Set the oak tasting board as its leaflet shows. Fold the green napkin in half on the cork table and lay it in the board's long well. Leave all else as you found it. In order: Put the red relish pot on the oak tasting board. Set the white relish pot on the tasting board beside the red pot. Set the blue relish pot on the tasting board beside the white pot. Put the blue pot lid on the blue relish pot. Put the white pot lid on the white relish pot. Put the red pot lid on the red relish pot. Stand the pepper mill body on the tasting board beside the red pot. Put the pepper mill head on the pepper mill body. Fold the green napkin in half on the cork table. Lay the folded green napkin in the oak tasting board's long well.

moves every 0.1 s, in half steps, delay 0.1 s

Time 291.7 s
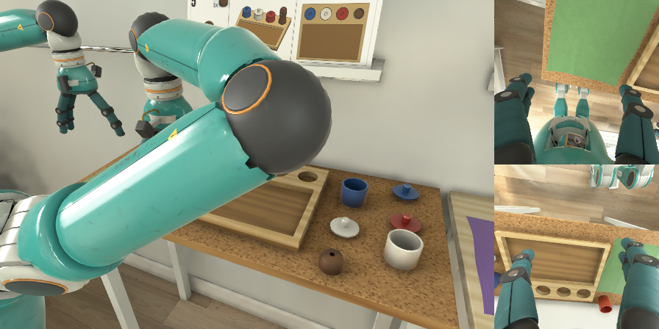C531 R463577375500600500403500525126t500425646i512574647m488574647e503527313 L403574421499600500597501475126t500575645i512426647m488426647e330528426

hold
B500499500
B499496499
B498492497
B498488496
B497484495
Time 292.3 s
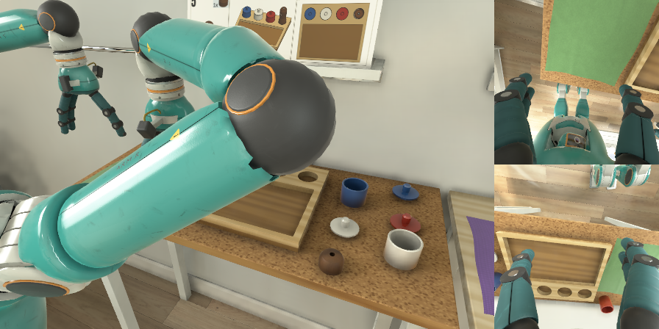C531 R465577374500600500403500525126t500425646i512574647m488574647e506527311 L405574420499600500597500474126t500575645i512426647m488426647e333528425

B496480494
B495477493
B495474492
B494471490
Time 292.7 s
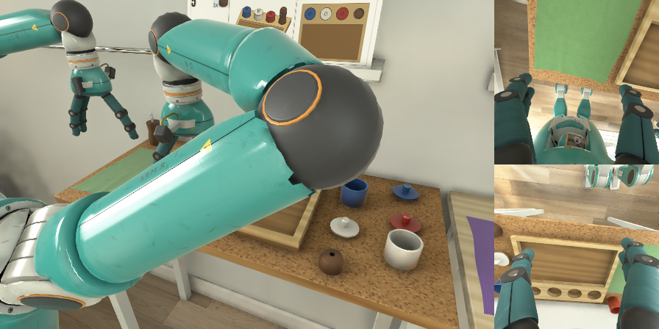C531 R474577368500600500404500527126t500425646i512574647m488574647e515527304 L416574415499600500596500473126t500575645i512426647m488426647e344528421

B494468490
B494466489
B493465489
B492464488
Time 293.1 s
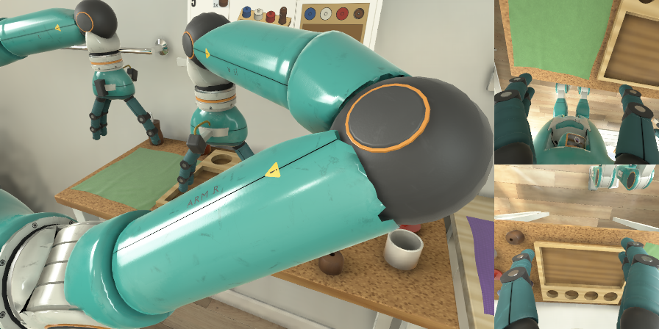C531 R489577358500600500405500530126t500425646i512574647m488574647e528527292 L432574407499600500595501469126t500575645i512426647m488426647e361528416

B492463488
B493462488
B493462488
B492462488
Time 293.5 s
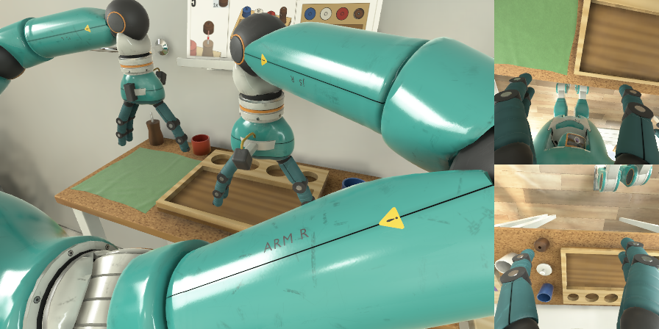C531 R506577347500600500406500534126t500425646i512574647m488574647e542527279 L450574397499600500594501466126t500575645i512426647m488426647e380528409

B492463488
B493465489
B494467490
B494468490
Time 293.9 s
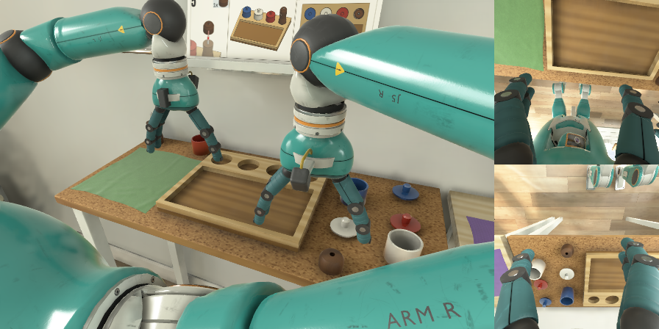C531 R521577335500600500407500537126t500425646i512574647m488574647e555527266 L468574387499600500593501463126t500575645i512426647m488426647e398528401

B494470490
B494473491
B495477493
B496480494
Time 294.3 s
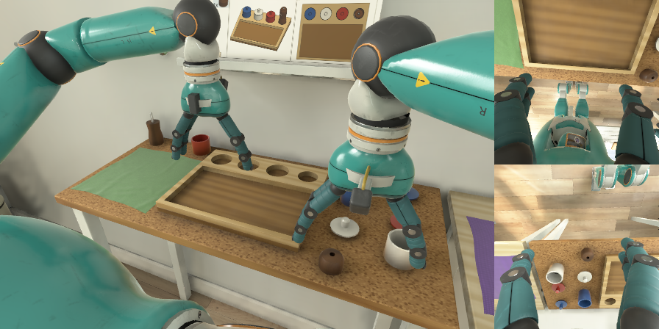C531 R533577325500600500408500540126t500425646i512574647m488574647e564527256 L481574379499600500592501460126t500575645i512426647m488426647e411528395

B497484495
B498487496
B498491497
B499495498
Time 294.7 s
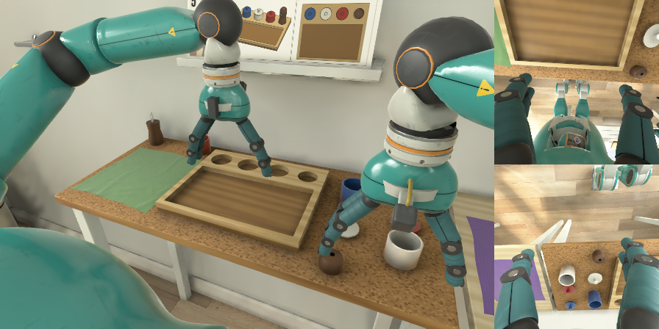C531 R539577320500600500409500541126t500425646i512574647m488574647e569527251 L488574374499600500591501459126t500575645i512426647m488426647e417528392

hold
hold
R505500504501488498500t500503500i500497500m500497500 L494506521503502499500t500497500i500503500m500503500
R512498507503472497500t500512500i500489500m500489500 L484512545506504496500t500488500i500512500m500512500
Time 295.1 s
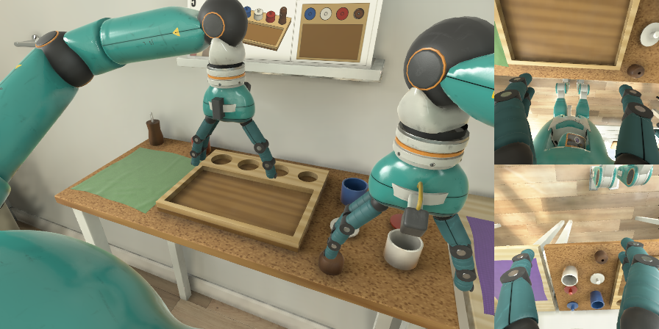C531 R540577319500600500408500540126t500425646i512574647m488574647e569528251 L489574374499600500591501458126t500575645i512426647m488426647e417529392

R522498511504456495500i500488500m500488500 L475520574509506493500t500488500i500512500m500512500
R528498515505442493500t500510499i500489499m500489499 L469524595514508491500t500490500i500511500m500511500
R534498518505436493500t500507499i500490499m500490499 L463524606517510489500t500493500i500511500m500511500
R534498518506434491500t500506500i500489500m500489500 L460524609519512490500t500494500i500511500m500511500
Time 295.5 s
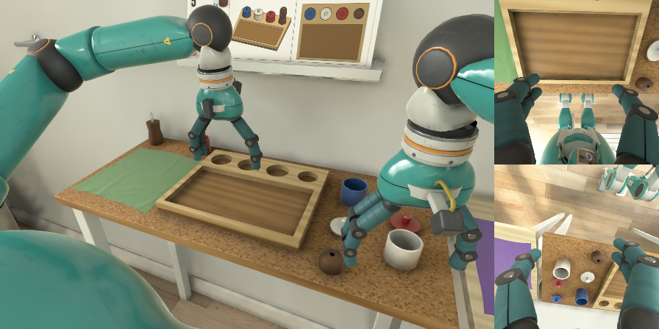C531 R545577322503600504400503505105t500438646i512560647m488560647e574535253 L483578392505600508589499454105t500562646i512440647m488440647e405534397

R532500517506432491500t500506500i500488500m500488500 L457522610521512489500t500494500i500511500m500511500
R531500514506432491500t500506500i500489500m500489500e532568523 L454520611521514489500t500494500i500510500m500510500e427518506
R529502514504432489500t500507500i500495500m500495500e525560518 L453518610521514489500t500493500i500504500m500504500
R529504514503432486500t500508500i500496500m500496500e513538510 L453518610523514490500t500492500i500504500m500504500
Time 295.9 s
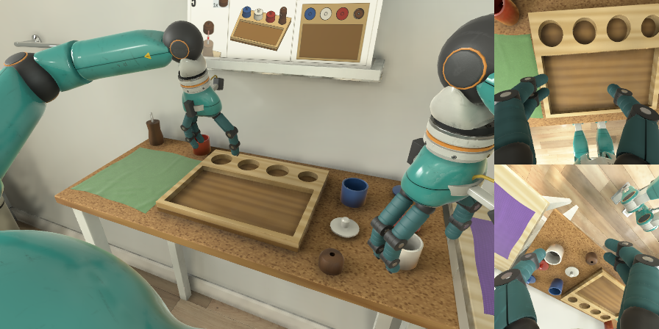C531 R552576326505599511411510456084t500445645i512547646m488547646e580548258 L474583416515596522583500445086t500555646i512452647m488452647e389539399

R527502513503432486500t500504500i500499500m500499500e506522502 L453518608523514490500t500492500
R527504513503434486500t500505501i500491500m500491500e504520495 L453518610521514489500t500496500i500507500m500507500
R527506513502434484500t500501500i500499500m500499500e502514494 L453518610519514490500t500501500i500502500m500502500
R528506515503432482500t500503500i500498500m500498500e501514496 L455520609516512491500t500500499
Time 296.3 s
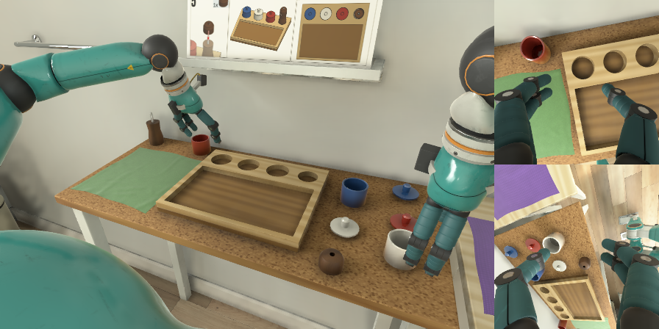C531 R559577329508598517445519419074t500451646i512542647m488542647e581553257 L464587441525590534577503436074t500547646i512457647m488457647e377544398

R530506516501432481500t500503499i500503500m500503500e503516493 L461520601513512494500t500488499i500508499m500508499
R531508514501434481500e502518494 L469520589508512497500t500497500i500499500m500499500
R531510514501434481500t500501500 L487520566490508505500i500498500m500498500
R531510514502434479500e503524499 L503520542474502511500t500504500
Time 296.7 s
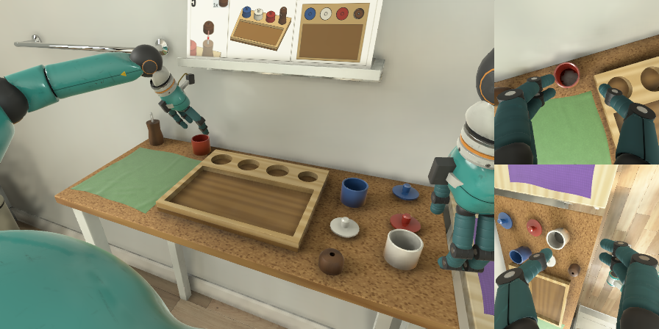C531 R565579332511596524494525403072t500455645i512544647m488544647e582558257 L456591462531587537571504430066t500542646i512460647m488460647e377549399

R530512516499436476500e501512492 L514518525481500510500
R528512515498436473500e501514496 L514516518494500504500
R527512513498436473500e503526499 L506510511
R527512513497436475500 L503504503
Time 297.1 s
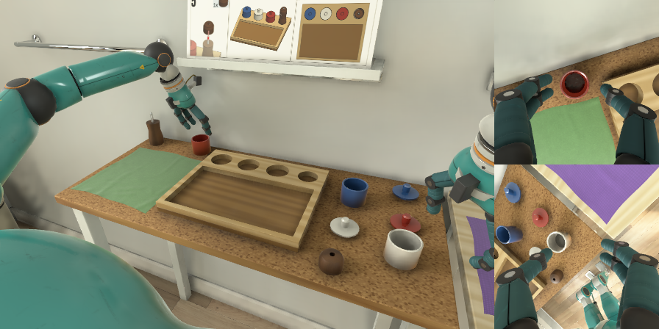C531 R572581336516594529544520413073t500454646i512544647m488544647e583562256 L458595467527593526570500429072t500545646i512456647m488456647e387550402

R529514514497436475500
R526514515499438476500
R522514511498446478500
R518514509498456482500
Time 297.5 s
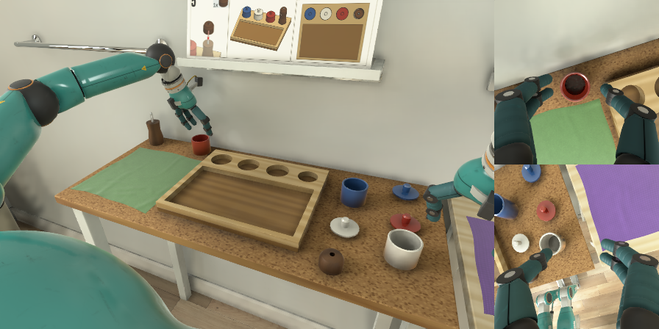C531 R578584339517592536581507442073t500454646i512544647m488544647e583568255 L458595467527593526571500429072t500545646i512456647m488456647e387551402

R512516507498472489500
R507518503500488494500
R502514501501496498500
hold
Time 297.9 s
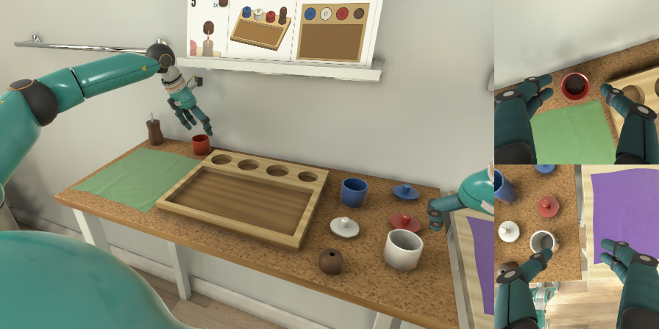C531 R580587340518591538591500458073t500454646i512544647m488544647e583572255 L458595467527593527571500429072t500545646i512456647m488456647e387551402

hold
hold
L498518499
L494534498
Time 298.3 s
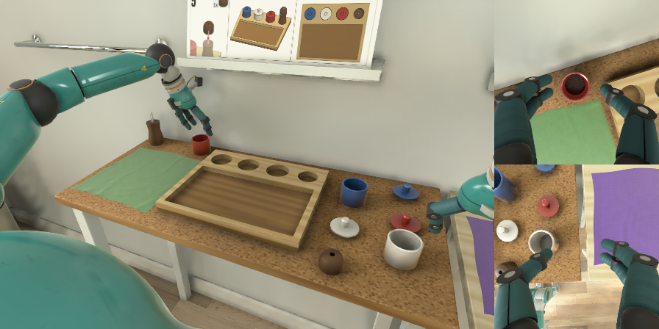C531 R580588340518591538591500458073t500454646i512544647m488544647e583572255 L458597467527593527571500429072t500545646i512456647m488456647e387551402

L494542498
L496538499
L499534497
L500526500
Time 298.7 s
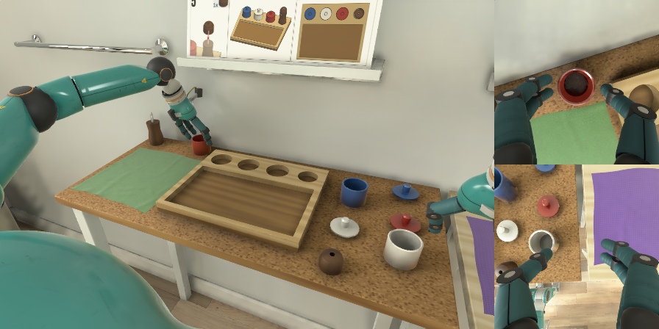C531 R580588340518591538591500458073t500454646i512544647m488544647e583572255 L457605466526593527571500429072t500545646i512456647m488456647e385555402

L500516500
hold
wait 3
Lt500496500i500504500m500504500
Lt500495500i500505500m500505500
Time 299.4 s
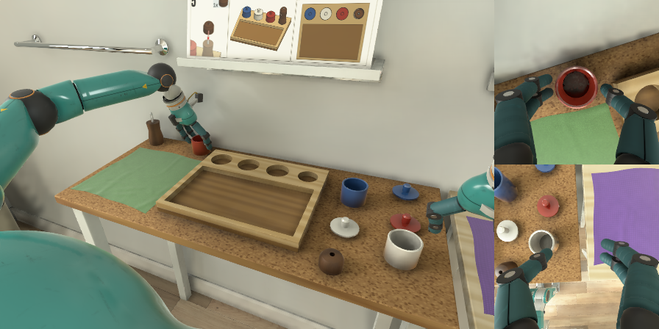C531 R580588340518591538591500458073t500454646i512544647m488544647e583572255 L457607466527593527571500429072t500545645i512456647m488456647e385556402

Lt500495500
Lt500495500i500505500m500505500
Lt500495500i500505500m500505500
Lt500495500i500505500m500505500
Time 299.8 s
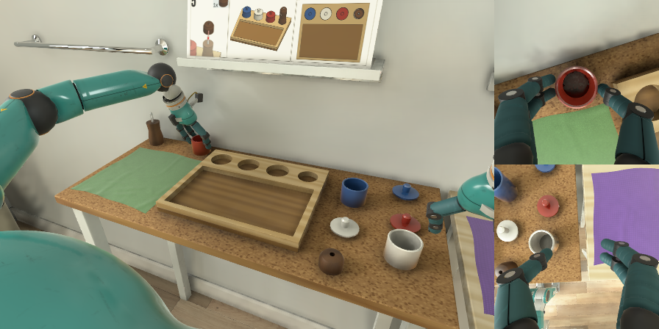C531 R580588340518591538591500458073t500454646i512544647m488544647e583572255 L457607466527593527571500429059t500539646i512462647m488462647e385556402

Lt500495500i500505500m500505500
Lt500495500i500505500m500505500
Lt500501500i500501500m500505500
Lt500497499i500503499m500502499
Lt500490498i500507499m500506499
Lt500483497i500511498m500510498
R500500500500498500500 L500496500t500483497i500512498m500511498
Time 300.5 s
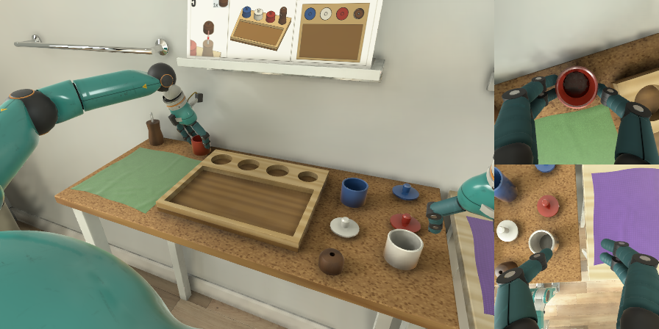C531 R580588340518591538591500458073t500454646i512544647m488544647e583572255 L457607466527593527571500429051t500535645i512466647m488467647e385556402

R493500506502488501500 L500478496t500483496i500513497m500513497
R484502513504476501500 L497458486500498500500
R476504523506462500500 L490446455500496500500
R469510529508450501500 L487444424500494500500i500514497m500510498
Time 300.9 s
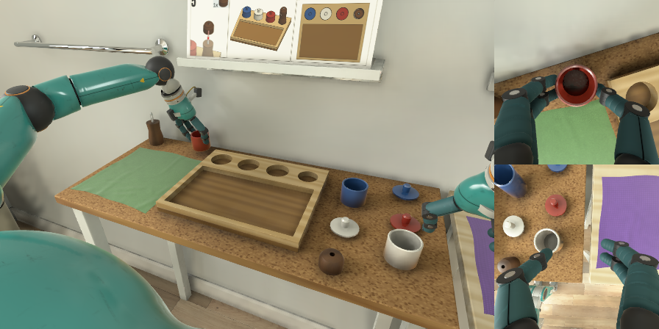C531 R577588343510590543597501474073t500454646i512544647m488544647e583575255 L456600462526593527572500430049t500534645i512466646m488468646e381552401

R465514529513444501500 L505450405500494500500
R467518530515442500500 L530460400498492499500
R473522526513450499500 L559472403497492501500e520470497
R479520520513460499500 L578480410497494501500
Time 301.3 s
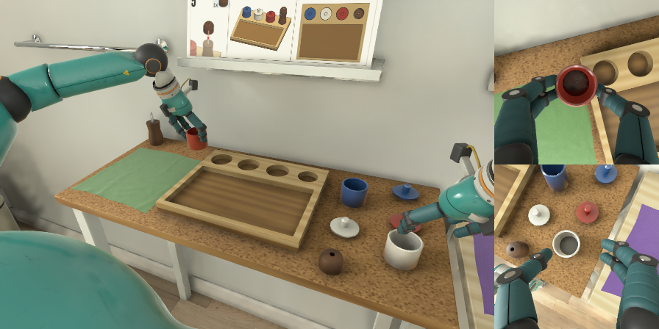C531 R569592350491585552599501515073t500454646i512544647m488544647e583583257 L462591441525593529576500434049t500534645i512466646m488468646e378545399

R489520511509476499500 L589488421498496499500
R494520504 L596494430500494500500
R497514501500498500500 L603498439500494500500
L608500450498494499500
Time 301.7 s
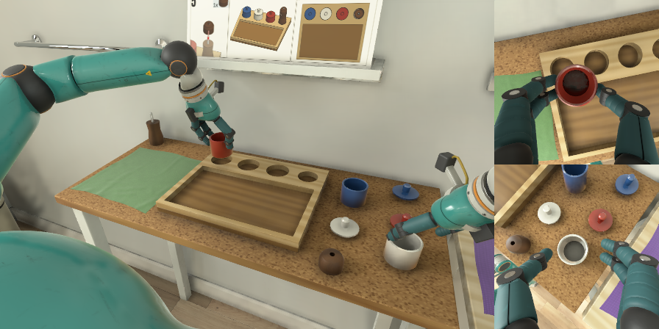C531 R567595351486583554597500526073t500454646i512544647m488544647e582587257 L483589426523593529578500438049t500534645i512466646m488468646e395543400

L610504466498494499500
R500500500 L610508476500494500500e610496483
L598510487501494498500
L578510492501494498500
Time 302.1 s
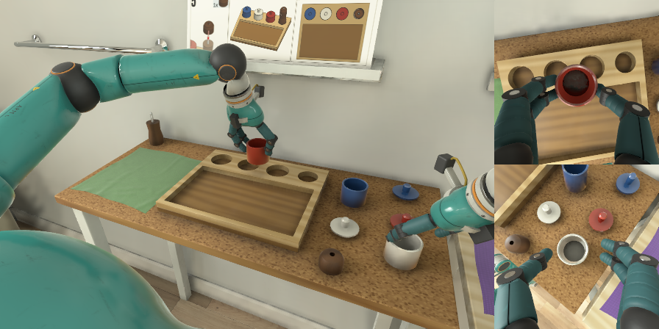C531 R567595351486583554597500526073t500454646i512544647m488544647e582587257 L506590420522593530581500442049t500534645i512466646m488468646e419542397

L546520497
L520522499
L504514500
hold
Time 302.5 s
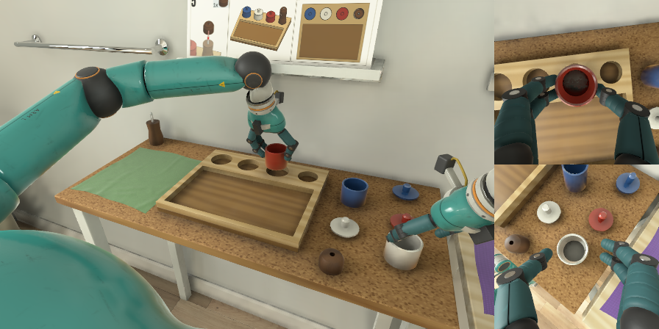C531 R567595352486583554597500526073t500454646i512544647m488544647e582587257 L512594420521593530582500443049t500534645i512466646m488468646e425545396

hold
L500500500
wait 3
L501500503
L502504505
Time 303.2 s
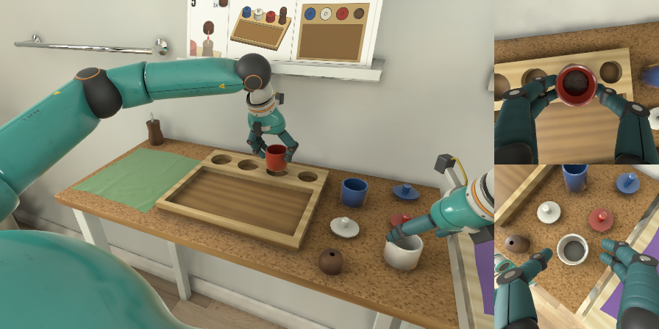C531 R567595351486583554597500526073t500454646i512544647m488544647e582587257 L513595419522593530582500443049t500534645i512466646m488468646e425545396

L502508507
L502508507502500501500
L502506507
L502508507
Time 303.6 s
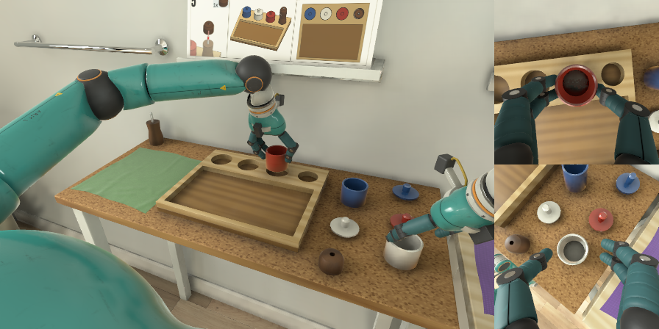C531 R567595351486583554597500526073t500454646i512544647m488544647e582587257 L513596421521593531582500443049t500534645i512466646m488468646e426546396

L502508507
L502508507
L502510505
L501512503
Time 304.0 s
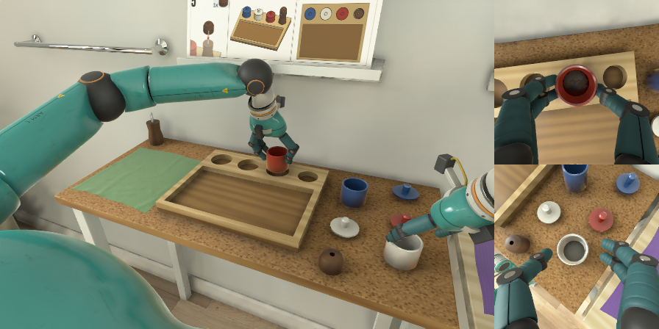C531 R567595351486583554597500526073t500454646i512544647m488544647e582587257 L513598422521593531582500443049t500534645i512466646m488468646e427547396

L500510500
L501510498
L500510500
L500510500
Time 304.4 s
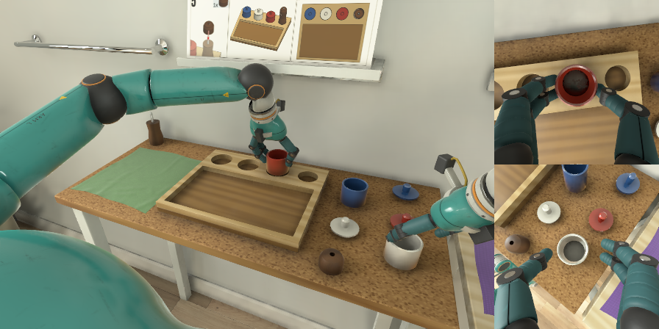C531 R567595351486583554597500526073t500454646i512544647m488544647e582587257 L514600422521593531582500443049t500534645i512466646m488468646e427548396

L500510500
L500510500
L500510500
L500510500
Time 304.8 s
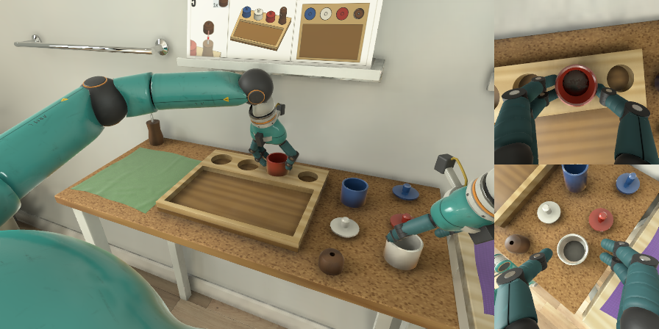C531 R567595351486583554597500526073t500454646i512544647m488544647e582587257 L514603423521593531582500443049t500534645i512466646m488468646e426550396

L500508500
hold
hold
R502498501502488501500 Lt500492499i500507499m500505500
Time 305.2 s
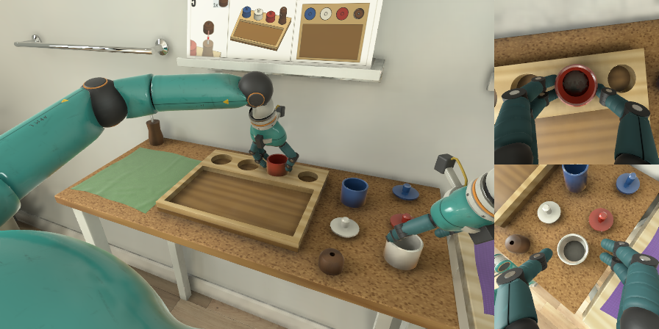C531 R567595351486583554597500526073t500454646i512544647m488544647e582587257 L514603423522593531582500443049t500534645i512466646m488468646e426550396

R502496501503472503500 Lt500501500i500501500m500501500
R504494501507458505500e499516519 L500504500t500502500i500499500m500499500
R506494502509446506500 L500502500t500503500i500497500m500497500
R506494502509448506500 Lt500503500i500496500m500496500
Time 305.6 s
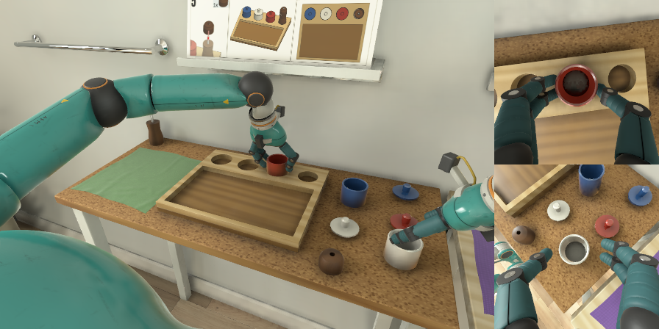C531 R568594352468580550585501553073t500454646i512544647m488544647e582590261 L514604423521593531582500443054t500536645i512464647m488467646e426550396

R504496501509456506500 L500496500t500506500i500493500m500492500
R502506501507472505500 L498476499i500495500
R500516500504488501500 L491456501i500498500
R500512500 L456450509500496500500
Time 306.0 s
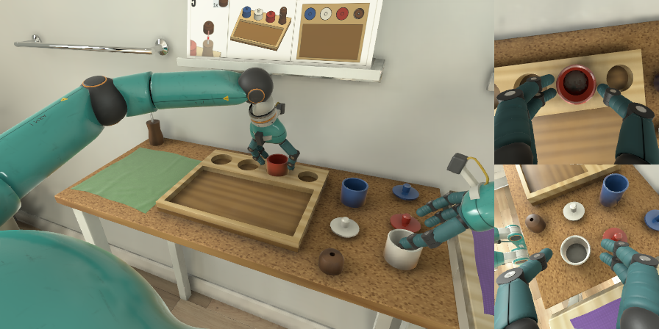C531 R568595352454577545571500571073t500454646i512544647m488544647e581592264 L513599423521593531582500443065t500541645i512459647m488460646e426548396

L419452515501492498500
R498500499500500500500 L397460522503490499500
L390466524503490499500
R500500500 L388474527502488501500e397478505
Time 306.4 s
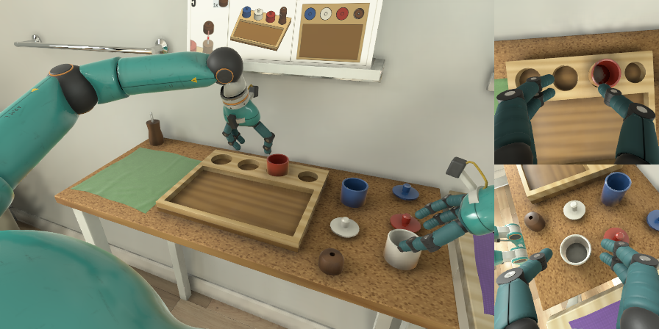C531 R568596351454577546571500571073t500454646i512544647m488544647e581592264 L492590427520592534586500449066t500542645i512459647m488459646e406543400

L388480534502488501500e401486500
L390484541502490501500e403498496
L390492545503490499500e405502491
L391496548503490499500e407504485
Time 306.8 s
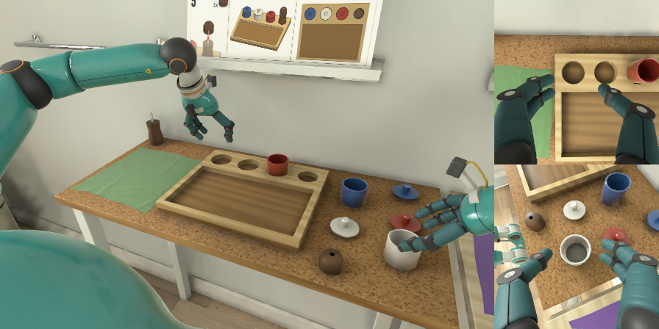C531 R568596352454577546571500571073t500454646i512544647m488544647e581592264 L468586435518591538590501456066t500542645i512459647m488459646e384541399

L392500550502490501500e417506482
L395502555502490501500e424506479
L397506561503488499500
L400508564503488499500
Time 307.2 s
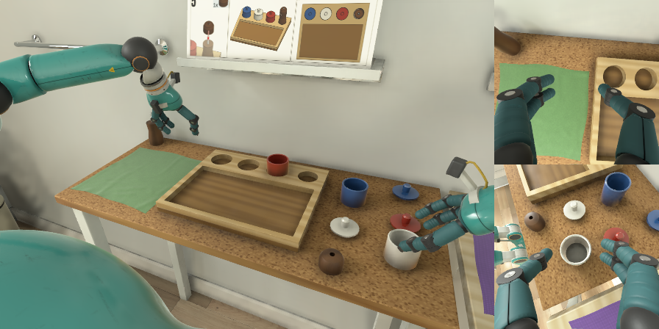C531 R568596352454577546571500571073t500454646i512544647m488544647e581593264 L445587447516590541593501463066t500542645i512459647m488459646e367543394

L403510567503488499500
L406514571503490499500
L412516571503490499500
L426516563504490500500
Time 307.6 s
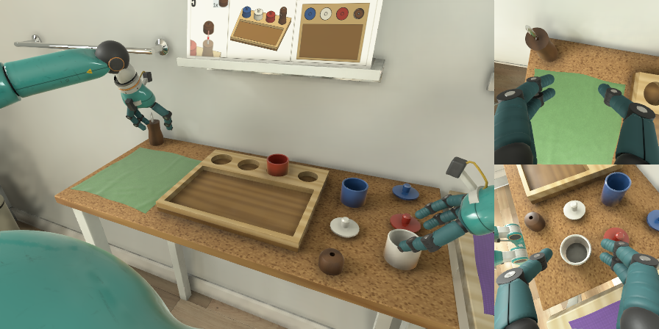C531 R568595352455577546571500571073t500454646i512544647m488544647e581592264 L424589462513589543596500471066t500542645i512459647m488459646e358546391

L441514552504492500500
L462516532e490502494
L481520516503498499500
L493514506
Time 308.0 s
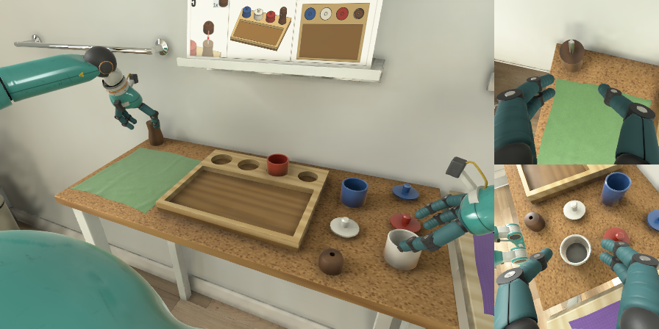C531 R568595352455577546571500571073t500454646i512544647m488544647e581592264 L415593470512588545597500474066t500542645i512459647m488459646e356547390

hold
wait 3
L502500501
L503500499
hold
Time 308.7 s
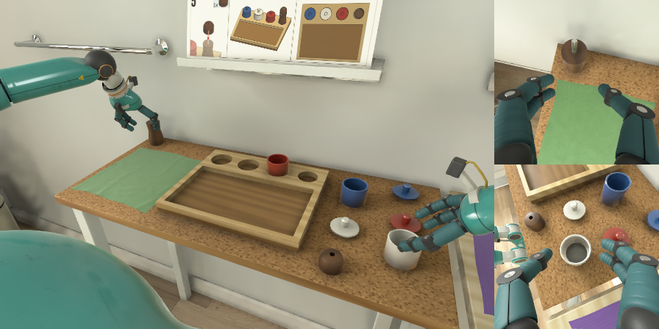C531 R568595352455577545571500571073t500454646i512544647m488544647e581592264 L415594470512588546597500474066t500542645i512459647m488459646e356547390

hold
hold
R494512504
R486524508
R487530506
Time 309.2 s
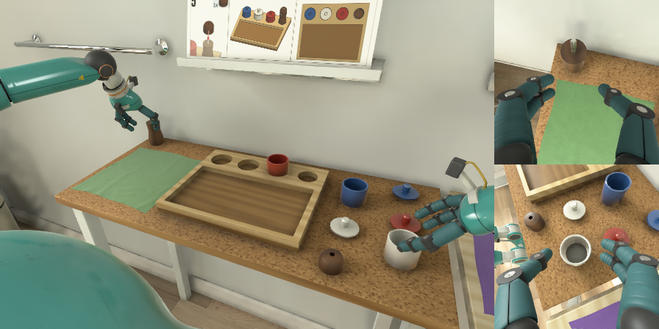C531 R567597352455577546571500571073t500454646i512544647m488544647e581594264 L415594470512588546597500474066t500542645i512459647m488459646e356547390

R495530502
R497526501
R497520501
R500512500
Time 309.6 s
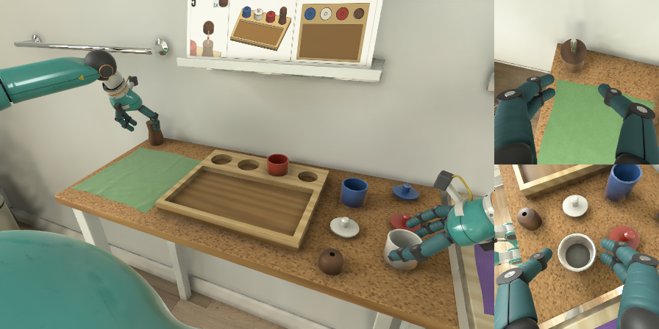C531 R565603353454576546571500571073t500454646i512544647m488544647e580597263 L415594470512588546597500474066t500542645i512459647m488459646e356547390

hold
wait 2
Rt500505500i500495500m500495500
hold
Rt500505500i500495500m500495500
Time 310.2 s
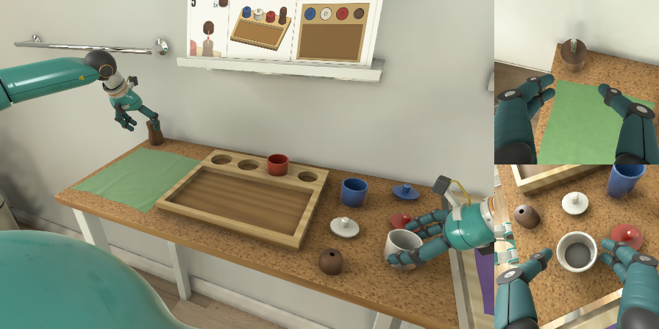C531 R565604353455577546571500571069t500456646i512542647m488542647e580597263 L415594470512588546597500474066t500542645i512459647m488459646e356547390

Rt500505500i500495500m500495500
Rt500505500i500495500m500495500
Rt500505500i500495500m500495500
Rt500505500i500495500m500495500
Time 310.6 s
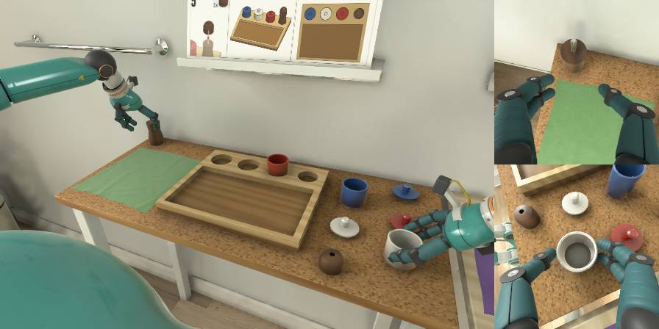C531 R565604353455577546571500571057t500462646i512537647m488537647e580597263 L415594470512588546597500474066t500542645i512459647m488459646e356547390

Rt500505500i500495500m500495500
Rt500501500i500499500m500499500
Rt500506499i500495499m500496499
Rt500512497i500491498m500491498
Rt500516496i500488498m500488498
R497488501i500488498
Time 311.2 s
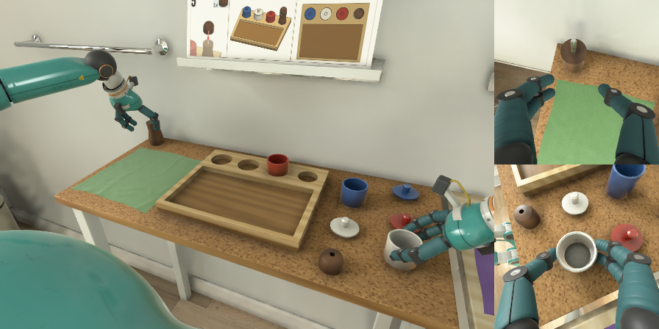C531 R565604353455577545571500571051t500466645i512534646m488534646e580597263 L415594470512588546597500474066t500542645i512459647m488459646e356547390

R495468502t500516497i500487498m500487498
R471460512
R435464528500502500500e507488533
R409470542500504500500
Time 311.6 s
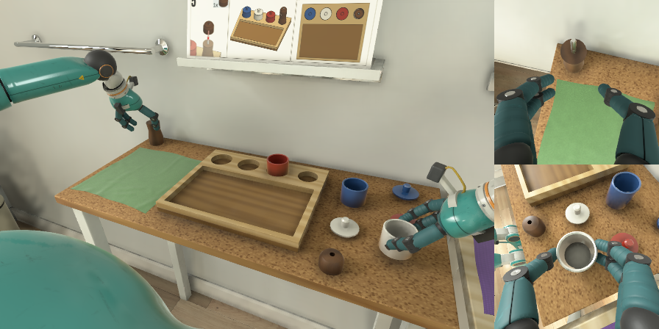C531 R558597356455577546571500570051t500466645i512534646m488533646e581594267 L415594470512588546597500474066t500542645i512459647m488459646e356547390

R398474546500506500500
R399476551500506500500
R400478558502506501500
R403480567502506501500e489492599
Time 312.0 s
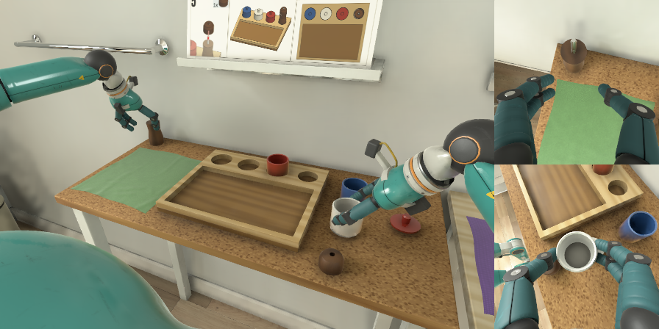C531 R537592367457577547574500567051t500466645i512534646m488533646e582590281 L415594470512588546597500474066t500542645i512459647m488459646e356547390

R406484575501506503500
R411486579
R416490583500504500500
R421492587500506500500
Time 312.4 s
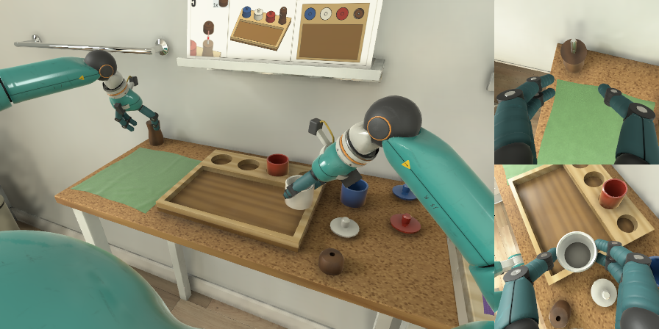C531 R517589383459577548576500565051t500466645i512534646m488533646e576588305 L415594470512588546597500474066t500542645i512459647m488459646e356547390

R422492590502506501500
R427494594502506501500
R434498599
R449506603503506499500
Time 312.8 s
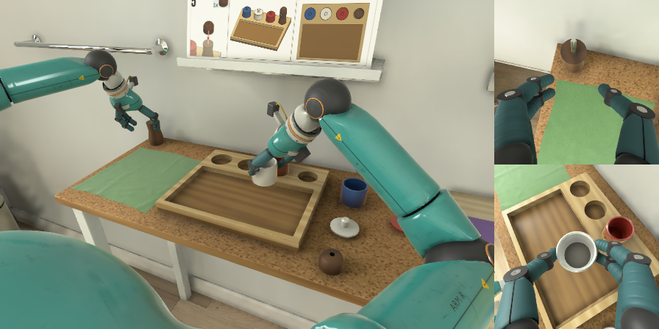C531 R501588403460577550578501562051t500466645i512534646m488533646e563585326 L415594470512588546597500474066t500542645i512459647m488459646e356547390

R471514607503508499500
R491520600502506501500
R506524584502504501500
R512526558500504500500
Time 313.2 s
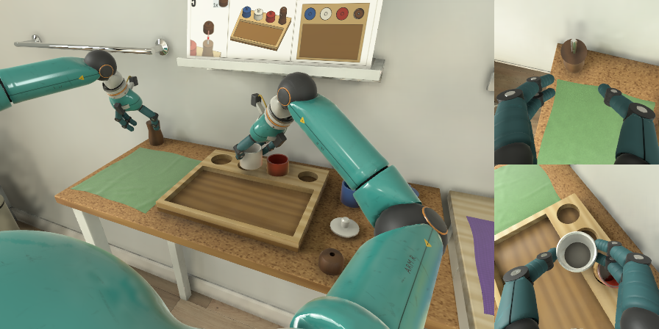C531 R497591424462577552581500559051t500466645i512534646m488533646e552583337 L415594470512588546597500474066t500542645i512459647m488459646e356547390

R509528531
R506522513e492520499
R503512503e497516497
hold
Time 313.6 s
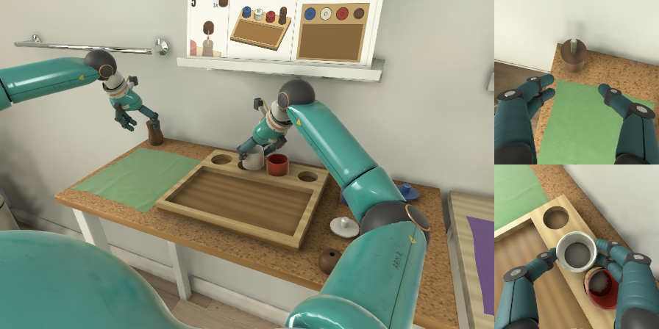C531 R498595429463577552582501558051t500466645i512534646m488533646e550585338 L415594470512588546597500474066t500542645i512459647m488459646e356547390

hold
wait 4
R497500503
R493500506
R491500507
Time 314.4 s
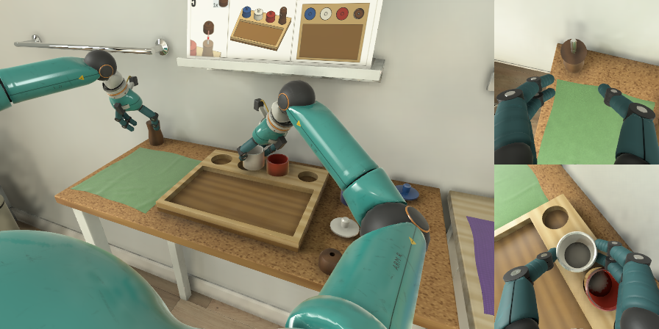C531 R498596429463577552582501558051t500466645i512534646m488533646e549585339 L415594470512588546597500474066t500542645i512459647m488459646e356547390

R491500507
R491498507
R491498507
R493502506
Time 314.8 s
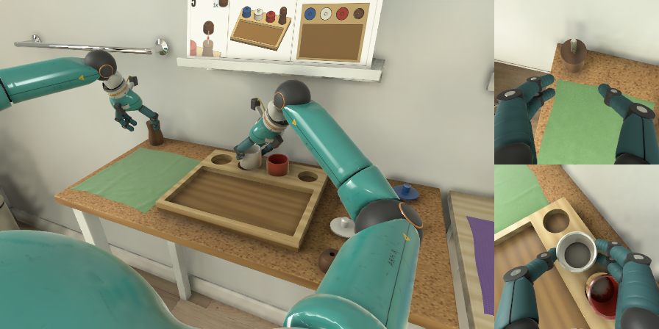C531 R496596431463577552582501558051t500466645i512534646m488533646e547584340 L415594470512588546597500474066t500542645i512459647m488459646e356547390

R494506504
R497508503
R499510502
R500512500
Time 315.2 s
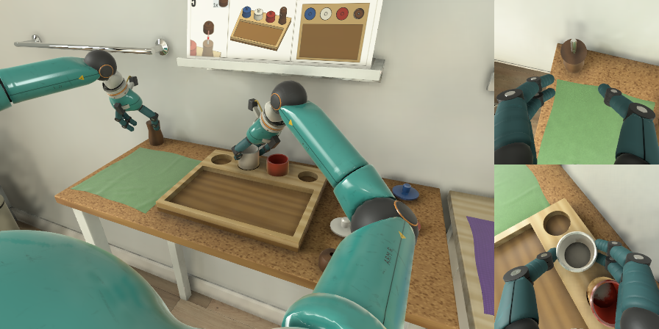C531 R495597432463577552582501558051t500466645i512534646m488533646e547585340 L415594470512588546597500474066t500542645i512459647m488459646e356547390

R500512500
R500510500
R501510498
R499510497
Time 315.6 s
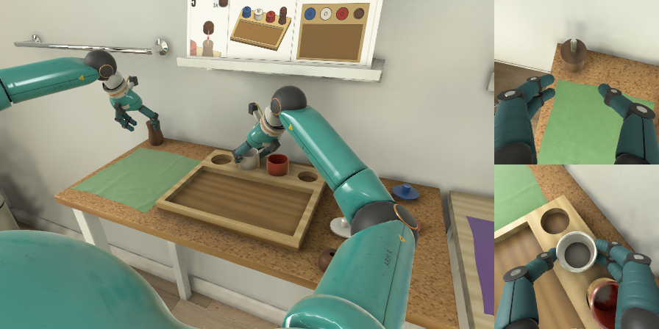C531 R495599432463577552582501558051t500466645i512534646m488533646e547586340 L415594470512588546597500474066t500542645i512459647m488459646e356547390

R500510500
R500508500
R500500500500500500500
hold
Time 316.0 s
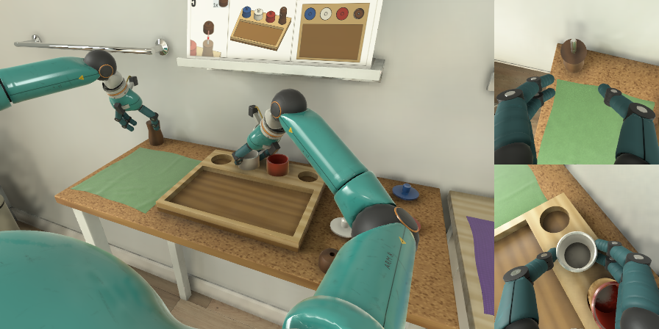C531 R495600431463577552582500558051t500466645i512534646m488533646e547587340 L415594470512588546597500474066t500542645i512459647m488459646e356547390

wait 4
Ri500488498m500488498
R500500500t500507499i500494499m500494499
R500498500t500499500i500501500m500501500
Rt500498500i500502500m500502500
R500498500t500497500i500503500m500503500
R500496500t500497500i500504500m500504500
R500492500t500494500i500506500m500506500
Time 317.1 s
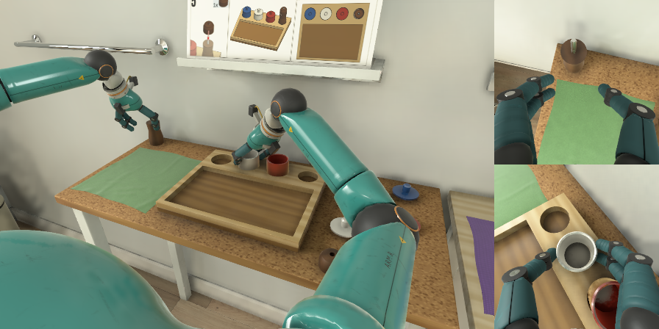C531 R495600431463577552582500558057t500462646i512537647m488536646e547586340 L415594470512588546597500474066t500542645i512459647m488459646e356547390

R503476499t500495500i500504500
R507456492m500503500
R528444468500494500500t500499500
R551442441500488500500
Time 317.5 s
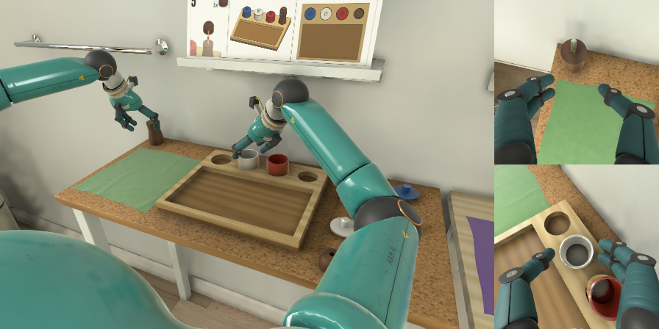C531 R497591428462577552581500559066t500458646i512541647m488541646e550582339 L415594470512588546597500474066t500542645i512459647m488459646e356547390

R571450423498484499500
R581460418498482499500
R592474424498482499500
R600486430498484499500e553506437
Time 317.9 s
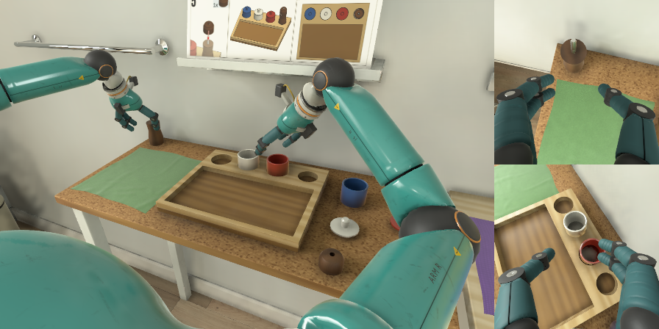C531 R515583412457577547573499568066t500458646i512541647m488541646e564580327 L415594470512588546597500474066t500542645i512459647m488459646e356547390

R608500439499484502500
R610512449499482502500
R614526461498482499500
R612534473500482500500
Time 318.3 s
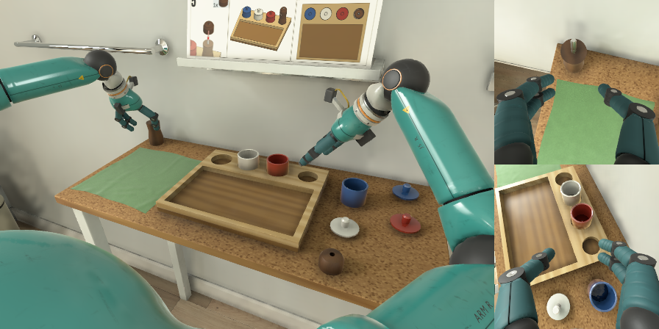C531 R539585400451577541564500577066t500458646i512541647m488541646e573581314 L415594470512588546597500474066t500542645i512459647m488459646e356547390

R596538484499486502500
R577536489500490500500
R549532496500492500500
R524526499
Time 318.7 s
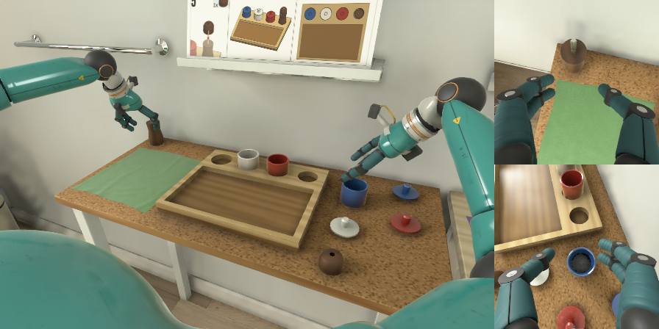C531 R556592398446576537556500583066t500458646i512541647m488541646e574582311 L415594470512588546597500474066t500542645i512459647m488459646e356547390

R507516498
hold
R500500500
hold
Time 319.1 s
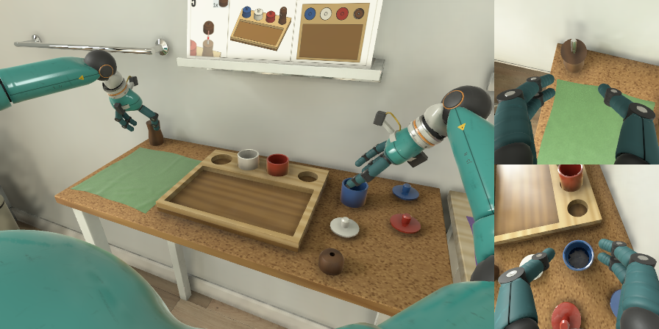C531 R557594398447576536556500583066t500458646i512541647m488541646e574583310 L415594470512588546597500474066t500542645i512459647m488459646e356547390

hold
R500514500t500497500i500504500m500504500
R502528501
R502534501t500497500
R500532500
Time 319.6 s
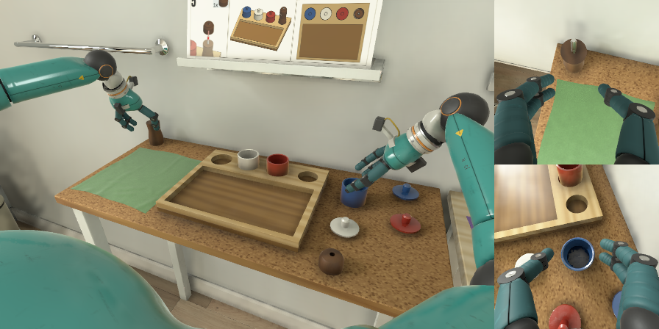C531 R557599398447576536556500583071t500455646i512544647m488544647e574585309 L415594470512588546597500474066t500542645i512459647m488459646e356547390

R500528500
R500522500
R500512500499500497500
hold
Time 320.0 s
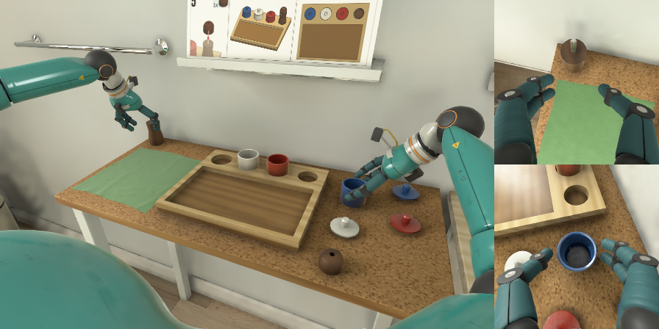C531 R557604398447577536556500583072t500455646i512544647m488544646e574587309 L415594470512588546597500474066t500542645i512459647m488459646e356547390

R500498500500500500500
R500500500
Rt500504500i500496500m500496500
Rt500505500i500495500m500495500
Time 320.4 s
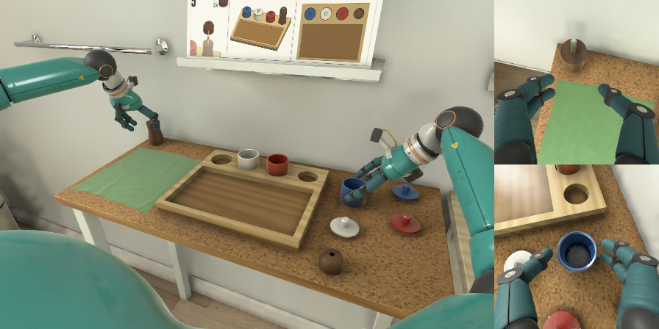C531 R557604398447577536556500583071t500455646i512544647m488544646e574587309 L415594470512588546597500474066t500542645i512459647m488459646e356547390

Ri500495500m500495500
Rt500505500i500495500m500495500
Rt500505500i500495500m500495500
Rt500505500i500495500m500495500
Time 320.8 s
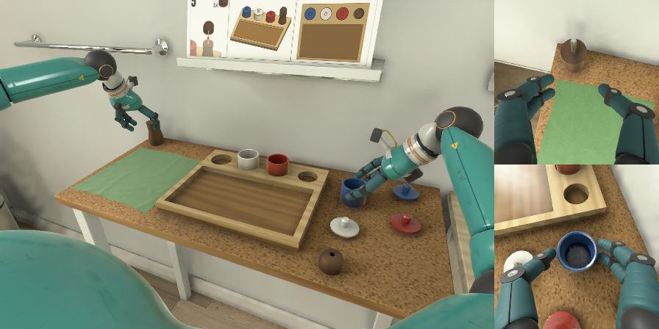C531 R557604398447577536556500583059t500461646i512538647m488538647e574587309 L415594470512588546597500474066t500542645i512459647m488459646e356547390

Rt500505500i500495500m500495500
Rt500505500i500495500m500495500
Rt500501500i500499500m500499500
Rt500506499i500496500m500496500
Rt500512497i500491498m500491498
Rt500516496i500488498m500488498
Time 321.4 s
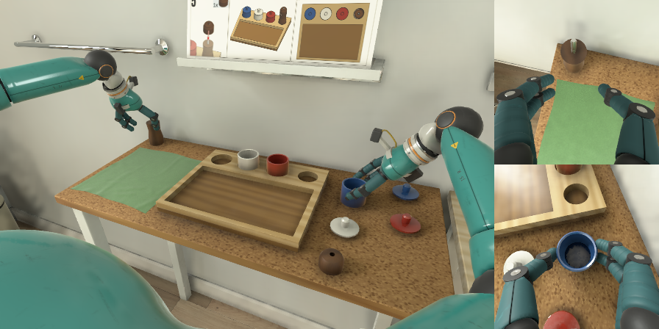C531 R557604398447577536556500583052t500465645i512535647m488535647e574587309 L415594470512588546597500474066t500542645i512459647m488459646e356547390

R500496500m500488498
R496478500t500516497i500487498m500487498
R487458501
R457444500500504500500
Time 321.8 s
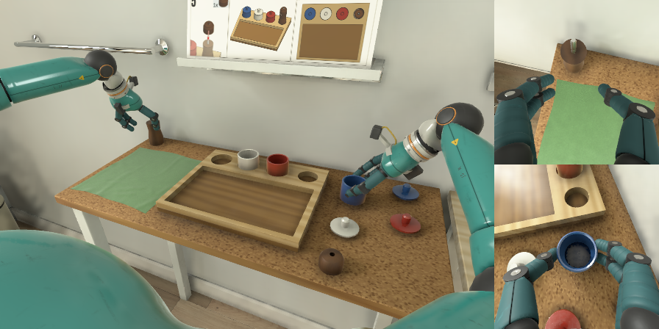C531 R555599398447577536556500583051t500466645i512534647m488534646e574585309 L415594470512588546597500474066t500542645i512459647m488459646e356547390

R425438501500508500500
R406438500500510500500e493494517
R400438502500510500500
R396442507500510500500
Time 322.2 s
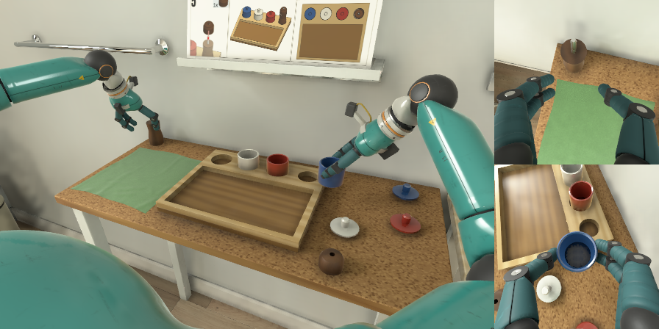C531 R537586398450577539562500578051t500466645i512534647m488534646e573583313 L415594470512588546597500474066t500542645i512459647m488459646e356547390

R394446512500510500500
R391456520500510500500
R390464528500510500500
R390476534501510503500
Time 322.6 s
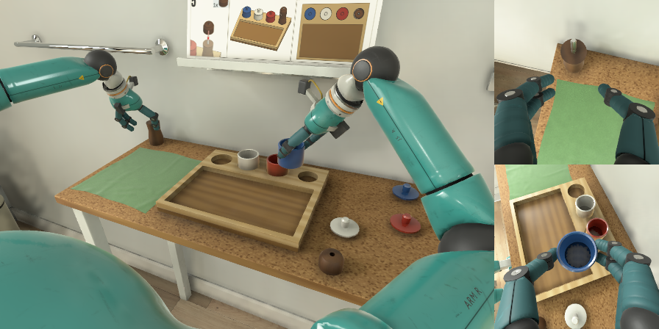C531 R513576402454578543568500573051t500466645i512534647m488534646e567578324 L415594470512588546597500474066t500542645i512459647m488459646e356547390

R392486541501510503500
R393494548500510500500
R396500556500510500500
R402512565502510501500
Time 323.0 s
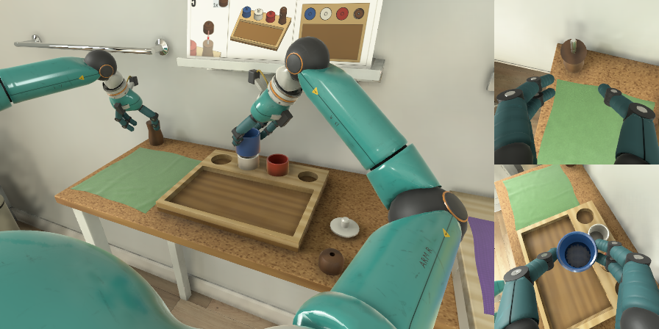C531 R490575412457577546573500568051t500466645i512534647m488534646e553574338 L415594470512588546597500474066t500542645i512459647m488459646e356547390

R415524570502512501500
R446542578502512501500e433510540
R476558583502512501500
R499562573502510501500
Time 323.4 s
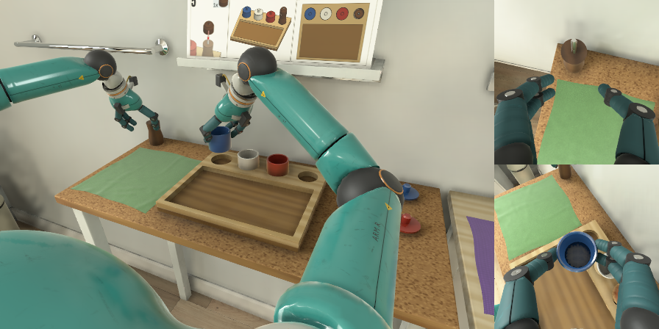C531 R477583429460577550579501562051t500466645i512534647m488534646e539575347 L415594470512588546597500474066t500542645i512459647m488459646e356547390

R510556556503508499500
R511544532
R506532513502502501500
R503518503
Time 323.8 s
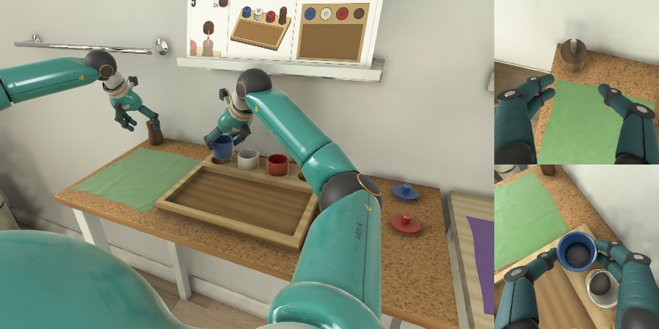C531 R478593437462577552581500559051t500466645i512534647m488534646e536578348 L415594470512588546597500474066t500542645i512459647m488459646e356547390

hold
hold
R500500500
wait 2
R499500502
R496502505
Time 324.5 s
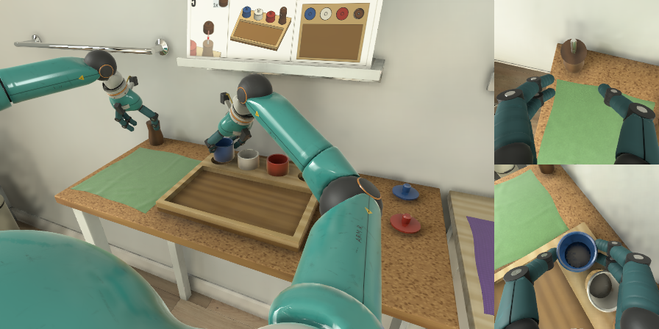C531 R478594437462577552581500558051t500466645i512534647m488534646e536579348 L415594470512588546597500474066t500542645i512459647m488459646e356547390

R493502506
R495502507
R497502507
R494502509
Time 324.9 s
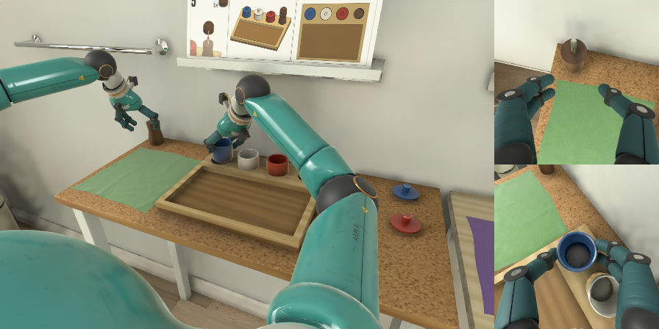C531 R477594439462577552581500559051t500466645i512534647m488534646e534578348 L415594470512588546597500474066t500542645i512459647m488459646e356547390

R493504506
R496506505
R499510504
R499510502
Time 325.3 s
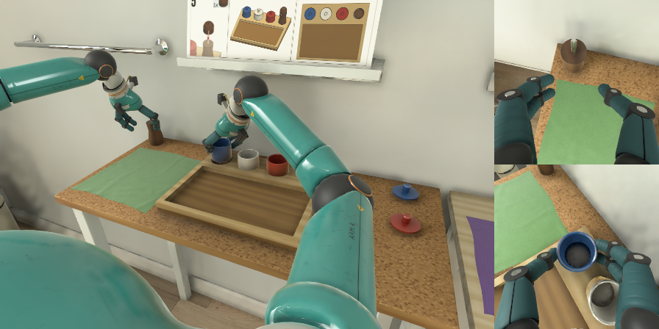C531 R476595440462577552581500559051t500466645i512534647m488534646e533579349 L415594470512588546597500474066t500542645i512459647m488459646e356547390

R500510500
R501510498
R501510498
R500508500
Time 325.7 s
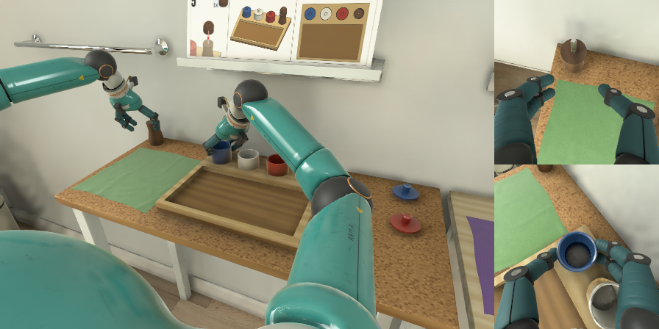C531 R476598440462577552581500559051t500466645i512534647m488534646e533580349 L415594470512588546597500474066t500542645i512459647m488459646e356547390

R500508500
R500510500
R500510500
R500510500
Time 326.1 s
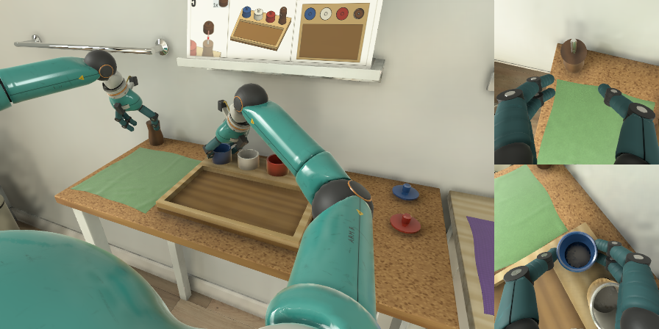C531 R476600440462577552581500558051t500466645i512534647m488534646e533581348 L415594470512588546597500474066t500542645i512459647m488459646e356547390

R499508497
R501508498
R500500500
hold
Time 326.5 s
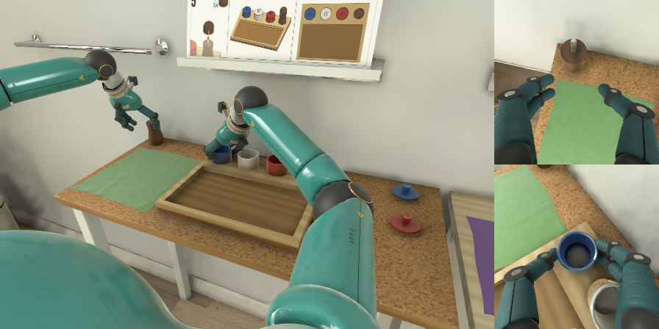C531 R476600440462576553581500559051t500466645i512534647m488534646e533581348 L415594470512588546597500474066t500542645i512459647m488459646e356547390

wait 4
R500500500t500509498i500493499m500493499
R500498500t500501500i500499500m500499500
Rt500499500i500501500m500501500
R500498500t500497500i500503500m500503500
R500496500t500497500i500504500m500504500
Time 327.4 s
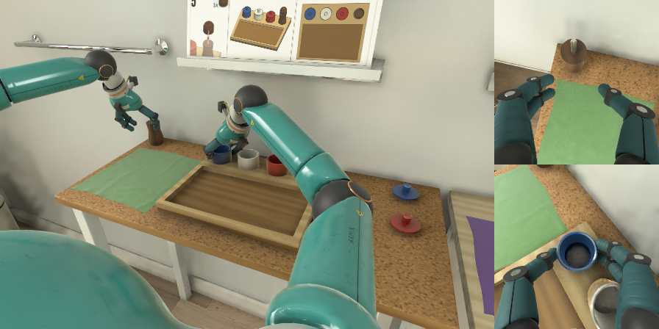C531 R476600440462577552581500559054t500465646i512536647m488536647e533581348 L415594470512588546597500474066t500542645i512459647m488459646e356547390

R500492500t500493500i500506500m500507500
R501476498m500504500
R503456493500502500500t500496500i500503500
R518446466496510499500
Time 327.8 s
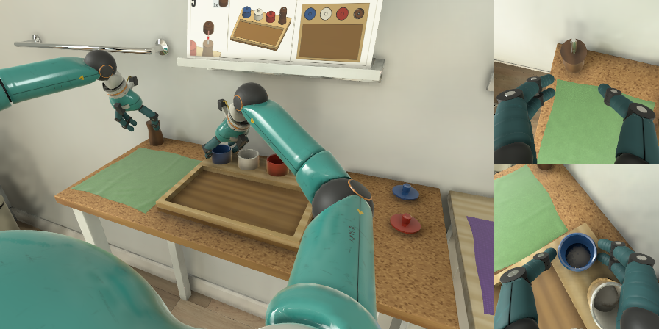C531 R476596440462576552581500558065t500458646i512541647m488541647e533578349 L415594470512588546597500474066t500542645i512459647m488459646e356547390

R537448439493518497500
R569466434490520498500
R595486443492518499500
R611500451492516499500
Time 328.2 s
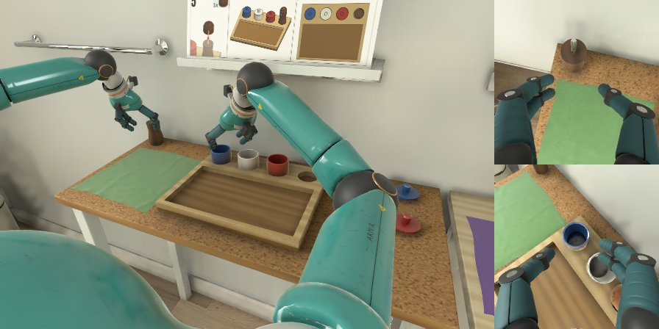C531 R487587428470580553588501548066t500458646i512541647m488541647e547576342 L415594470512588546597500474066t500542645i512459647m488459646e356547390

R614502456492516499500e567510449
R613502458493516497500e558508452
R612504460493516497500
R614504461493518497500
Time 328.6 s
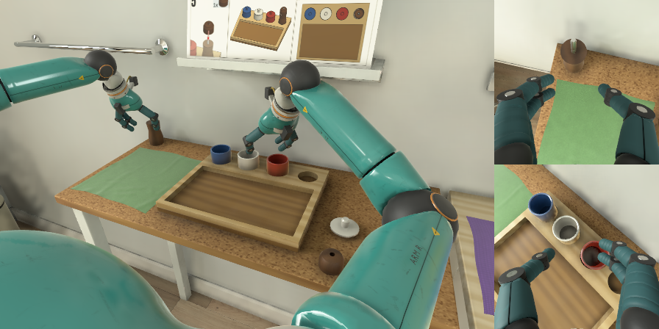C531 R512588418478582552593502537066t500458646i512541647m488541647e560577331 L415594470512588546597500474066t500542645i512459647m488459646e356547390

R614506461492520499500
R614504461494518500500
R614504461493518497500
R612504460493518497500
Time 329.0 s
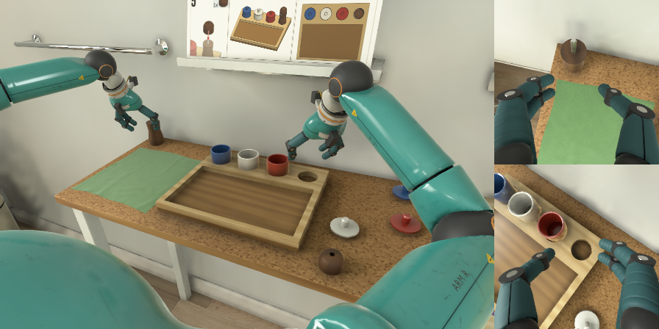C531 R537589410485585551597503523066t500458646i512541647m488541647e571576319 L415594470512588546597500474066t500542645i512459647m488459646e356547390

R612504460493518497500
R613504463494518498500
R614504465494516498500
R615512470494516498500
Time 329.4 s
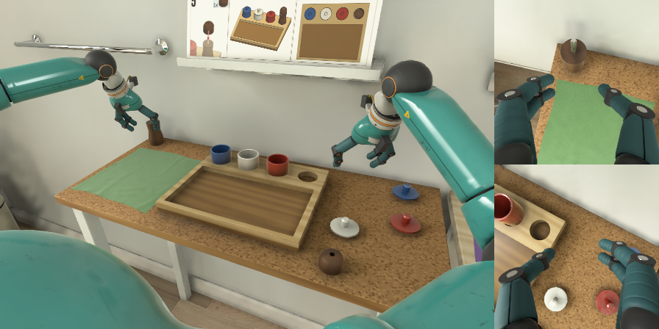C531 R562590402494588548600502510066t500458646i512541647m488541647e577574307 L415594470512588546597500474066t500542645i512459647m488459646e356547390

R611516481494518498500
R592524502494520498500
R568528518495518496500
R540530520497512497500
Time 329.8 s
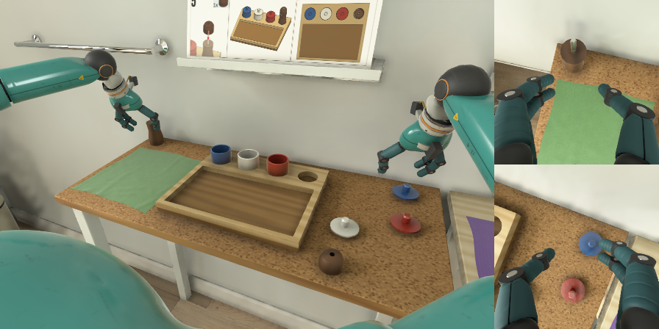C531 R584594400500590545600501496066t500458646i512541647m488541647e578573306 L415594470512588546597500474066t500542645i512459647m488459646e356547390

R517526511
R507516503
R502506501
hold
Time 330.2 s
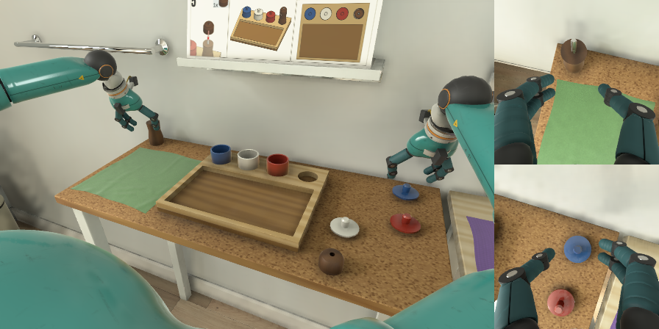C531 R588598402503590544600500493066t500458646i512541647m488541647e577574307 L415594470512588546597500474066t500542645i512459647m488459646e356547390

R497500501
hold
hold
hold
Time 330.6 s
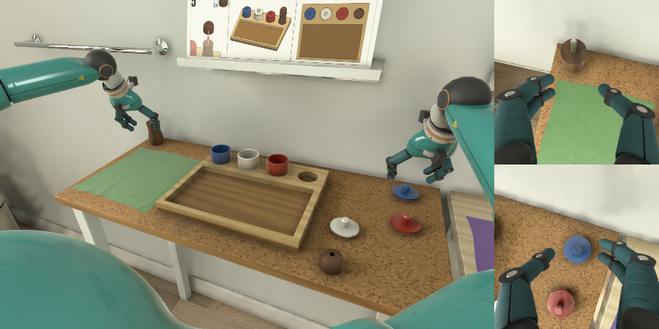C531 R588598402503590544600500493066t500458646i512541647m488541647e577574307 L415594470512588546597500474066t500542645i512459647m488459646e356547390

R497516503t500508500i500492500m500492500
R496534505t500512500i500488500m500488500
R497538503t500512500i500488500m500488500e498524499
R500530500t500502500i500498500m500499500
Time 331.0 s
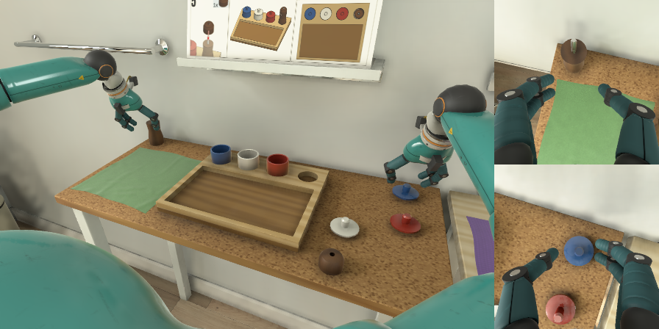C531 R587604403503590544600500493047t500468646i512532647m488532647e577577307 L415594470512588546597500474066t500542645i512459647m488459646e356547390

R500516500t500507499i500494499m500495499
R500504500t500502500i500498500m500499500
Rt500508498i500493499m500493499
Rt500501500i500498500m500498500
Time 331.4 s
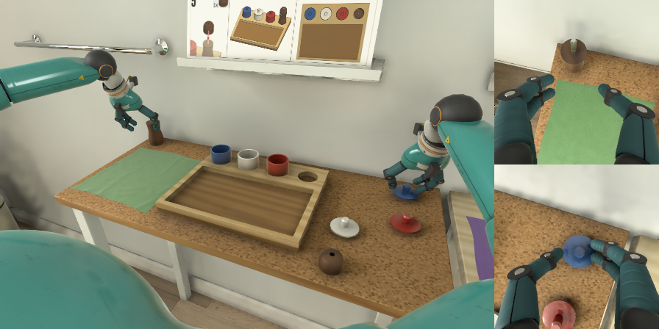C531 R587606403503590544600500493039t500472645i512528647m488529646e577578307 L415594470512588546597500474066t500542645i512459647m488459646e356547390

Rt500503500i500497500m500498500
Ri500497500m500498500
Rt500504500i500495500m500496500
Rt500504500i500495500
Rt500504500i500495500m500496500
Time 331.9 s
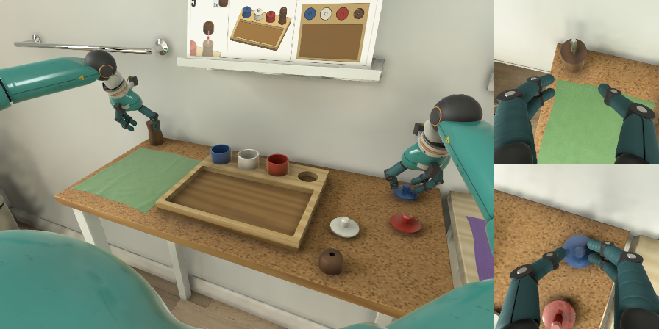C531 R587606403503590544600500493029t500477645i512522646m488524646e577578307 L415594470512588546597500474066t500542645i512459647m488459646e356547390

Rt500504500i500495500m500496500
Rt500504500i500495500m500496500
Rt500504500i500495500m500496500
Rt500504500i500495500m500496500
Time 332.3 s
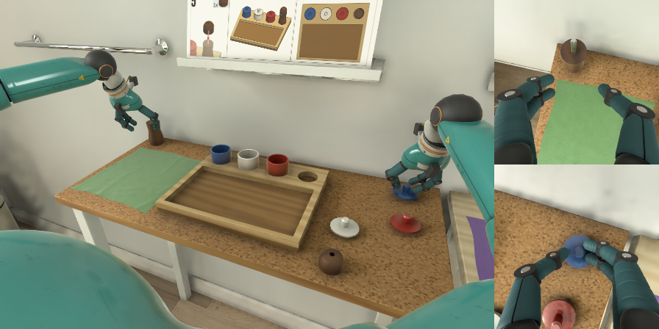C531 R587606403503590544600500493020t500481645i512517646m488520646e577578307 L415594470512588546597500474066t500542645i512459647m488459646e356547390

Rt500504500i500495500m500496500
Rt500504500i500495500m500496500
Rt500504500i500495500m500496500
Rt500504500i500495500m500496500
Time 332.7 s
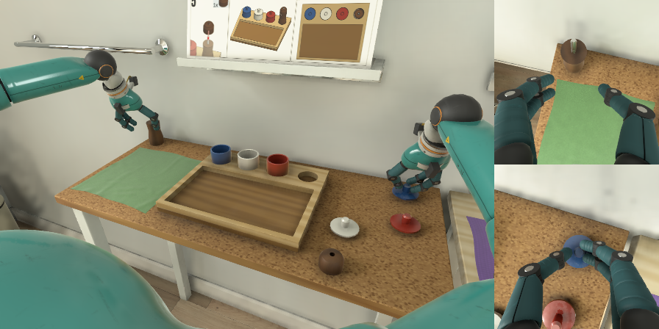C531 R587606403503590544600500493010t500486645i512512647m488515646e577578307 L415594470512588546597500474066t500542645i512459647m488459646e356547390

Rt500504501i500501500m500496501
Rt500501500i500499499m500499500
Rt500503498i500496498m500498499
Rt500505497i500493498m500496498
Ri500494498m500496498
R500498500t500506498m500495498
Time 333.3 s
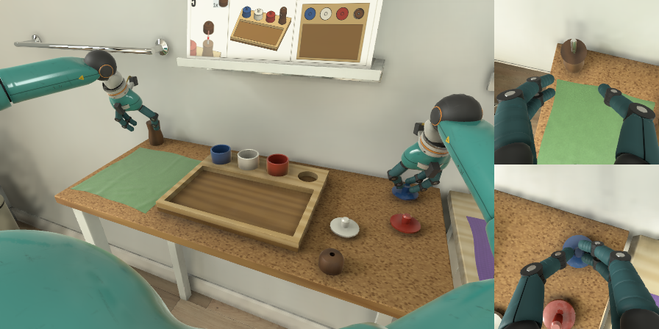C531 R587606403503590544600500493007t500488645i512509646m488514647e577578307 L415594470512588546597500474066t500542645i512459647m488459646e356547390

R497480501i500497499
R487462501
R454458503
R416464506
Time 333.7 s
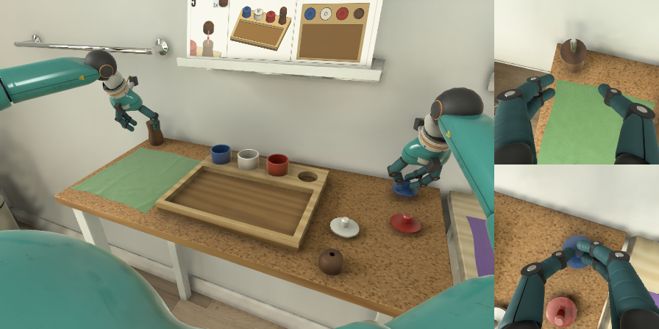C531 R585601403503590544600500493006t500488645i512509646m488514646e577576308 L415594470512588546597500474066t500542645i512459647m488459646e356547390

R396466509
R389470508
R388472512
R388474516
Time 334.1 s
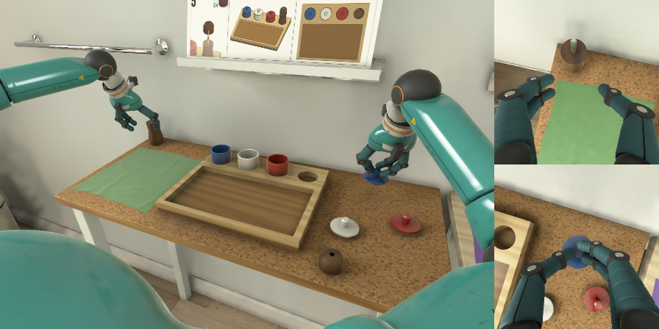C531 R562594404503590544600500493006t500488645i512509646m488514646e574574314 L415594470512588546597500474066t500542645i512459647m488459646e356547390

R389476521
R388478523
R388480527e451494565
R390482530e444492566
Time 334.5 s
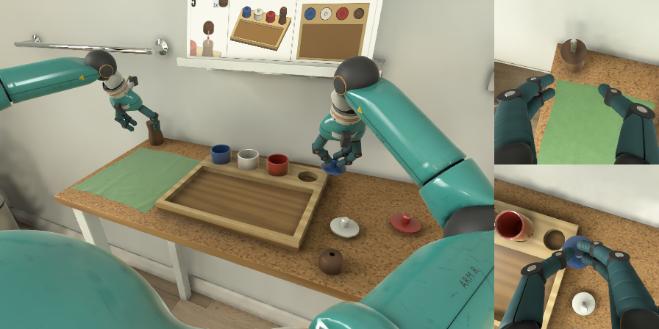C531 R538589409503590544600500493006t500488645i512509646m488514646e565572327 L415594470512588546597500474066t500542645i512459647m488459646e356547390

R391486532e438492564
R391486537
R392488539
R393490542
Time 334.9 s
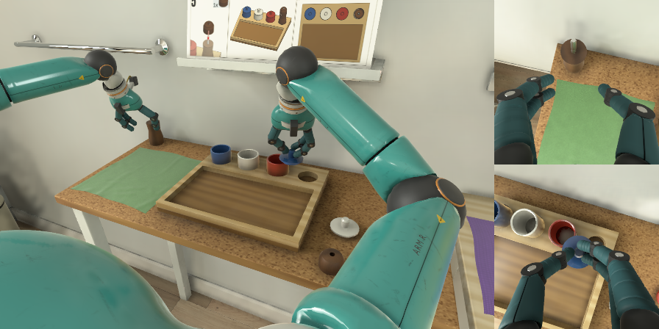C531 R514586416503590543600500493006t500488645i512509646m488514646e550569340 L415594470512588546597500474066t500542645i512459647m488459646e356547390

R394494547
R397496550
R402498554
R408500554503500499500t500506497m500493497
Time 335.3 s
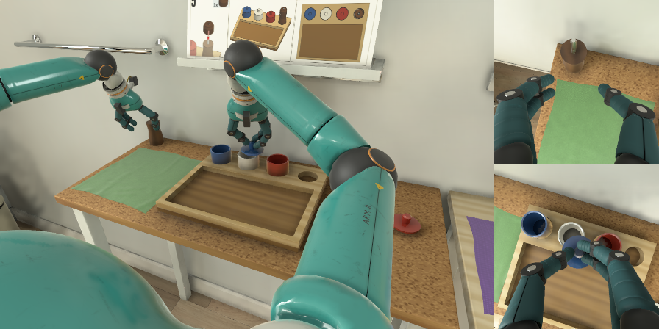C531 R491584426503590543600500493006t500488645i512509646m488514646e531564351 L415594470512588546597500474066t500542645i512459647m488459646e356547390

R419504548t500507497i500496499
R436508537
R463514522t500507497
R486520509m500493497
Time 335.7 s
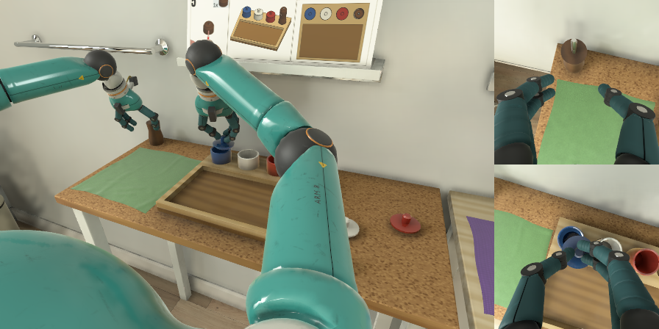C531 R475586435504590543600500493005t500489645i512509646m488514646e515560354 L415594470512588546597500474066t500542645i512459647m488459646e356547390

R497514503t500506498i500497499m500494498
Rt500505498i500498499m500495498
R500500500
hold
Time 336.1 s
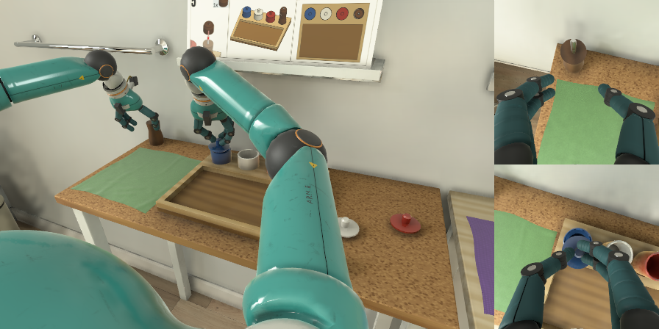C531 R474588436503590544600500493006t500488645i512509646m488514646e515561355 L415594470512588546597500474066t500542645i512459647m488459646e356547390

hold
R501500503
R502502507
R501502509
R500502511
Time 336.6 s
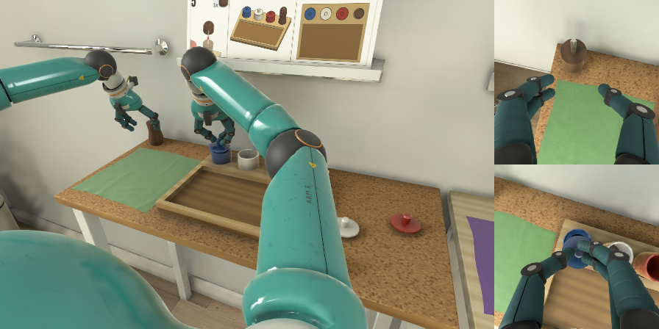C531 R474589437503590544600500493006t500488645i512509646m488514646e514561355 L415594470512588546597500474066t500542645i512459647m488459646e356547390

R500502511
R500502511
R500502511
R500502511
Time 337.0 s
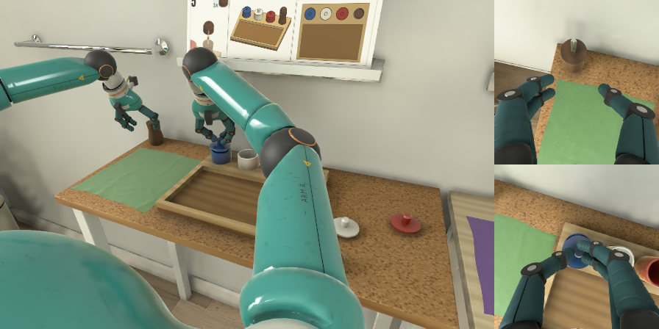C531 R474589439503590544600500493006t500488645i512509646m488514646e511560355 L415594470512588546597500474066t500542645i512459647m488459646e356547390

R501504509
R500506506
R500510504
R499512502
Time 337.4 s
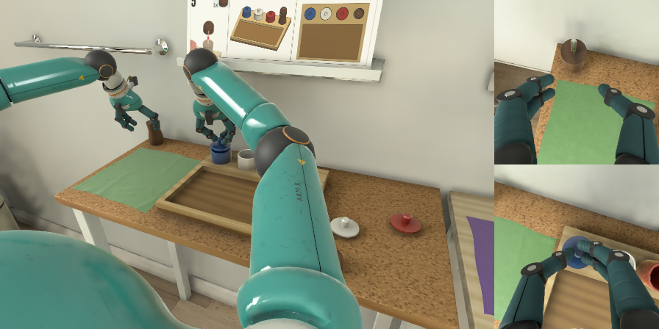C531 R474590441503590544600500493006t500488645i512509646m488514646e510560355 L415594470512588546597500474066t500542645i512459647m488459646e356547390

R500512500
R500510500
R500510500
R500512500
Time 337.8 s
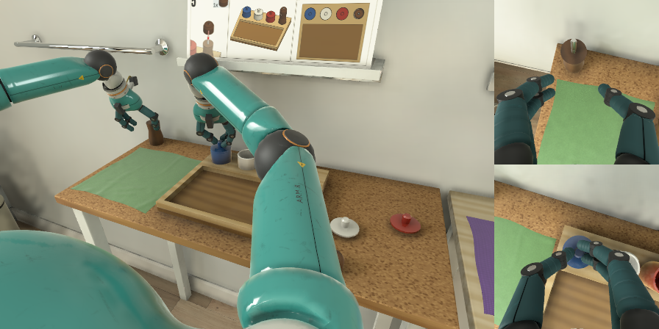C531 R474592441503590544600500493006t500488645i512509646m488514646e511562355 L415594470512588546597500474066t500542645i512459647m488459646e356547390

R500500500t500506498i500498500m500494498
R502498501m500493498
hold
Rt500506497
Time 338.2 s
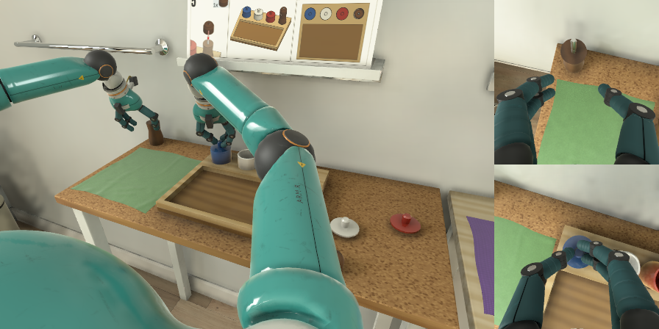C531 R474592441503590544600500493006t500488645i512509646m488514646e510561355 L415594470512588546597500474066t500542645i512459647m488459646e356547390

hold
hold
R500492500t500505498i500499500m500494498
R500484500
hold
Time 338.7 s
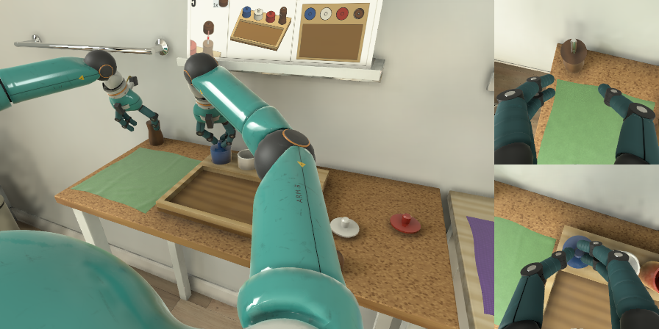C531 R474591441503590544600500493006t500488645i512509647m488514646e510560355 L415594470512588546597500474066t500542645i512459647m488459646e356547390

R500496500
hold
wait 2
R497500501
R496504500
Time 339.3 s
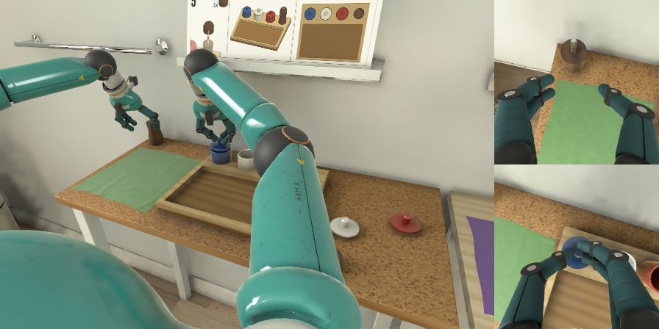C531 R474590441503590544600500493006t500488645i512509647m488514646e510560355 L415594470512588546597500474066t500542645i512459647m488459646e356547390

R496508500
R499510502
R500512500
R500514500
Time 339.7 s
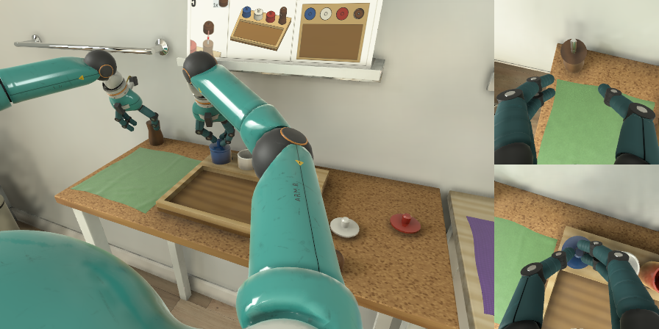C531 R474592441503590544600500493006t500489645i512509647m488514646e510561355 L415594470512588546597500474066t500542645i512459647m488459646e356547390

R499496502t500506498i500497499m500493497
hold
hold
Rm500493498
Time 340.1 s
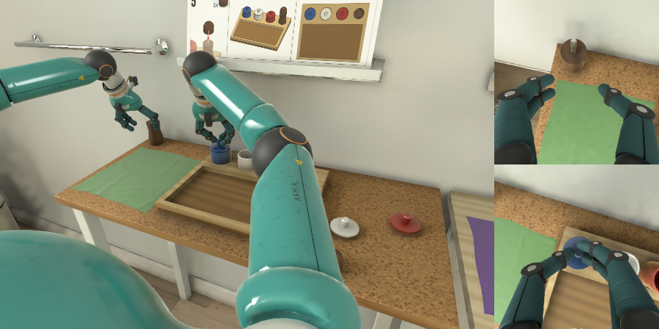C531 R474591442503590544600500493006t500489645i512509647m488514646e509560355 L415594470512588546597500474066t500542645i512459647m488459646e356547390

hold
R500500500
R500496500t500505498i500498499m500494498
R500488500
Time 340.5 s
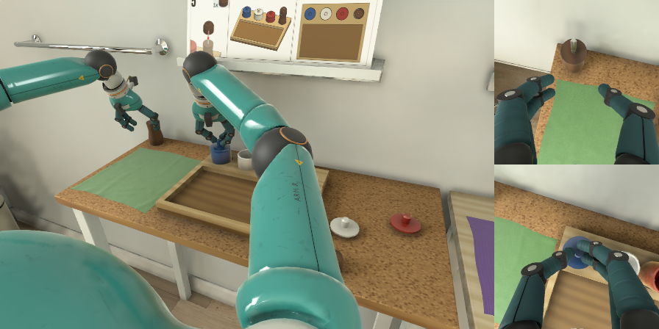C531 R474591442503590544600500493006t500489645i512509647m488514646e509560355 L415594470512588546597500474066t500542645i512459647m488459646e356547390

R500486500
hold
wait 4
R500502500
R499504497
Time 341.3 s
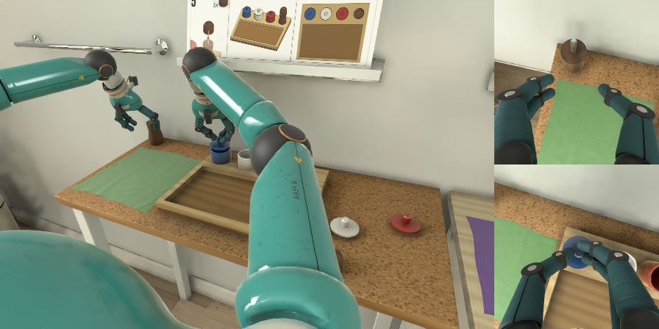C531 R474589442503590544600500493006t500489645i512509647m488514646e509559355 L415594470512588546597500474066t500542645i512459647m488459646e356547390

R499508497
R500510500
R502510501
R500510500
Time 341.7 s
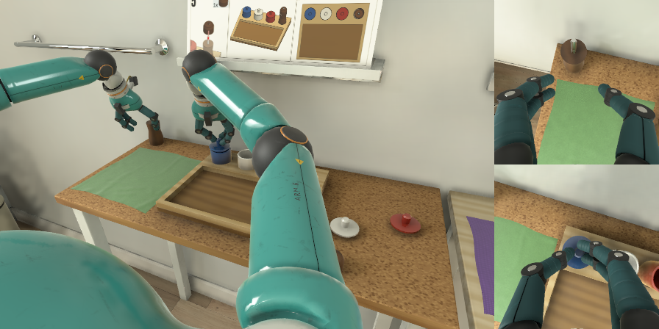C531 R473591441503590544600500493006t500489645i512509647m488514646e510561355 L415594470512588546597500474066t500542645i512459647m488459646e356547390

R500510500
R498510499
R500500500m500493498
Rt500506497i500497499m500492497
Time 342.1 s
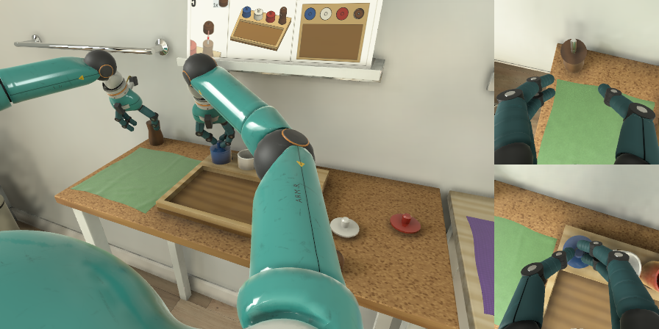C531 R474592441503590544600500493006t500489645i512509646m488514646e510561355 L415594470512588546597500474066t500542645i512459647m488459646e356547390

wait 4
Rt500506498m500493498
R499498502t500503499i500499500m500497499
Rt500499500i500501500m500501500
R500496500t500498500i500502500m500502500
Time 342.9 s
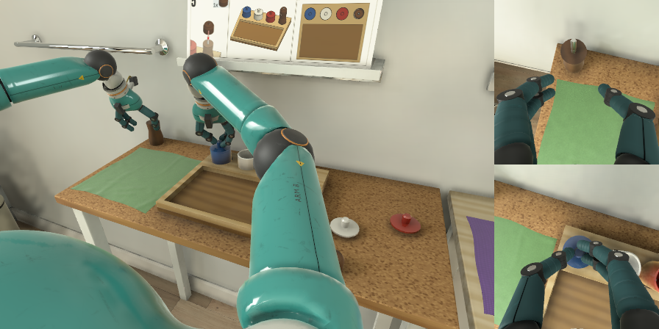C531 R474592441503590544600500493007t500488645i512509647m488514646e510561355 L415594470512588546597500474066t500542645i512459647m488459646e356547390

Rt500497500i500503500m500503500
R500494500t500496500i500504500m500504500
R501478496t500490500i500513500m500510500
R507462488500502500500t500488500i500515500m500513500
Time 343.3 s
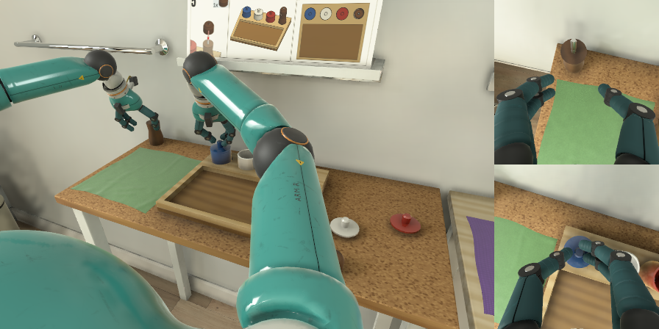C531 R474590441503590544600500493016t500483645i512514647m488519646e510560355 L415594470512588546597500474066t500542645i512459647m488459646e356547390

R525466458497508501500m500509500
R544480427497514501500t500494500m500503500
R557490409497516501500m500499500
R564492403495518502500e602506469
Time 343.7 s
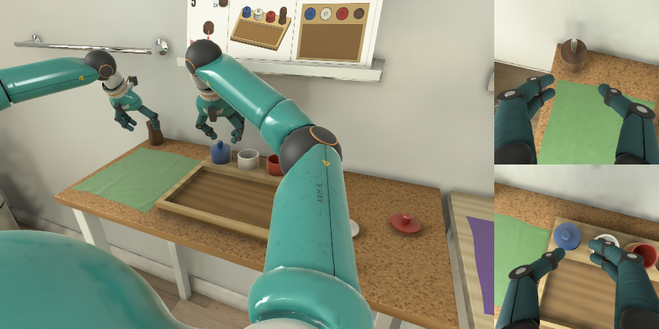C531 R482584427507590543599500484036t500473645i512526647m488527647e526561352 L415594470512588546597500474066t500542645i512459647m488459646e356547390

R568496404495518502500e605474457
R572502404496518500500e605464446
R577506408495518502500e597460439
R582510412493518502500e587478437
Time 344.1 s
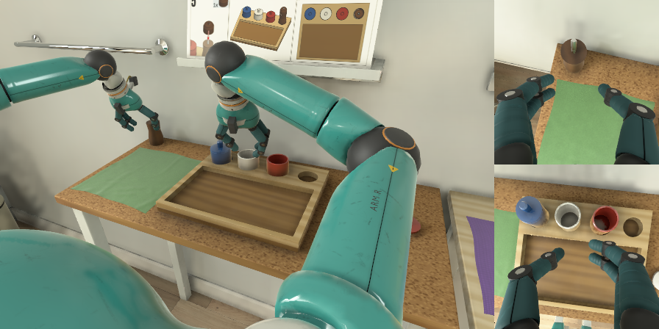C531 R498584407511591540596501471036t500473645i512526647m488526647e548555341 L415594470512588546597500474066t500542645i512459647m488459646e356547390

R585512415495518502500e582496433
R586516418496518500500e580488422 Le500500500
R591520422496518500500e574484415
R593522427496518500500
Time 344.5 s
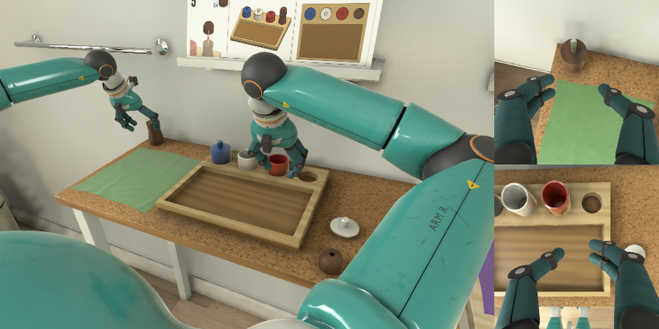C531 R517587389516592537591501459036t500473645i512526647m488526647e566552324 L415594470512588546597500474066t500542645i512459647m488459646e356547390

R596528435496518500500
R595530445497518501500
R585530454497516501500
R568526462498514499500
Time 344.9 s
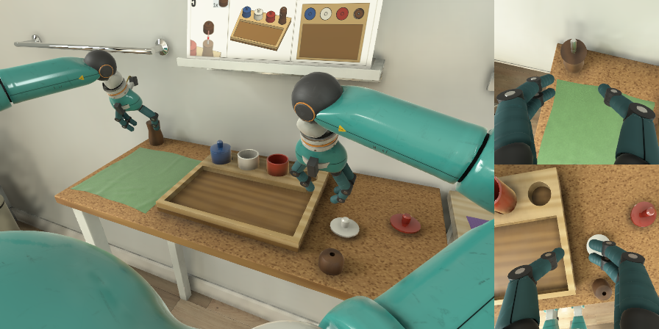C531 R537594377520593533585501447036t500473645i512526647m488526647e577555306 L415594470512588546597500474066t500542645i512459647m488459646e356548390

R544524476498510499500
R521522489
R508516497
hold
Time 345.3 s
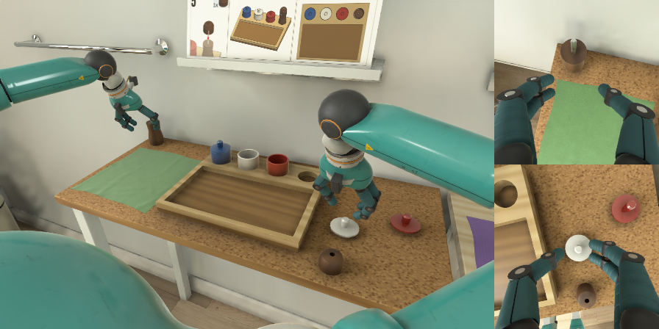C531 R543598373521593531583500444036t500473645i512526647m488526647e580556300 L415594470512588546597500474066t500542645i512459647m488459646e356548390

hold
R500500500
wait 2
R500518500
R501536503
R501540503
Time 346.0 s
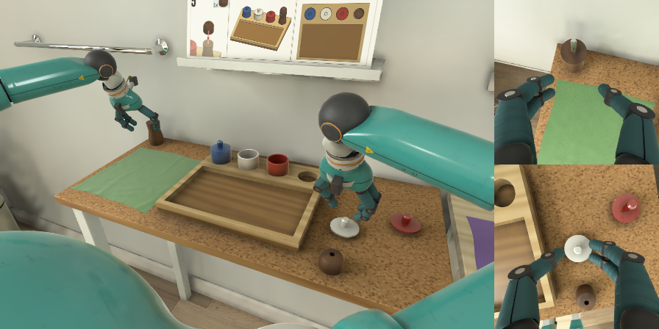C531 R543601373521593531583500444036t500473645i512526647m488526647e580558300 L415594470512588546597500474066t500542645i512459647m488459646e356548390

R500532500
R500518500
hold
hold
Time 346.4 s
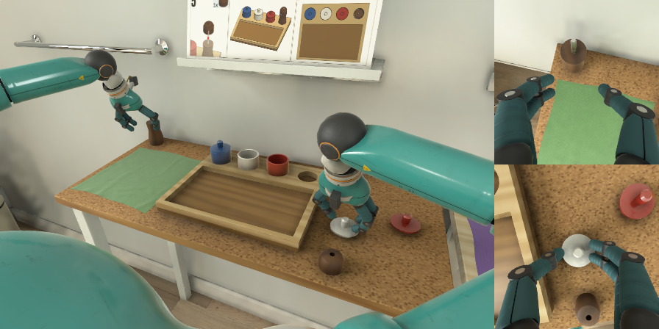C531 R543606374521593531583500444036t500473645i512526647m488526647e580560300 L415594470512588546597500474066t500542645i512459647m488459646e356548390

hold
Rt500504500i500495500m500495500
hold
Rt500504500i500495500m500495500
Rt500504500i500495500m500495500
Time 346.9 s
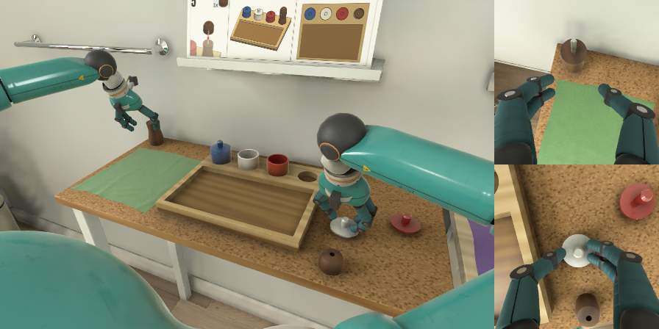C531 R543606374521593531583500444028t500476645i512522647m488522647e580560300 L415594470512588546597500474066t500542645i512459647m488459646e356548390

Rt500504500i500495500m500495500
Rt500504500i500495500m500495500
Rt500504500i500495500m500495500
Rt500504500i500495500m500495500
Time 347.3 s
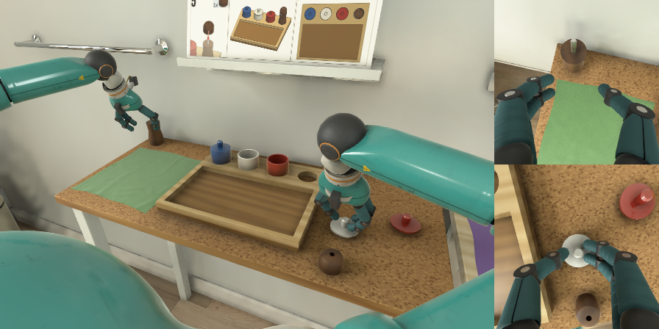C531 R543606374521593531583500444019t500481645i512517647m488517647e580560300 L415594470512588546597500474066t500542645i512459647m488459646e356548390

Rt500504500i500495500m500495500
Rt500504500i500495500m500495500
Rt500504501i500495500m500498500
Rt500504501i500495500m500501500
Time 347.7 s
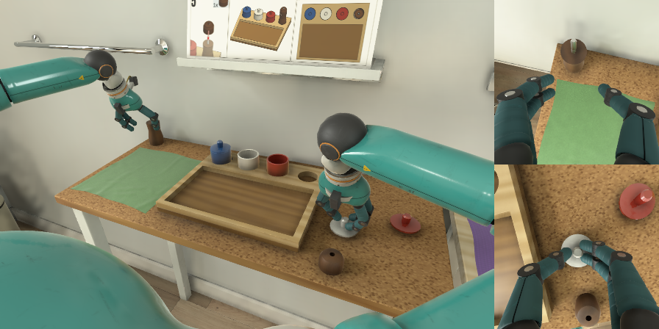C531 R543606374521593531583500444010t500485645i512512647m488513647e580560300 L415594470512588546597500474066t500542645i512459647m488459646e356548390

Rt500501500i500499500m500498500
Rt500503498i500497498m500495498
R500502500t500505497i500495497m500492497
Rm500494498
R497488501t500506497i500495498m500494498
R494466504t500506498e496482509
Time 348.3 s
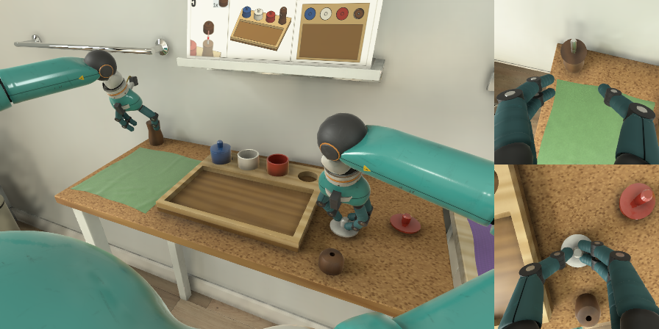C531 R543606374521593531583500444007t500486645i512510646m488512646e580560300 L415594470512588546597500474066t500542645i512459647m488459646e356548390

R478448524500498500500i500496499m500494498e487478534
R452442552500494500500e470482572
R433444573500492500500e454484596
R425448582500492500500e441482601
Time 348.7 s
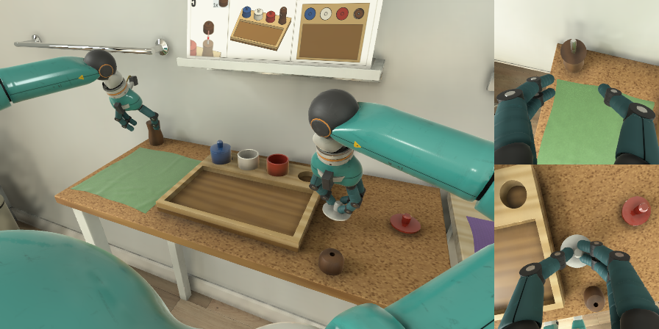C531 R536595381520593531584500446006t500487645i512509646m488512647e574556313 L415594470512588546597500474066t500542645i512459647m488459646e356547390

R420456585500494500500e432480598 Le502498501
R416466588501492498500
R416476589501492498500
R416482589502492501500t500506498m500493498
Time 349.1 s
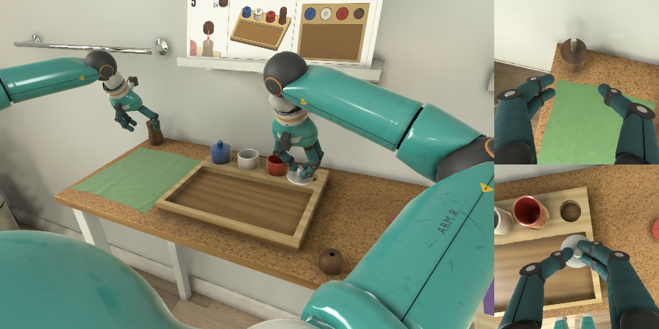C531 R518587400519593532587499451006t500487645i512509646m488512647e557552334 L415594470512588546597500474066t500542645i512459647m488459646e356547390

R416490589502492501500t500507497
R416496589503492499500t500508497i500496499m500492497
R422500583503492499500
R433504573503494499500
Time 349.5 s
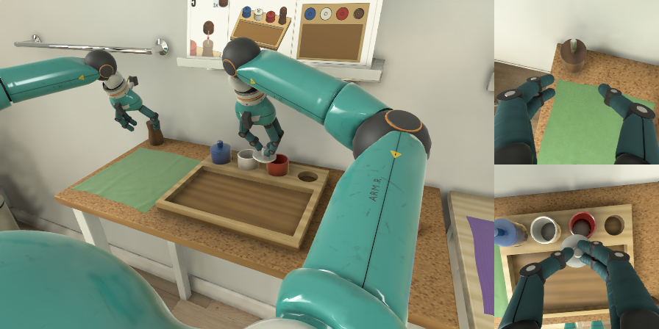C531 R499585419517593532590499456006t500487645i512509646m488512647e535550347 L415594470512588546597500474066t500542645i512459647m488459646e356547390

R452510552504496501500i500495498
R476520527
R494520510502498501500
R499512504t500505498i500498499m500494498
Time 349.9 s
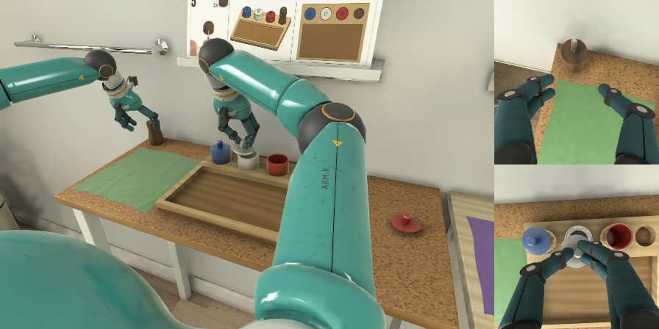C531 R491588428516593533591500458006t500487645i512509646m488512647e526551351 L415594470512588546597500474066t500542645i512459647m488459646e356547390

hold
hold
Ri500497499
hold
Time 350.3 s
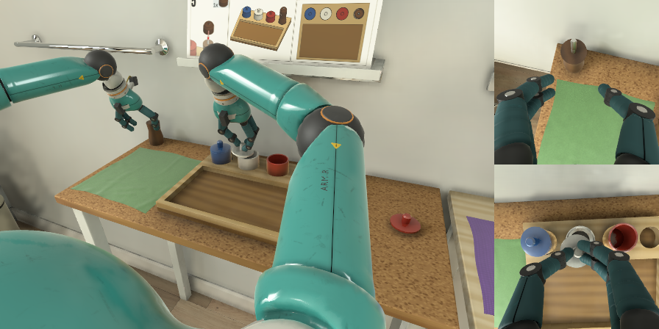C531 R490589429515593534591500459006t500487645i512509646m488512647e526551351 L415594470512588546597500474066t500542645i512459647m488459646e356547390

hold
R502500501
R505500504
R509500506
R508500507
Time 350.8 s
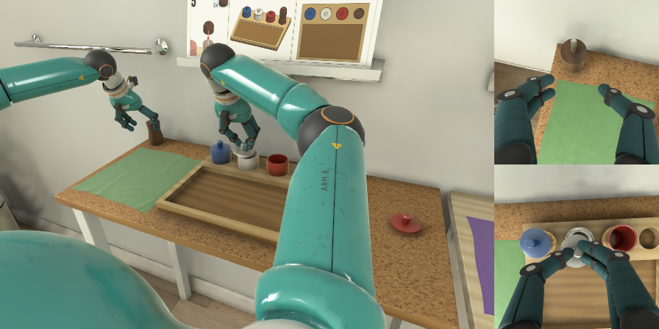C531 R491589429515593534591500459006t500487645i512509646m488512647e526551351 L415594470512588546597500474066t500542645i512459647m488459646e356547390

R508502507
R508502507
R509500506
R509500506
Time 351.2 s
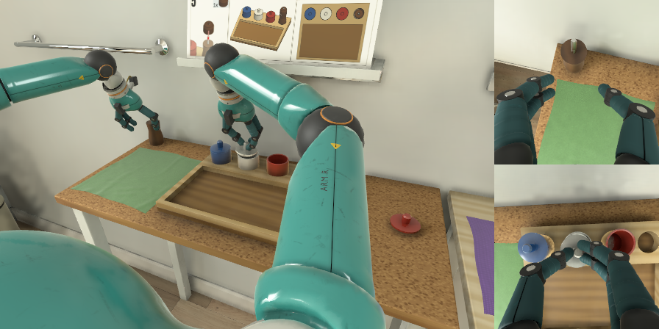C531 R493589431515593534591500459006t500487645i512509646m488512647e526552351 L415594470512588546597500474066t500542645i512459647m488459646e356547390

R507502505
R505506504
R501510503
R500510500m500493497
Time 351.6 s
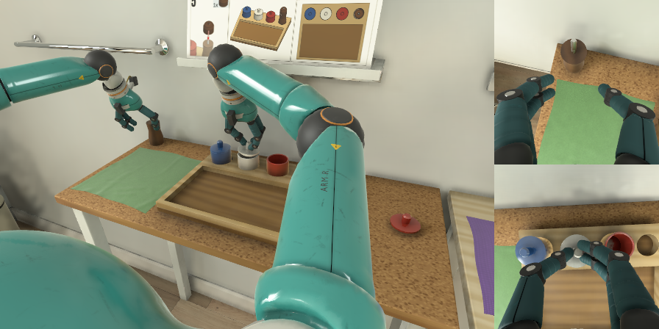C531 R494590432515593534591500459006t500487645i512509646m488512647e526552351 L415594470512588546597500474066t500542645i512459647m488459646e356547390

R500510500
R502510501
R500510500
R500510500
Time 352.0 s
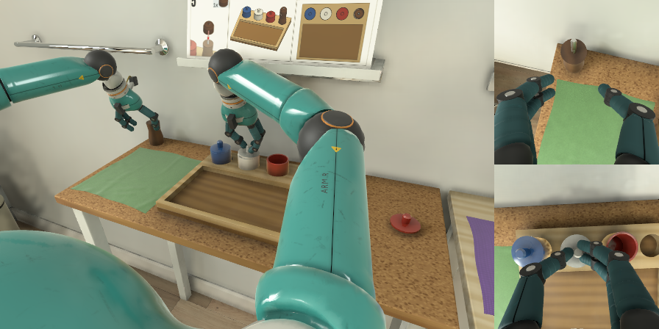C531 R494592432515593534591500459006t500486645i512509646m488511647e526553351 L415594470512588546597500474066t500542645i512459647m488459646e356547390

R500508500i500499500
R500500500
R502498501t500508497i500499500
hold
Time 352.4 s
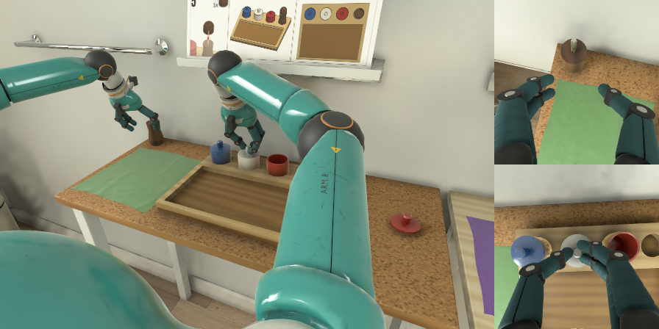C531 R494592432515593534591500459006t500486645i512508646m488511646e526553351 L415594470512588546597500474066t500542645i512459647m488459646e356547390

hold
Rt500507497
hold
Rt500505498m500495498
Rt500501500i500499500m500499500
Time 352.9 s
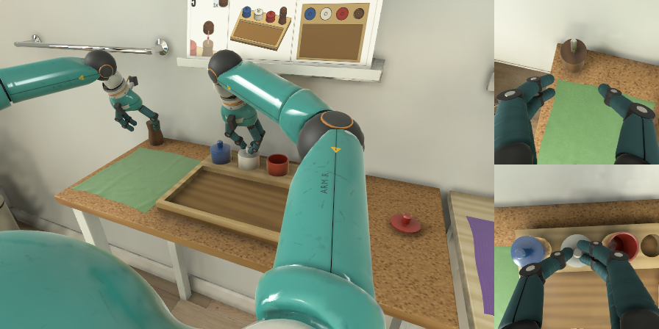C531 R494592432515593534591500459006t500486645i512509646m488511647e526553351 L415594470512588546597500474066t500542645i512459647m488459646e356547390

Rt500499500i500501500m500501500
R501498498t500498500i500503500m500502500
Rt500497500i500504500m500504500
R500496500t500496500i500507500m500505500
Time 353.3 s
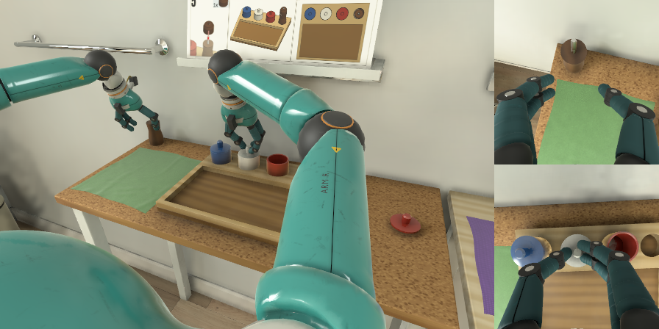C531 R494592432515593534591500459011t500484646i512510646m488513647e526553351 L415594470512588546597500474066t500542645i512459647m488459646e356547390

R500492500t500486500i500516501m500513500
R500476494t500489500
R504470480503500499500t500493500i500511500
R506494451505500498500
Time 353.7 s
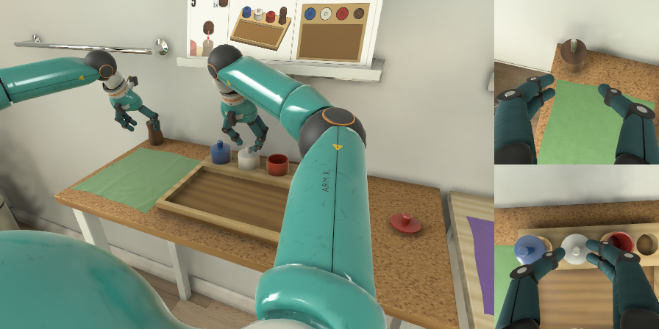C531 R495588430516592535591500459035t500472646i512525647m488525647e528551350 L415594470512588546597500474066t500542645i512459647m488459646e356547390

R511526427508500497500
R530536413508500497500
R553530407
R574520409
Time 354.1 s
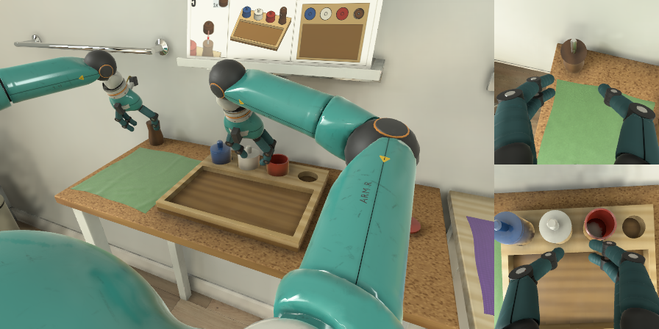C531 R501593412518590540591500459037t500472646i512526646m488526647e547555342 L415594470512588546597500474066t500542645i512459647m488459646e356547390

R591510415495500502500
R601502423
R604498431493500502500
R606498436493500502500
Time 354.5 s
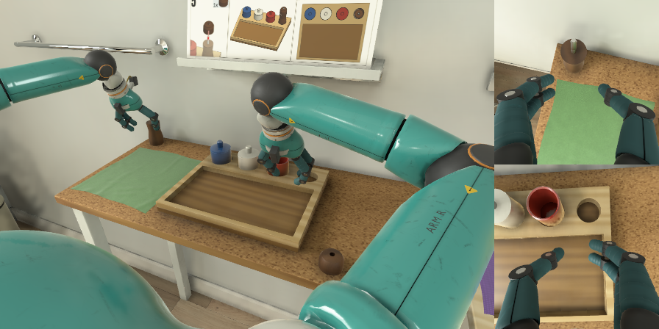C531 R522594395517591538591500459037t500472646i512527646m488526647e567556324 L415594470512588546597500474066t500542645i512459647m488459646e356547390

R609498440495500502500
R614500446495500502500
R616504451
R616506455
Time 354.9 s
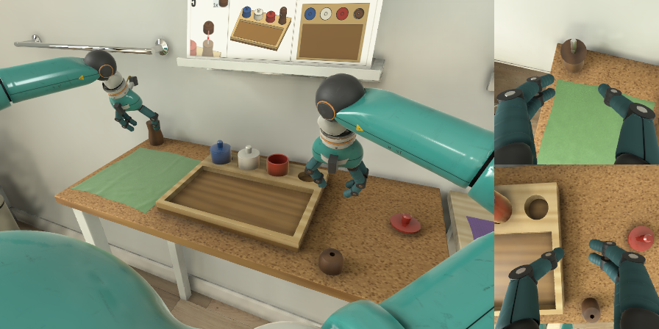C531 R547595384516592535591500459037t500472646i512527646m488526647e579556302 L415594470512588546597500474066t500542645i512459647m488459646e356547390

R615506459
R606508466498500499500e515486422
R591508471
R568510479
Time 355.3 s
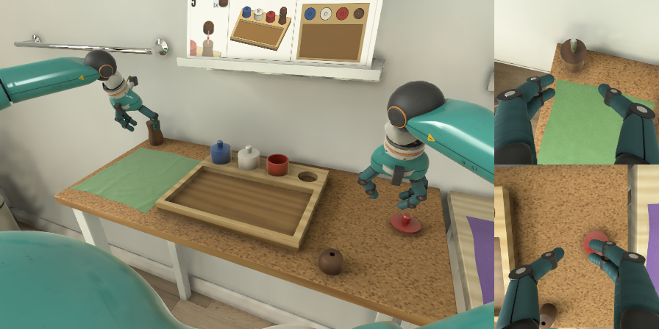C531 R570596376516593535591500459037t500472646i512527646m488526647e583554285 L415594470512588546597500474066t500542645i512459647m488459646e356547390

R543516489
R521514495
R507506498
hold
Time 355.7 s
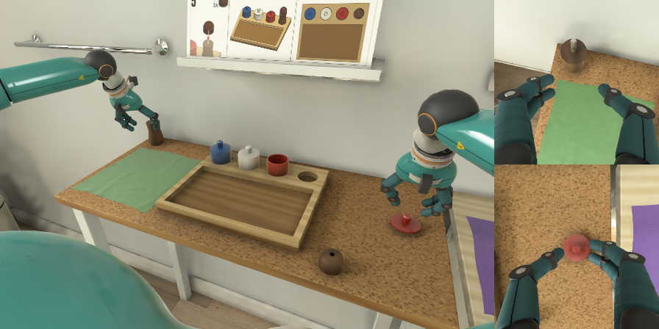C531 R576598375516593534591500459037t500472646i512527646m488526647e583554282 L415594470512588546597500474066t500542645i512459647m488459646e356547390

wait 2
R499518504499500502500
R495536507
R498540506
R499534502
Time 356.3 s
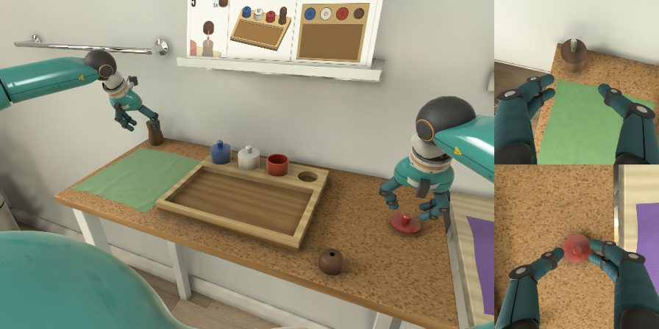C531 R575603376515593534591500459037t500472646i512527646m488526647e583556283 L415594470512588546597500474066t500542645i512459647m488459646e356547390

R498518499
R498506499
hold
hold
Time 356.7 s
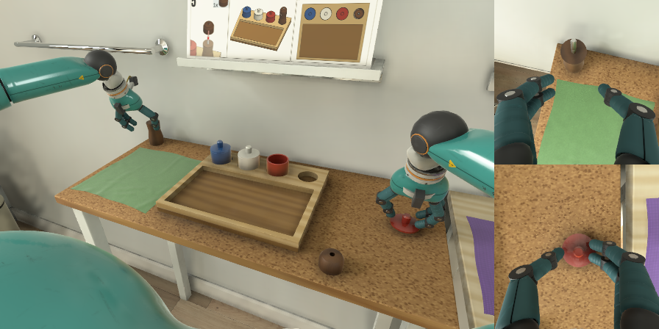C531 R575607376515593534591500459037t500472646i512527646m488526647e583557283 L415594470512588546597500474066t500542645i512459647m488459646e356547390

Rt500506500i500495500m500495500
hold
Rt500506500m500495500
Rt500506500i500495500m500494500
Rt500506500i500495500m500494500
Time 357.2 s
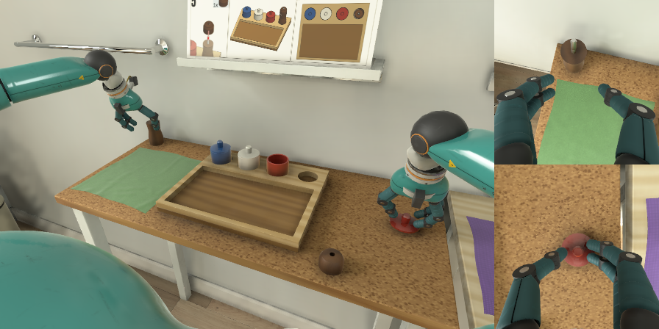C531 R575607375515593534591500459027t500478646i512522646m488523647e583557283 L415594470512588546597500474066t500542645i512459647m488459646e356547390

Rt500506500
Rt500506500i500495500m500494500
Rt500506500i500495500m500494500
Rt500501499i500495500
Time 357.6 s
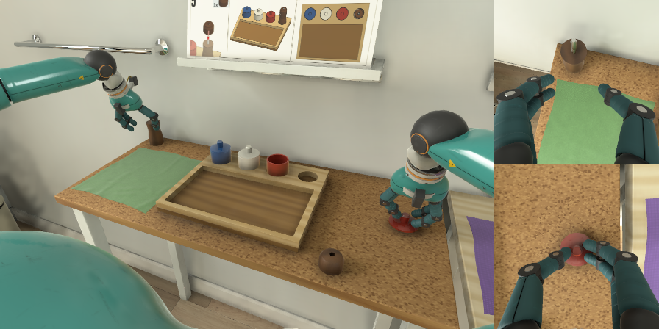C531 R575606375515593534591500459016t500485646i512517646m488519647e583557283 L415594470512588546597500474066t500542645i512459647m488459646e356547390

Ri500495500m500493499
Rt500499499i500495500m500493499
Ri500495500m500493499
Ri500499500m500494500
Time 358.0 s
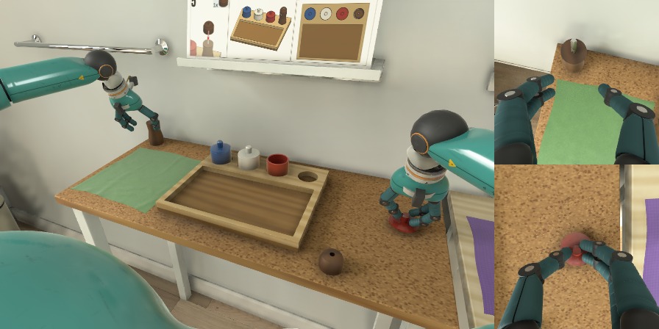C531 R575606376515593534591500459011t500484646i512512647m488513647e583557283 L415594470512588546597500474066t500542645i512459647m488459646e356547390

Rm500495500
Ri500501499m500495500
Rm500495500
Rt500504499i500496499m500498499
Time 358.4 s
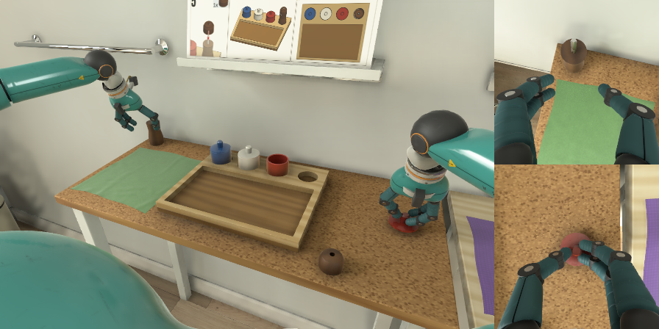C531 R575606376515593534591500459009t500484646i512512647m488508647e583557283 L415594470512588546597500474066t500542645i512459647m488459646e356547390

Rt500508497i500493498m500497498
Rt500510496i500492497m500496497
Ri500493498m500495498
R499490502
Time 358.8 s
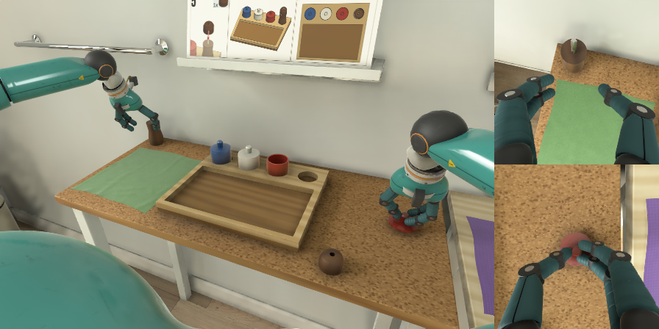C531 R575607376515593534591500459007t500485645i512511646m488507646e583557283 L415594470512588546597500474066t500542645i512459647m488459646e356547390

R499472504t500507497i500494498m500496498
R481456516t500506498m500497499
R450452534t500504499i500494498
R426454551
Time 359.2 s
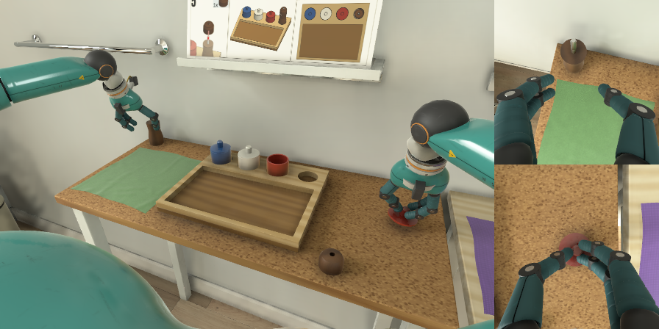C531 R572600378515593534591500459006t500486645i512511647m488507646e583556288 L415594470512588546597500474066t500542645i512459647m488459646e356547390

R419456559
R414460561m500498499e471492592
R411466562e462486591 Le501492498
R411470564
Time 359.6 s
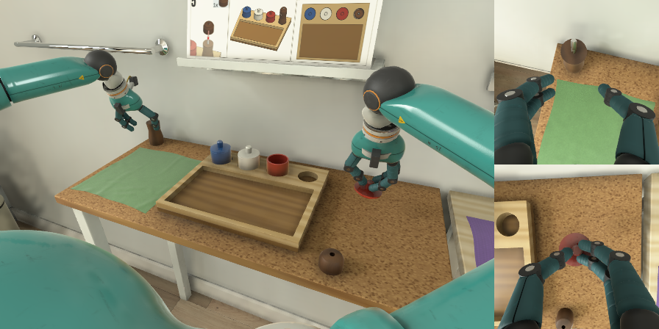C531 R554591390515593534591500459006t500486645i512511647m488507646e576554308 L415593470512588546597500474066t500542645i512459647m488459646e356546390

R409476561
R409476563
R409484563
R409490563
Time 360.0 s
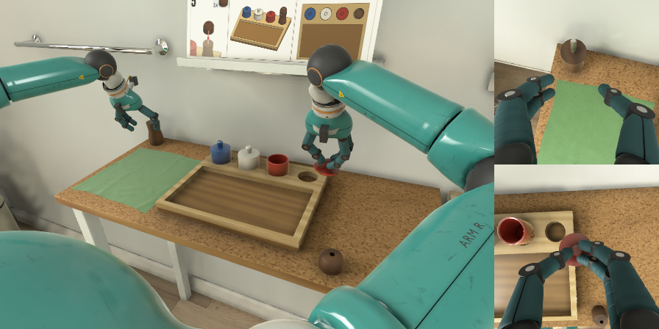C531 R534586404515593534591500459006t500486645i512511647m488507646e564553327 L415594470512588546597500474066t500542645i512459647m488459646e356546390

R411496562
R420500557503500499500
R432504547
R453512531
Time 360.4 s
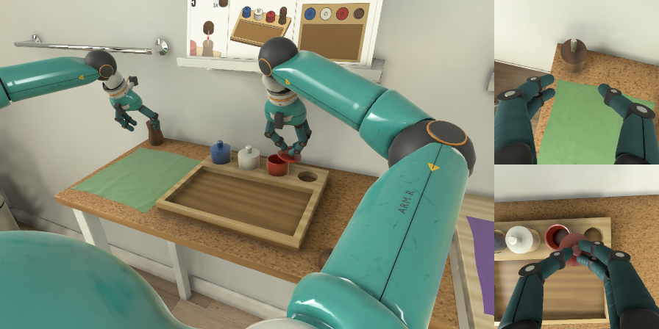C531 R515585416515593534591500459006t500486645i512511647m488507646e548552340 L415594470512588546597500474066t500542645i512459647m488459646e356546390

R477520515
R494518504
R499510502
R500502500
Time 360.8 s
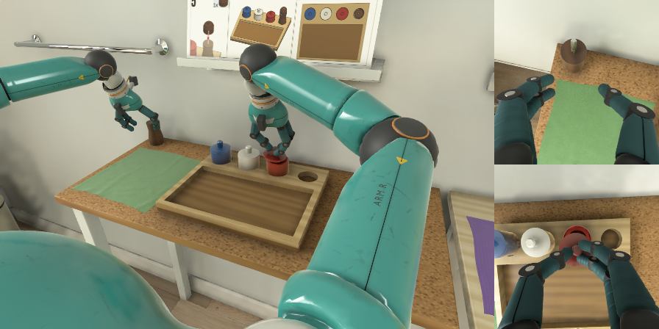C531 R511588420515593534591500459006t500486645i512511647m488507646e546553342 L415594470512588546597500474066t500542645i512459647m488459646e356546390

hold
hold
hold
R501500503i500493497
R504500506
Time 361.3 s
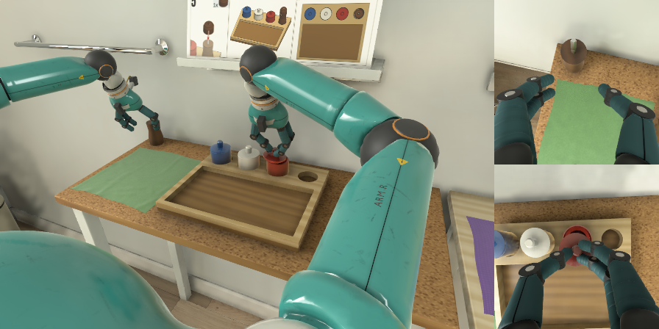C531 R511589420515593535591500459006t500486645i512511647m488507646e546553342 L415594470512588546597500474066t500542645i512459647m488459646e356546390

R505500509
R507500509
R507502509
R505502509
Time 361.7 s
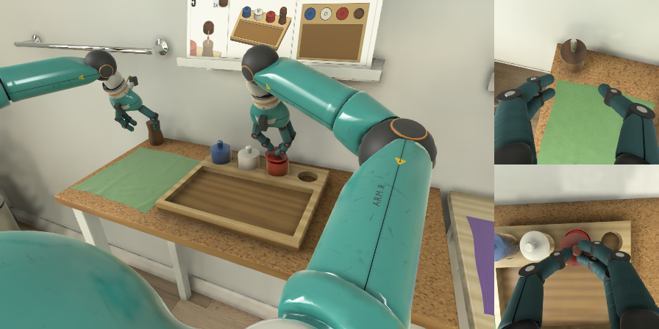C531 R512589421515593534591500459006t500486645i512510647m488507646e546553342 L415594470512588546597500474066t500542645i512459647m488459646e356546390

R506504507
R504506506
R503508503
R501508503
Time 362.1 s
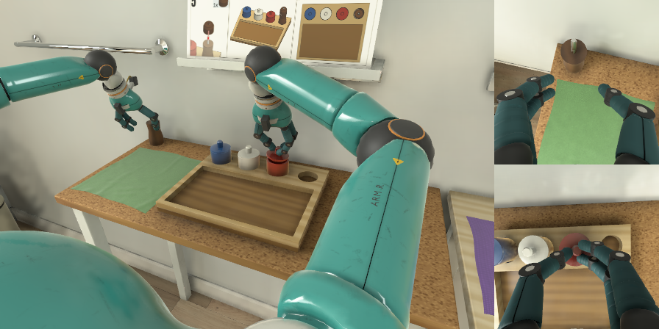C531 R513590423515593534591500459006t500486645i512510647m488507646e545554343 L415594470512588546597500474066t500542645i512459647m488459646e356546390

R502510501m500499500
R500512500
R500512500
R500510500
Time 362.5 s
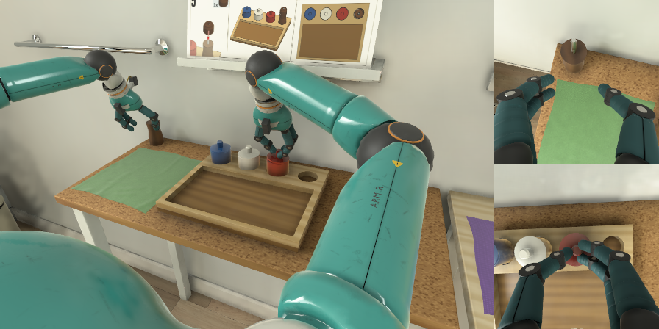C531 R513592423515593535591500459006t500486645i512510646m488507646e546555343 L415594470512588546597500474066t500542645i512459647m488459646e356546390

R500510500
R500500500
Rt500506498
R500500500m500498499
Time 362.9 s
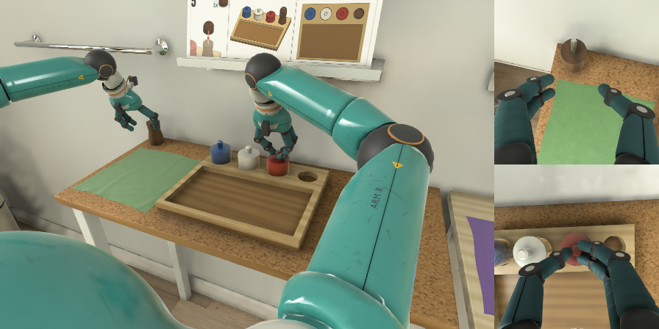C531 R513592423515593535591500459006t500485645i512510646m488507646e545555343 L415594470512588546597500474066t500542645i512459647m488459646e356546390

hold
hold
hold
Rt500505498i500495498m500499500 L500508517t500499500
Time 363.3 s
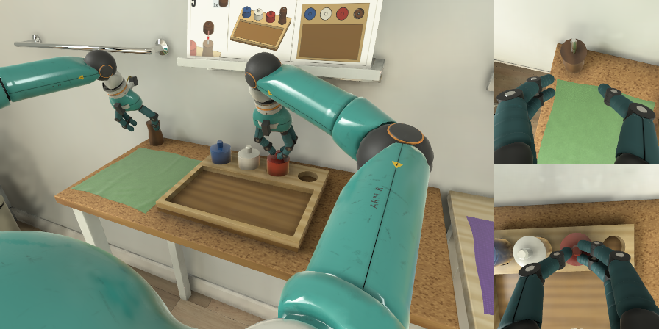C531 R513592423515593535591500459006t500485645i512510646m488507646e546555343 L415594470512588546597500474066t500542645i512459647m488459646e356546390

L501516535t500495500i500504500m500504500
L504520540t500497500i500503500m500503500
L504516538t500495500i500504500m500505500
L506514534t500499500i500501500m500500501
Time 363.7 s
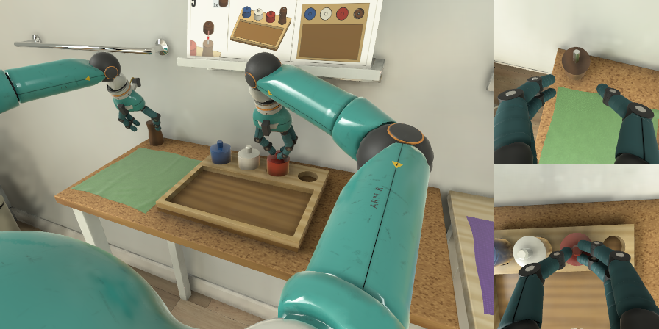C531 R513592423515593535591500459006t500485645i512510646m488507646e546555343 L415597477512588545597500474060t500539645i512461647m488461646e361548393

L508514533t500501500m500500501
L510512530
L506510524t500501500
L502506511
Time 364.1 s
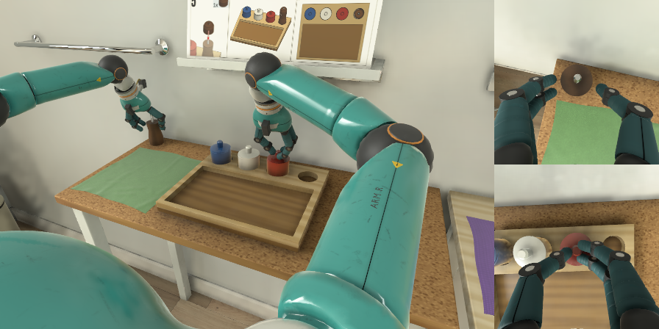C531 R513592423515593535591500459006t500485645i512510646m488507646e546555343 L417600484512588545597500474060t500539645i512462647m488462647e367550396

hold
L500500500
hold
Rt500504498i500496498 Lt500496500i500504500m500505499
Rt500501500i500499500m500499500 Lt500495500i500505500
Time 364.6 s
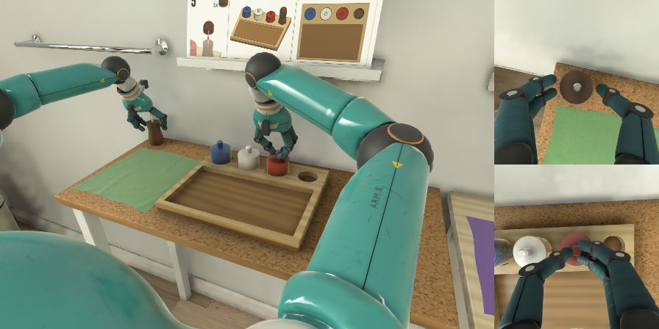C531 R513592423515593535591500459006t500485645i512510646m488507646e546555343 L417600485512588546597500474059t500538645i512463647m488462647e367551396

Rt500499500i500501500m500501500 Lt500495500i500505500m500505500
Rt500498500i500502500m500503500 Lt500495500i500505500m500505500
Rt500497500i500504500m500504500 Lt500495500i500505500m500505500
Rt500496500i500505500m500505500 Lt500495500i500505500m500505500
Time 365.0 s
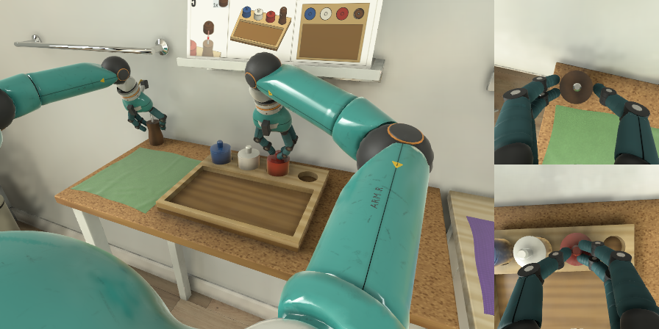C531 R513592423515593535591500459010t500483646i512512646m488509646e546555343 L417600485512588546597500474046t500532645i512469647m488469647e367551396

Rt500489500i500515500m500517500 Lt500495500i500505500m500505500
Rt500481500i500521500m500523500 Lt500495500i500505500m500505500
Rt500481499i500521500m500524500 Lt500495500i500505500m500505500
Rt500488499 Lt500498500i500505500m500505500
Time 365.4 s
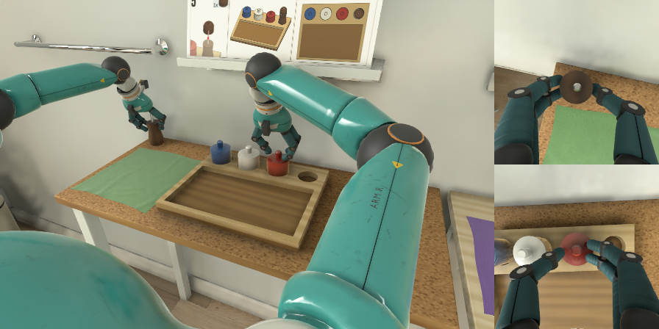C531 R513592423515593535591500459046t500466646i512530646m488529647e546555343 L417600485512588546597500474036t500527646i512473647m488474647e367551396

Rt500495500i500507500 Lt500501500i500500499m500501500
Lt500494499i500505499m500504499
Lt500487497i500509498m500507498
Lt500483495i500512497m500511497
L500498500
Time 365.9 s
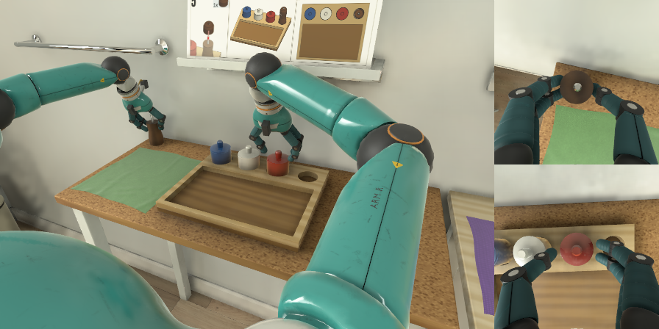C531 R513592423515593535591500459058t500461646i512537646m488537646e546555343 L417600485512588546597500474034t500526646i512474647m488475647e367551396

L501480496t500484494i500514496m500512496
R500498500 L507462488
L526462456500504500500
R500496500 L545474423500508500500t500485495m500512497
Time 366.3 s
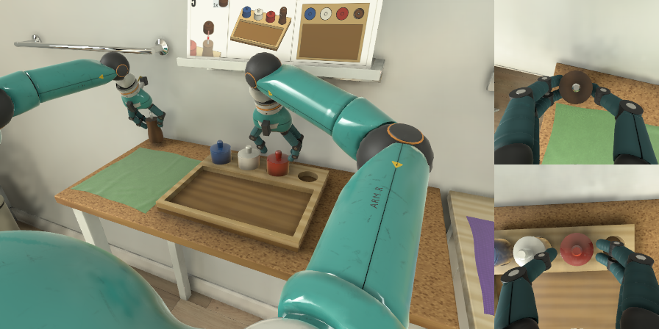C531 R513592423515593535591500459058t500461646i512537646m488537646e546555343 L418595483512588546597500474033t500525645i512474647m488476646e366548395

L555482403500510500500
R499494497 L556484400498512499500e477478482
R501480492499502502500 L557486398497512501500
R501470481501506503500 L559484399497510501500
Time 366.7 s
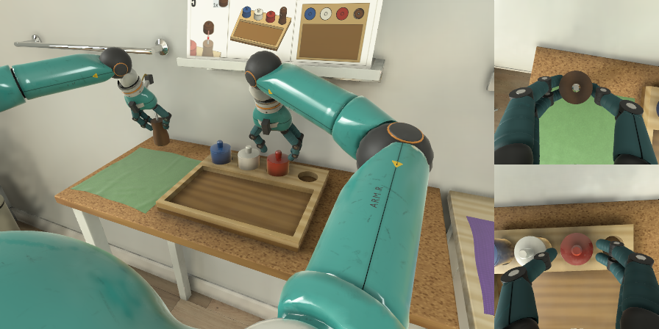C531 R513591423515593534591500459058t500461646i512537646m488537646e546554343 L430591462516588545594500466033t500525645i512474647m488476646e360544391

R501496447505514509500 L561484399498510499500
R505532412509522514500 L561486399498510499500
R511544390512526518500 L568486402497512501500
R512538387511530521500 L572486408497512501500e534482511
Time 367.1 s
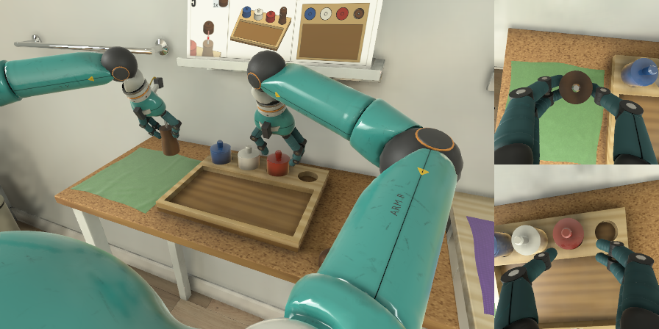C531 R514592409513592538585509449058t500461646i512537646m488537646e559558332 L444588440519588543591500460033t500525645i512474647m488476646e362542392

R512522408505540530500 L578488415498512499500e550480515
R511508433498550538500 L583490419498510499500e562480518
R512498447492554542500 L589492425498510499500e574482518
R513494449491556544500 L593492431500510500500e583484518
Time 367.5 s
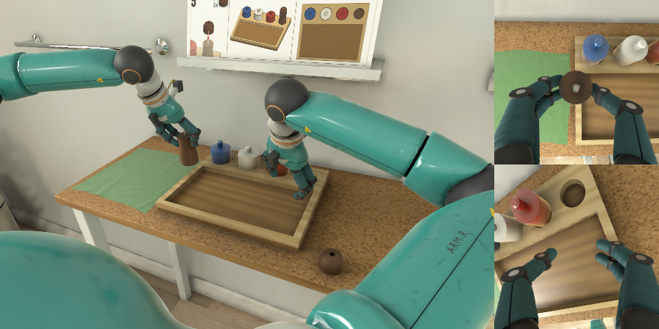C531 R516596391503592538560528425058t500461646i512537646m488537646e570562320 L461586422522589541588500452033t500525645i512474647m488476646e375537395

R516488448494556543500 L595492432500512500500e591486514
R517484446494554543500 L596492435500512500500e596484507
R517484445494554543500 L598494437500510500500e601486501
R520486443494554543500 L599494438500510500500e601488494
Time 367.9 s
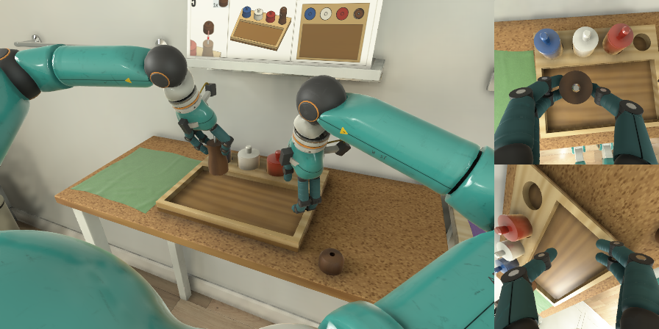C531 R520593379488593535514537408058t500461646i512537646m488537646e578562306 L482584407525589539584501445033t500525645i512474647m488476646e396534397

R521488446494556543500 L601494441498512499500e601492488
R521494446492554542500 L603494450499512497500e599496483
R527506437482548540500 L607498473501512498500e596504480
R533518427474540539500 L609504502501512498500e590512477
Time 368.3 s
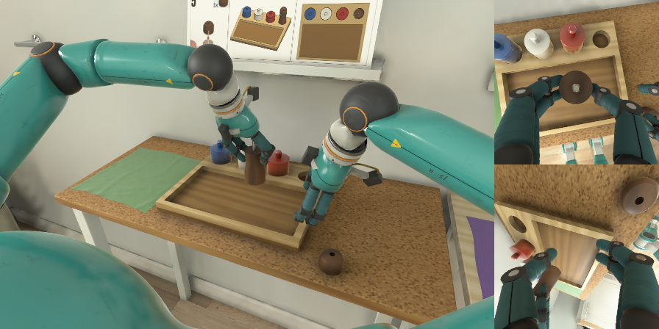C531 R524592367474589538465528410058t500461646i512537646m488537646e583560285 L505583396528589536579500438033t500525645i512474647m488476646e419533394

R535528428472530532500 L596512540501512498500
R534534436474520522500 L579514567503512499500
R526530454484510513500 L560518573503510499500
R521522474 L544518562501508498500
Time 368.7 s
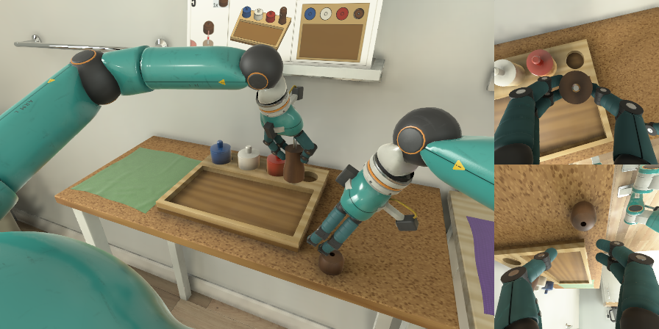C531 R531598352462588527444501417058t500461646i512537646m488537646e583554267 L525586405531589534573500432033t500525645i512474647m488476646e433539390

R511512487 L525522540501506498500
L510522519
L502514507
L500504504
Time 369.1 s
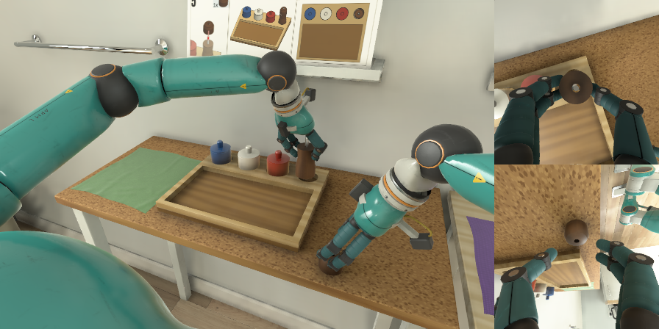C531 R533600350461588527444500417058t500461646i512537646m488537646e582552264 L530591412533589533571500429033t500525645i512474647m488476646e436543390

L499500502
hold
hold
hold
hold
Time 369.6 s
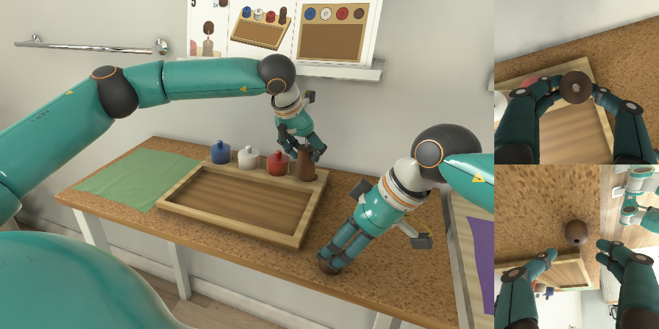C531 R533600350461588526444500417058t500461646i512537646m488537646e583552265 L530591412533588533571500429033t500525645i512474647m488476646e435543390

hold
L497498501
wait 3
L502500501
L505502504
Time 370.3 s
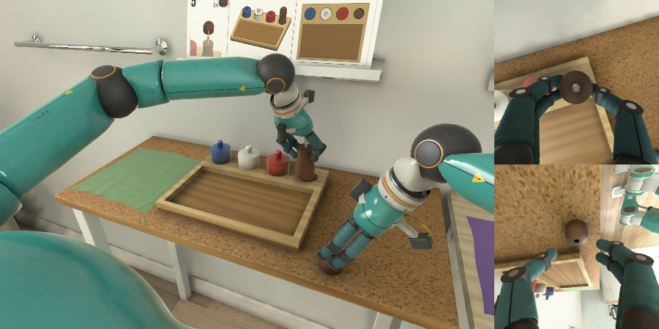C531 R533600350461588526444500417058t500461646i512537646m488537646e583552265 L529591412533588533571500429033t500525645i512474647m488476646e435543391

L508502507
L507502509
L508504507
L506504507
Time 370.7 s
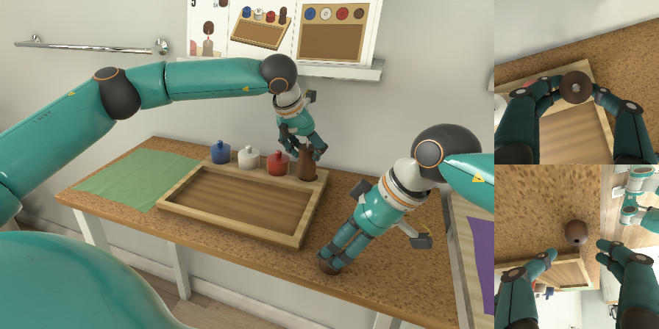C531 R533600350461588526444500417058t500461646i512537646m488537646e583552265 L531591414533588533571500429033t500525645i512474647m488476646e437544390

L504506506
L503508503
L502510501
L500510500
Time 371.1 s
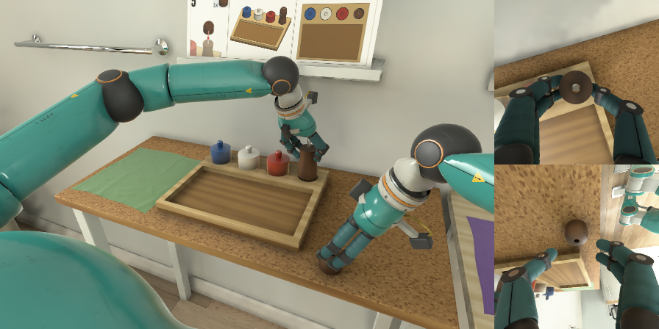C531 R533600350461588526444500417058t500461646i512537646m488537646e583552265 L532593415533588533571500429033t500525645i512474647m488476646e438545390

L500512500
L499512502
L500510500
L500510500
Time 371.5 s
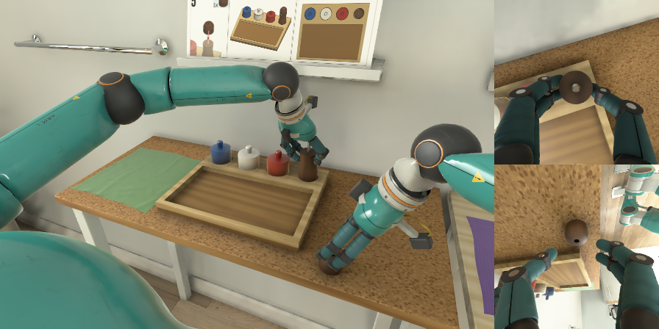C531 R533600350461588526444500417058t500461646i512537646m488537646e583552265 L532596415533588533571500429033t500525645i512474647m488476646e438546390

L500510500
L500510500
L500510500
hold
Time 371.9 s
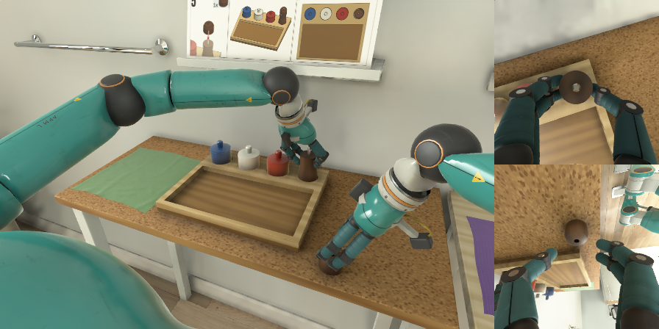C531 R533600350461588527444500417058t500461646i512537646m488537646e583552265 L532597415533588533571500429033t500525645i512474647m488476646e438547390

L500500500
hold
L500500500500500500500
hold
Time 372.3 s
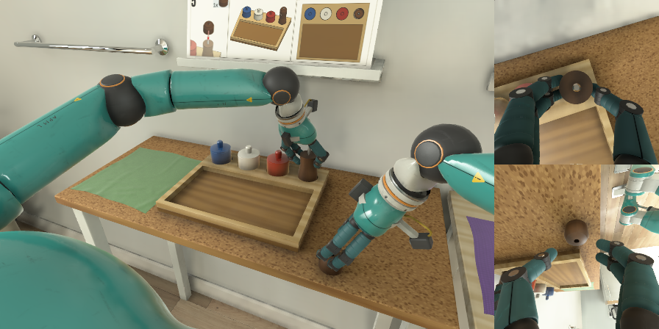C531 R533600350461588526444500417058t500461646i512537646m488537646e583552265 L532597415533588533571500429033t500525645i512474647m488476646e438547390

hold
hold
R500514500
R497526501 L497500501
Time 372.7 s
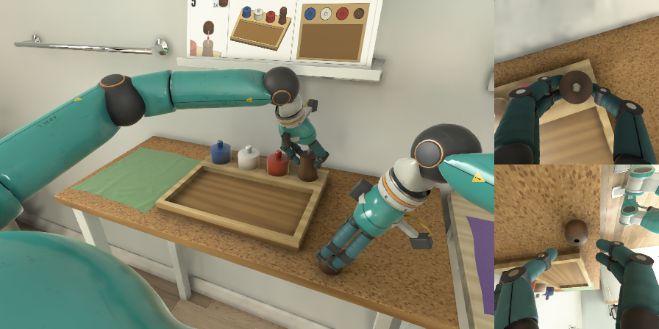C531 R533601350461588527444500417058t500461646i512537646m488537646e583553265 L532597415533588533571500429033t500525645i512474647m488476646e438547390

R497532501
R499530502
R500526500
R500520500
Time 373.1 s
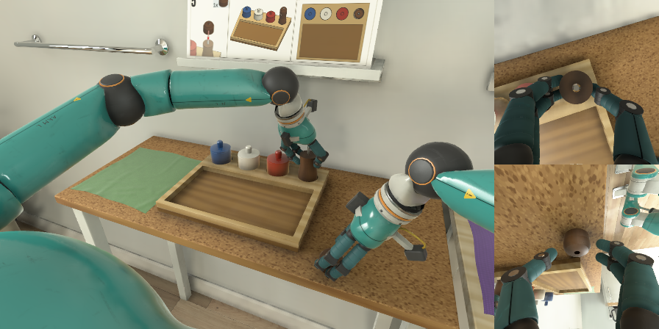C531 R532608350461588526444500417058t500461646i512537646m488537646e583555265 L532597415533588533571500429033t500525645i512474647m488476646e437547390

R500510500
hold
hold
Rt500504500i500496500m500496500 Lt500488497i500510498m500509498
Rt500505500i500495500m500495500 Lt500496499i500503499m500503499
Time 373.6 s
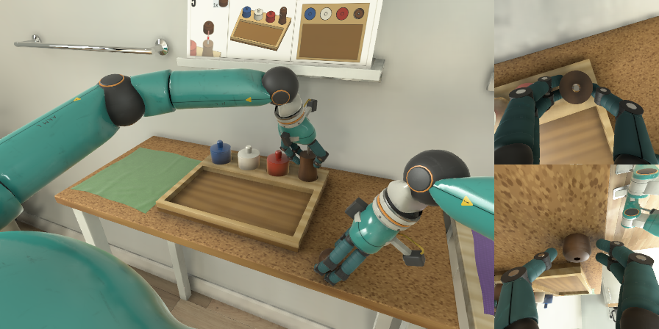C531 R532609350461588527444500417058t500462646i512537646m488537646e583555265 L532597415533588533571500429033t500525645i512474647m488476646e437547390

Rt500505500 Lt500501500i500499500m500499500
Rt500505500i500495500m500495500 Lt500502500i500498500m500498500
Rt500505500i500495500m500495500 Lt500503500i500497500m500496500
Rt500506500i500495500m500495500 Lt500503500i500496500m500495500
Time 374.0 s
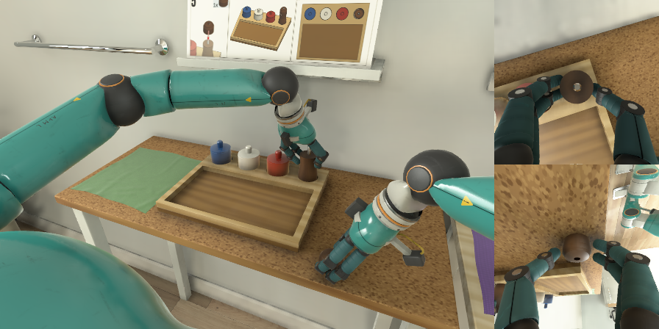C531 R532609350461588527444500417046t500468646i512531646m488531647e583555265 L532597415533588533571500429038t500528646i512472647m488474647e437547390

Rt500506500i500495500m500495500 Lt500508500i500493500m500492500
Rt500506500i500495500m500495500
Rt500503500i500495500m500495500 Lt500505500m500495500
Rt500500499i500501500m500495500
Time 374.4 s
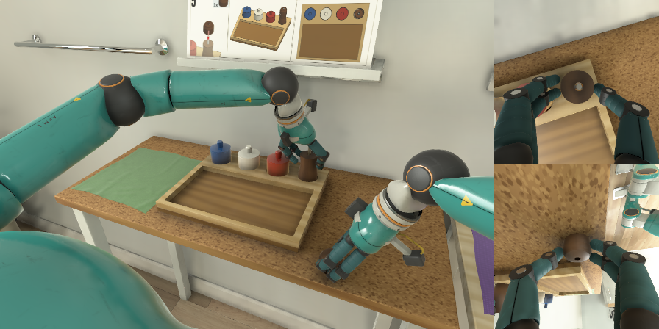C531 R532609350461588527444500417037t500473646i512527647m488526647e583555265 L532597415533588533571500429052t500535646i512466647m488467647e437547390

Rt500505498i500498499m500498499
Rt500510498i500495499m500496499
Rt500512497i500492498m500495498
Rt500509498i500494499
Ri500493499
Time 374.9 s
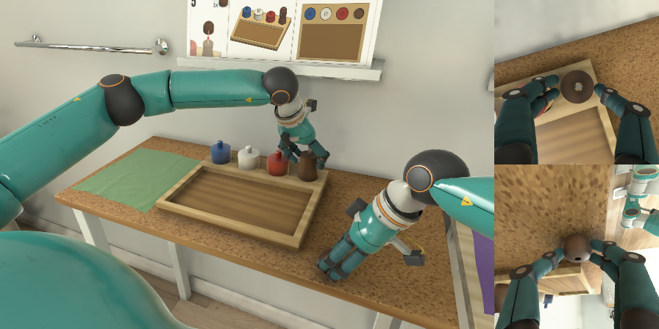C531 R532609350461588527444500417035t500474645i512527647m488526646e583555265 L532597415533588533571500429053t500536646i512466647m488466647e437547390

L500492500
Rm500494499 L500484500
Ri500493498 L500472500
R500498500t500509498 L496462499
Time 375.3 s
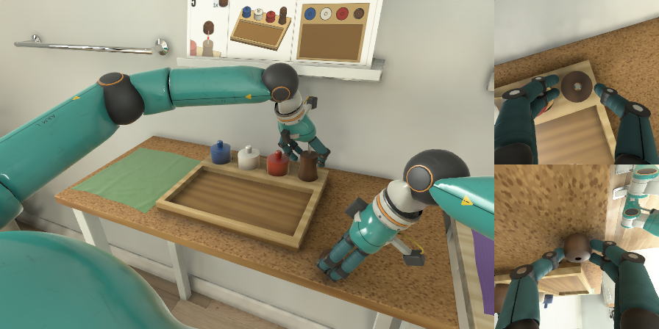C531 R532609350461588527444500417035t500474646i512527647m488526646e583555265 L532594415533588533571500429053t500536646i512466647m488466647e437545390

R500478504500502500500i500492498m500493498 L472458495505500498500
R499456514500506500500 L444462495506496496500
R492444548497522497500t500509497 L425484499498478495500
R489440584493540495500t500510497i500490498 L420508501487460495500
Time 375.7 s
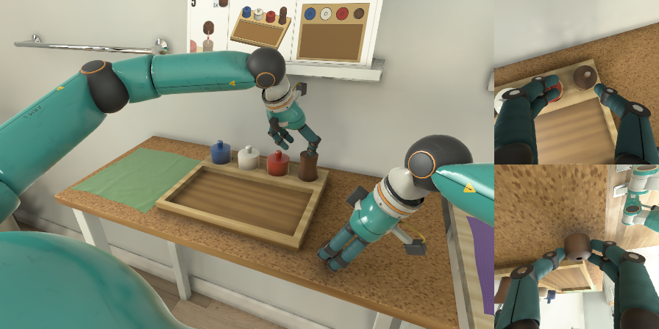C531 R532601355464589529438500422032t500475646i512527647m488523645e584557270 L521586414533587537575499434053t500536646i512466647m488466647e427540394

R488440603493552495500t500510497i500489498 L414520505477448493500
R487442609494556493500t500510497i500489497m500495499e485508632 L407516507472442494500
R487444609498556495500t500511497i500488497 L400510508472440494500
R491446610499554497500 L398508509472440494500
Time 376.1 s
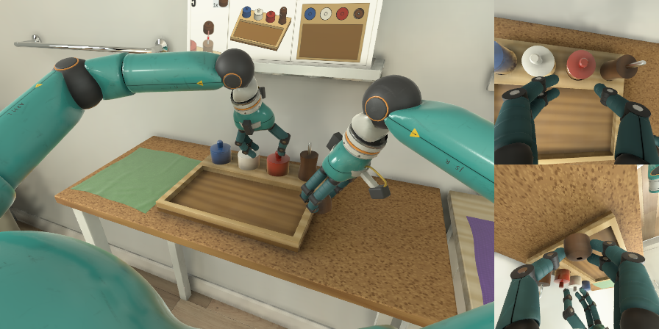C531 R530588378480591536412500452032t500476645i512527647m488523646e581560298 L501590415523591533595486472053t500536646i512466647m488466647e413540398

R495448612501552498500 L404508510472440494500
R498450609503552497500 L411506508472440494500e436496505
R503458591505556498500 L415504510472440494500
R506468571509562499500 L414504511472440494500
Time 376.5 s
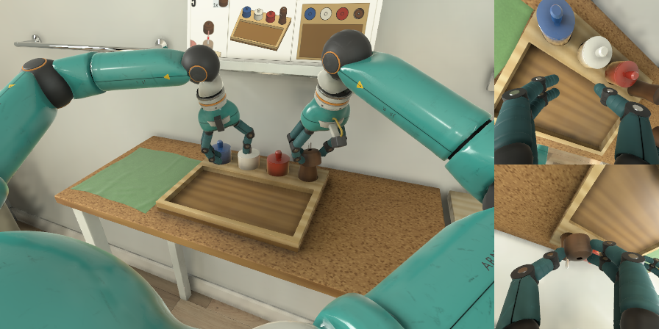C531 R529577400496591541400500490032t500476645i512527647m488523646e570555320 L481591417516596523596479520053t500536646i512466647m488466647e397540400

R508476557511558500500 L409508512473438498500
R509486549509546499500 L405510512475438503500
R506498539507526498500 L402510513477438508500
R502510529503510499500 L404510514479440509500
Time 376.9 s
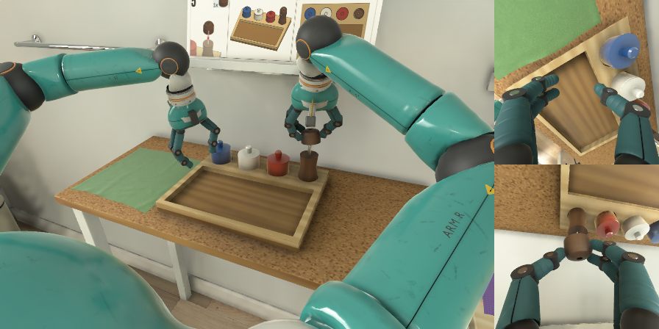C531 R531574412511588545403500524032t500476645i512527647m488523646e563552328 L460593419507599510575488565053t500536646i512466647m488466647e382542399

R500510515 L415508514482448508500e453496488
L431508512484458507500
R500500500 L452504507489470506500
L468504505494480504500
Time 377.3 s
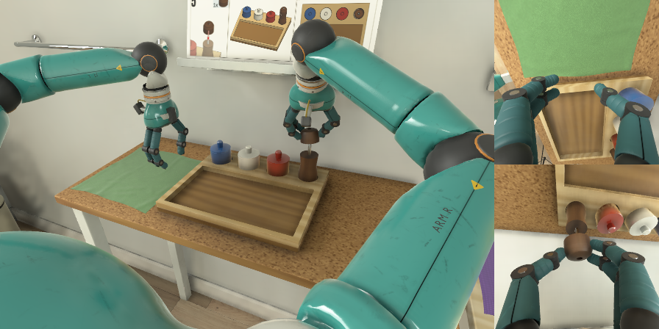C531 R531575414512588545403500525032t500476645i512527647m488523646e562553329 L444595421500600500550500586053t500536646i512466647m488466647e374542396

L484502502497490501500
hold
L500500500
hold
R502500501502500501500
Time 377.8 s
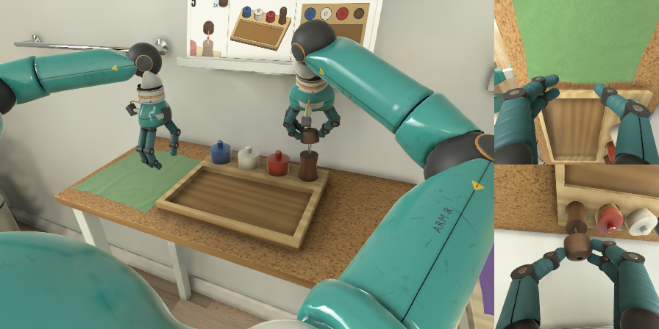C531 R531575414512588545403500525032t500476645i512527647m488523646e562553329 L442595422500600499546501589053t500536646i512466647m488466647e372542396

R504500501506500507500
R507500505511500511500
R507502505513500511500
R504504501510500508500
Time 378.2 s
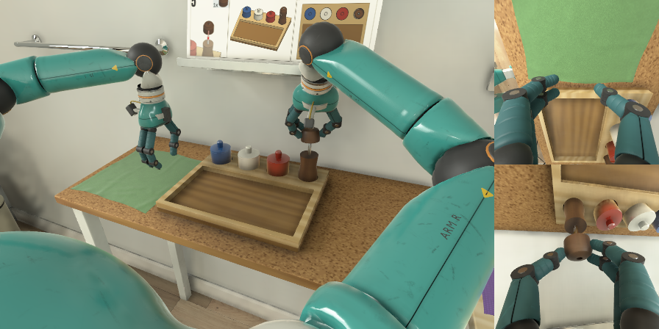C531 R532575415506586551403492525032t500476645i512527647m488523646e565555326 L442595422500600499547501588053t500536646i512466647m488466647e372542396

R502502501505500504500
hold
R500500500
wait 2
R500504500
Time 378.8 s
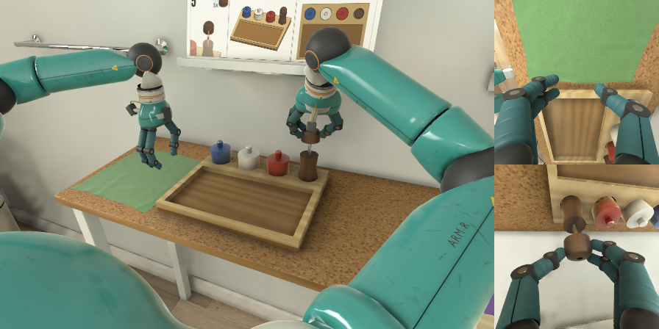C531 R532576415505585553404490524032t500476645i512527647m488523646e566556325 L442595422500600499547501588053t500536646i512466647m488466647e372542396

R500510500
R500512500
R500510500
R500510500
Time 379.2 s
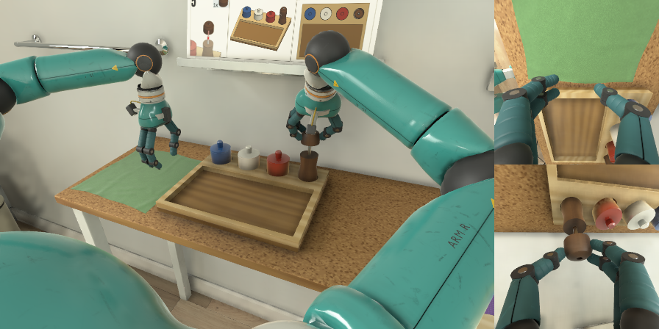C531 R532578415505585553404490524032t500476645i512527647m488523646e566557325 L442595422500600499547501588053t500536646i512466647m488466647e372542396

R500512500
R500512500t500510497i500487496m500496500
R500510500
R500510500
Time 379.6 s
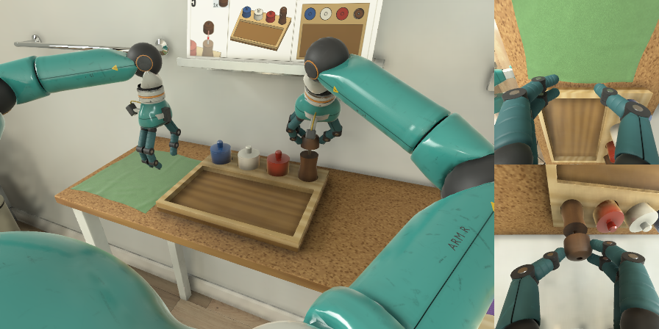C531 R532580415505585553404490524032t500476645i512527647m488523646e567558325 L442595422500600499547501588053t500536646i512466647m488466647e372542396

R501510498
R501510498
R500510500
R500512500
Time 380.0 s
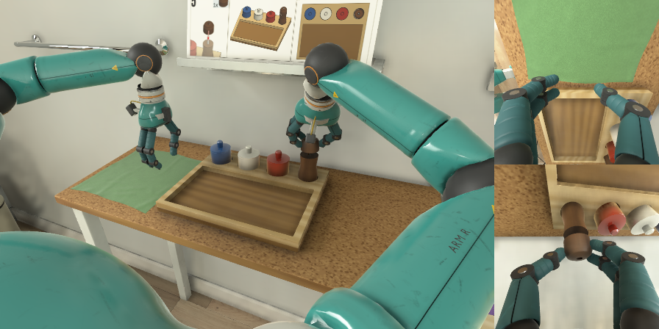C531 R532582414505585553404490524032t500476645i512527647m488523646e567559324 L442595422500600499547501588053t500536646i512466647m488466647e372542396

R500512500
R500510500
R500510500
R500510500
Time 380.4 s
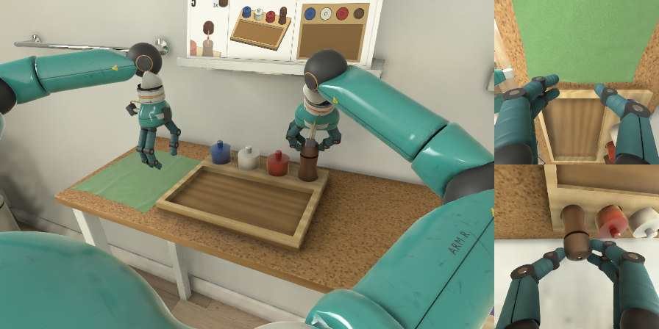C531 R532585415505585553404490524032t500476645i512527647m488523646e567561324 L442595422500600499547501588053t500536646i512466647m488466647e372542396

R500510500e505500493
R500500500
hold
hold
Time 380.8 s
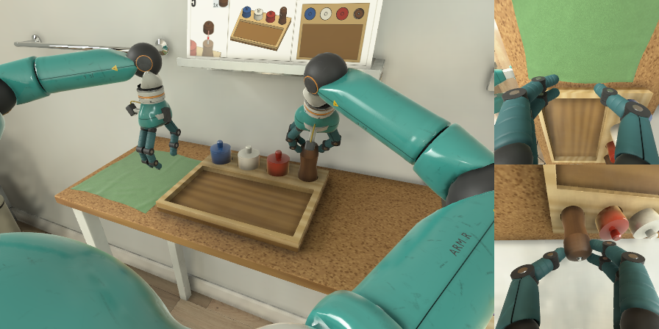C531 R532585414505585553404490524032t500476645i512527647m488523646e567560324 L442595422500600499547501588053t500536646i512466647m488466647e372542396

R500500500
hold
hold
R500500500t500506498i500492497m500497499
R500498500t500502500i500498500m500499500
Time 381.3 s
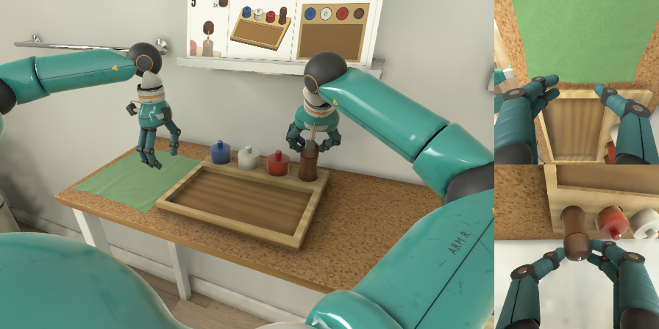C531 R532585415505585553404490524032t500476645i512527647m488523646e567560324 L442595422500600499547501588053t500536646i512466647m488466647e372542396

Rt500499500i500501500m500501500
R500498500t500498500i500502500m500503500
R500496500t500497500i500503500m500504500
R500492500t500494500i500505500m500507500
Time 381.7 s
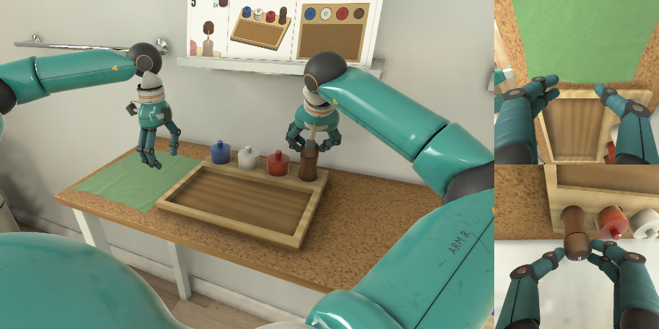C531 R532585415505585553404490524036t500473646i512529647m488524646e567560324 L442595422500600499547501588053t500536646i512466647m488466647e372542396

R499476497t500491500i500508500m500509500
R491462494498496499500t500493500i500504500
R469468481490478492500i500502500
R446486468479458483500
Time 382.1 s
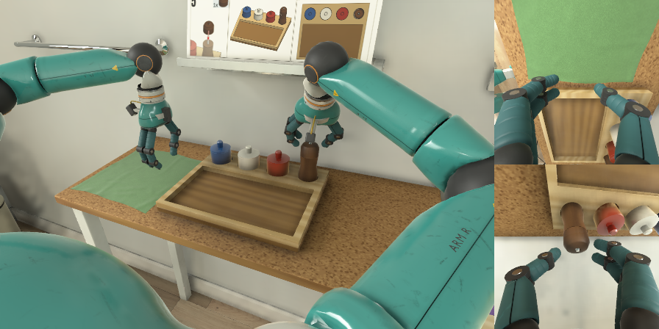C531 R531579413504585552403491521051t500466646i512534647m488533646e566556325 L442595422500600499547501588053t500536646i512466647m488466647e372542396

R432498460473448476500
R424504458473444476500
R421508461473442481500
R421514467472442483500
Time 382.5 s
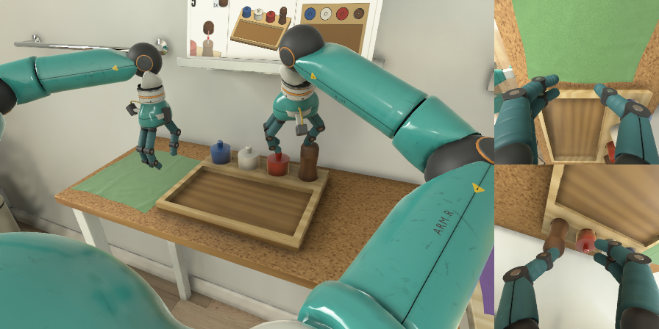C531 R515579404501593536402508482052t500465646i512534647m488534646e559552332 L442595422500600499547501588053t500536646i512466647m488466647e372542396

R421522478471442486500
R420528484472440489500e445486541
R423534494475440492500e444490538
R428536502476442495500e440492537
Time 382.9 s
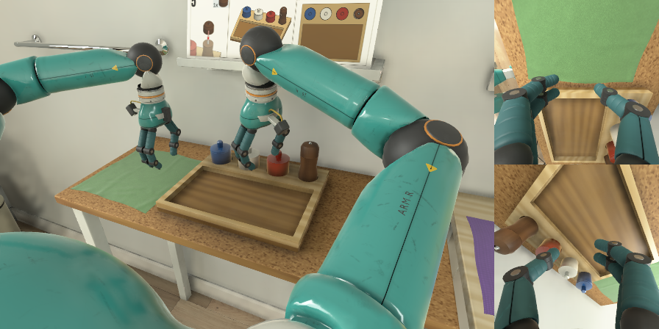C531 R498584399500599516421510439052t500465646i512534647m488534646e548550341 L442595422500600499547501588053t500536646i512466647m488466647e372542396

R441540509478450496500e439496536
R452534513484458498500e449502527
R466528510489470500500
R478516506493480502500
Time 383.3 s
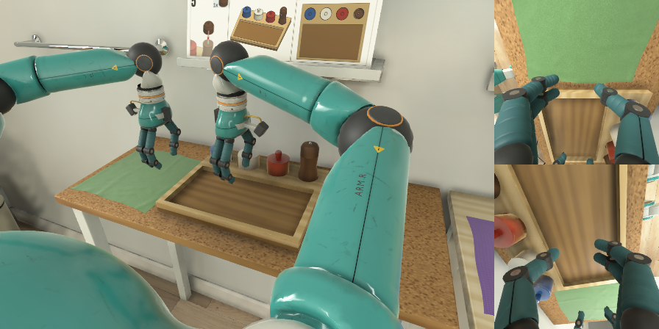C531 R486592400499600501448500415052t500465646i512534647m488534646e536551347 L442595422500600499547501588053t500536646i512466647m488466647e372542396

R490508505
hold
R500500500500500500500
hold
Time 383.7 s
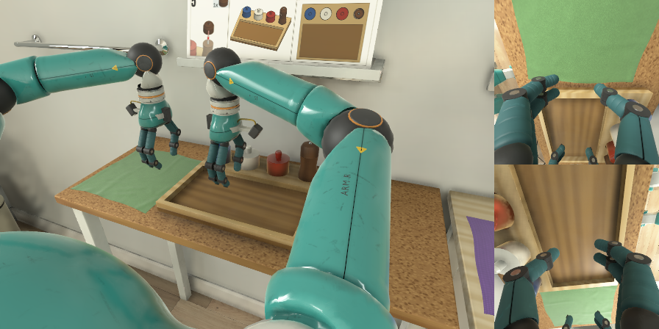C531 R484594401499600498453498412052t500465646i512534647m488534646e534551348 L442595422500600499547501588053t500536646i512466647m488466647e372542396

hold
B500503500
B501508500
B501514500
B502519500
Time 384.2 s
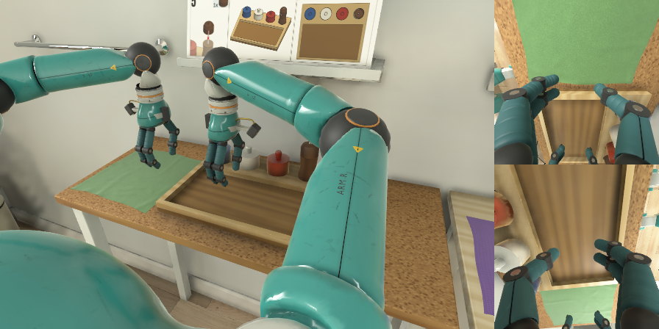C531 R481594402499600499453498412052t500465646i512534647m488534646e532551349 L440595423499600499547501588053t500536646i512466647m488466647e370542398

B502524500
B502528500
B502531500
B503534500
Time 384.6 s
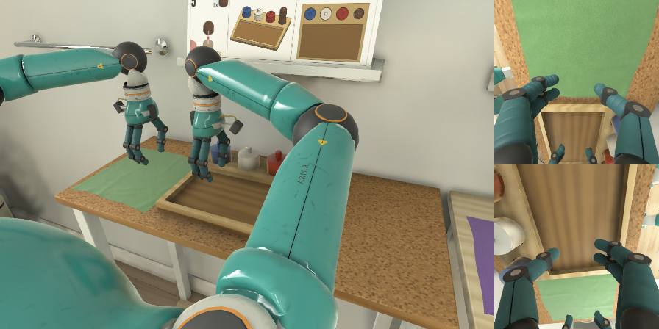C531 R471594408499600499453498412052t500465646i512534647m488534646e521551355 L429595429500600499547501588053t500536646i512466647m488466647e359542403

B503535499
B503536499
B503535500
B503534500
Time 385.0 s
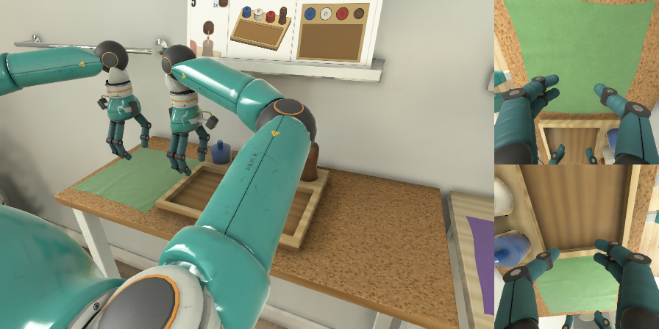C531 R457594416499600499453498412052t500465646i512534647m488534646e508551363 L416595437500600499547501588053t500536646i512466647m488466647e346542411

B503532500
B502529500
B502524500
B502520500
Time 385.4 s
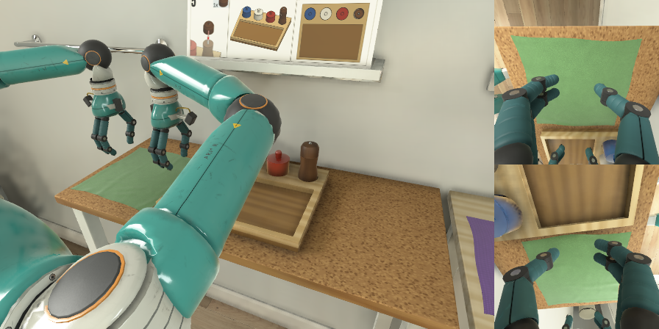C531 R446594422499600498453498412052t500465646i512534647m488534646e497551369 L404595443500600499547501588053t500536646i512466647m488466647e335542417

B501515500
B501510500
hold
hold
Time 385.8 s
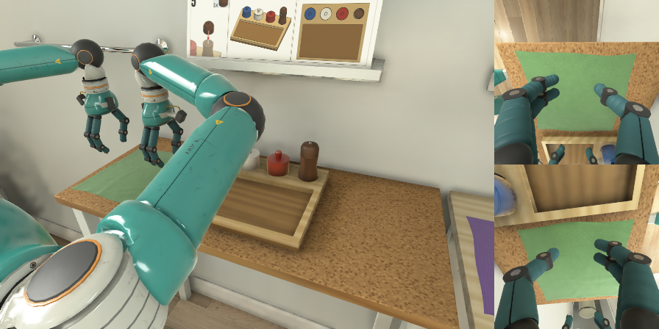C531 R442594424499600499453498412052t500465646i512534647m488534646e492551371 L400595445500600499547501588053t500536646i512466647m488466647e330542420

hold
hold
hold
R497524503500498500500 L497526501
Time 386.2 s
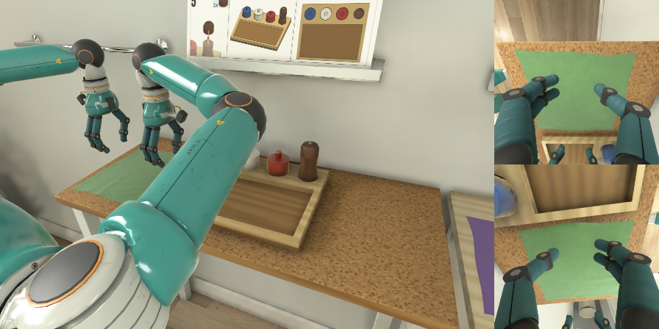C531 R442594424499600499453498412052t500465646i512534647m488534646e493551371 L401595445500600499547501588053t500536646i512466647m488466647e331542419

R494550504 L497550501500498500500
R491564505500496500500 L497566503500496500500
R491564505 L496566505500496500500
R495552502501498498500 L497554503
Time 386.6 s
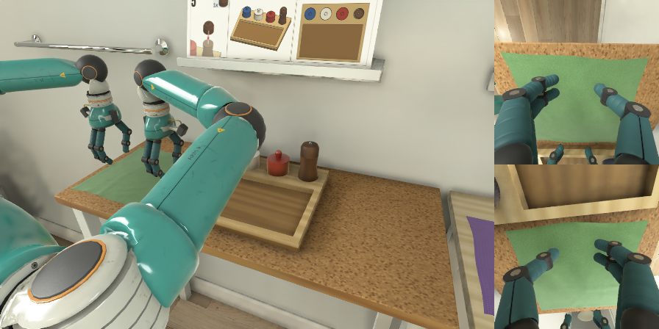C531 R441606425499600499455498411052t500465646i512534647m488534646e492558372 L400607446499600499545501589053t500536646i512466647m488466647e330547421

R497536501 L500536500
R500518500 L500518500
L500506500
hold
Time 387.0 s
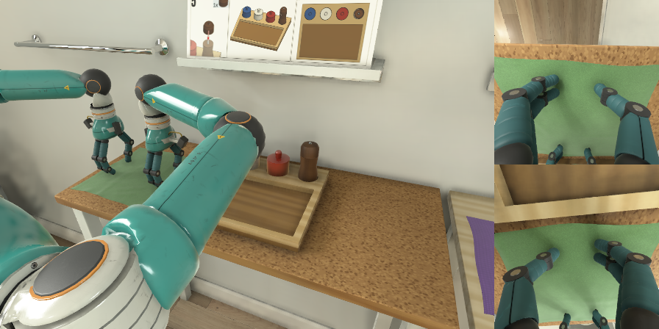C531 R440611425500600499455499411052t500465646i512534647m488534646e492560373 L400612446499600499545501589053t500536646i512466647m488466647e330549421

hold
hold
R500502500 L500502500
R500504500t500499500 L500504500
R500508500 L500508500
hold
R502510501 L500510500
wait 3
Ri500501500 L500510500497500501500t500499500
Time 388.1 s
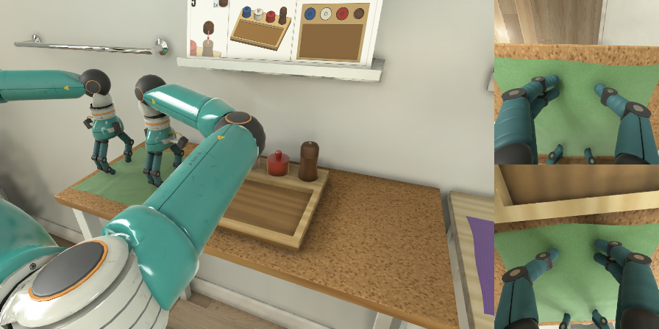C531 R440611425500600499455499411052t500464645i512534646m488534646e493560372 L400612446499600499545501589053t500536646i512466646m488466646e329549421

Rm500501500
R500512500m500501500 L500512500497500501500
Rm500501501
R502510501497500501500
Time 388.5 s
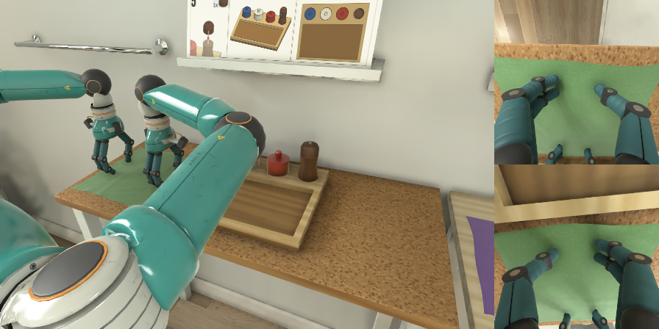C531 R440611425500600500455500411052t500464645i512534646m488534646e493560372 L400612446499600498545502589053t500536645i512466646m488466646e330549421

Ri500501501
Rm500502501
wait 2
R498512495t500508500i500492500m500492500 L498512495t500492500i500508500m500508500
R495512491t500512500i500488500m500488500 L495512491t500488500i500512500m500512500
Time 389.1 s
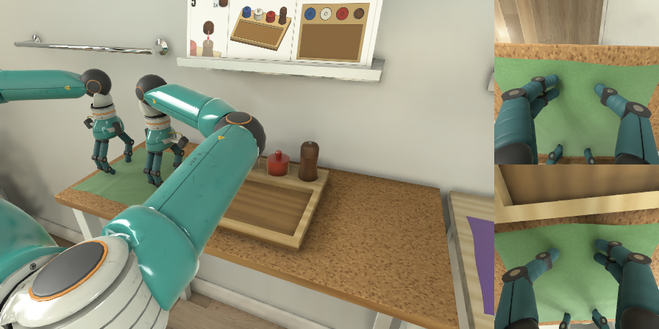C531 R440611425499600499455499411052t500464645i512534647m488534647e493561372 L400612446499600498545502589053t500536645i512466646m488466646e330549421

R495512490t500512500i500488500m500488500 L495512490t500499500i500512500m500512500
R497512492t500498500i500488500m500487500 L495512490t500501500i500512500m500512500
R498514495i500487500m500487500 L495514491i500512500m500512500
R498514495i500487500m500500499 L496514494i500512500m500512500
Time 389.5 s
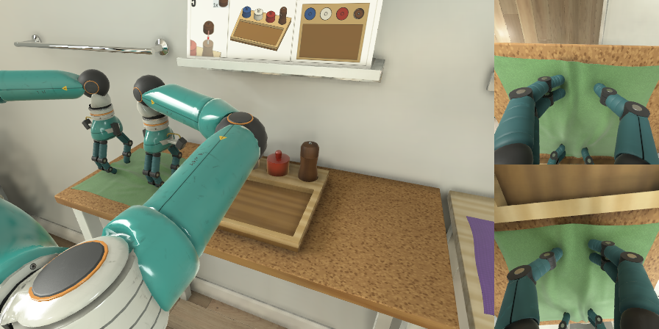C531 R439610423499600499455499410038t500468646i512522647m488525647e493561372 L399612444499600499545501589043t500537646i512477647m488478647e328549421

R499514497t500507499i500498499m500497499 L496514494t500499500i500506500m500505500
R498514499t500518497i500494497m500492497 L497514497t500489498i500506498m500506498
R499514497t500527493i500489494m500486495 L497514497t500479495i500511495m500511495
R497512492t500526492i500487494m500486495 L495514496t500473493i500515493m500515493
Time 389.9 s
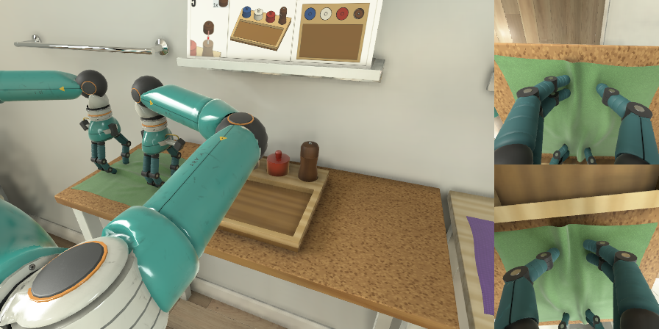C531 R439611423499600500455499411031t500469645i512516646m488519646e494561372 L398612443499600498545502589036t500537645i512482647m488485646e328549420

R495512490t500522493i500489496m500489496 L495512491t500476494i500514495
R495506491t500512496i500492498m500492498 L494510489t500483495i500510497m500509497
R498504495t500508498i500493499m500493499 Lt500490498i500508499m500507499
R496504494t500508498i500492498 L496504494t500493499i500507499m500506500
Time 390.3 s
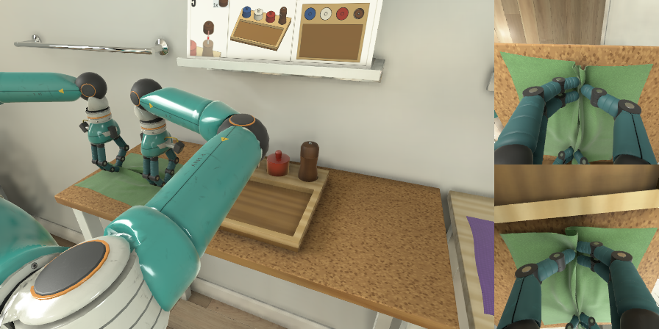C531 R438612421499600499455499411000t500489640i512506642m488506641e494561372 L398614441499600498545502589000t500513639i512498641m488498640e327549420

R497504492t500509497i500492498m500495499 L496504494t500493499i500507499m500507499
R497504492t500510497i500492498 L494506493t500491498i500507498m500507498
R498506495t500510496i500491497m500496499 Lt500490497i500507498m500508498
Rt500511496i500491497m500496499 Lt500489496i500508497m500508497
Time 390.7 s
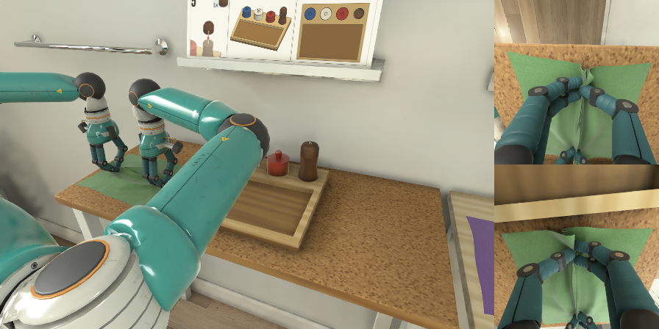C531 R438612420499600499455499411000t500489641i512505643m488502641e494561372 L397613441499600498545502589000t500513641i512501642m488501642e326549420

Ri500491497m500495499 L497508497t500488496m500509497
Rt500512496i500491497 Li500509496m500509496
Rt500511496m500496499 Lt500489496i500507497m500508497
Rt500509497i500493498m500498500 Lt500491497i500506498m500507498
R499506497t500508497 L497508497t500492498i500505498m500505498
R499490497t500507498i500494499m500499500 L497492497t500493498i500504498
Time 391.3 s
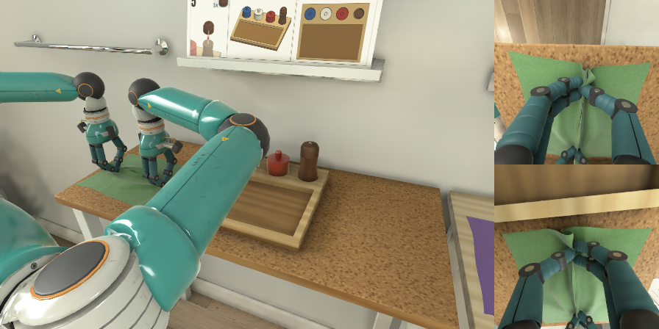C531 R438611420499600499455499411000t500489643i512504644m488502643e494561372 L397613440499600498545502589000t500514643i512501644m488502644e326549420

R499472497 L497474497i500504498m500504498
R500464500t500506498 L500462500t500493498
R500468500 L500466500t500494498i500504498
R500482500 L500482500m500505498
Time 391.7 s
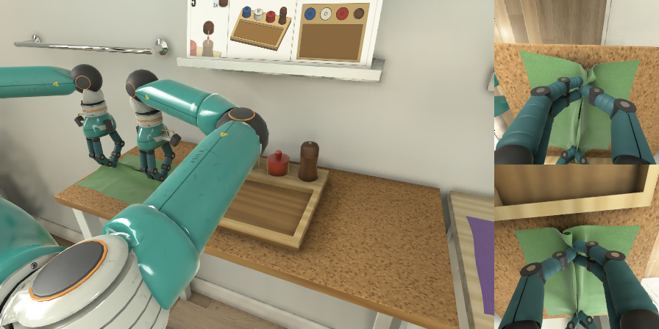C531 R438605420499600499455498411000t500491643i512503645m488503643e494558372 L397607440499600498545503589000t500513643i512501644m488501644e326547419

Rt500505498m500498500 L499494502i500504499
R500498500
Lm500505498
Lt500494498
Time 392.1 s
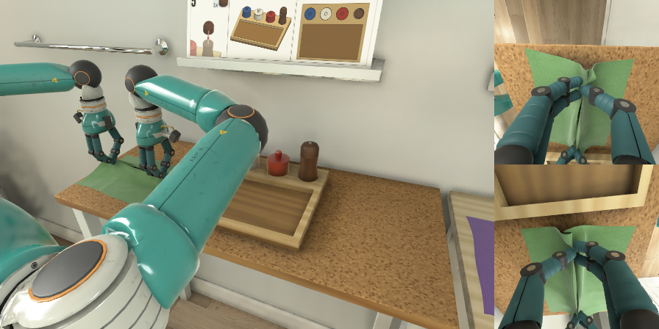C531 R438604420499600498455498411000t500491643i512503645m488503644e493557372 L397606440499600497545503589000t500514644i512501645m488501645e326547419

hold
Li500504498
hold
L501502498i500505498
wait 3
R495482491 L495480490
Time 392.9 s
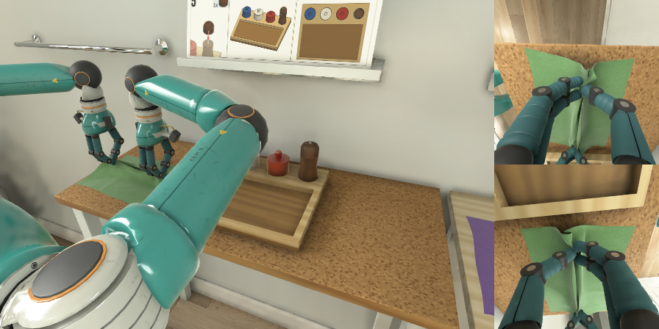C531 R438604420499600498455498411000t500491643i512503645m488503644e494557372 L397606440499600498545503589000t500514644i512501645m488501645e326547419

R488458480 L491456479
R481434467503500499500 L485432466503500499500
R476420458e496434488 L481420456
R472416450e495426485 L475416447e473464475
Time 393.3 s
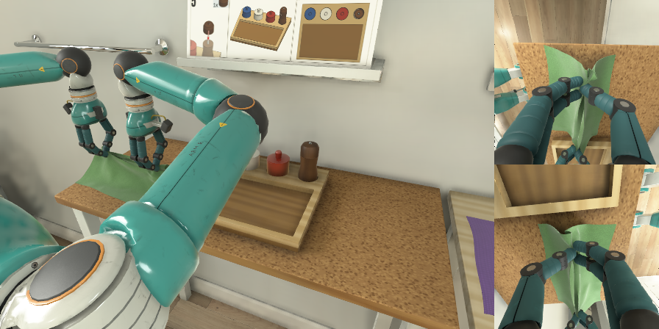C531 R434591413500600500455500410000t500491643i512503645m488503644e493548370 L394593433499600499545501589000t500514644i512501645m488501645e322542416

R471422443500500500500e497430480 L471424442500500500500
R467446436500500500500e497440480 L467446436
R467470431e497460486 L465472430
R466498433e500484494 L467498431
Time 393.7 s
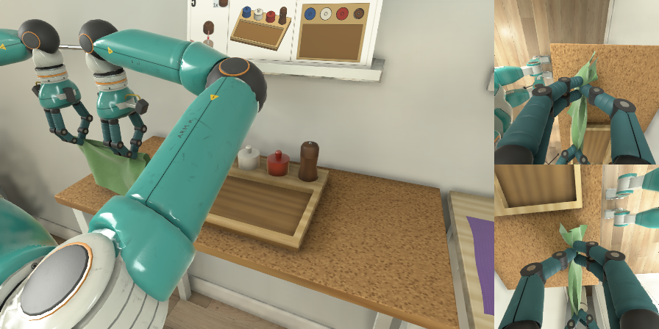C531 R427579400500600500455501411000t500491643i512503645m488503644e493536366 L387581419500600500545500589000t500514644i512501645m488501645e315537410

R471518443 L473520442
R492536486 L492536486
R514544529 L515542532
R526548553 L528546554
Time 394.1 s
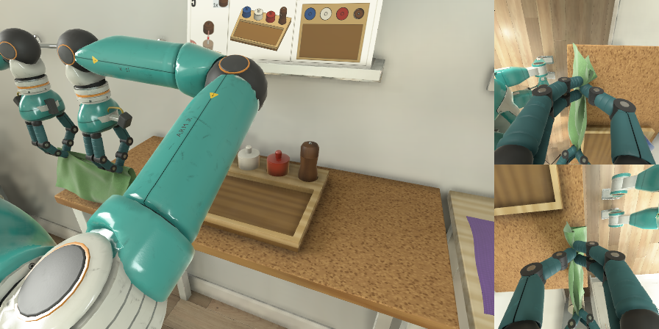C531 R425585396500600500455500411000t500491643i512503645m488503644e494538367 L385587415500600499545501589000t500514644i512501645m488501645e312539409

R529548557 L529548557
R528552554 L526552553
R525558551 L523556552
R526556549 L523556550
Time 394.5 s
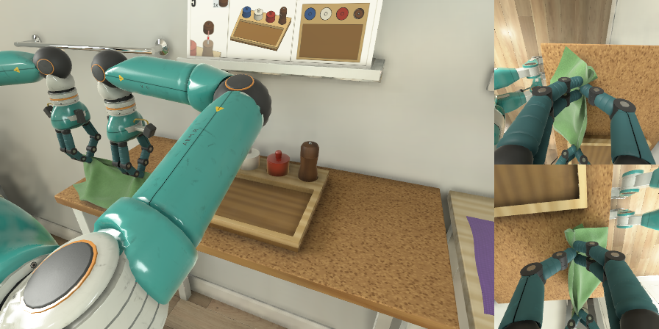C531 R431597408500600500455500411000t500491643i512503645m488503644e495546369 L391598427499600498545502589000t500514644i512501645m488501645e318543414

R526552549 L525550551
R526546549 L526544549e529512518
R523540546 L522538547
R518528537 L517528539
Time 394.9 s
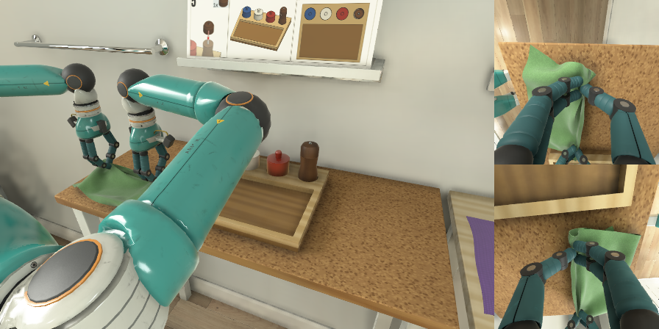C531 R436607418500600499455499411000t500491643i512503645m488503644e494552371 L397608438499600498545502589000t500514644i512501645m488501645e325547419

R515518527 L513520527
R508510514 L508510514
hold
R500500500501500498500
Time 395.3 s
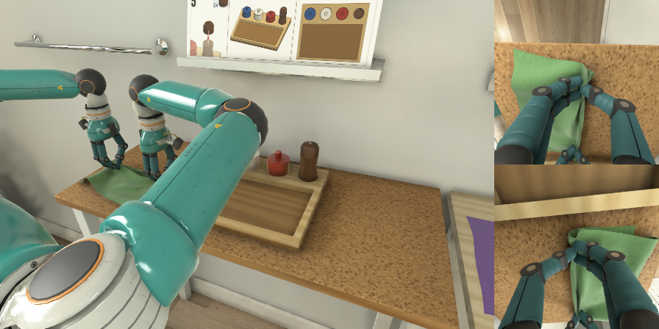C531 R438610422500600500455500411000t500491643i512503645m488503644e493554371 L398611442499600499545502589000t500514644i512501645m488501645e327548420

hold
hold
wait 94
R500498500
R500496500t500500499i500501500m500503501
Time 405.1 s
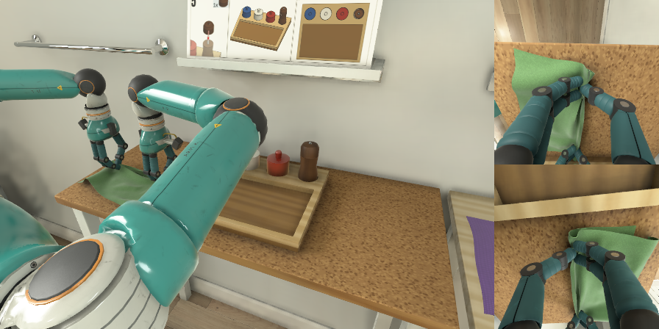C531 R438610422500600500455500411000t500491643i512503645m488503644e493554371 L398611442499600499545501589000t500514644i512501645m488501645e327548420

R500496500t500491502i500512501m500513502
R500494500t500485503i500520502m500520503
R500492500m500518502
R498492499503500499500i500512501
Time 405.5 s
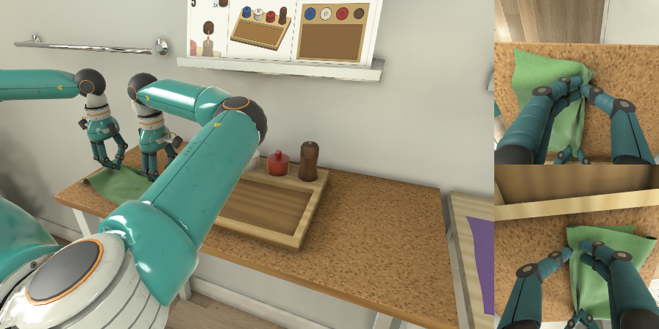C531 R438608422500600500455500411022t500479645i512518647m488519647e493553371 L398611442499600499545501589000t500514644i512501645m488501645e327548420

R496492494513500494500
R494490489521498489500
R492488486529498486500
R492490488532498485500
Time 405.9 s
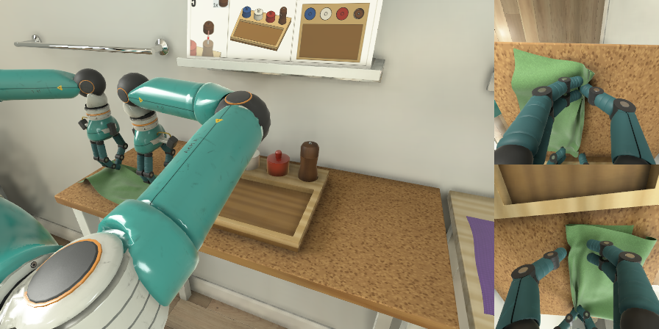C531 R437606420508599515456517412030t500476646i512523647m488523647e495549370 L398611442500600499545501589000t500514644i512501645m488501645e327548420

R491494490527498487500
R495502491521500489500
R498508495
R499512497503500497500
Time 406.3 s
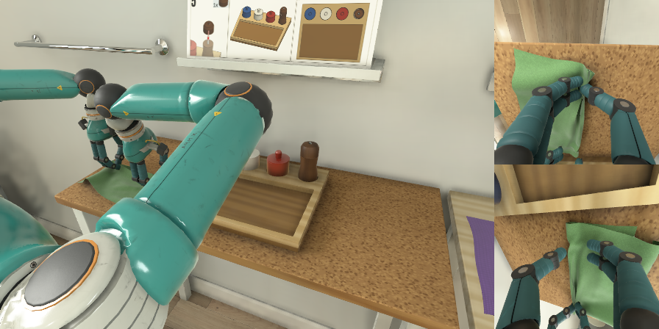C531 R436606419515594531459534415030t500476646i512523647m488524647e495547369 L398611442500600499545501589000t500514644i512501645m488501645e327548420

R500512500
hold
R500500500
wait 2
R500500500
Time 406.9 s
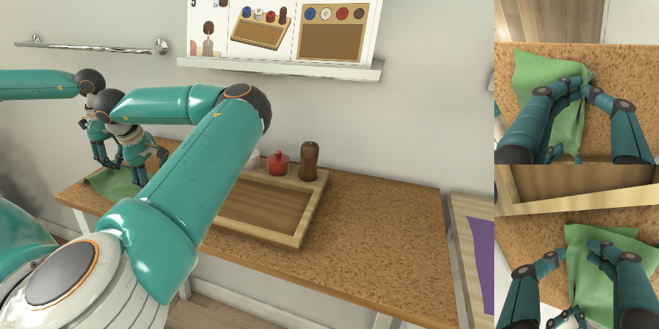C531 R436608419516594531459534415030t500476646i512523647m488524647e495548369 L398611442499600499545501589000t500514644i512501645m488501645e327548420

R500502500
R500504500
R501504503
R503504508500496500500
R508504512500492500500
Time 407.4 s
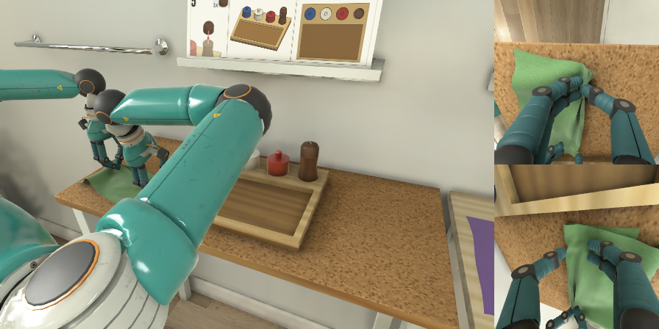C531 R436608420515594531460534415030t500476646i512523647m488524647e495548369 L398611442499600499545501589000t500514644i512501645m488501645e327548420

R509502514500490500500
R509502514500490500500
R508502514500490500500
R508504514500490500500
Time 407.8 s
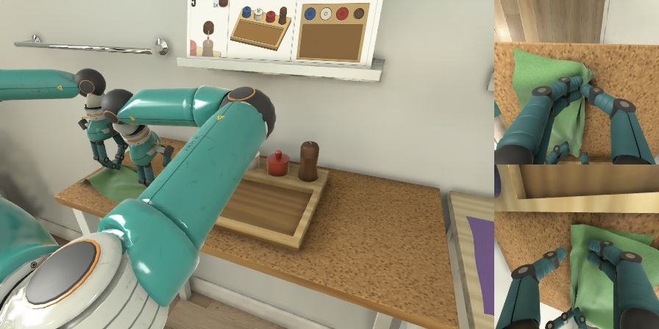C531 R438609423513594532467534412030t500476646i512523647m488523647e497549369 L398611442499600499545501589000t500514644i512501645m488501645e327548420

R505504510
hold
hold
Ri500501500
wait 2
R501504503500498500500
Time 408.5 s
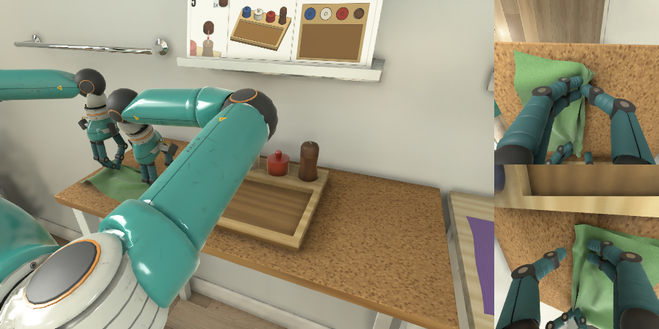C531 R439609424512594532469534411030t500476646i512523646m488523646e497550369 L398611442499600499545501589000t500514644i512501645m488501645e327548420

R505502509500494500500m500501500
R508502514500492500500
R507500516500490500500m500502501
R505500515500490500500
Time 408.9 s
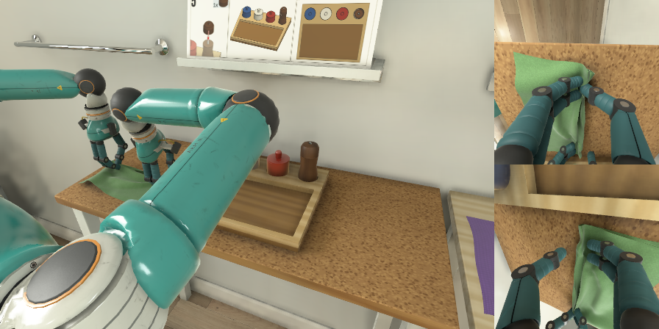C531 R440609426510594532474534410030t500476646i512523646m488523646e498550368 L398611442499600499545501589000t500514644i512501645m488501645e327548420

R505500515500490500500
R507500516500490500500
R507500516500490500500
R504500512500492500500
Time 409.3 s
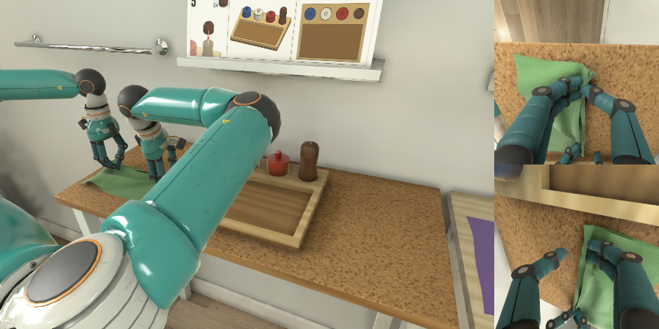C531 R441609430507594533481534408031t500476646i512524646m488525647e499551368 L398611442499600499545501589000t500514644i512501645m488501645e327548420

Rm500499500
hold
hold
R500488500t500503499i500499500m500497499 Lt500495498i500502499m500503499
R502476501497502501500t500506498i500496499m500495498 L501500503t500501500i500492501m500493501
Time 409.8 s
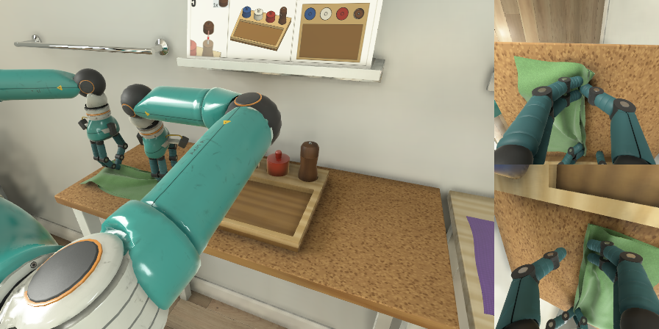C531 R441608430507594533483534407031t500476646i512524646m488524647e499551368 L398611442499600499545501589000t500514644i512501645m488501645e327548420

R501480503492506503500t500502499i500499499m500498499 L502500505t500507502i500481502m500482502
R501492503485508505500t500504499i500496499m500496499 L503500508t500509502i500478502m500478502
R501496503483510506500t500498501i500500501m500501501 L505498510i500483501
R501496503481512505500 L505496510
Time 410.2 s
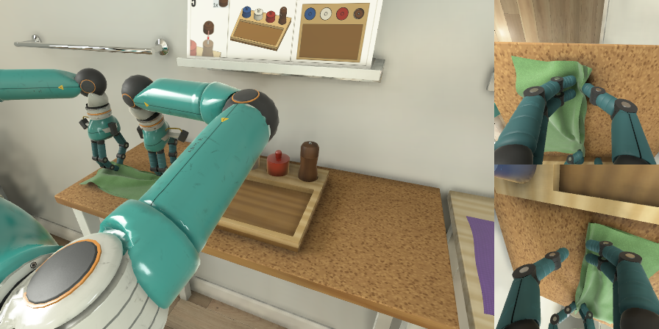C531 R441605431505597525478526406023t500480644i512521646m488520646e496550369 L399611443499600499545501589018t500520645i512484647m488485647e328548420

R501496503481512505500 L508494514500498500500
R501494503483512506500 L507492520500494500500i500499500
R501496503483512506500 L507484520499494502500
R501496503481512505500 L507478516497494501500
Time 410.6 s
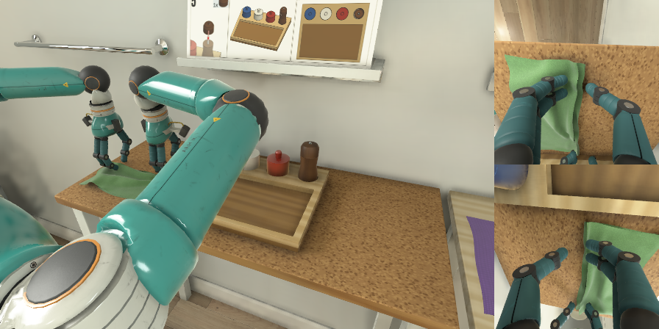C531 R442604431503599511468511406026t500478645i512522647m488521647e492551371 L400610446499600498542502591027t500522646i512479647m488479647e331548421

R501498503483510506500 L506478511498494499500
R501498503485508505500 L502482507500496500500
L501490503500498500500
R500498500498502499500
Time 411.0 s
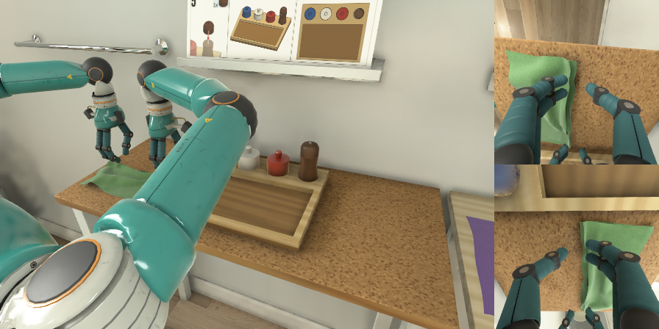C531 R442604431499600499462498408026t500478645i512522647m488521647e488552373 L401605449499600497539503592027t500522646i512479647m488478647e332547421

hold
hold
hold
R498514493 L498514495
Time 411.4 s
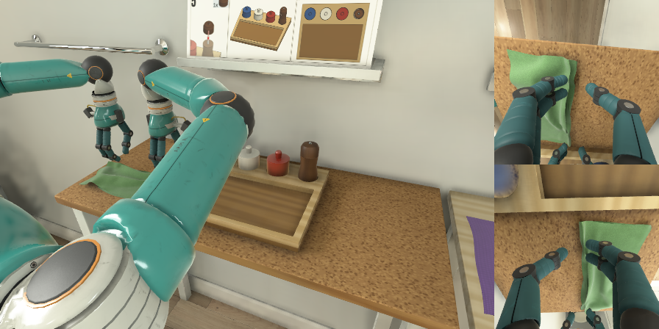C531 R442603431500600499461499408026t500478645i512522647m488521647e488552373 L401605449499600497539503592027t500522646i512479647m488478647e332547421

R494526487500502500500 L497526492
R496528488 L497528492
R497524492 L498524495
R498522495 L499522497
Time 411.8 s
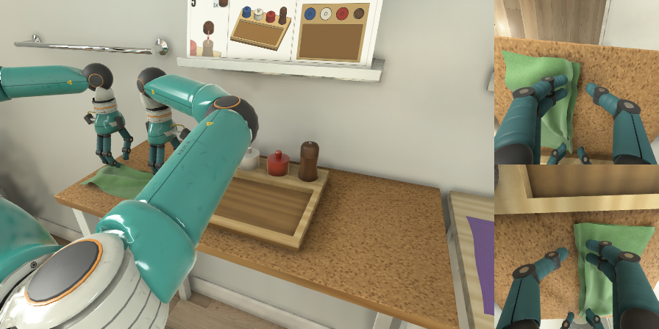C531 R441609429500600499461499408026t500478645i512522647m488521647e490554373 L401611447499600497539503592027t500523646i512479647m488478647e331549422

R499518497 L498518499
R500510500 L500510500
R502506501
hold
L500506500
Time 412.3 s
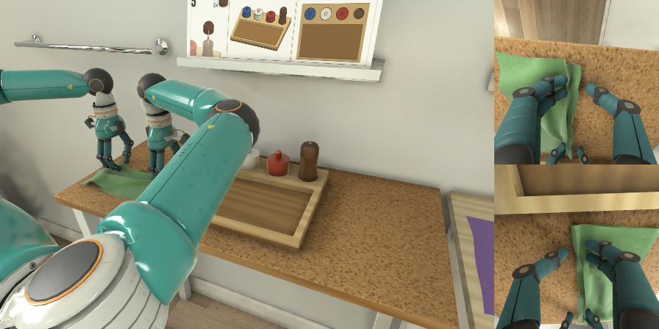C531 R441611428499600499461498408026t500478645i512521647m488521646e490555373 L401612447499600498539502592027t500522646i512479647m488479647e331550422

Rt500504500i500496500m500496500 Lt500496500i500504500m500505500
R501506498t500511500i500489500m500489500 L499506497t500489500i500511500m500511500
R499506497t500505499i500496499m500496499 L498506495t500494498i500504499m500504499
R498506495t500513495i500490497m500490497 L496508494t500486495i500510497m500510497
R498506495t500519491i500484494m500485494 L496508494t500479491i500515494m500515494
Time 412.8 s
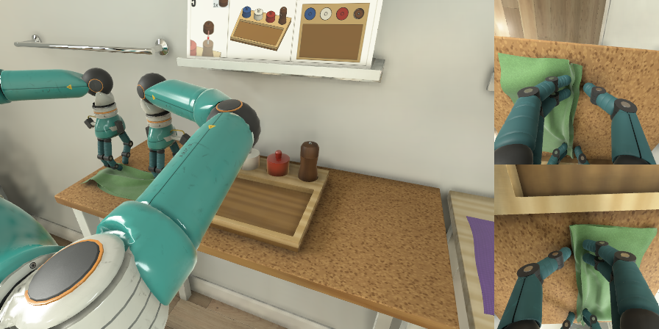C531 R440611428499600499461499408013t500484645i512515646m488515646e491555373 L400612446499600498539502592014t500516645i512485646m488485646e330550422

R498504495t500520491i500484494m500484494 L496504494499500502500t500480491i500515494m500515494
R498502495t500512495m500489496 L498502495t500487494i500511496
R498502495t500510496m500491497 L498502495t500489495i500509496m500510496
R498502495i500490496 L496502494
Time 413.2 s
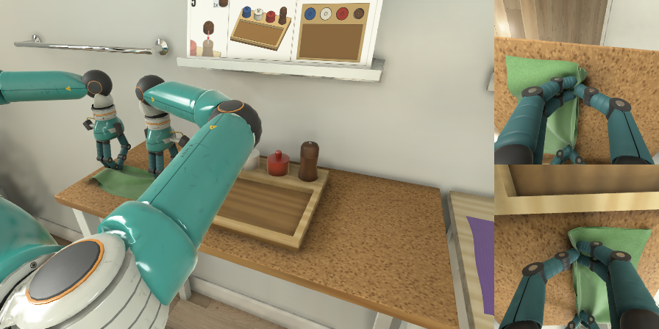C531 R440611426500600499461499408000t500495641i512507644m488507643e491555372 L400613445499600497539503592000t500505641i512493643m488493643e330550421

R498502495 L496500494i500509497
R497502492t500511495i500489496m500490496 L498502495i500510497
R498502495t500510495i500490496m500491496 L500502496m500510496
Rt500509496m500492497 L499502497
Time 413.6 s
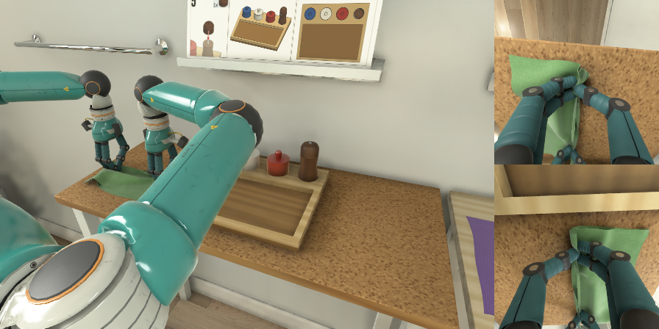C531 R439611425500600499460499408000t500495641i512507644m488507644e492555372 L399613444499600498539503592000t500505641i512493644m488493644e329550421

Ri500491497 Lt500490496i500509497m500509497
Rt500508497i500492497m500493498 Lt500491496i500508497
Rt500506498i500493498m500494498 Lt500492497i500506498m500507498
Ri500494498m500495498 Lt500493497
R500500500t500506498m500495498 L498500499t500494498i500505498m500506498
R499486497 L499486497
R498470495t500505498 L497470497i500505498m500505498e498482495
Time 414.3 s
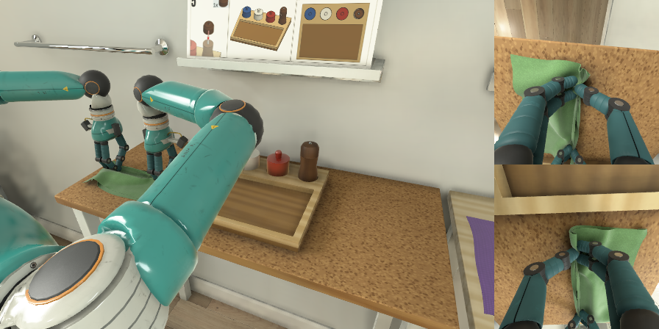C531 R439611425500600499460499408000t500495642i512507645m488507645e492554372 L399612443499600497539503592000t500506643i512493645m488494645e329549421

R498464495t500505498m500495498 L497464497
R499472497 L499470497
R500484500 L501484498i500505498
L500494500t500495498
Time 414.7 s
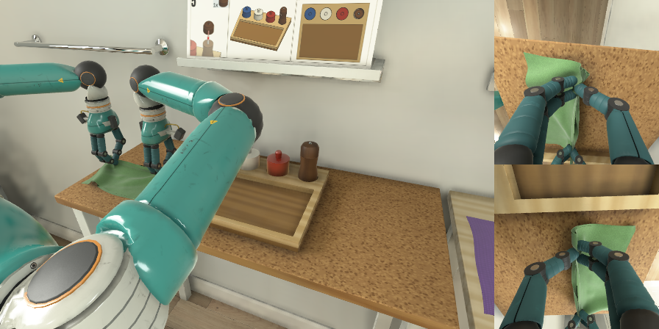C531 R439604424500600499461499408000t500495643i512507645m488507645e491551372 L399606443499600497539503592000t500506643i512493645m488493645e328546420

Ri500494498
L500500500
hold
hold
hold
hold
hold
hold
Lm500505498
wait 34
R495482490505500498500 L496482488505500498500
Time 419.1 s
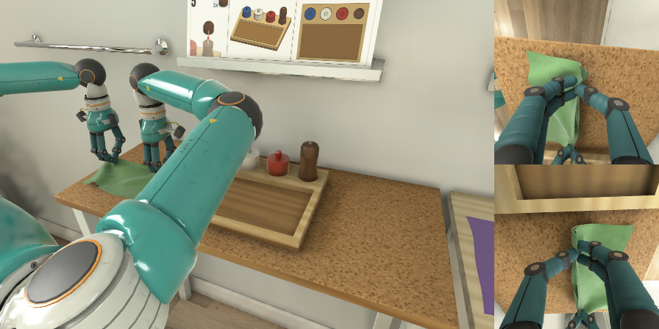C531 R439604424500600499461499408000t500495643i512507646m488507645e491551372 L399606443499600497539503592000t500506643i512493645m488493645e328546420

R492460477512500496500 L494460476511500494500
R495436470516500493500 L500438468516500491500
R505422470516500491500 L509424467518500492500
R519412473518500492500 L522414472518500492500
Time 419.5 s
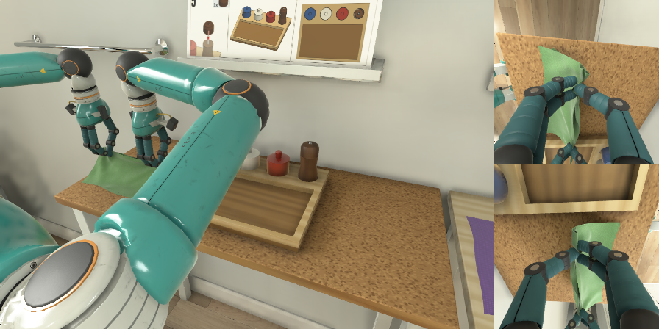C531 R439592419504599509461510409000t500495643i512507646m488507645e495543368 L399593437504600509539490592000t500506643i512493645m488493645e324541417

R535412475518500492500 L534412474517500494500e517464494
R553420475516500491500 L553420475516502493500e537460499
R567434477514500492500 L568434475514502492500e554462504
R583456479510500495500 L583456479510500495500
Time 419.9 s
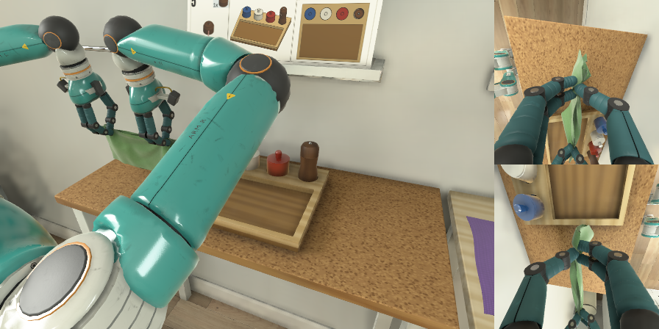C531 R450574414510597523462525411000t500495643i512507646m488507645e504534359 L410576432510597521539477589000t500506643i512493645m488493645e331533416

R593476481 L593476481505500498500
R600490481503500499500e564502441 L599490483503500499500
R600498481e560504440 L601498484503500497500
R600500481503500497500 L599500483505500498500
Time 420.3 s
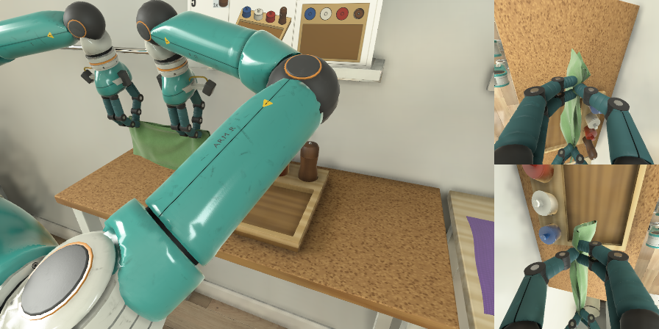C531 R471571410511596526462528412000t500495643i512507646m488507645e518534346 L431573428511596524538474589000t500506643i512493645m488493645e351530419

R601500484 L599500483505500498500
R601502484503502499500 L601502484
R600502485503502499500 L602500486503500497500
R601504488 L601502490
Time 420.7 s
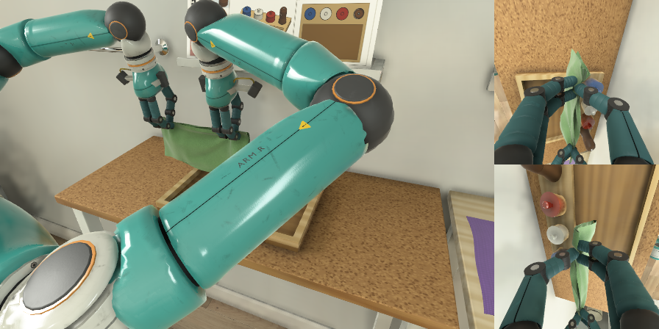C531 R493571407512595528462531413000t500495643i512507646m488507645e529538333 L453573425512596527538471588000t500506643i512493645m488493645e373529416

R600504492501500498500 L599504494
R592506495 L591506497
R578506498 L578506498
R556504498 L556504498
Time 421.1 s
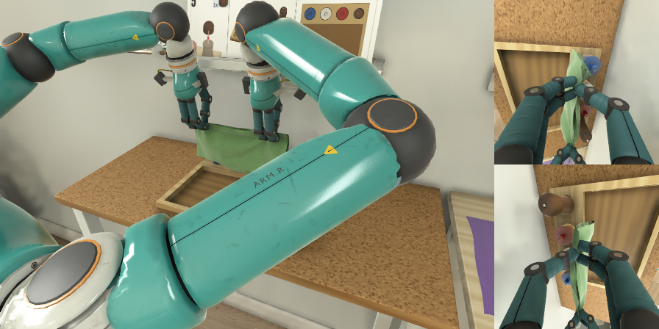C531 R513572406512595529462531413000t500495643i512507646m488507645e534541324 L473574424512596527538471588000t500506643i512493645m488493645e392531410

R537502499 L537500499
R517500500 L517498500
R504500500
R500500500 L499500502
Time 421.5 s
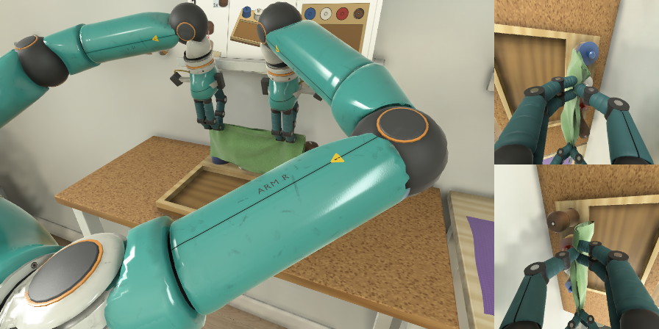C531 R517573406513595529462531413000t500495643i512507646m488507645e535542323 L478574424512595527538470588000t500506643i512493645m488493645e397532407

hold
hold
hold
hold
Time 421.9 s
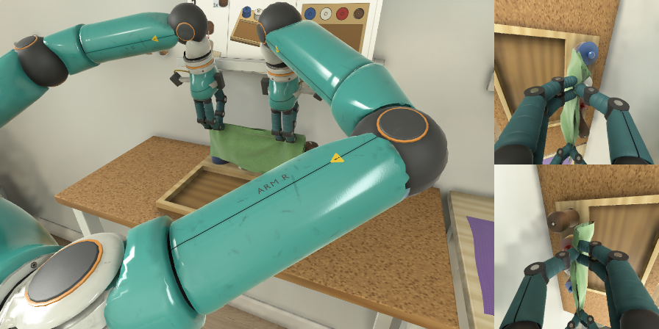C531 R518573406513595529462531413000t500495643i512507646m488507645e535542323 L478574424512595527538470588000t500506643i512493645m488493645e397532407

hold
hold
hold
R494514487497500501500e502496490 L494514487497500501500
R486528475495500502500 L487530473495500502500e488500508
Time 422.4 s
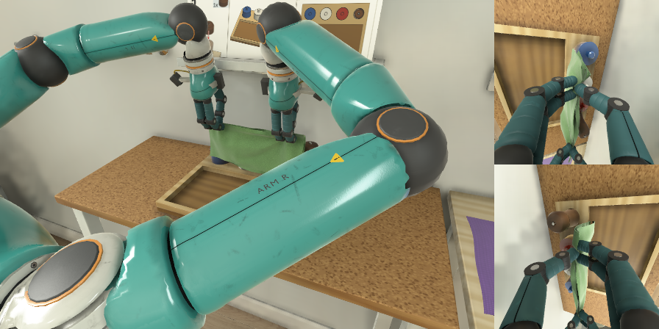C531 R517574405513595528462531413000t500495643i512507646m488507645e535541322 L478575423512596527538471588000t500506643i512493645m488493645e396532408

R482540465494500504500 L483542466494500504500e485506511
R479548460492500503500 L481548460492500503500
R482554459490500505500 L479554460490500505500
R481558460487500506500 L479556462487500506500
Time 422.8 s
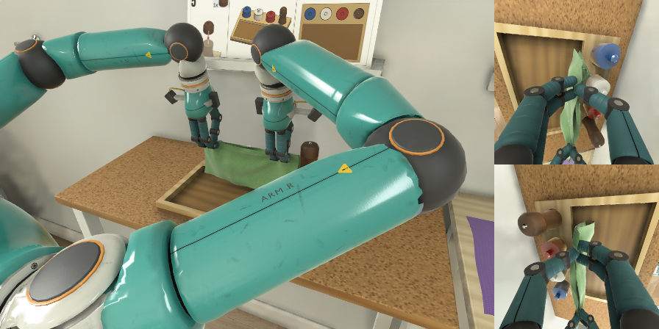C531 R513584396510597522461525411000t500495643i512507646m488507645e537544317 L473586414510597521538477589000t500506643i512493645m488493645e393535411

R481558460486500508500 L481560460487500506500
R481558460486498508500 L484560459487500506500
R482554459487500506500 L484554459487500506500
R479548460490500505500 L481548460489500506500
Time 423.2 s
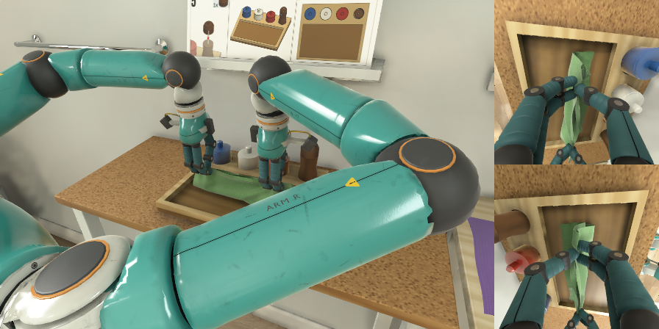C531 R509597387506599513460514409000t500495643i512507646m488507645e539547313 L469598405506599512539487591000t500506643i512493645m488493645e392541414

R479542460491500505500 L479544460490500505500
R483538461491500505500 L481538460490500505500
R486528469492500503500 L486528469492500503500
R490520477495500502500 L491520479495500502500
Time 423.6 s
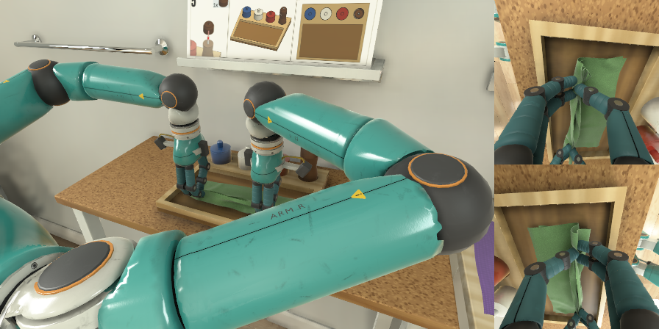C531 R505605379503600507460507409000t500495643i512507646m488507645e540549310 L465606397502600505539494592000t500506643i512493645m488493645e392545415

L494510489
R499502497
R500500500
hold
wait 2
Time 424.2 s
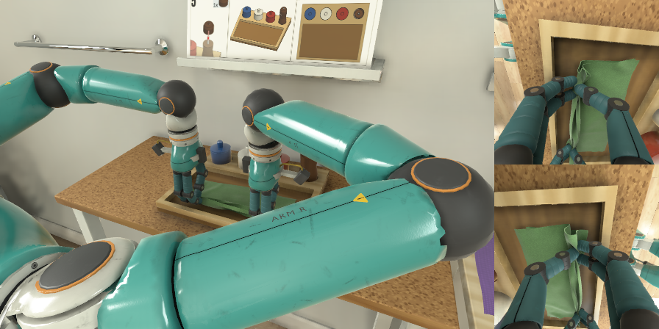C531 R504606378502600506460506408000t500495643i512507646m488507645e540549309 L465607396502600504539495592000t500506643i512493645m488493645e392545416

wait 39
R500500500492500503500 L501500503492502503500
R501498503484500507500t500499500i500499499m500500499e496496522 L503498503486502508500t500500499i500500499m500501499
R502496505479502509500t500490502i500508500m500508501 L503496503481502510500t500510502i500492501m500492501
R500494504477502510500t500484503i500513501m500514502 L503494503479502509500t500516502i500487501m500486501
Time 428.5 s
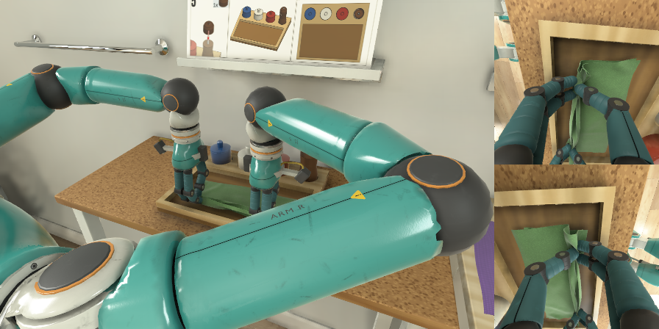C531 R504606378499600498460498408000t500494643i512507646m488507645e539549313 L465607396498600497540503592000t500506643i512492645m488493645e393547415

R500494504477502510500t500484502i500514501m500514502 L500496504477502510500t500516503i500487502m500486502
R502496505477502510500t500490501i500509501 L500496504477502510500t500510501
R503496503479500509500 L502496505479502509500m500496500
R500498500484500509500 L502496501484502507500t500501500
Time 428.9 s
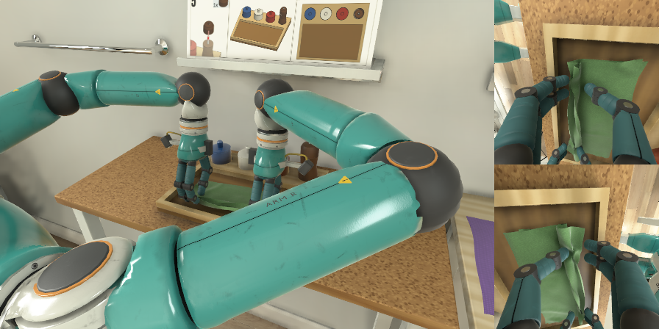C531 R504604378491598480460479411025t500478645i512521647m488521647e537550321 L465606396491598480541522589025t500522645i512480647m488480647e396551415

R495498490490500505500 L495498490492500503500
R490498477 L490498477497500501500
R488498471 L486498471
R488494471 L488494471
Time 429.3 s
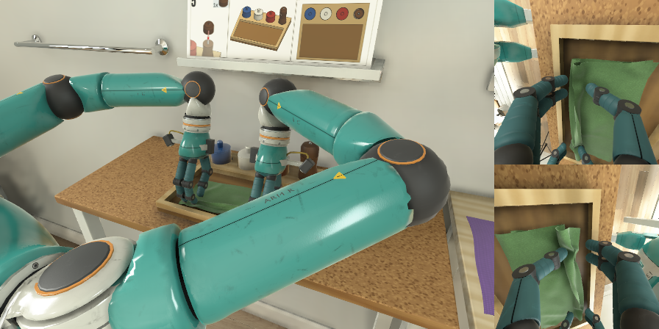C531 R503604375489596474461472412027t500477645i512521647m488522647e538550320 L464605393488596475540528587027t500523645i512479647m488479646e395552415

R489478479 L489480479
R493460484 L492460486
R500444494505500498500 L493444497505500498500
R510432502510502495500 L493432506510500495500
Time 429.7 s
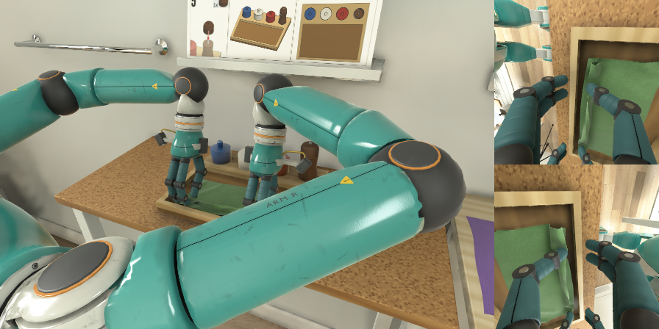C531 R501598371489596475461473412027t500477645i512521647m488522647e538548317 L462599389489596476540527587027t500523645i512479647m488479646e394547415

R520428508516502491500e497470481 L493428517516500493500
R525428512521500491500e495468479 L492428525521500491500
R526430515523500490500 L491430529523500490500
R525436512521500491500 L492434527521500491500
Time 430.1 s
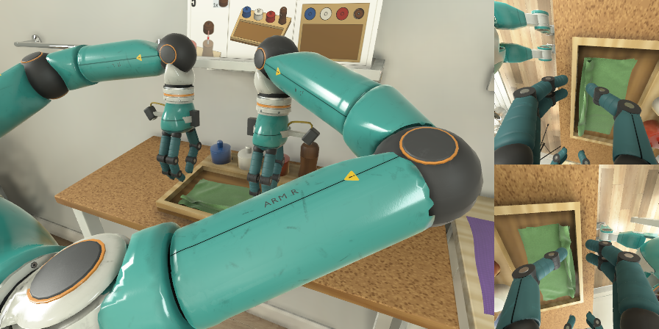C531 R506582373494599489459487410027t500477645i512521647m488522647e537542312 L460584394495599489541513590027t500523645i512479647m488479646e390536413

R522448511516500491500 L494448521516500493500
R514466508511500494500 L497466514513500494500
R507484503 L499484508
hold
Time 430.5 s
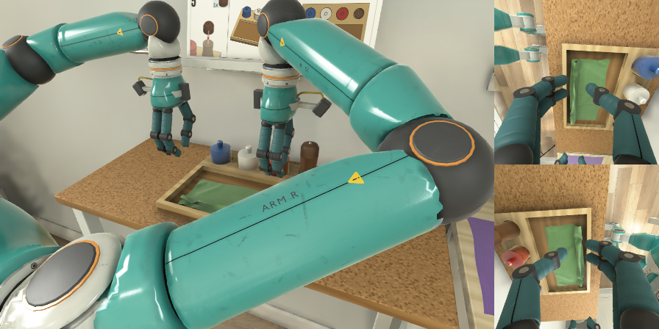C531 R510573375500600500458499409027t500477645i512521647m488522647e537540310 L459574398500600500542500591027t500523645i512479647m488479646e387531412

hold
R499500502
hold
R500500500
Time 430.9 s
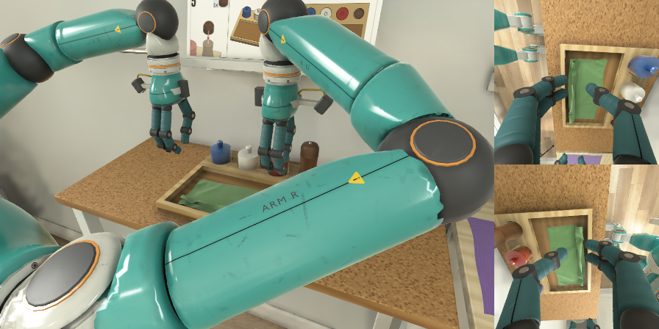C531 R510572375500600499458499409027t500477645i512521647m488522647e537540311 L459574398500600500542500591027t500523645i512479647m488479646e387531412

hold
hold
R501518509508498497500
R503540519516498493500
R504558527523500490500
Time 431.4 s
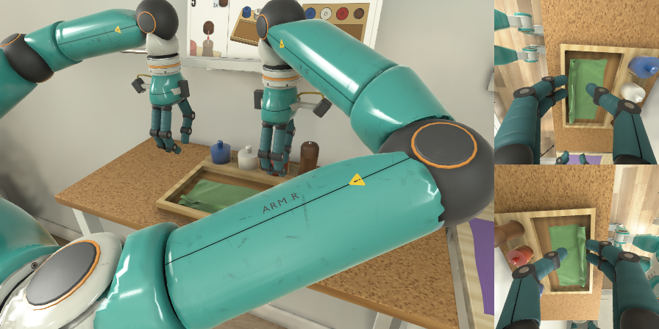C531 R510576377502600505459505409027t500477645i512521647m488522647e538541309 L459574398500600500542500591027t500523645i512479647m488479646e387531412

R507568533527500487500
R506574534527500487500
R505572532526500489500
R504560523523500492500
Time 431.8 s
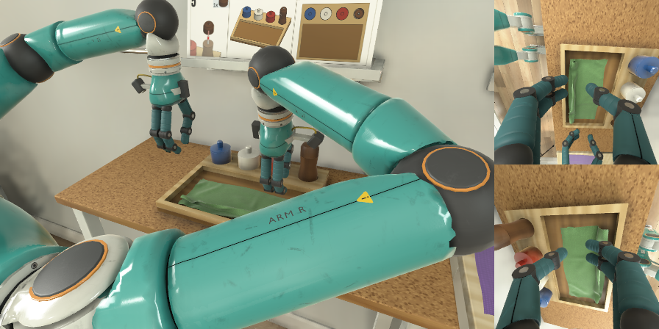C531 R512592385511596524460527412027t500477645i512521647m488522647e539545305 L459574398500600500542500591027t500523645i512479647m488479646e387531412

R501550513516500493500
R500544504508500497500
R498540499
R498532495
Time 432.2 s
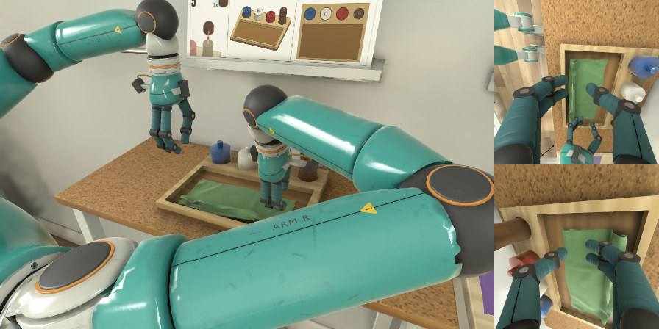C531 R512602387514594531461534414027t500477645i512521647m488522647e540548304 L459574398500600500542500591027t500523645i512479647m488479646e387531412

R494524489
R493512484
R492504482
R491500479
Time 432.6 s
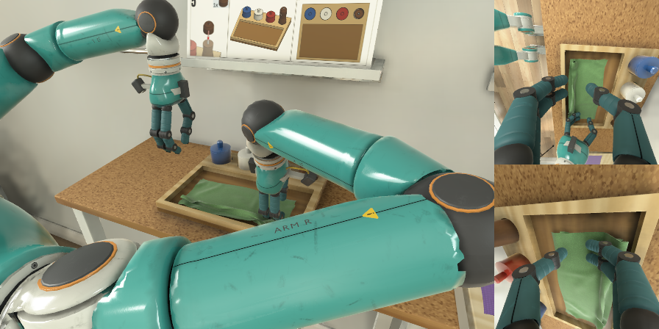C531 R510605384514594531461534414027t500477645i512521647m488522647e541549301 L459574398500600500542500591027t500523645i512479647m488479646e387531412

R491500479
R490500481
R490500481
R491498479
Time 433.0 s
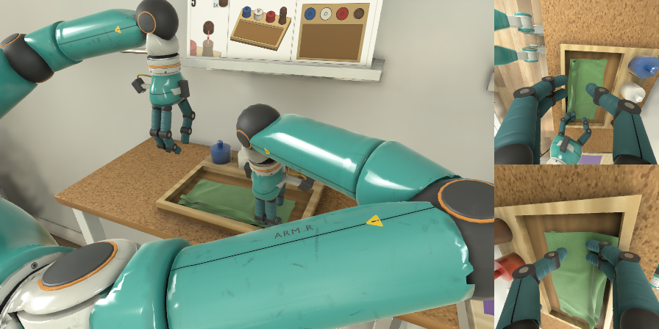C531 R508605380514594531461534415027t500477645i512521647m488522647e540548298 L459574398500600500542500591027t500523645i512479647m488479646e387531412

R492494482
R495478490
R498460495e495484496
R503446499492500503500e496482505
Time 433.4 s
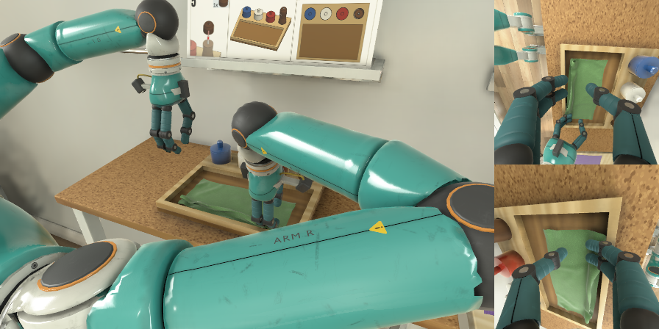C531 R507600377514594531461534414027t500477645i512521647m488521647e540546296 L459574398500600500542500591027t500523645i512479647m488479646e387531412

R504438500484500507500e497486518
R506430500479500511500e495482530 L500500500
R509420499473500513500e494480538
R510420497471500512500
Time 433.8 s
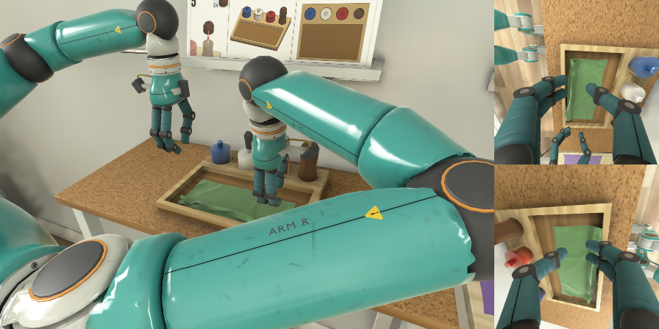C531 R509585376507598517459518410027t500477645i512521647m488522647e539542302 L459574398500600500542500591027t500523645i512479647m488479646e387531412

R508428497471500512500
R505446498479500509500
R504466500487500506500
R503484499
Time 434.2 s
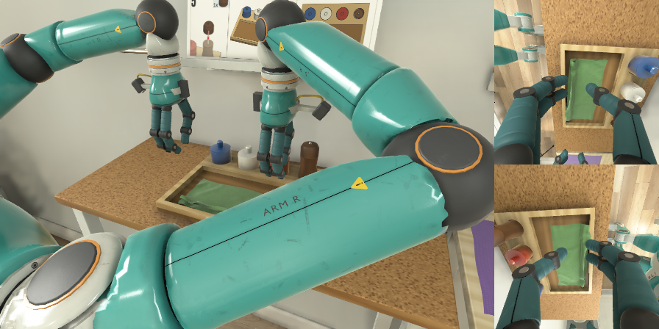C531 R510573375500600501459501409027t500477645i512521647m488522647e537540310 L459574398500600500542500591027t500523645i512479647m488479646e387531412

hold
R500500500
hold
hold
R501494487t500492500i500509500m500508500 L488494491t500508500i500491500m500491500
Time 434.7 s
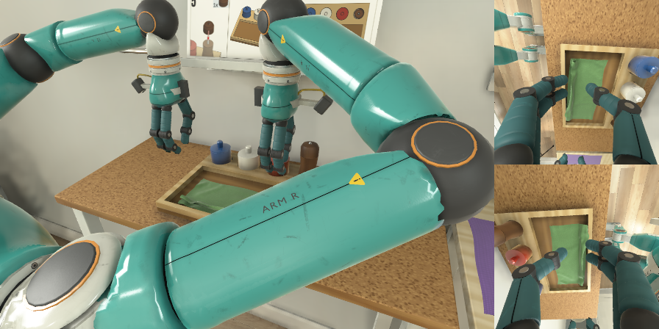C531 R510572375500600500459500409027t500477645i512521647m488522647e537540310 L459574398500600500542500591027t500523645i512479647m488479646e387531412

R500488472t500483500i500517500m500517500 L478488480t500517500i500483500m500483500
R499484463t500479500i500521500m500521500 L472484474t500521500i500479500m500479500
R500484461 L472484474e477480499
R500484461t500492500 L471484476e477482499
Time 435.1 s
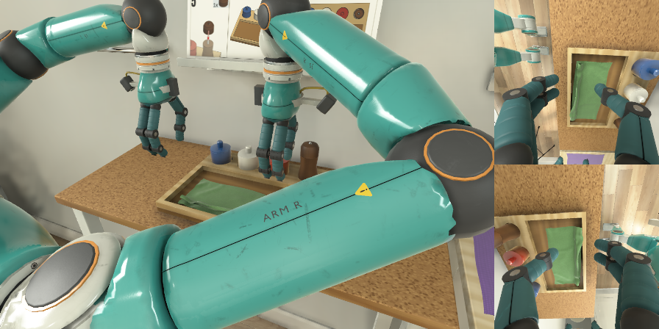C531 R510569368500600501459500409064t500458646i512540647m488540647e538539304 L454571394500600500542500591064t500542646i512460647m488460647e383528412

R499484463 L471484476
R498486467 L475486477
R500488472 L479488481
R500494483 L488494491
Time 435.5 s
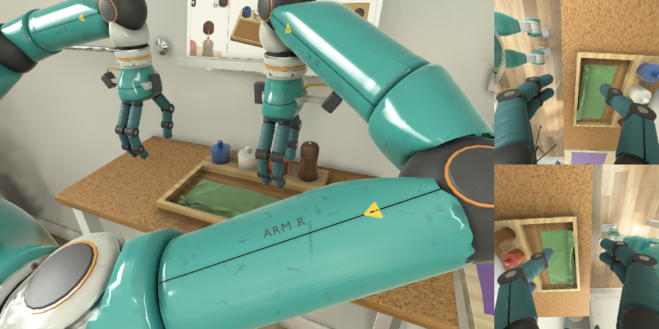C531 R510566361500600500459500409070t500456646i512543647m488543647e538539298 L448568389500600500542500591070t500544645i512457647m488457646e379525413

hold
L500500500
hold
hold
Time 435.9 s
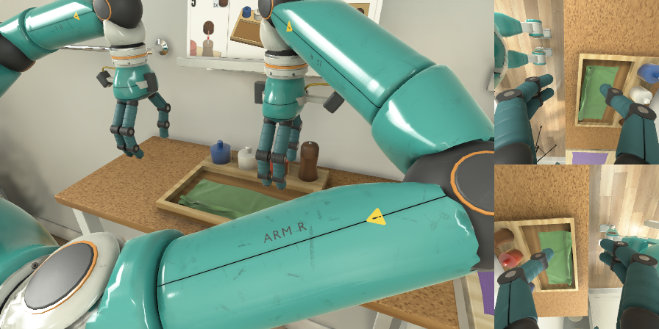C531 R510566360500600500459500409070t500456646i512543647m488543647e538539298 L448568388500600500542500591070t500544645i512457647m488457646e379525413

hold
hold
hold
hold
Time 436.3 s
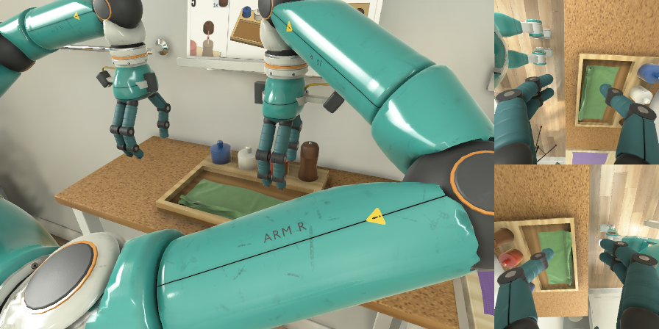C531 R510566360500600500459500409070t500456646i512543647m488543647e538539298 L448568388500600500542500591070t500544645i512457647m488457646e379525413

hold
hold
hold
hold
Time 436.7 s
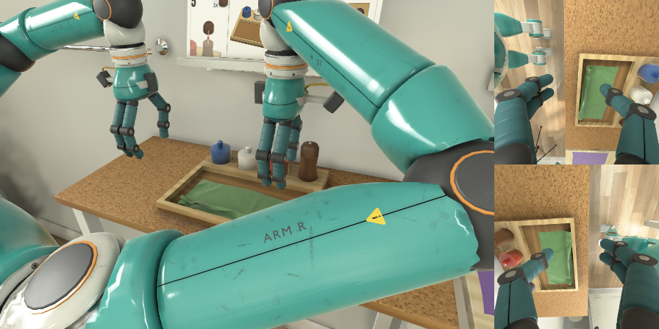C531 R510566360500600500459500409070t500456646i512543647m488543647e538539298 L448568388500600500542500591070t500544645i512457647m488457646e379525413

done
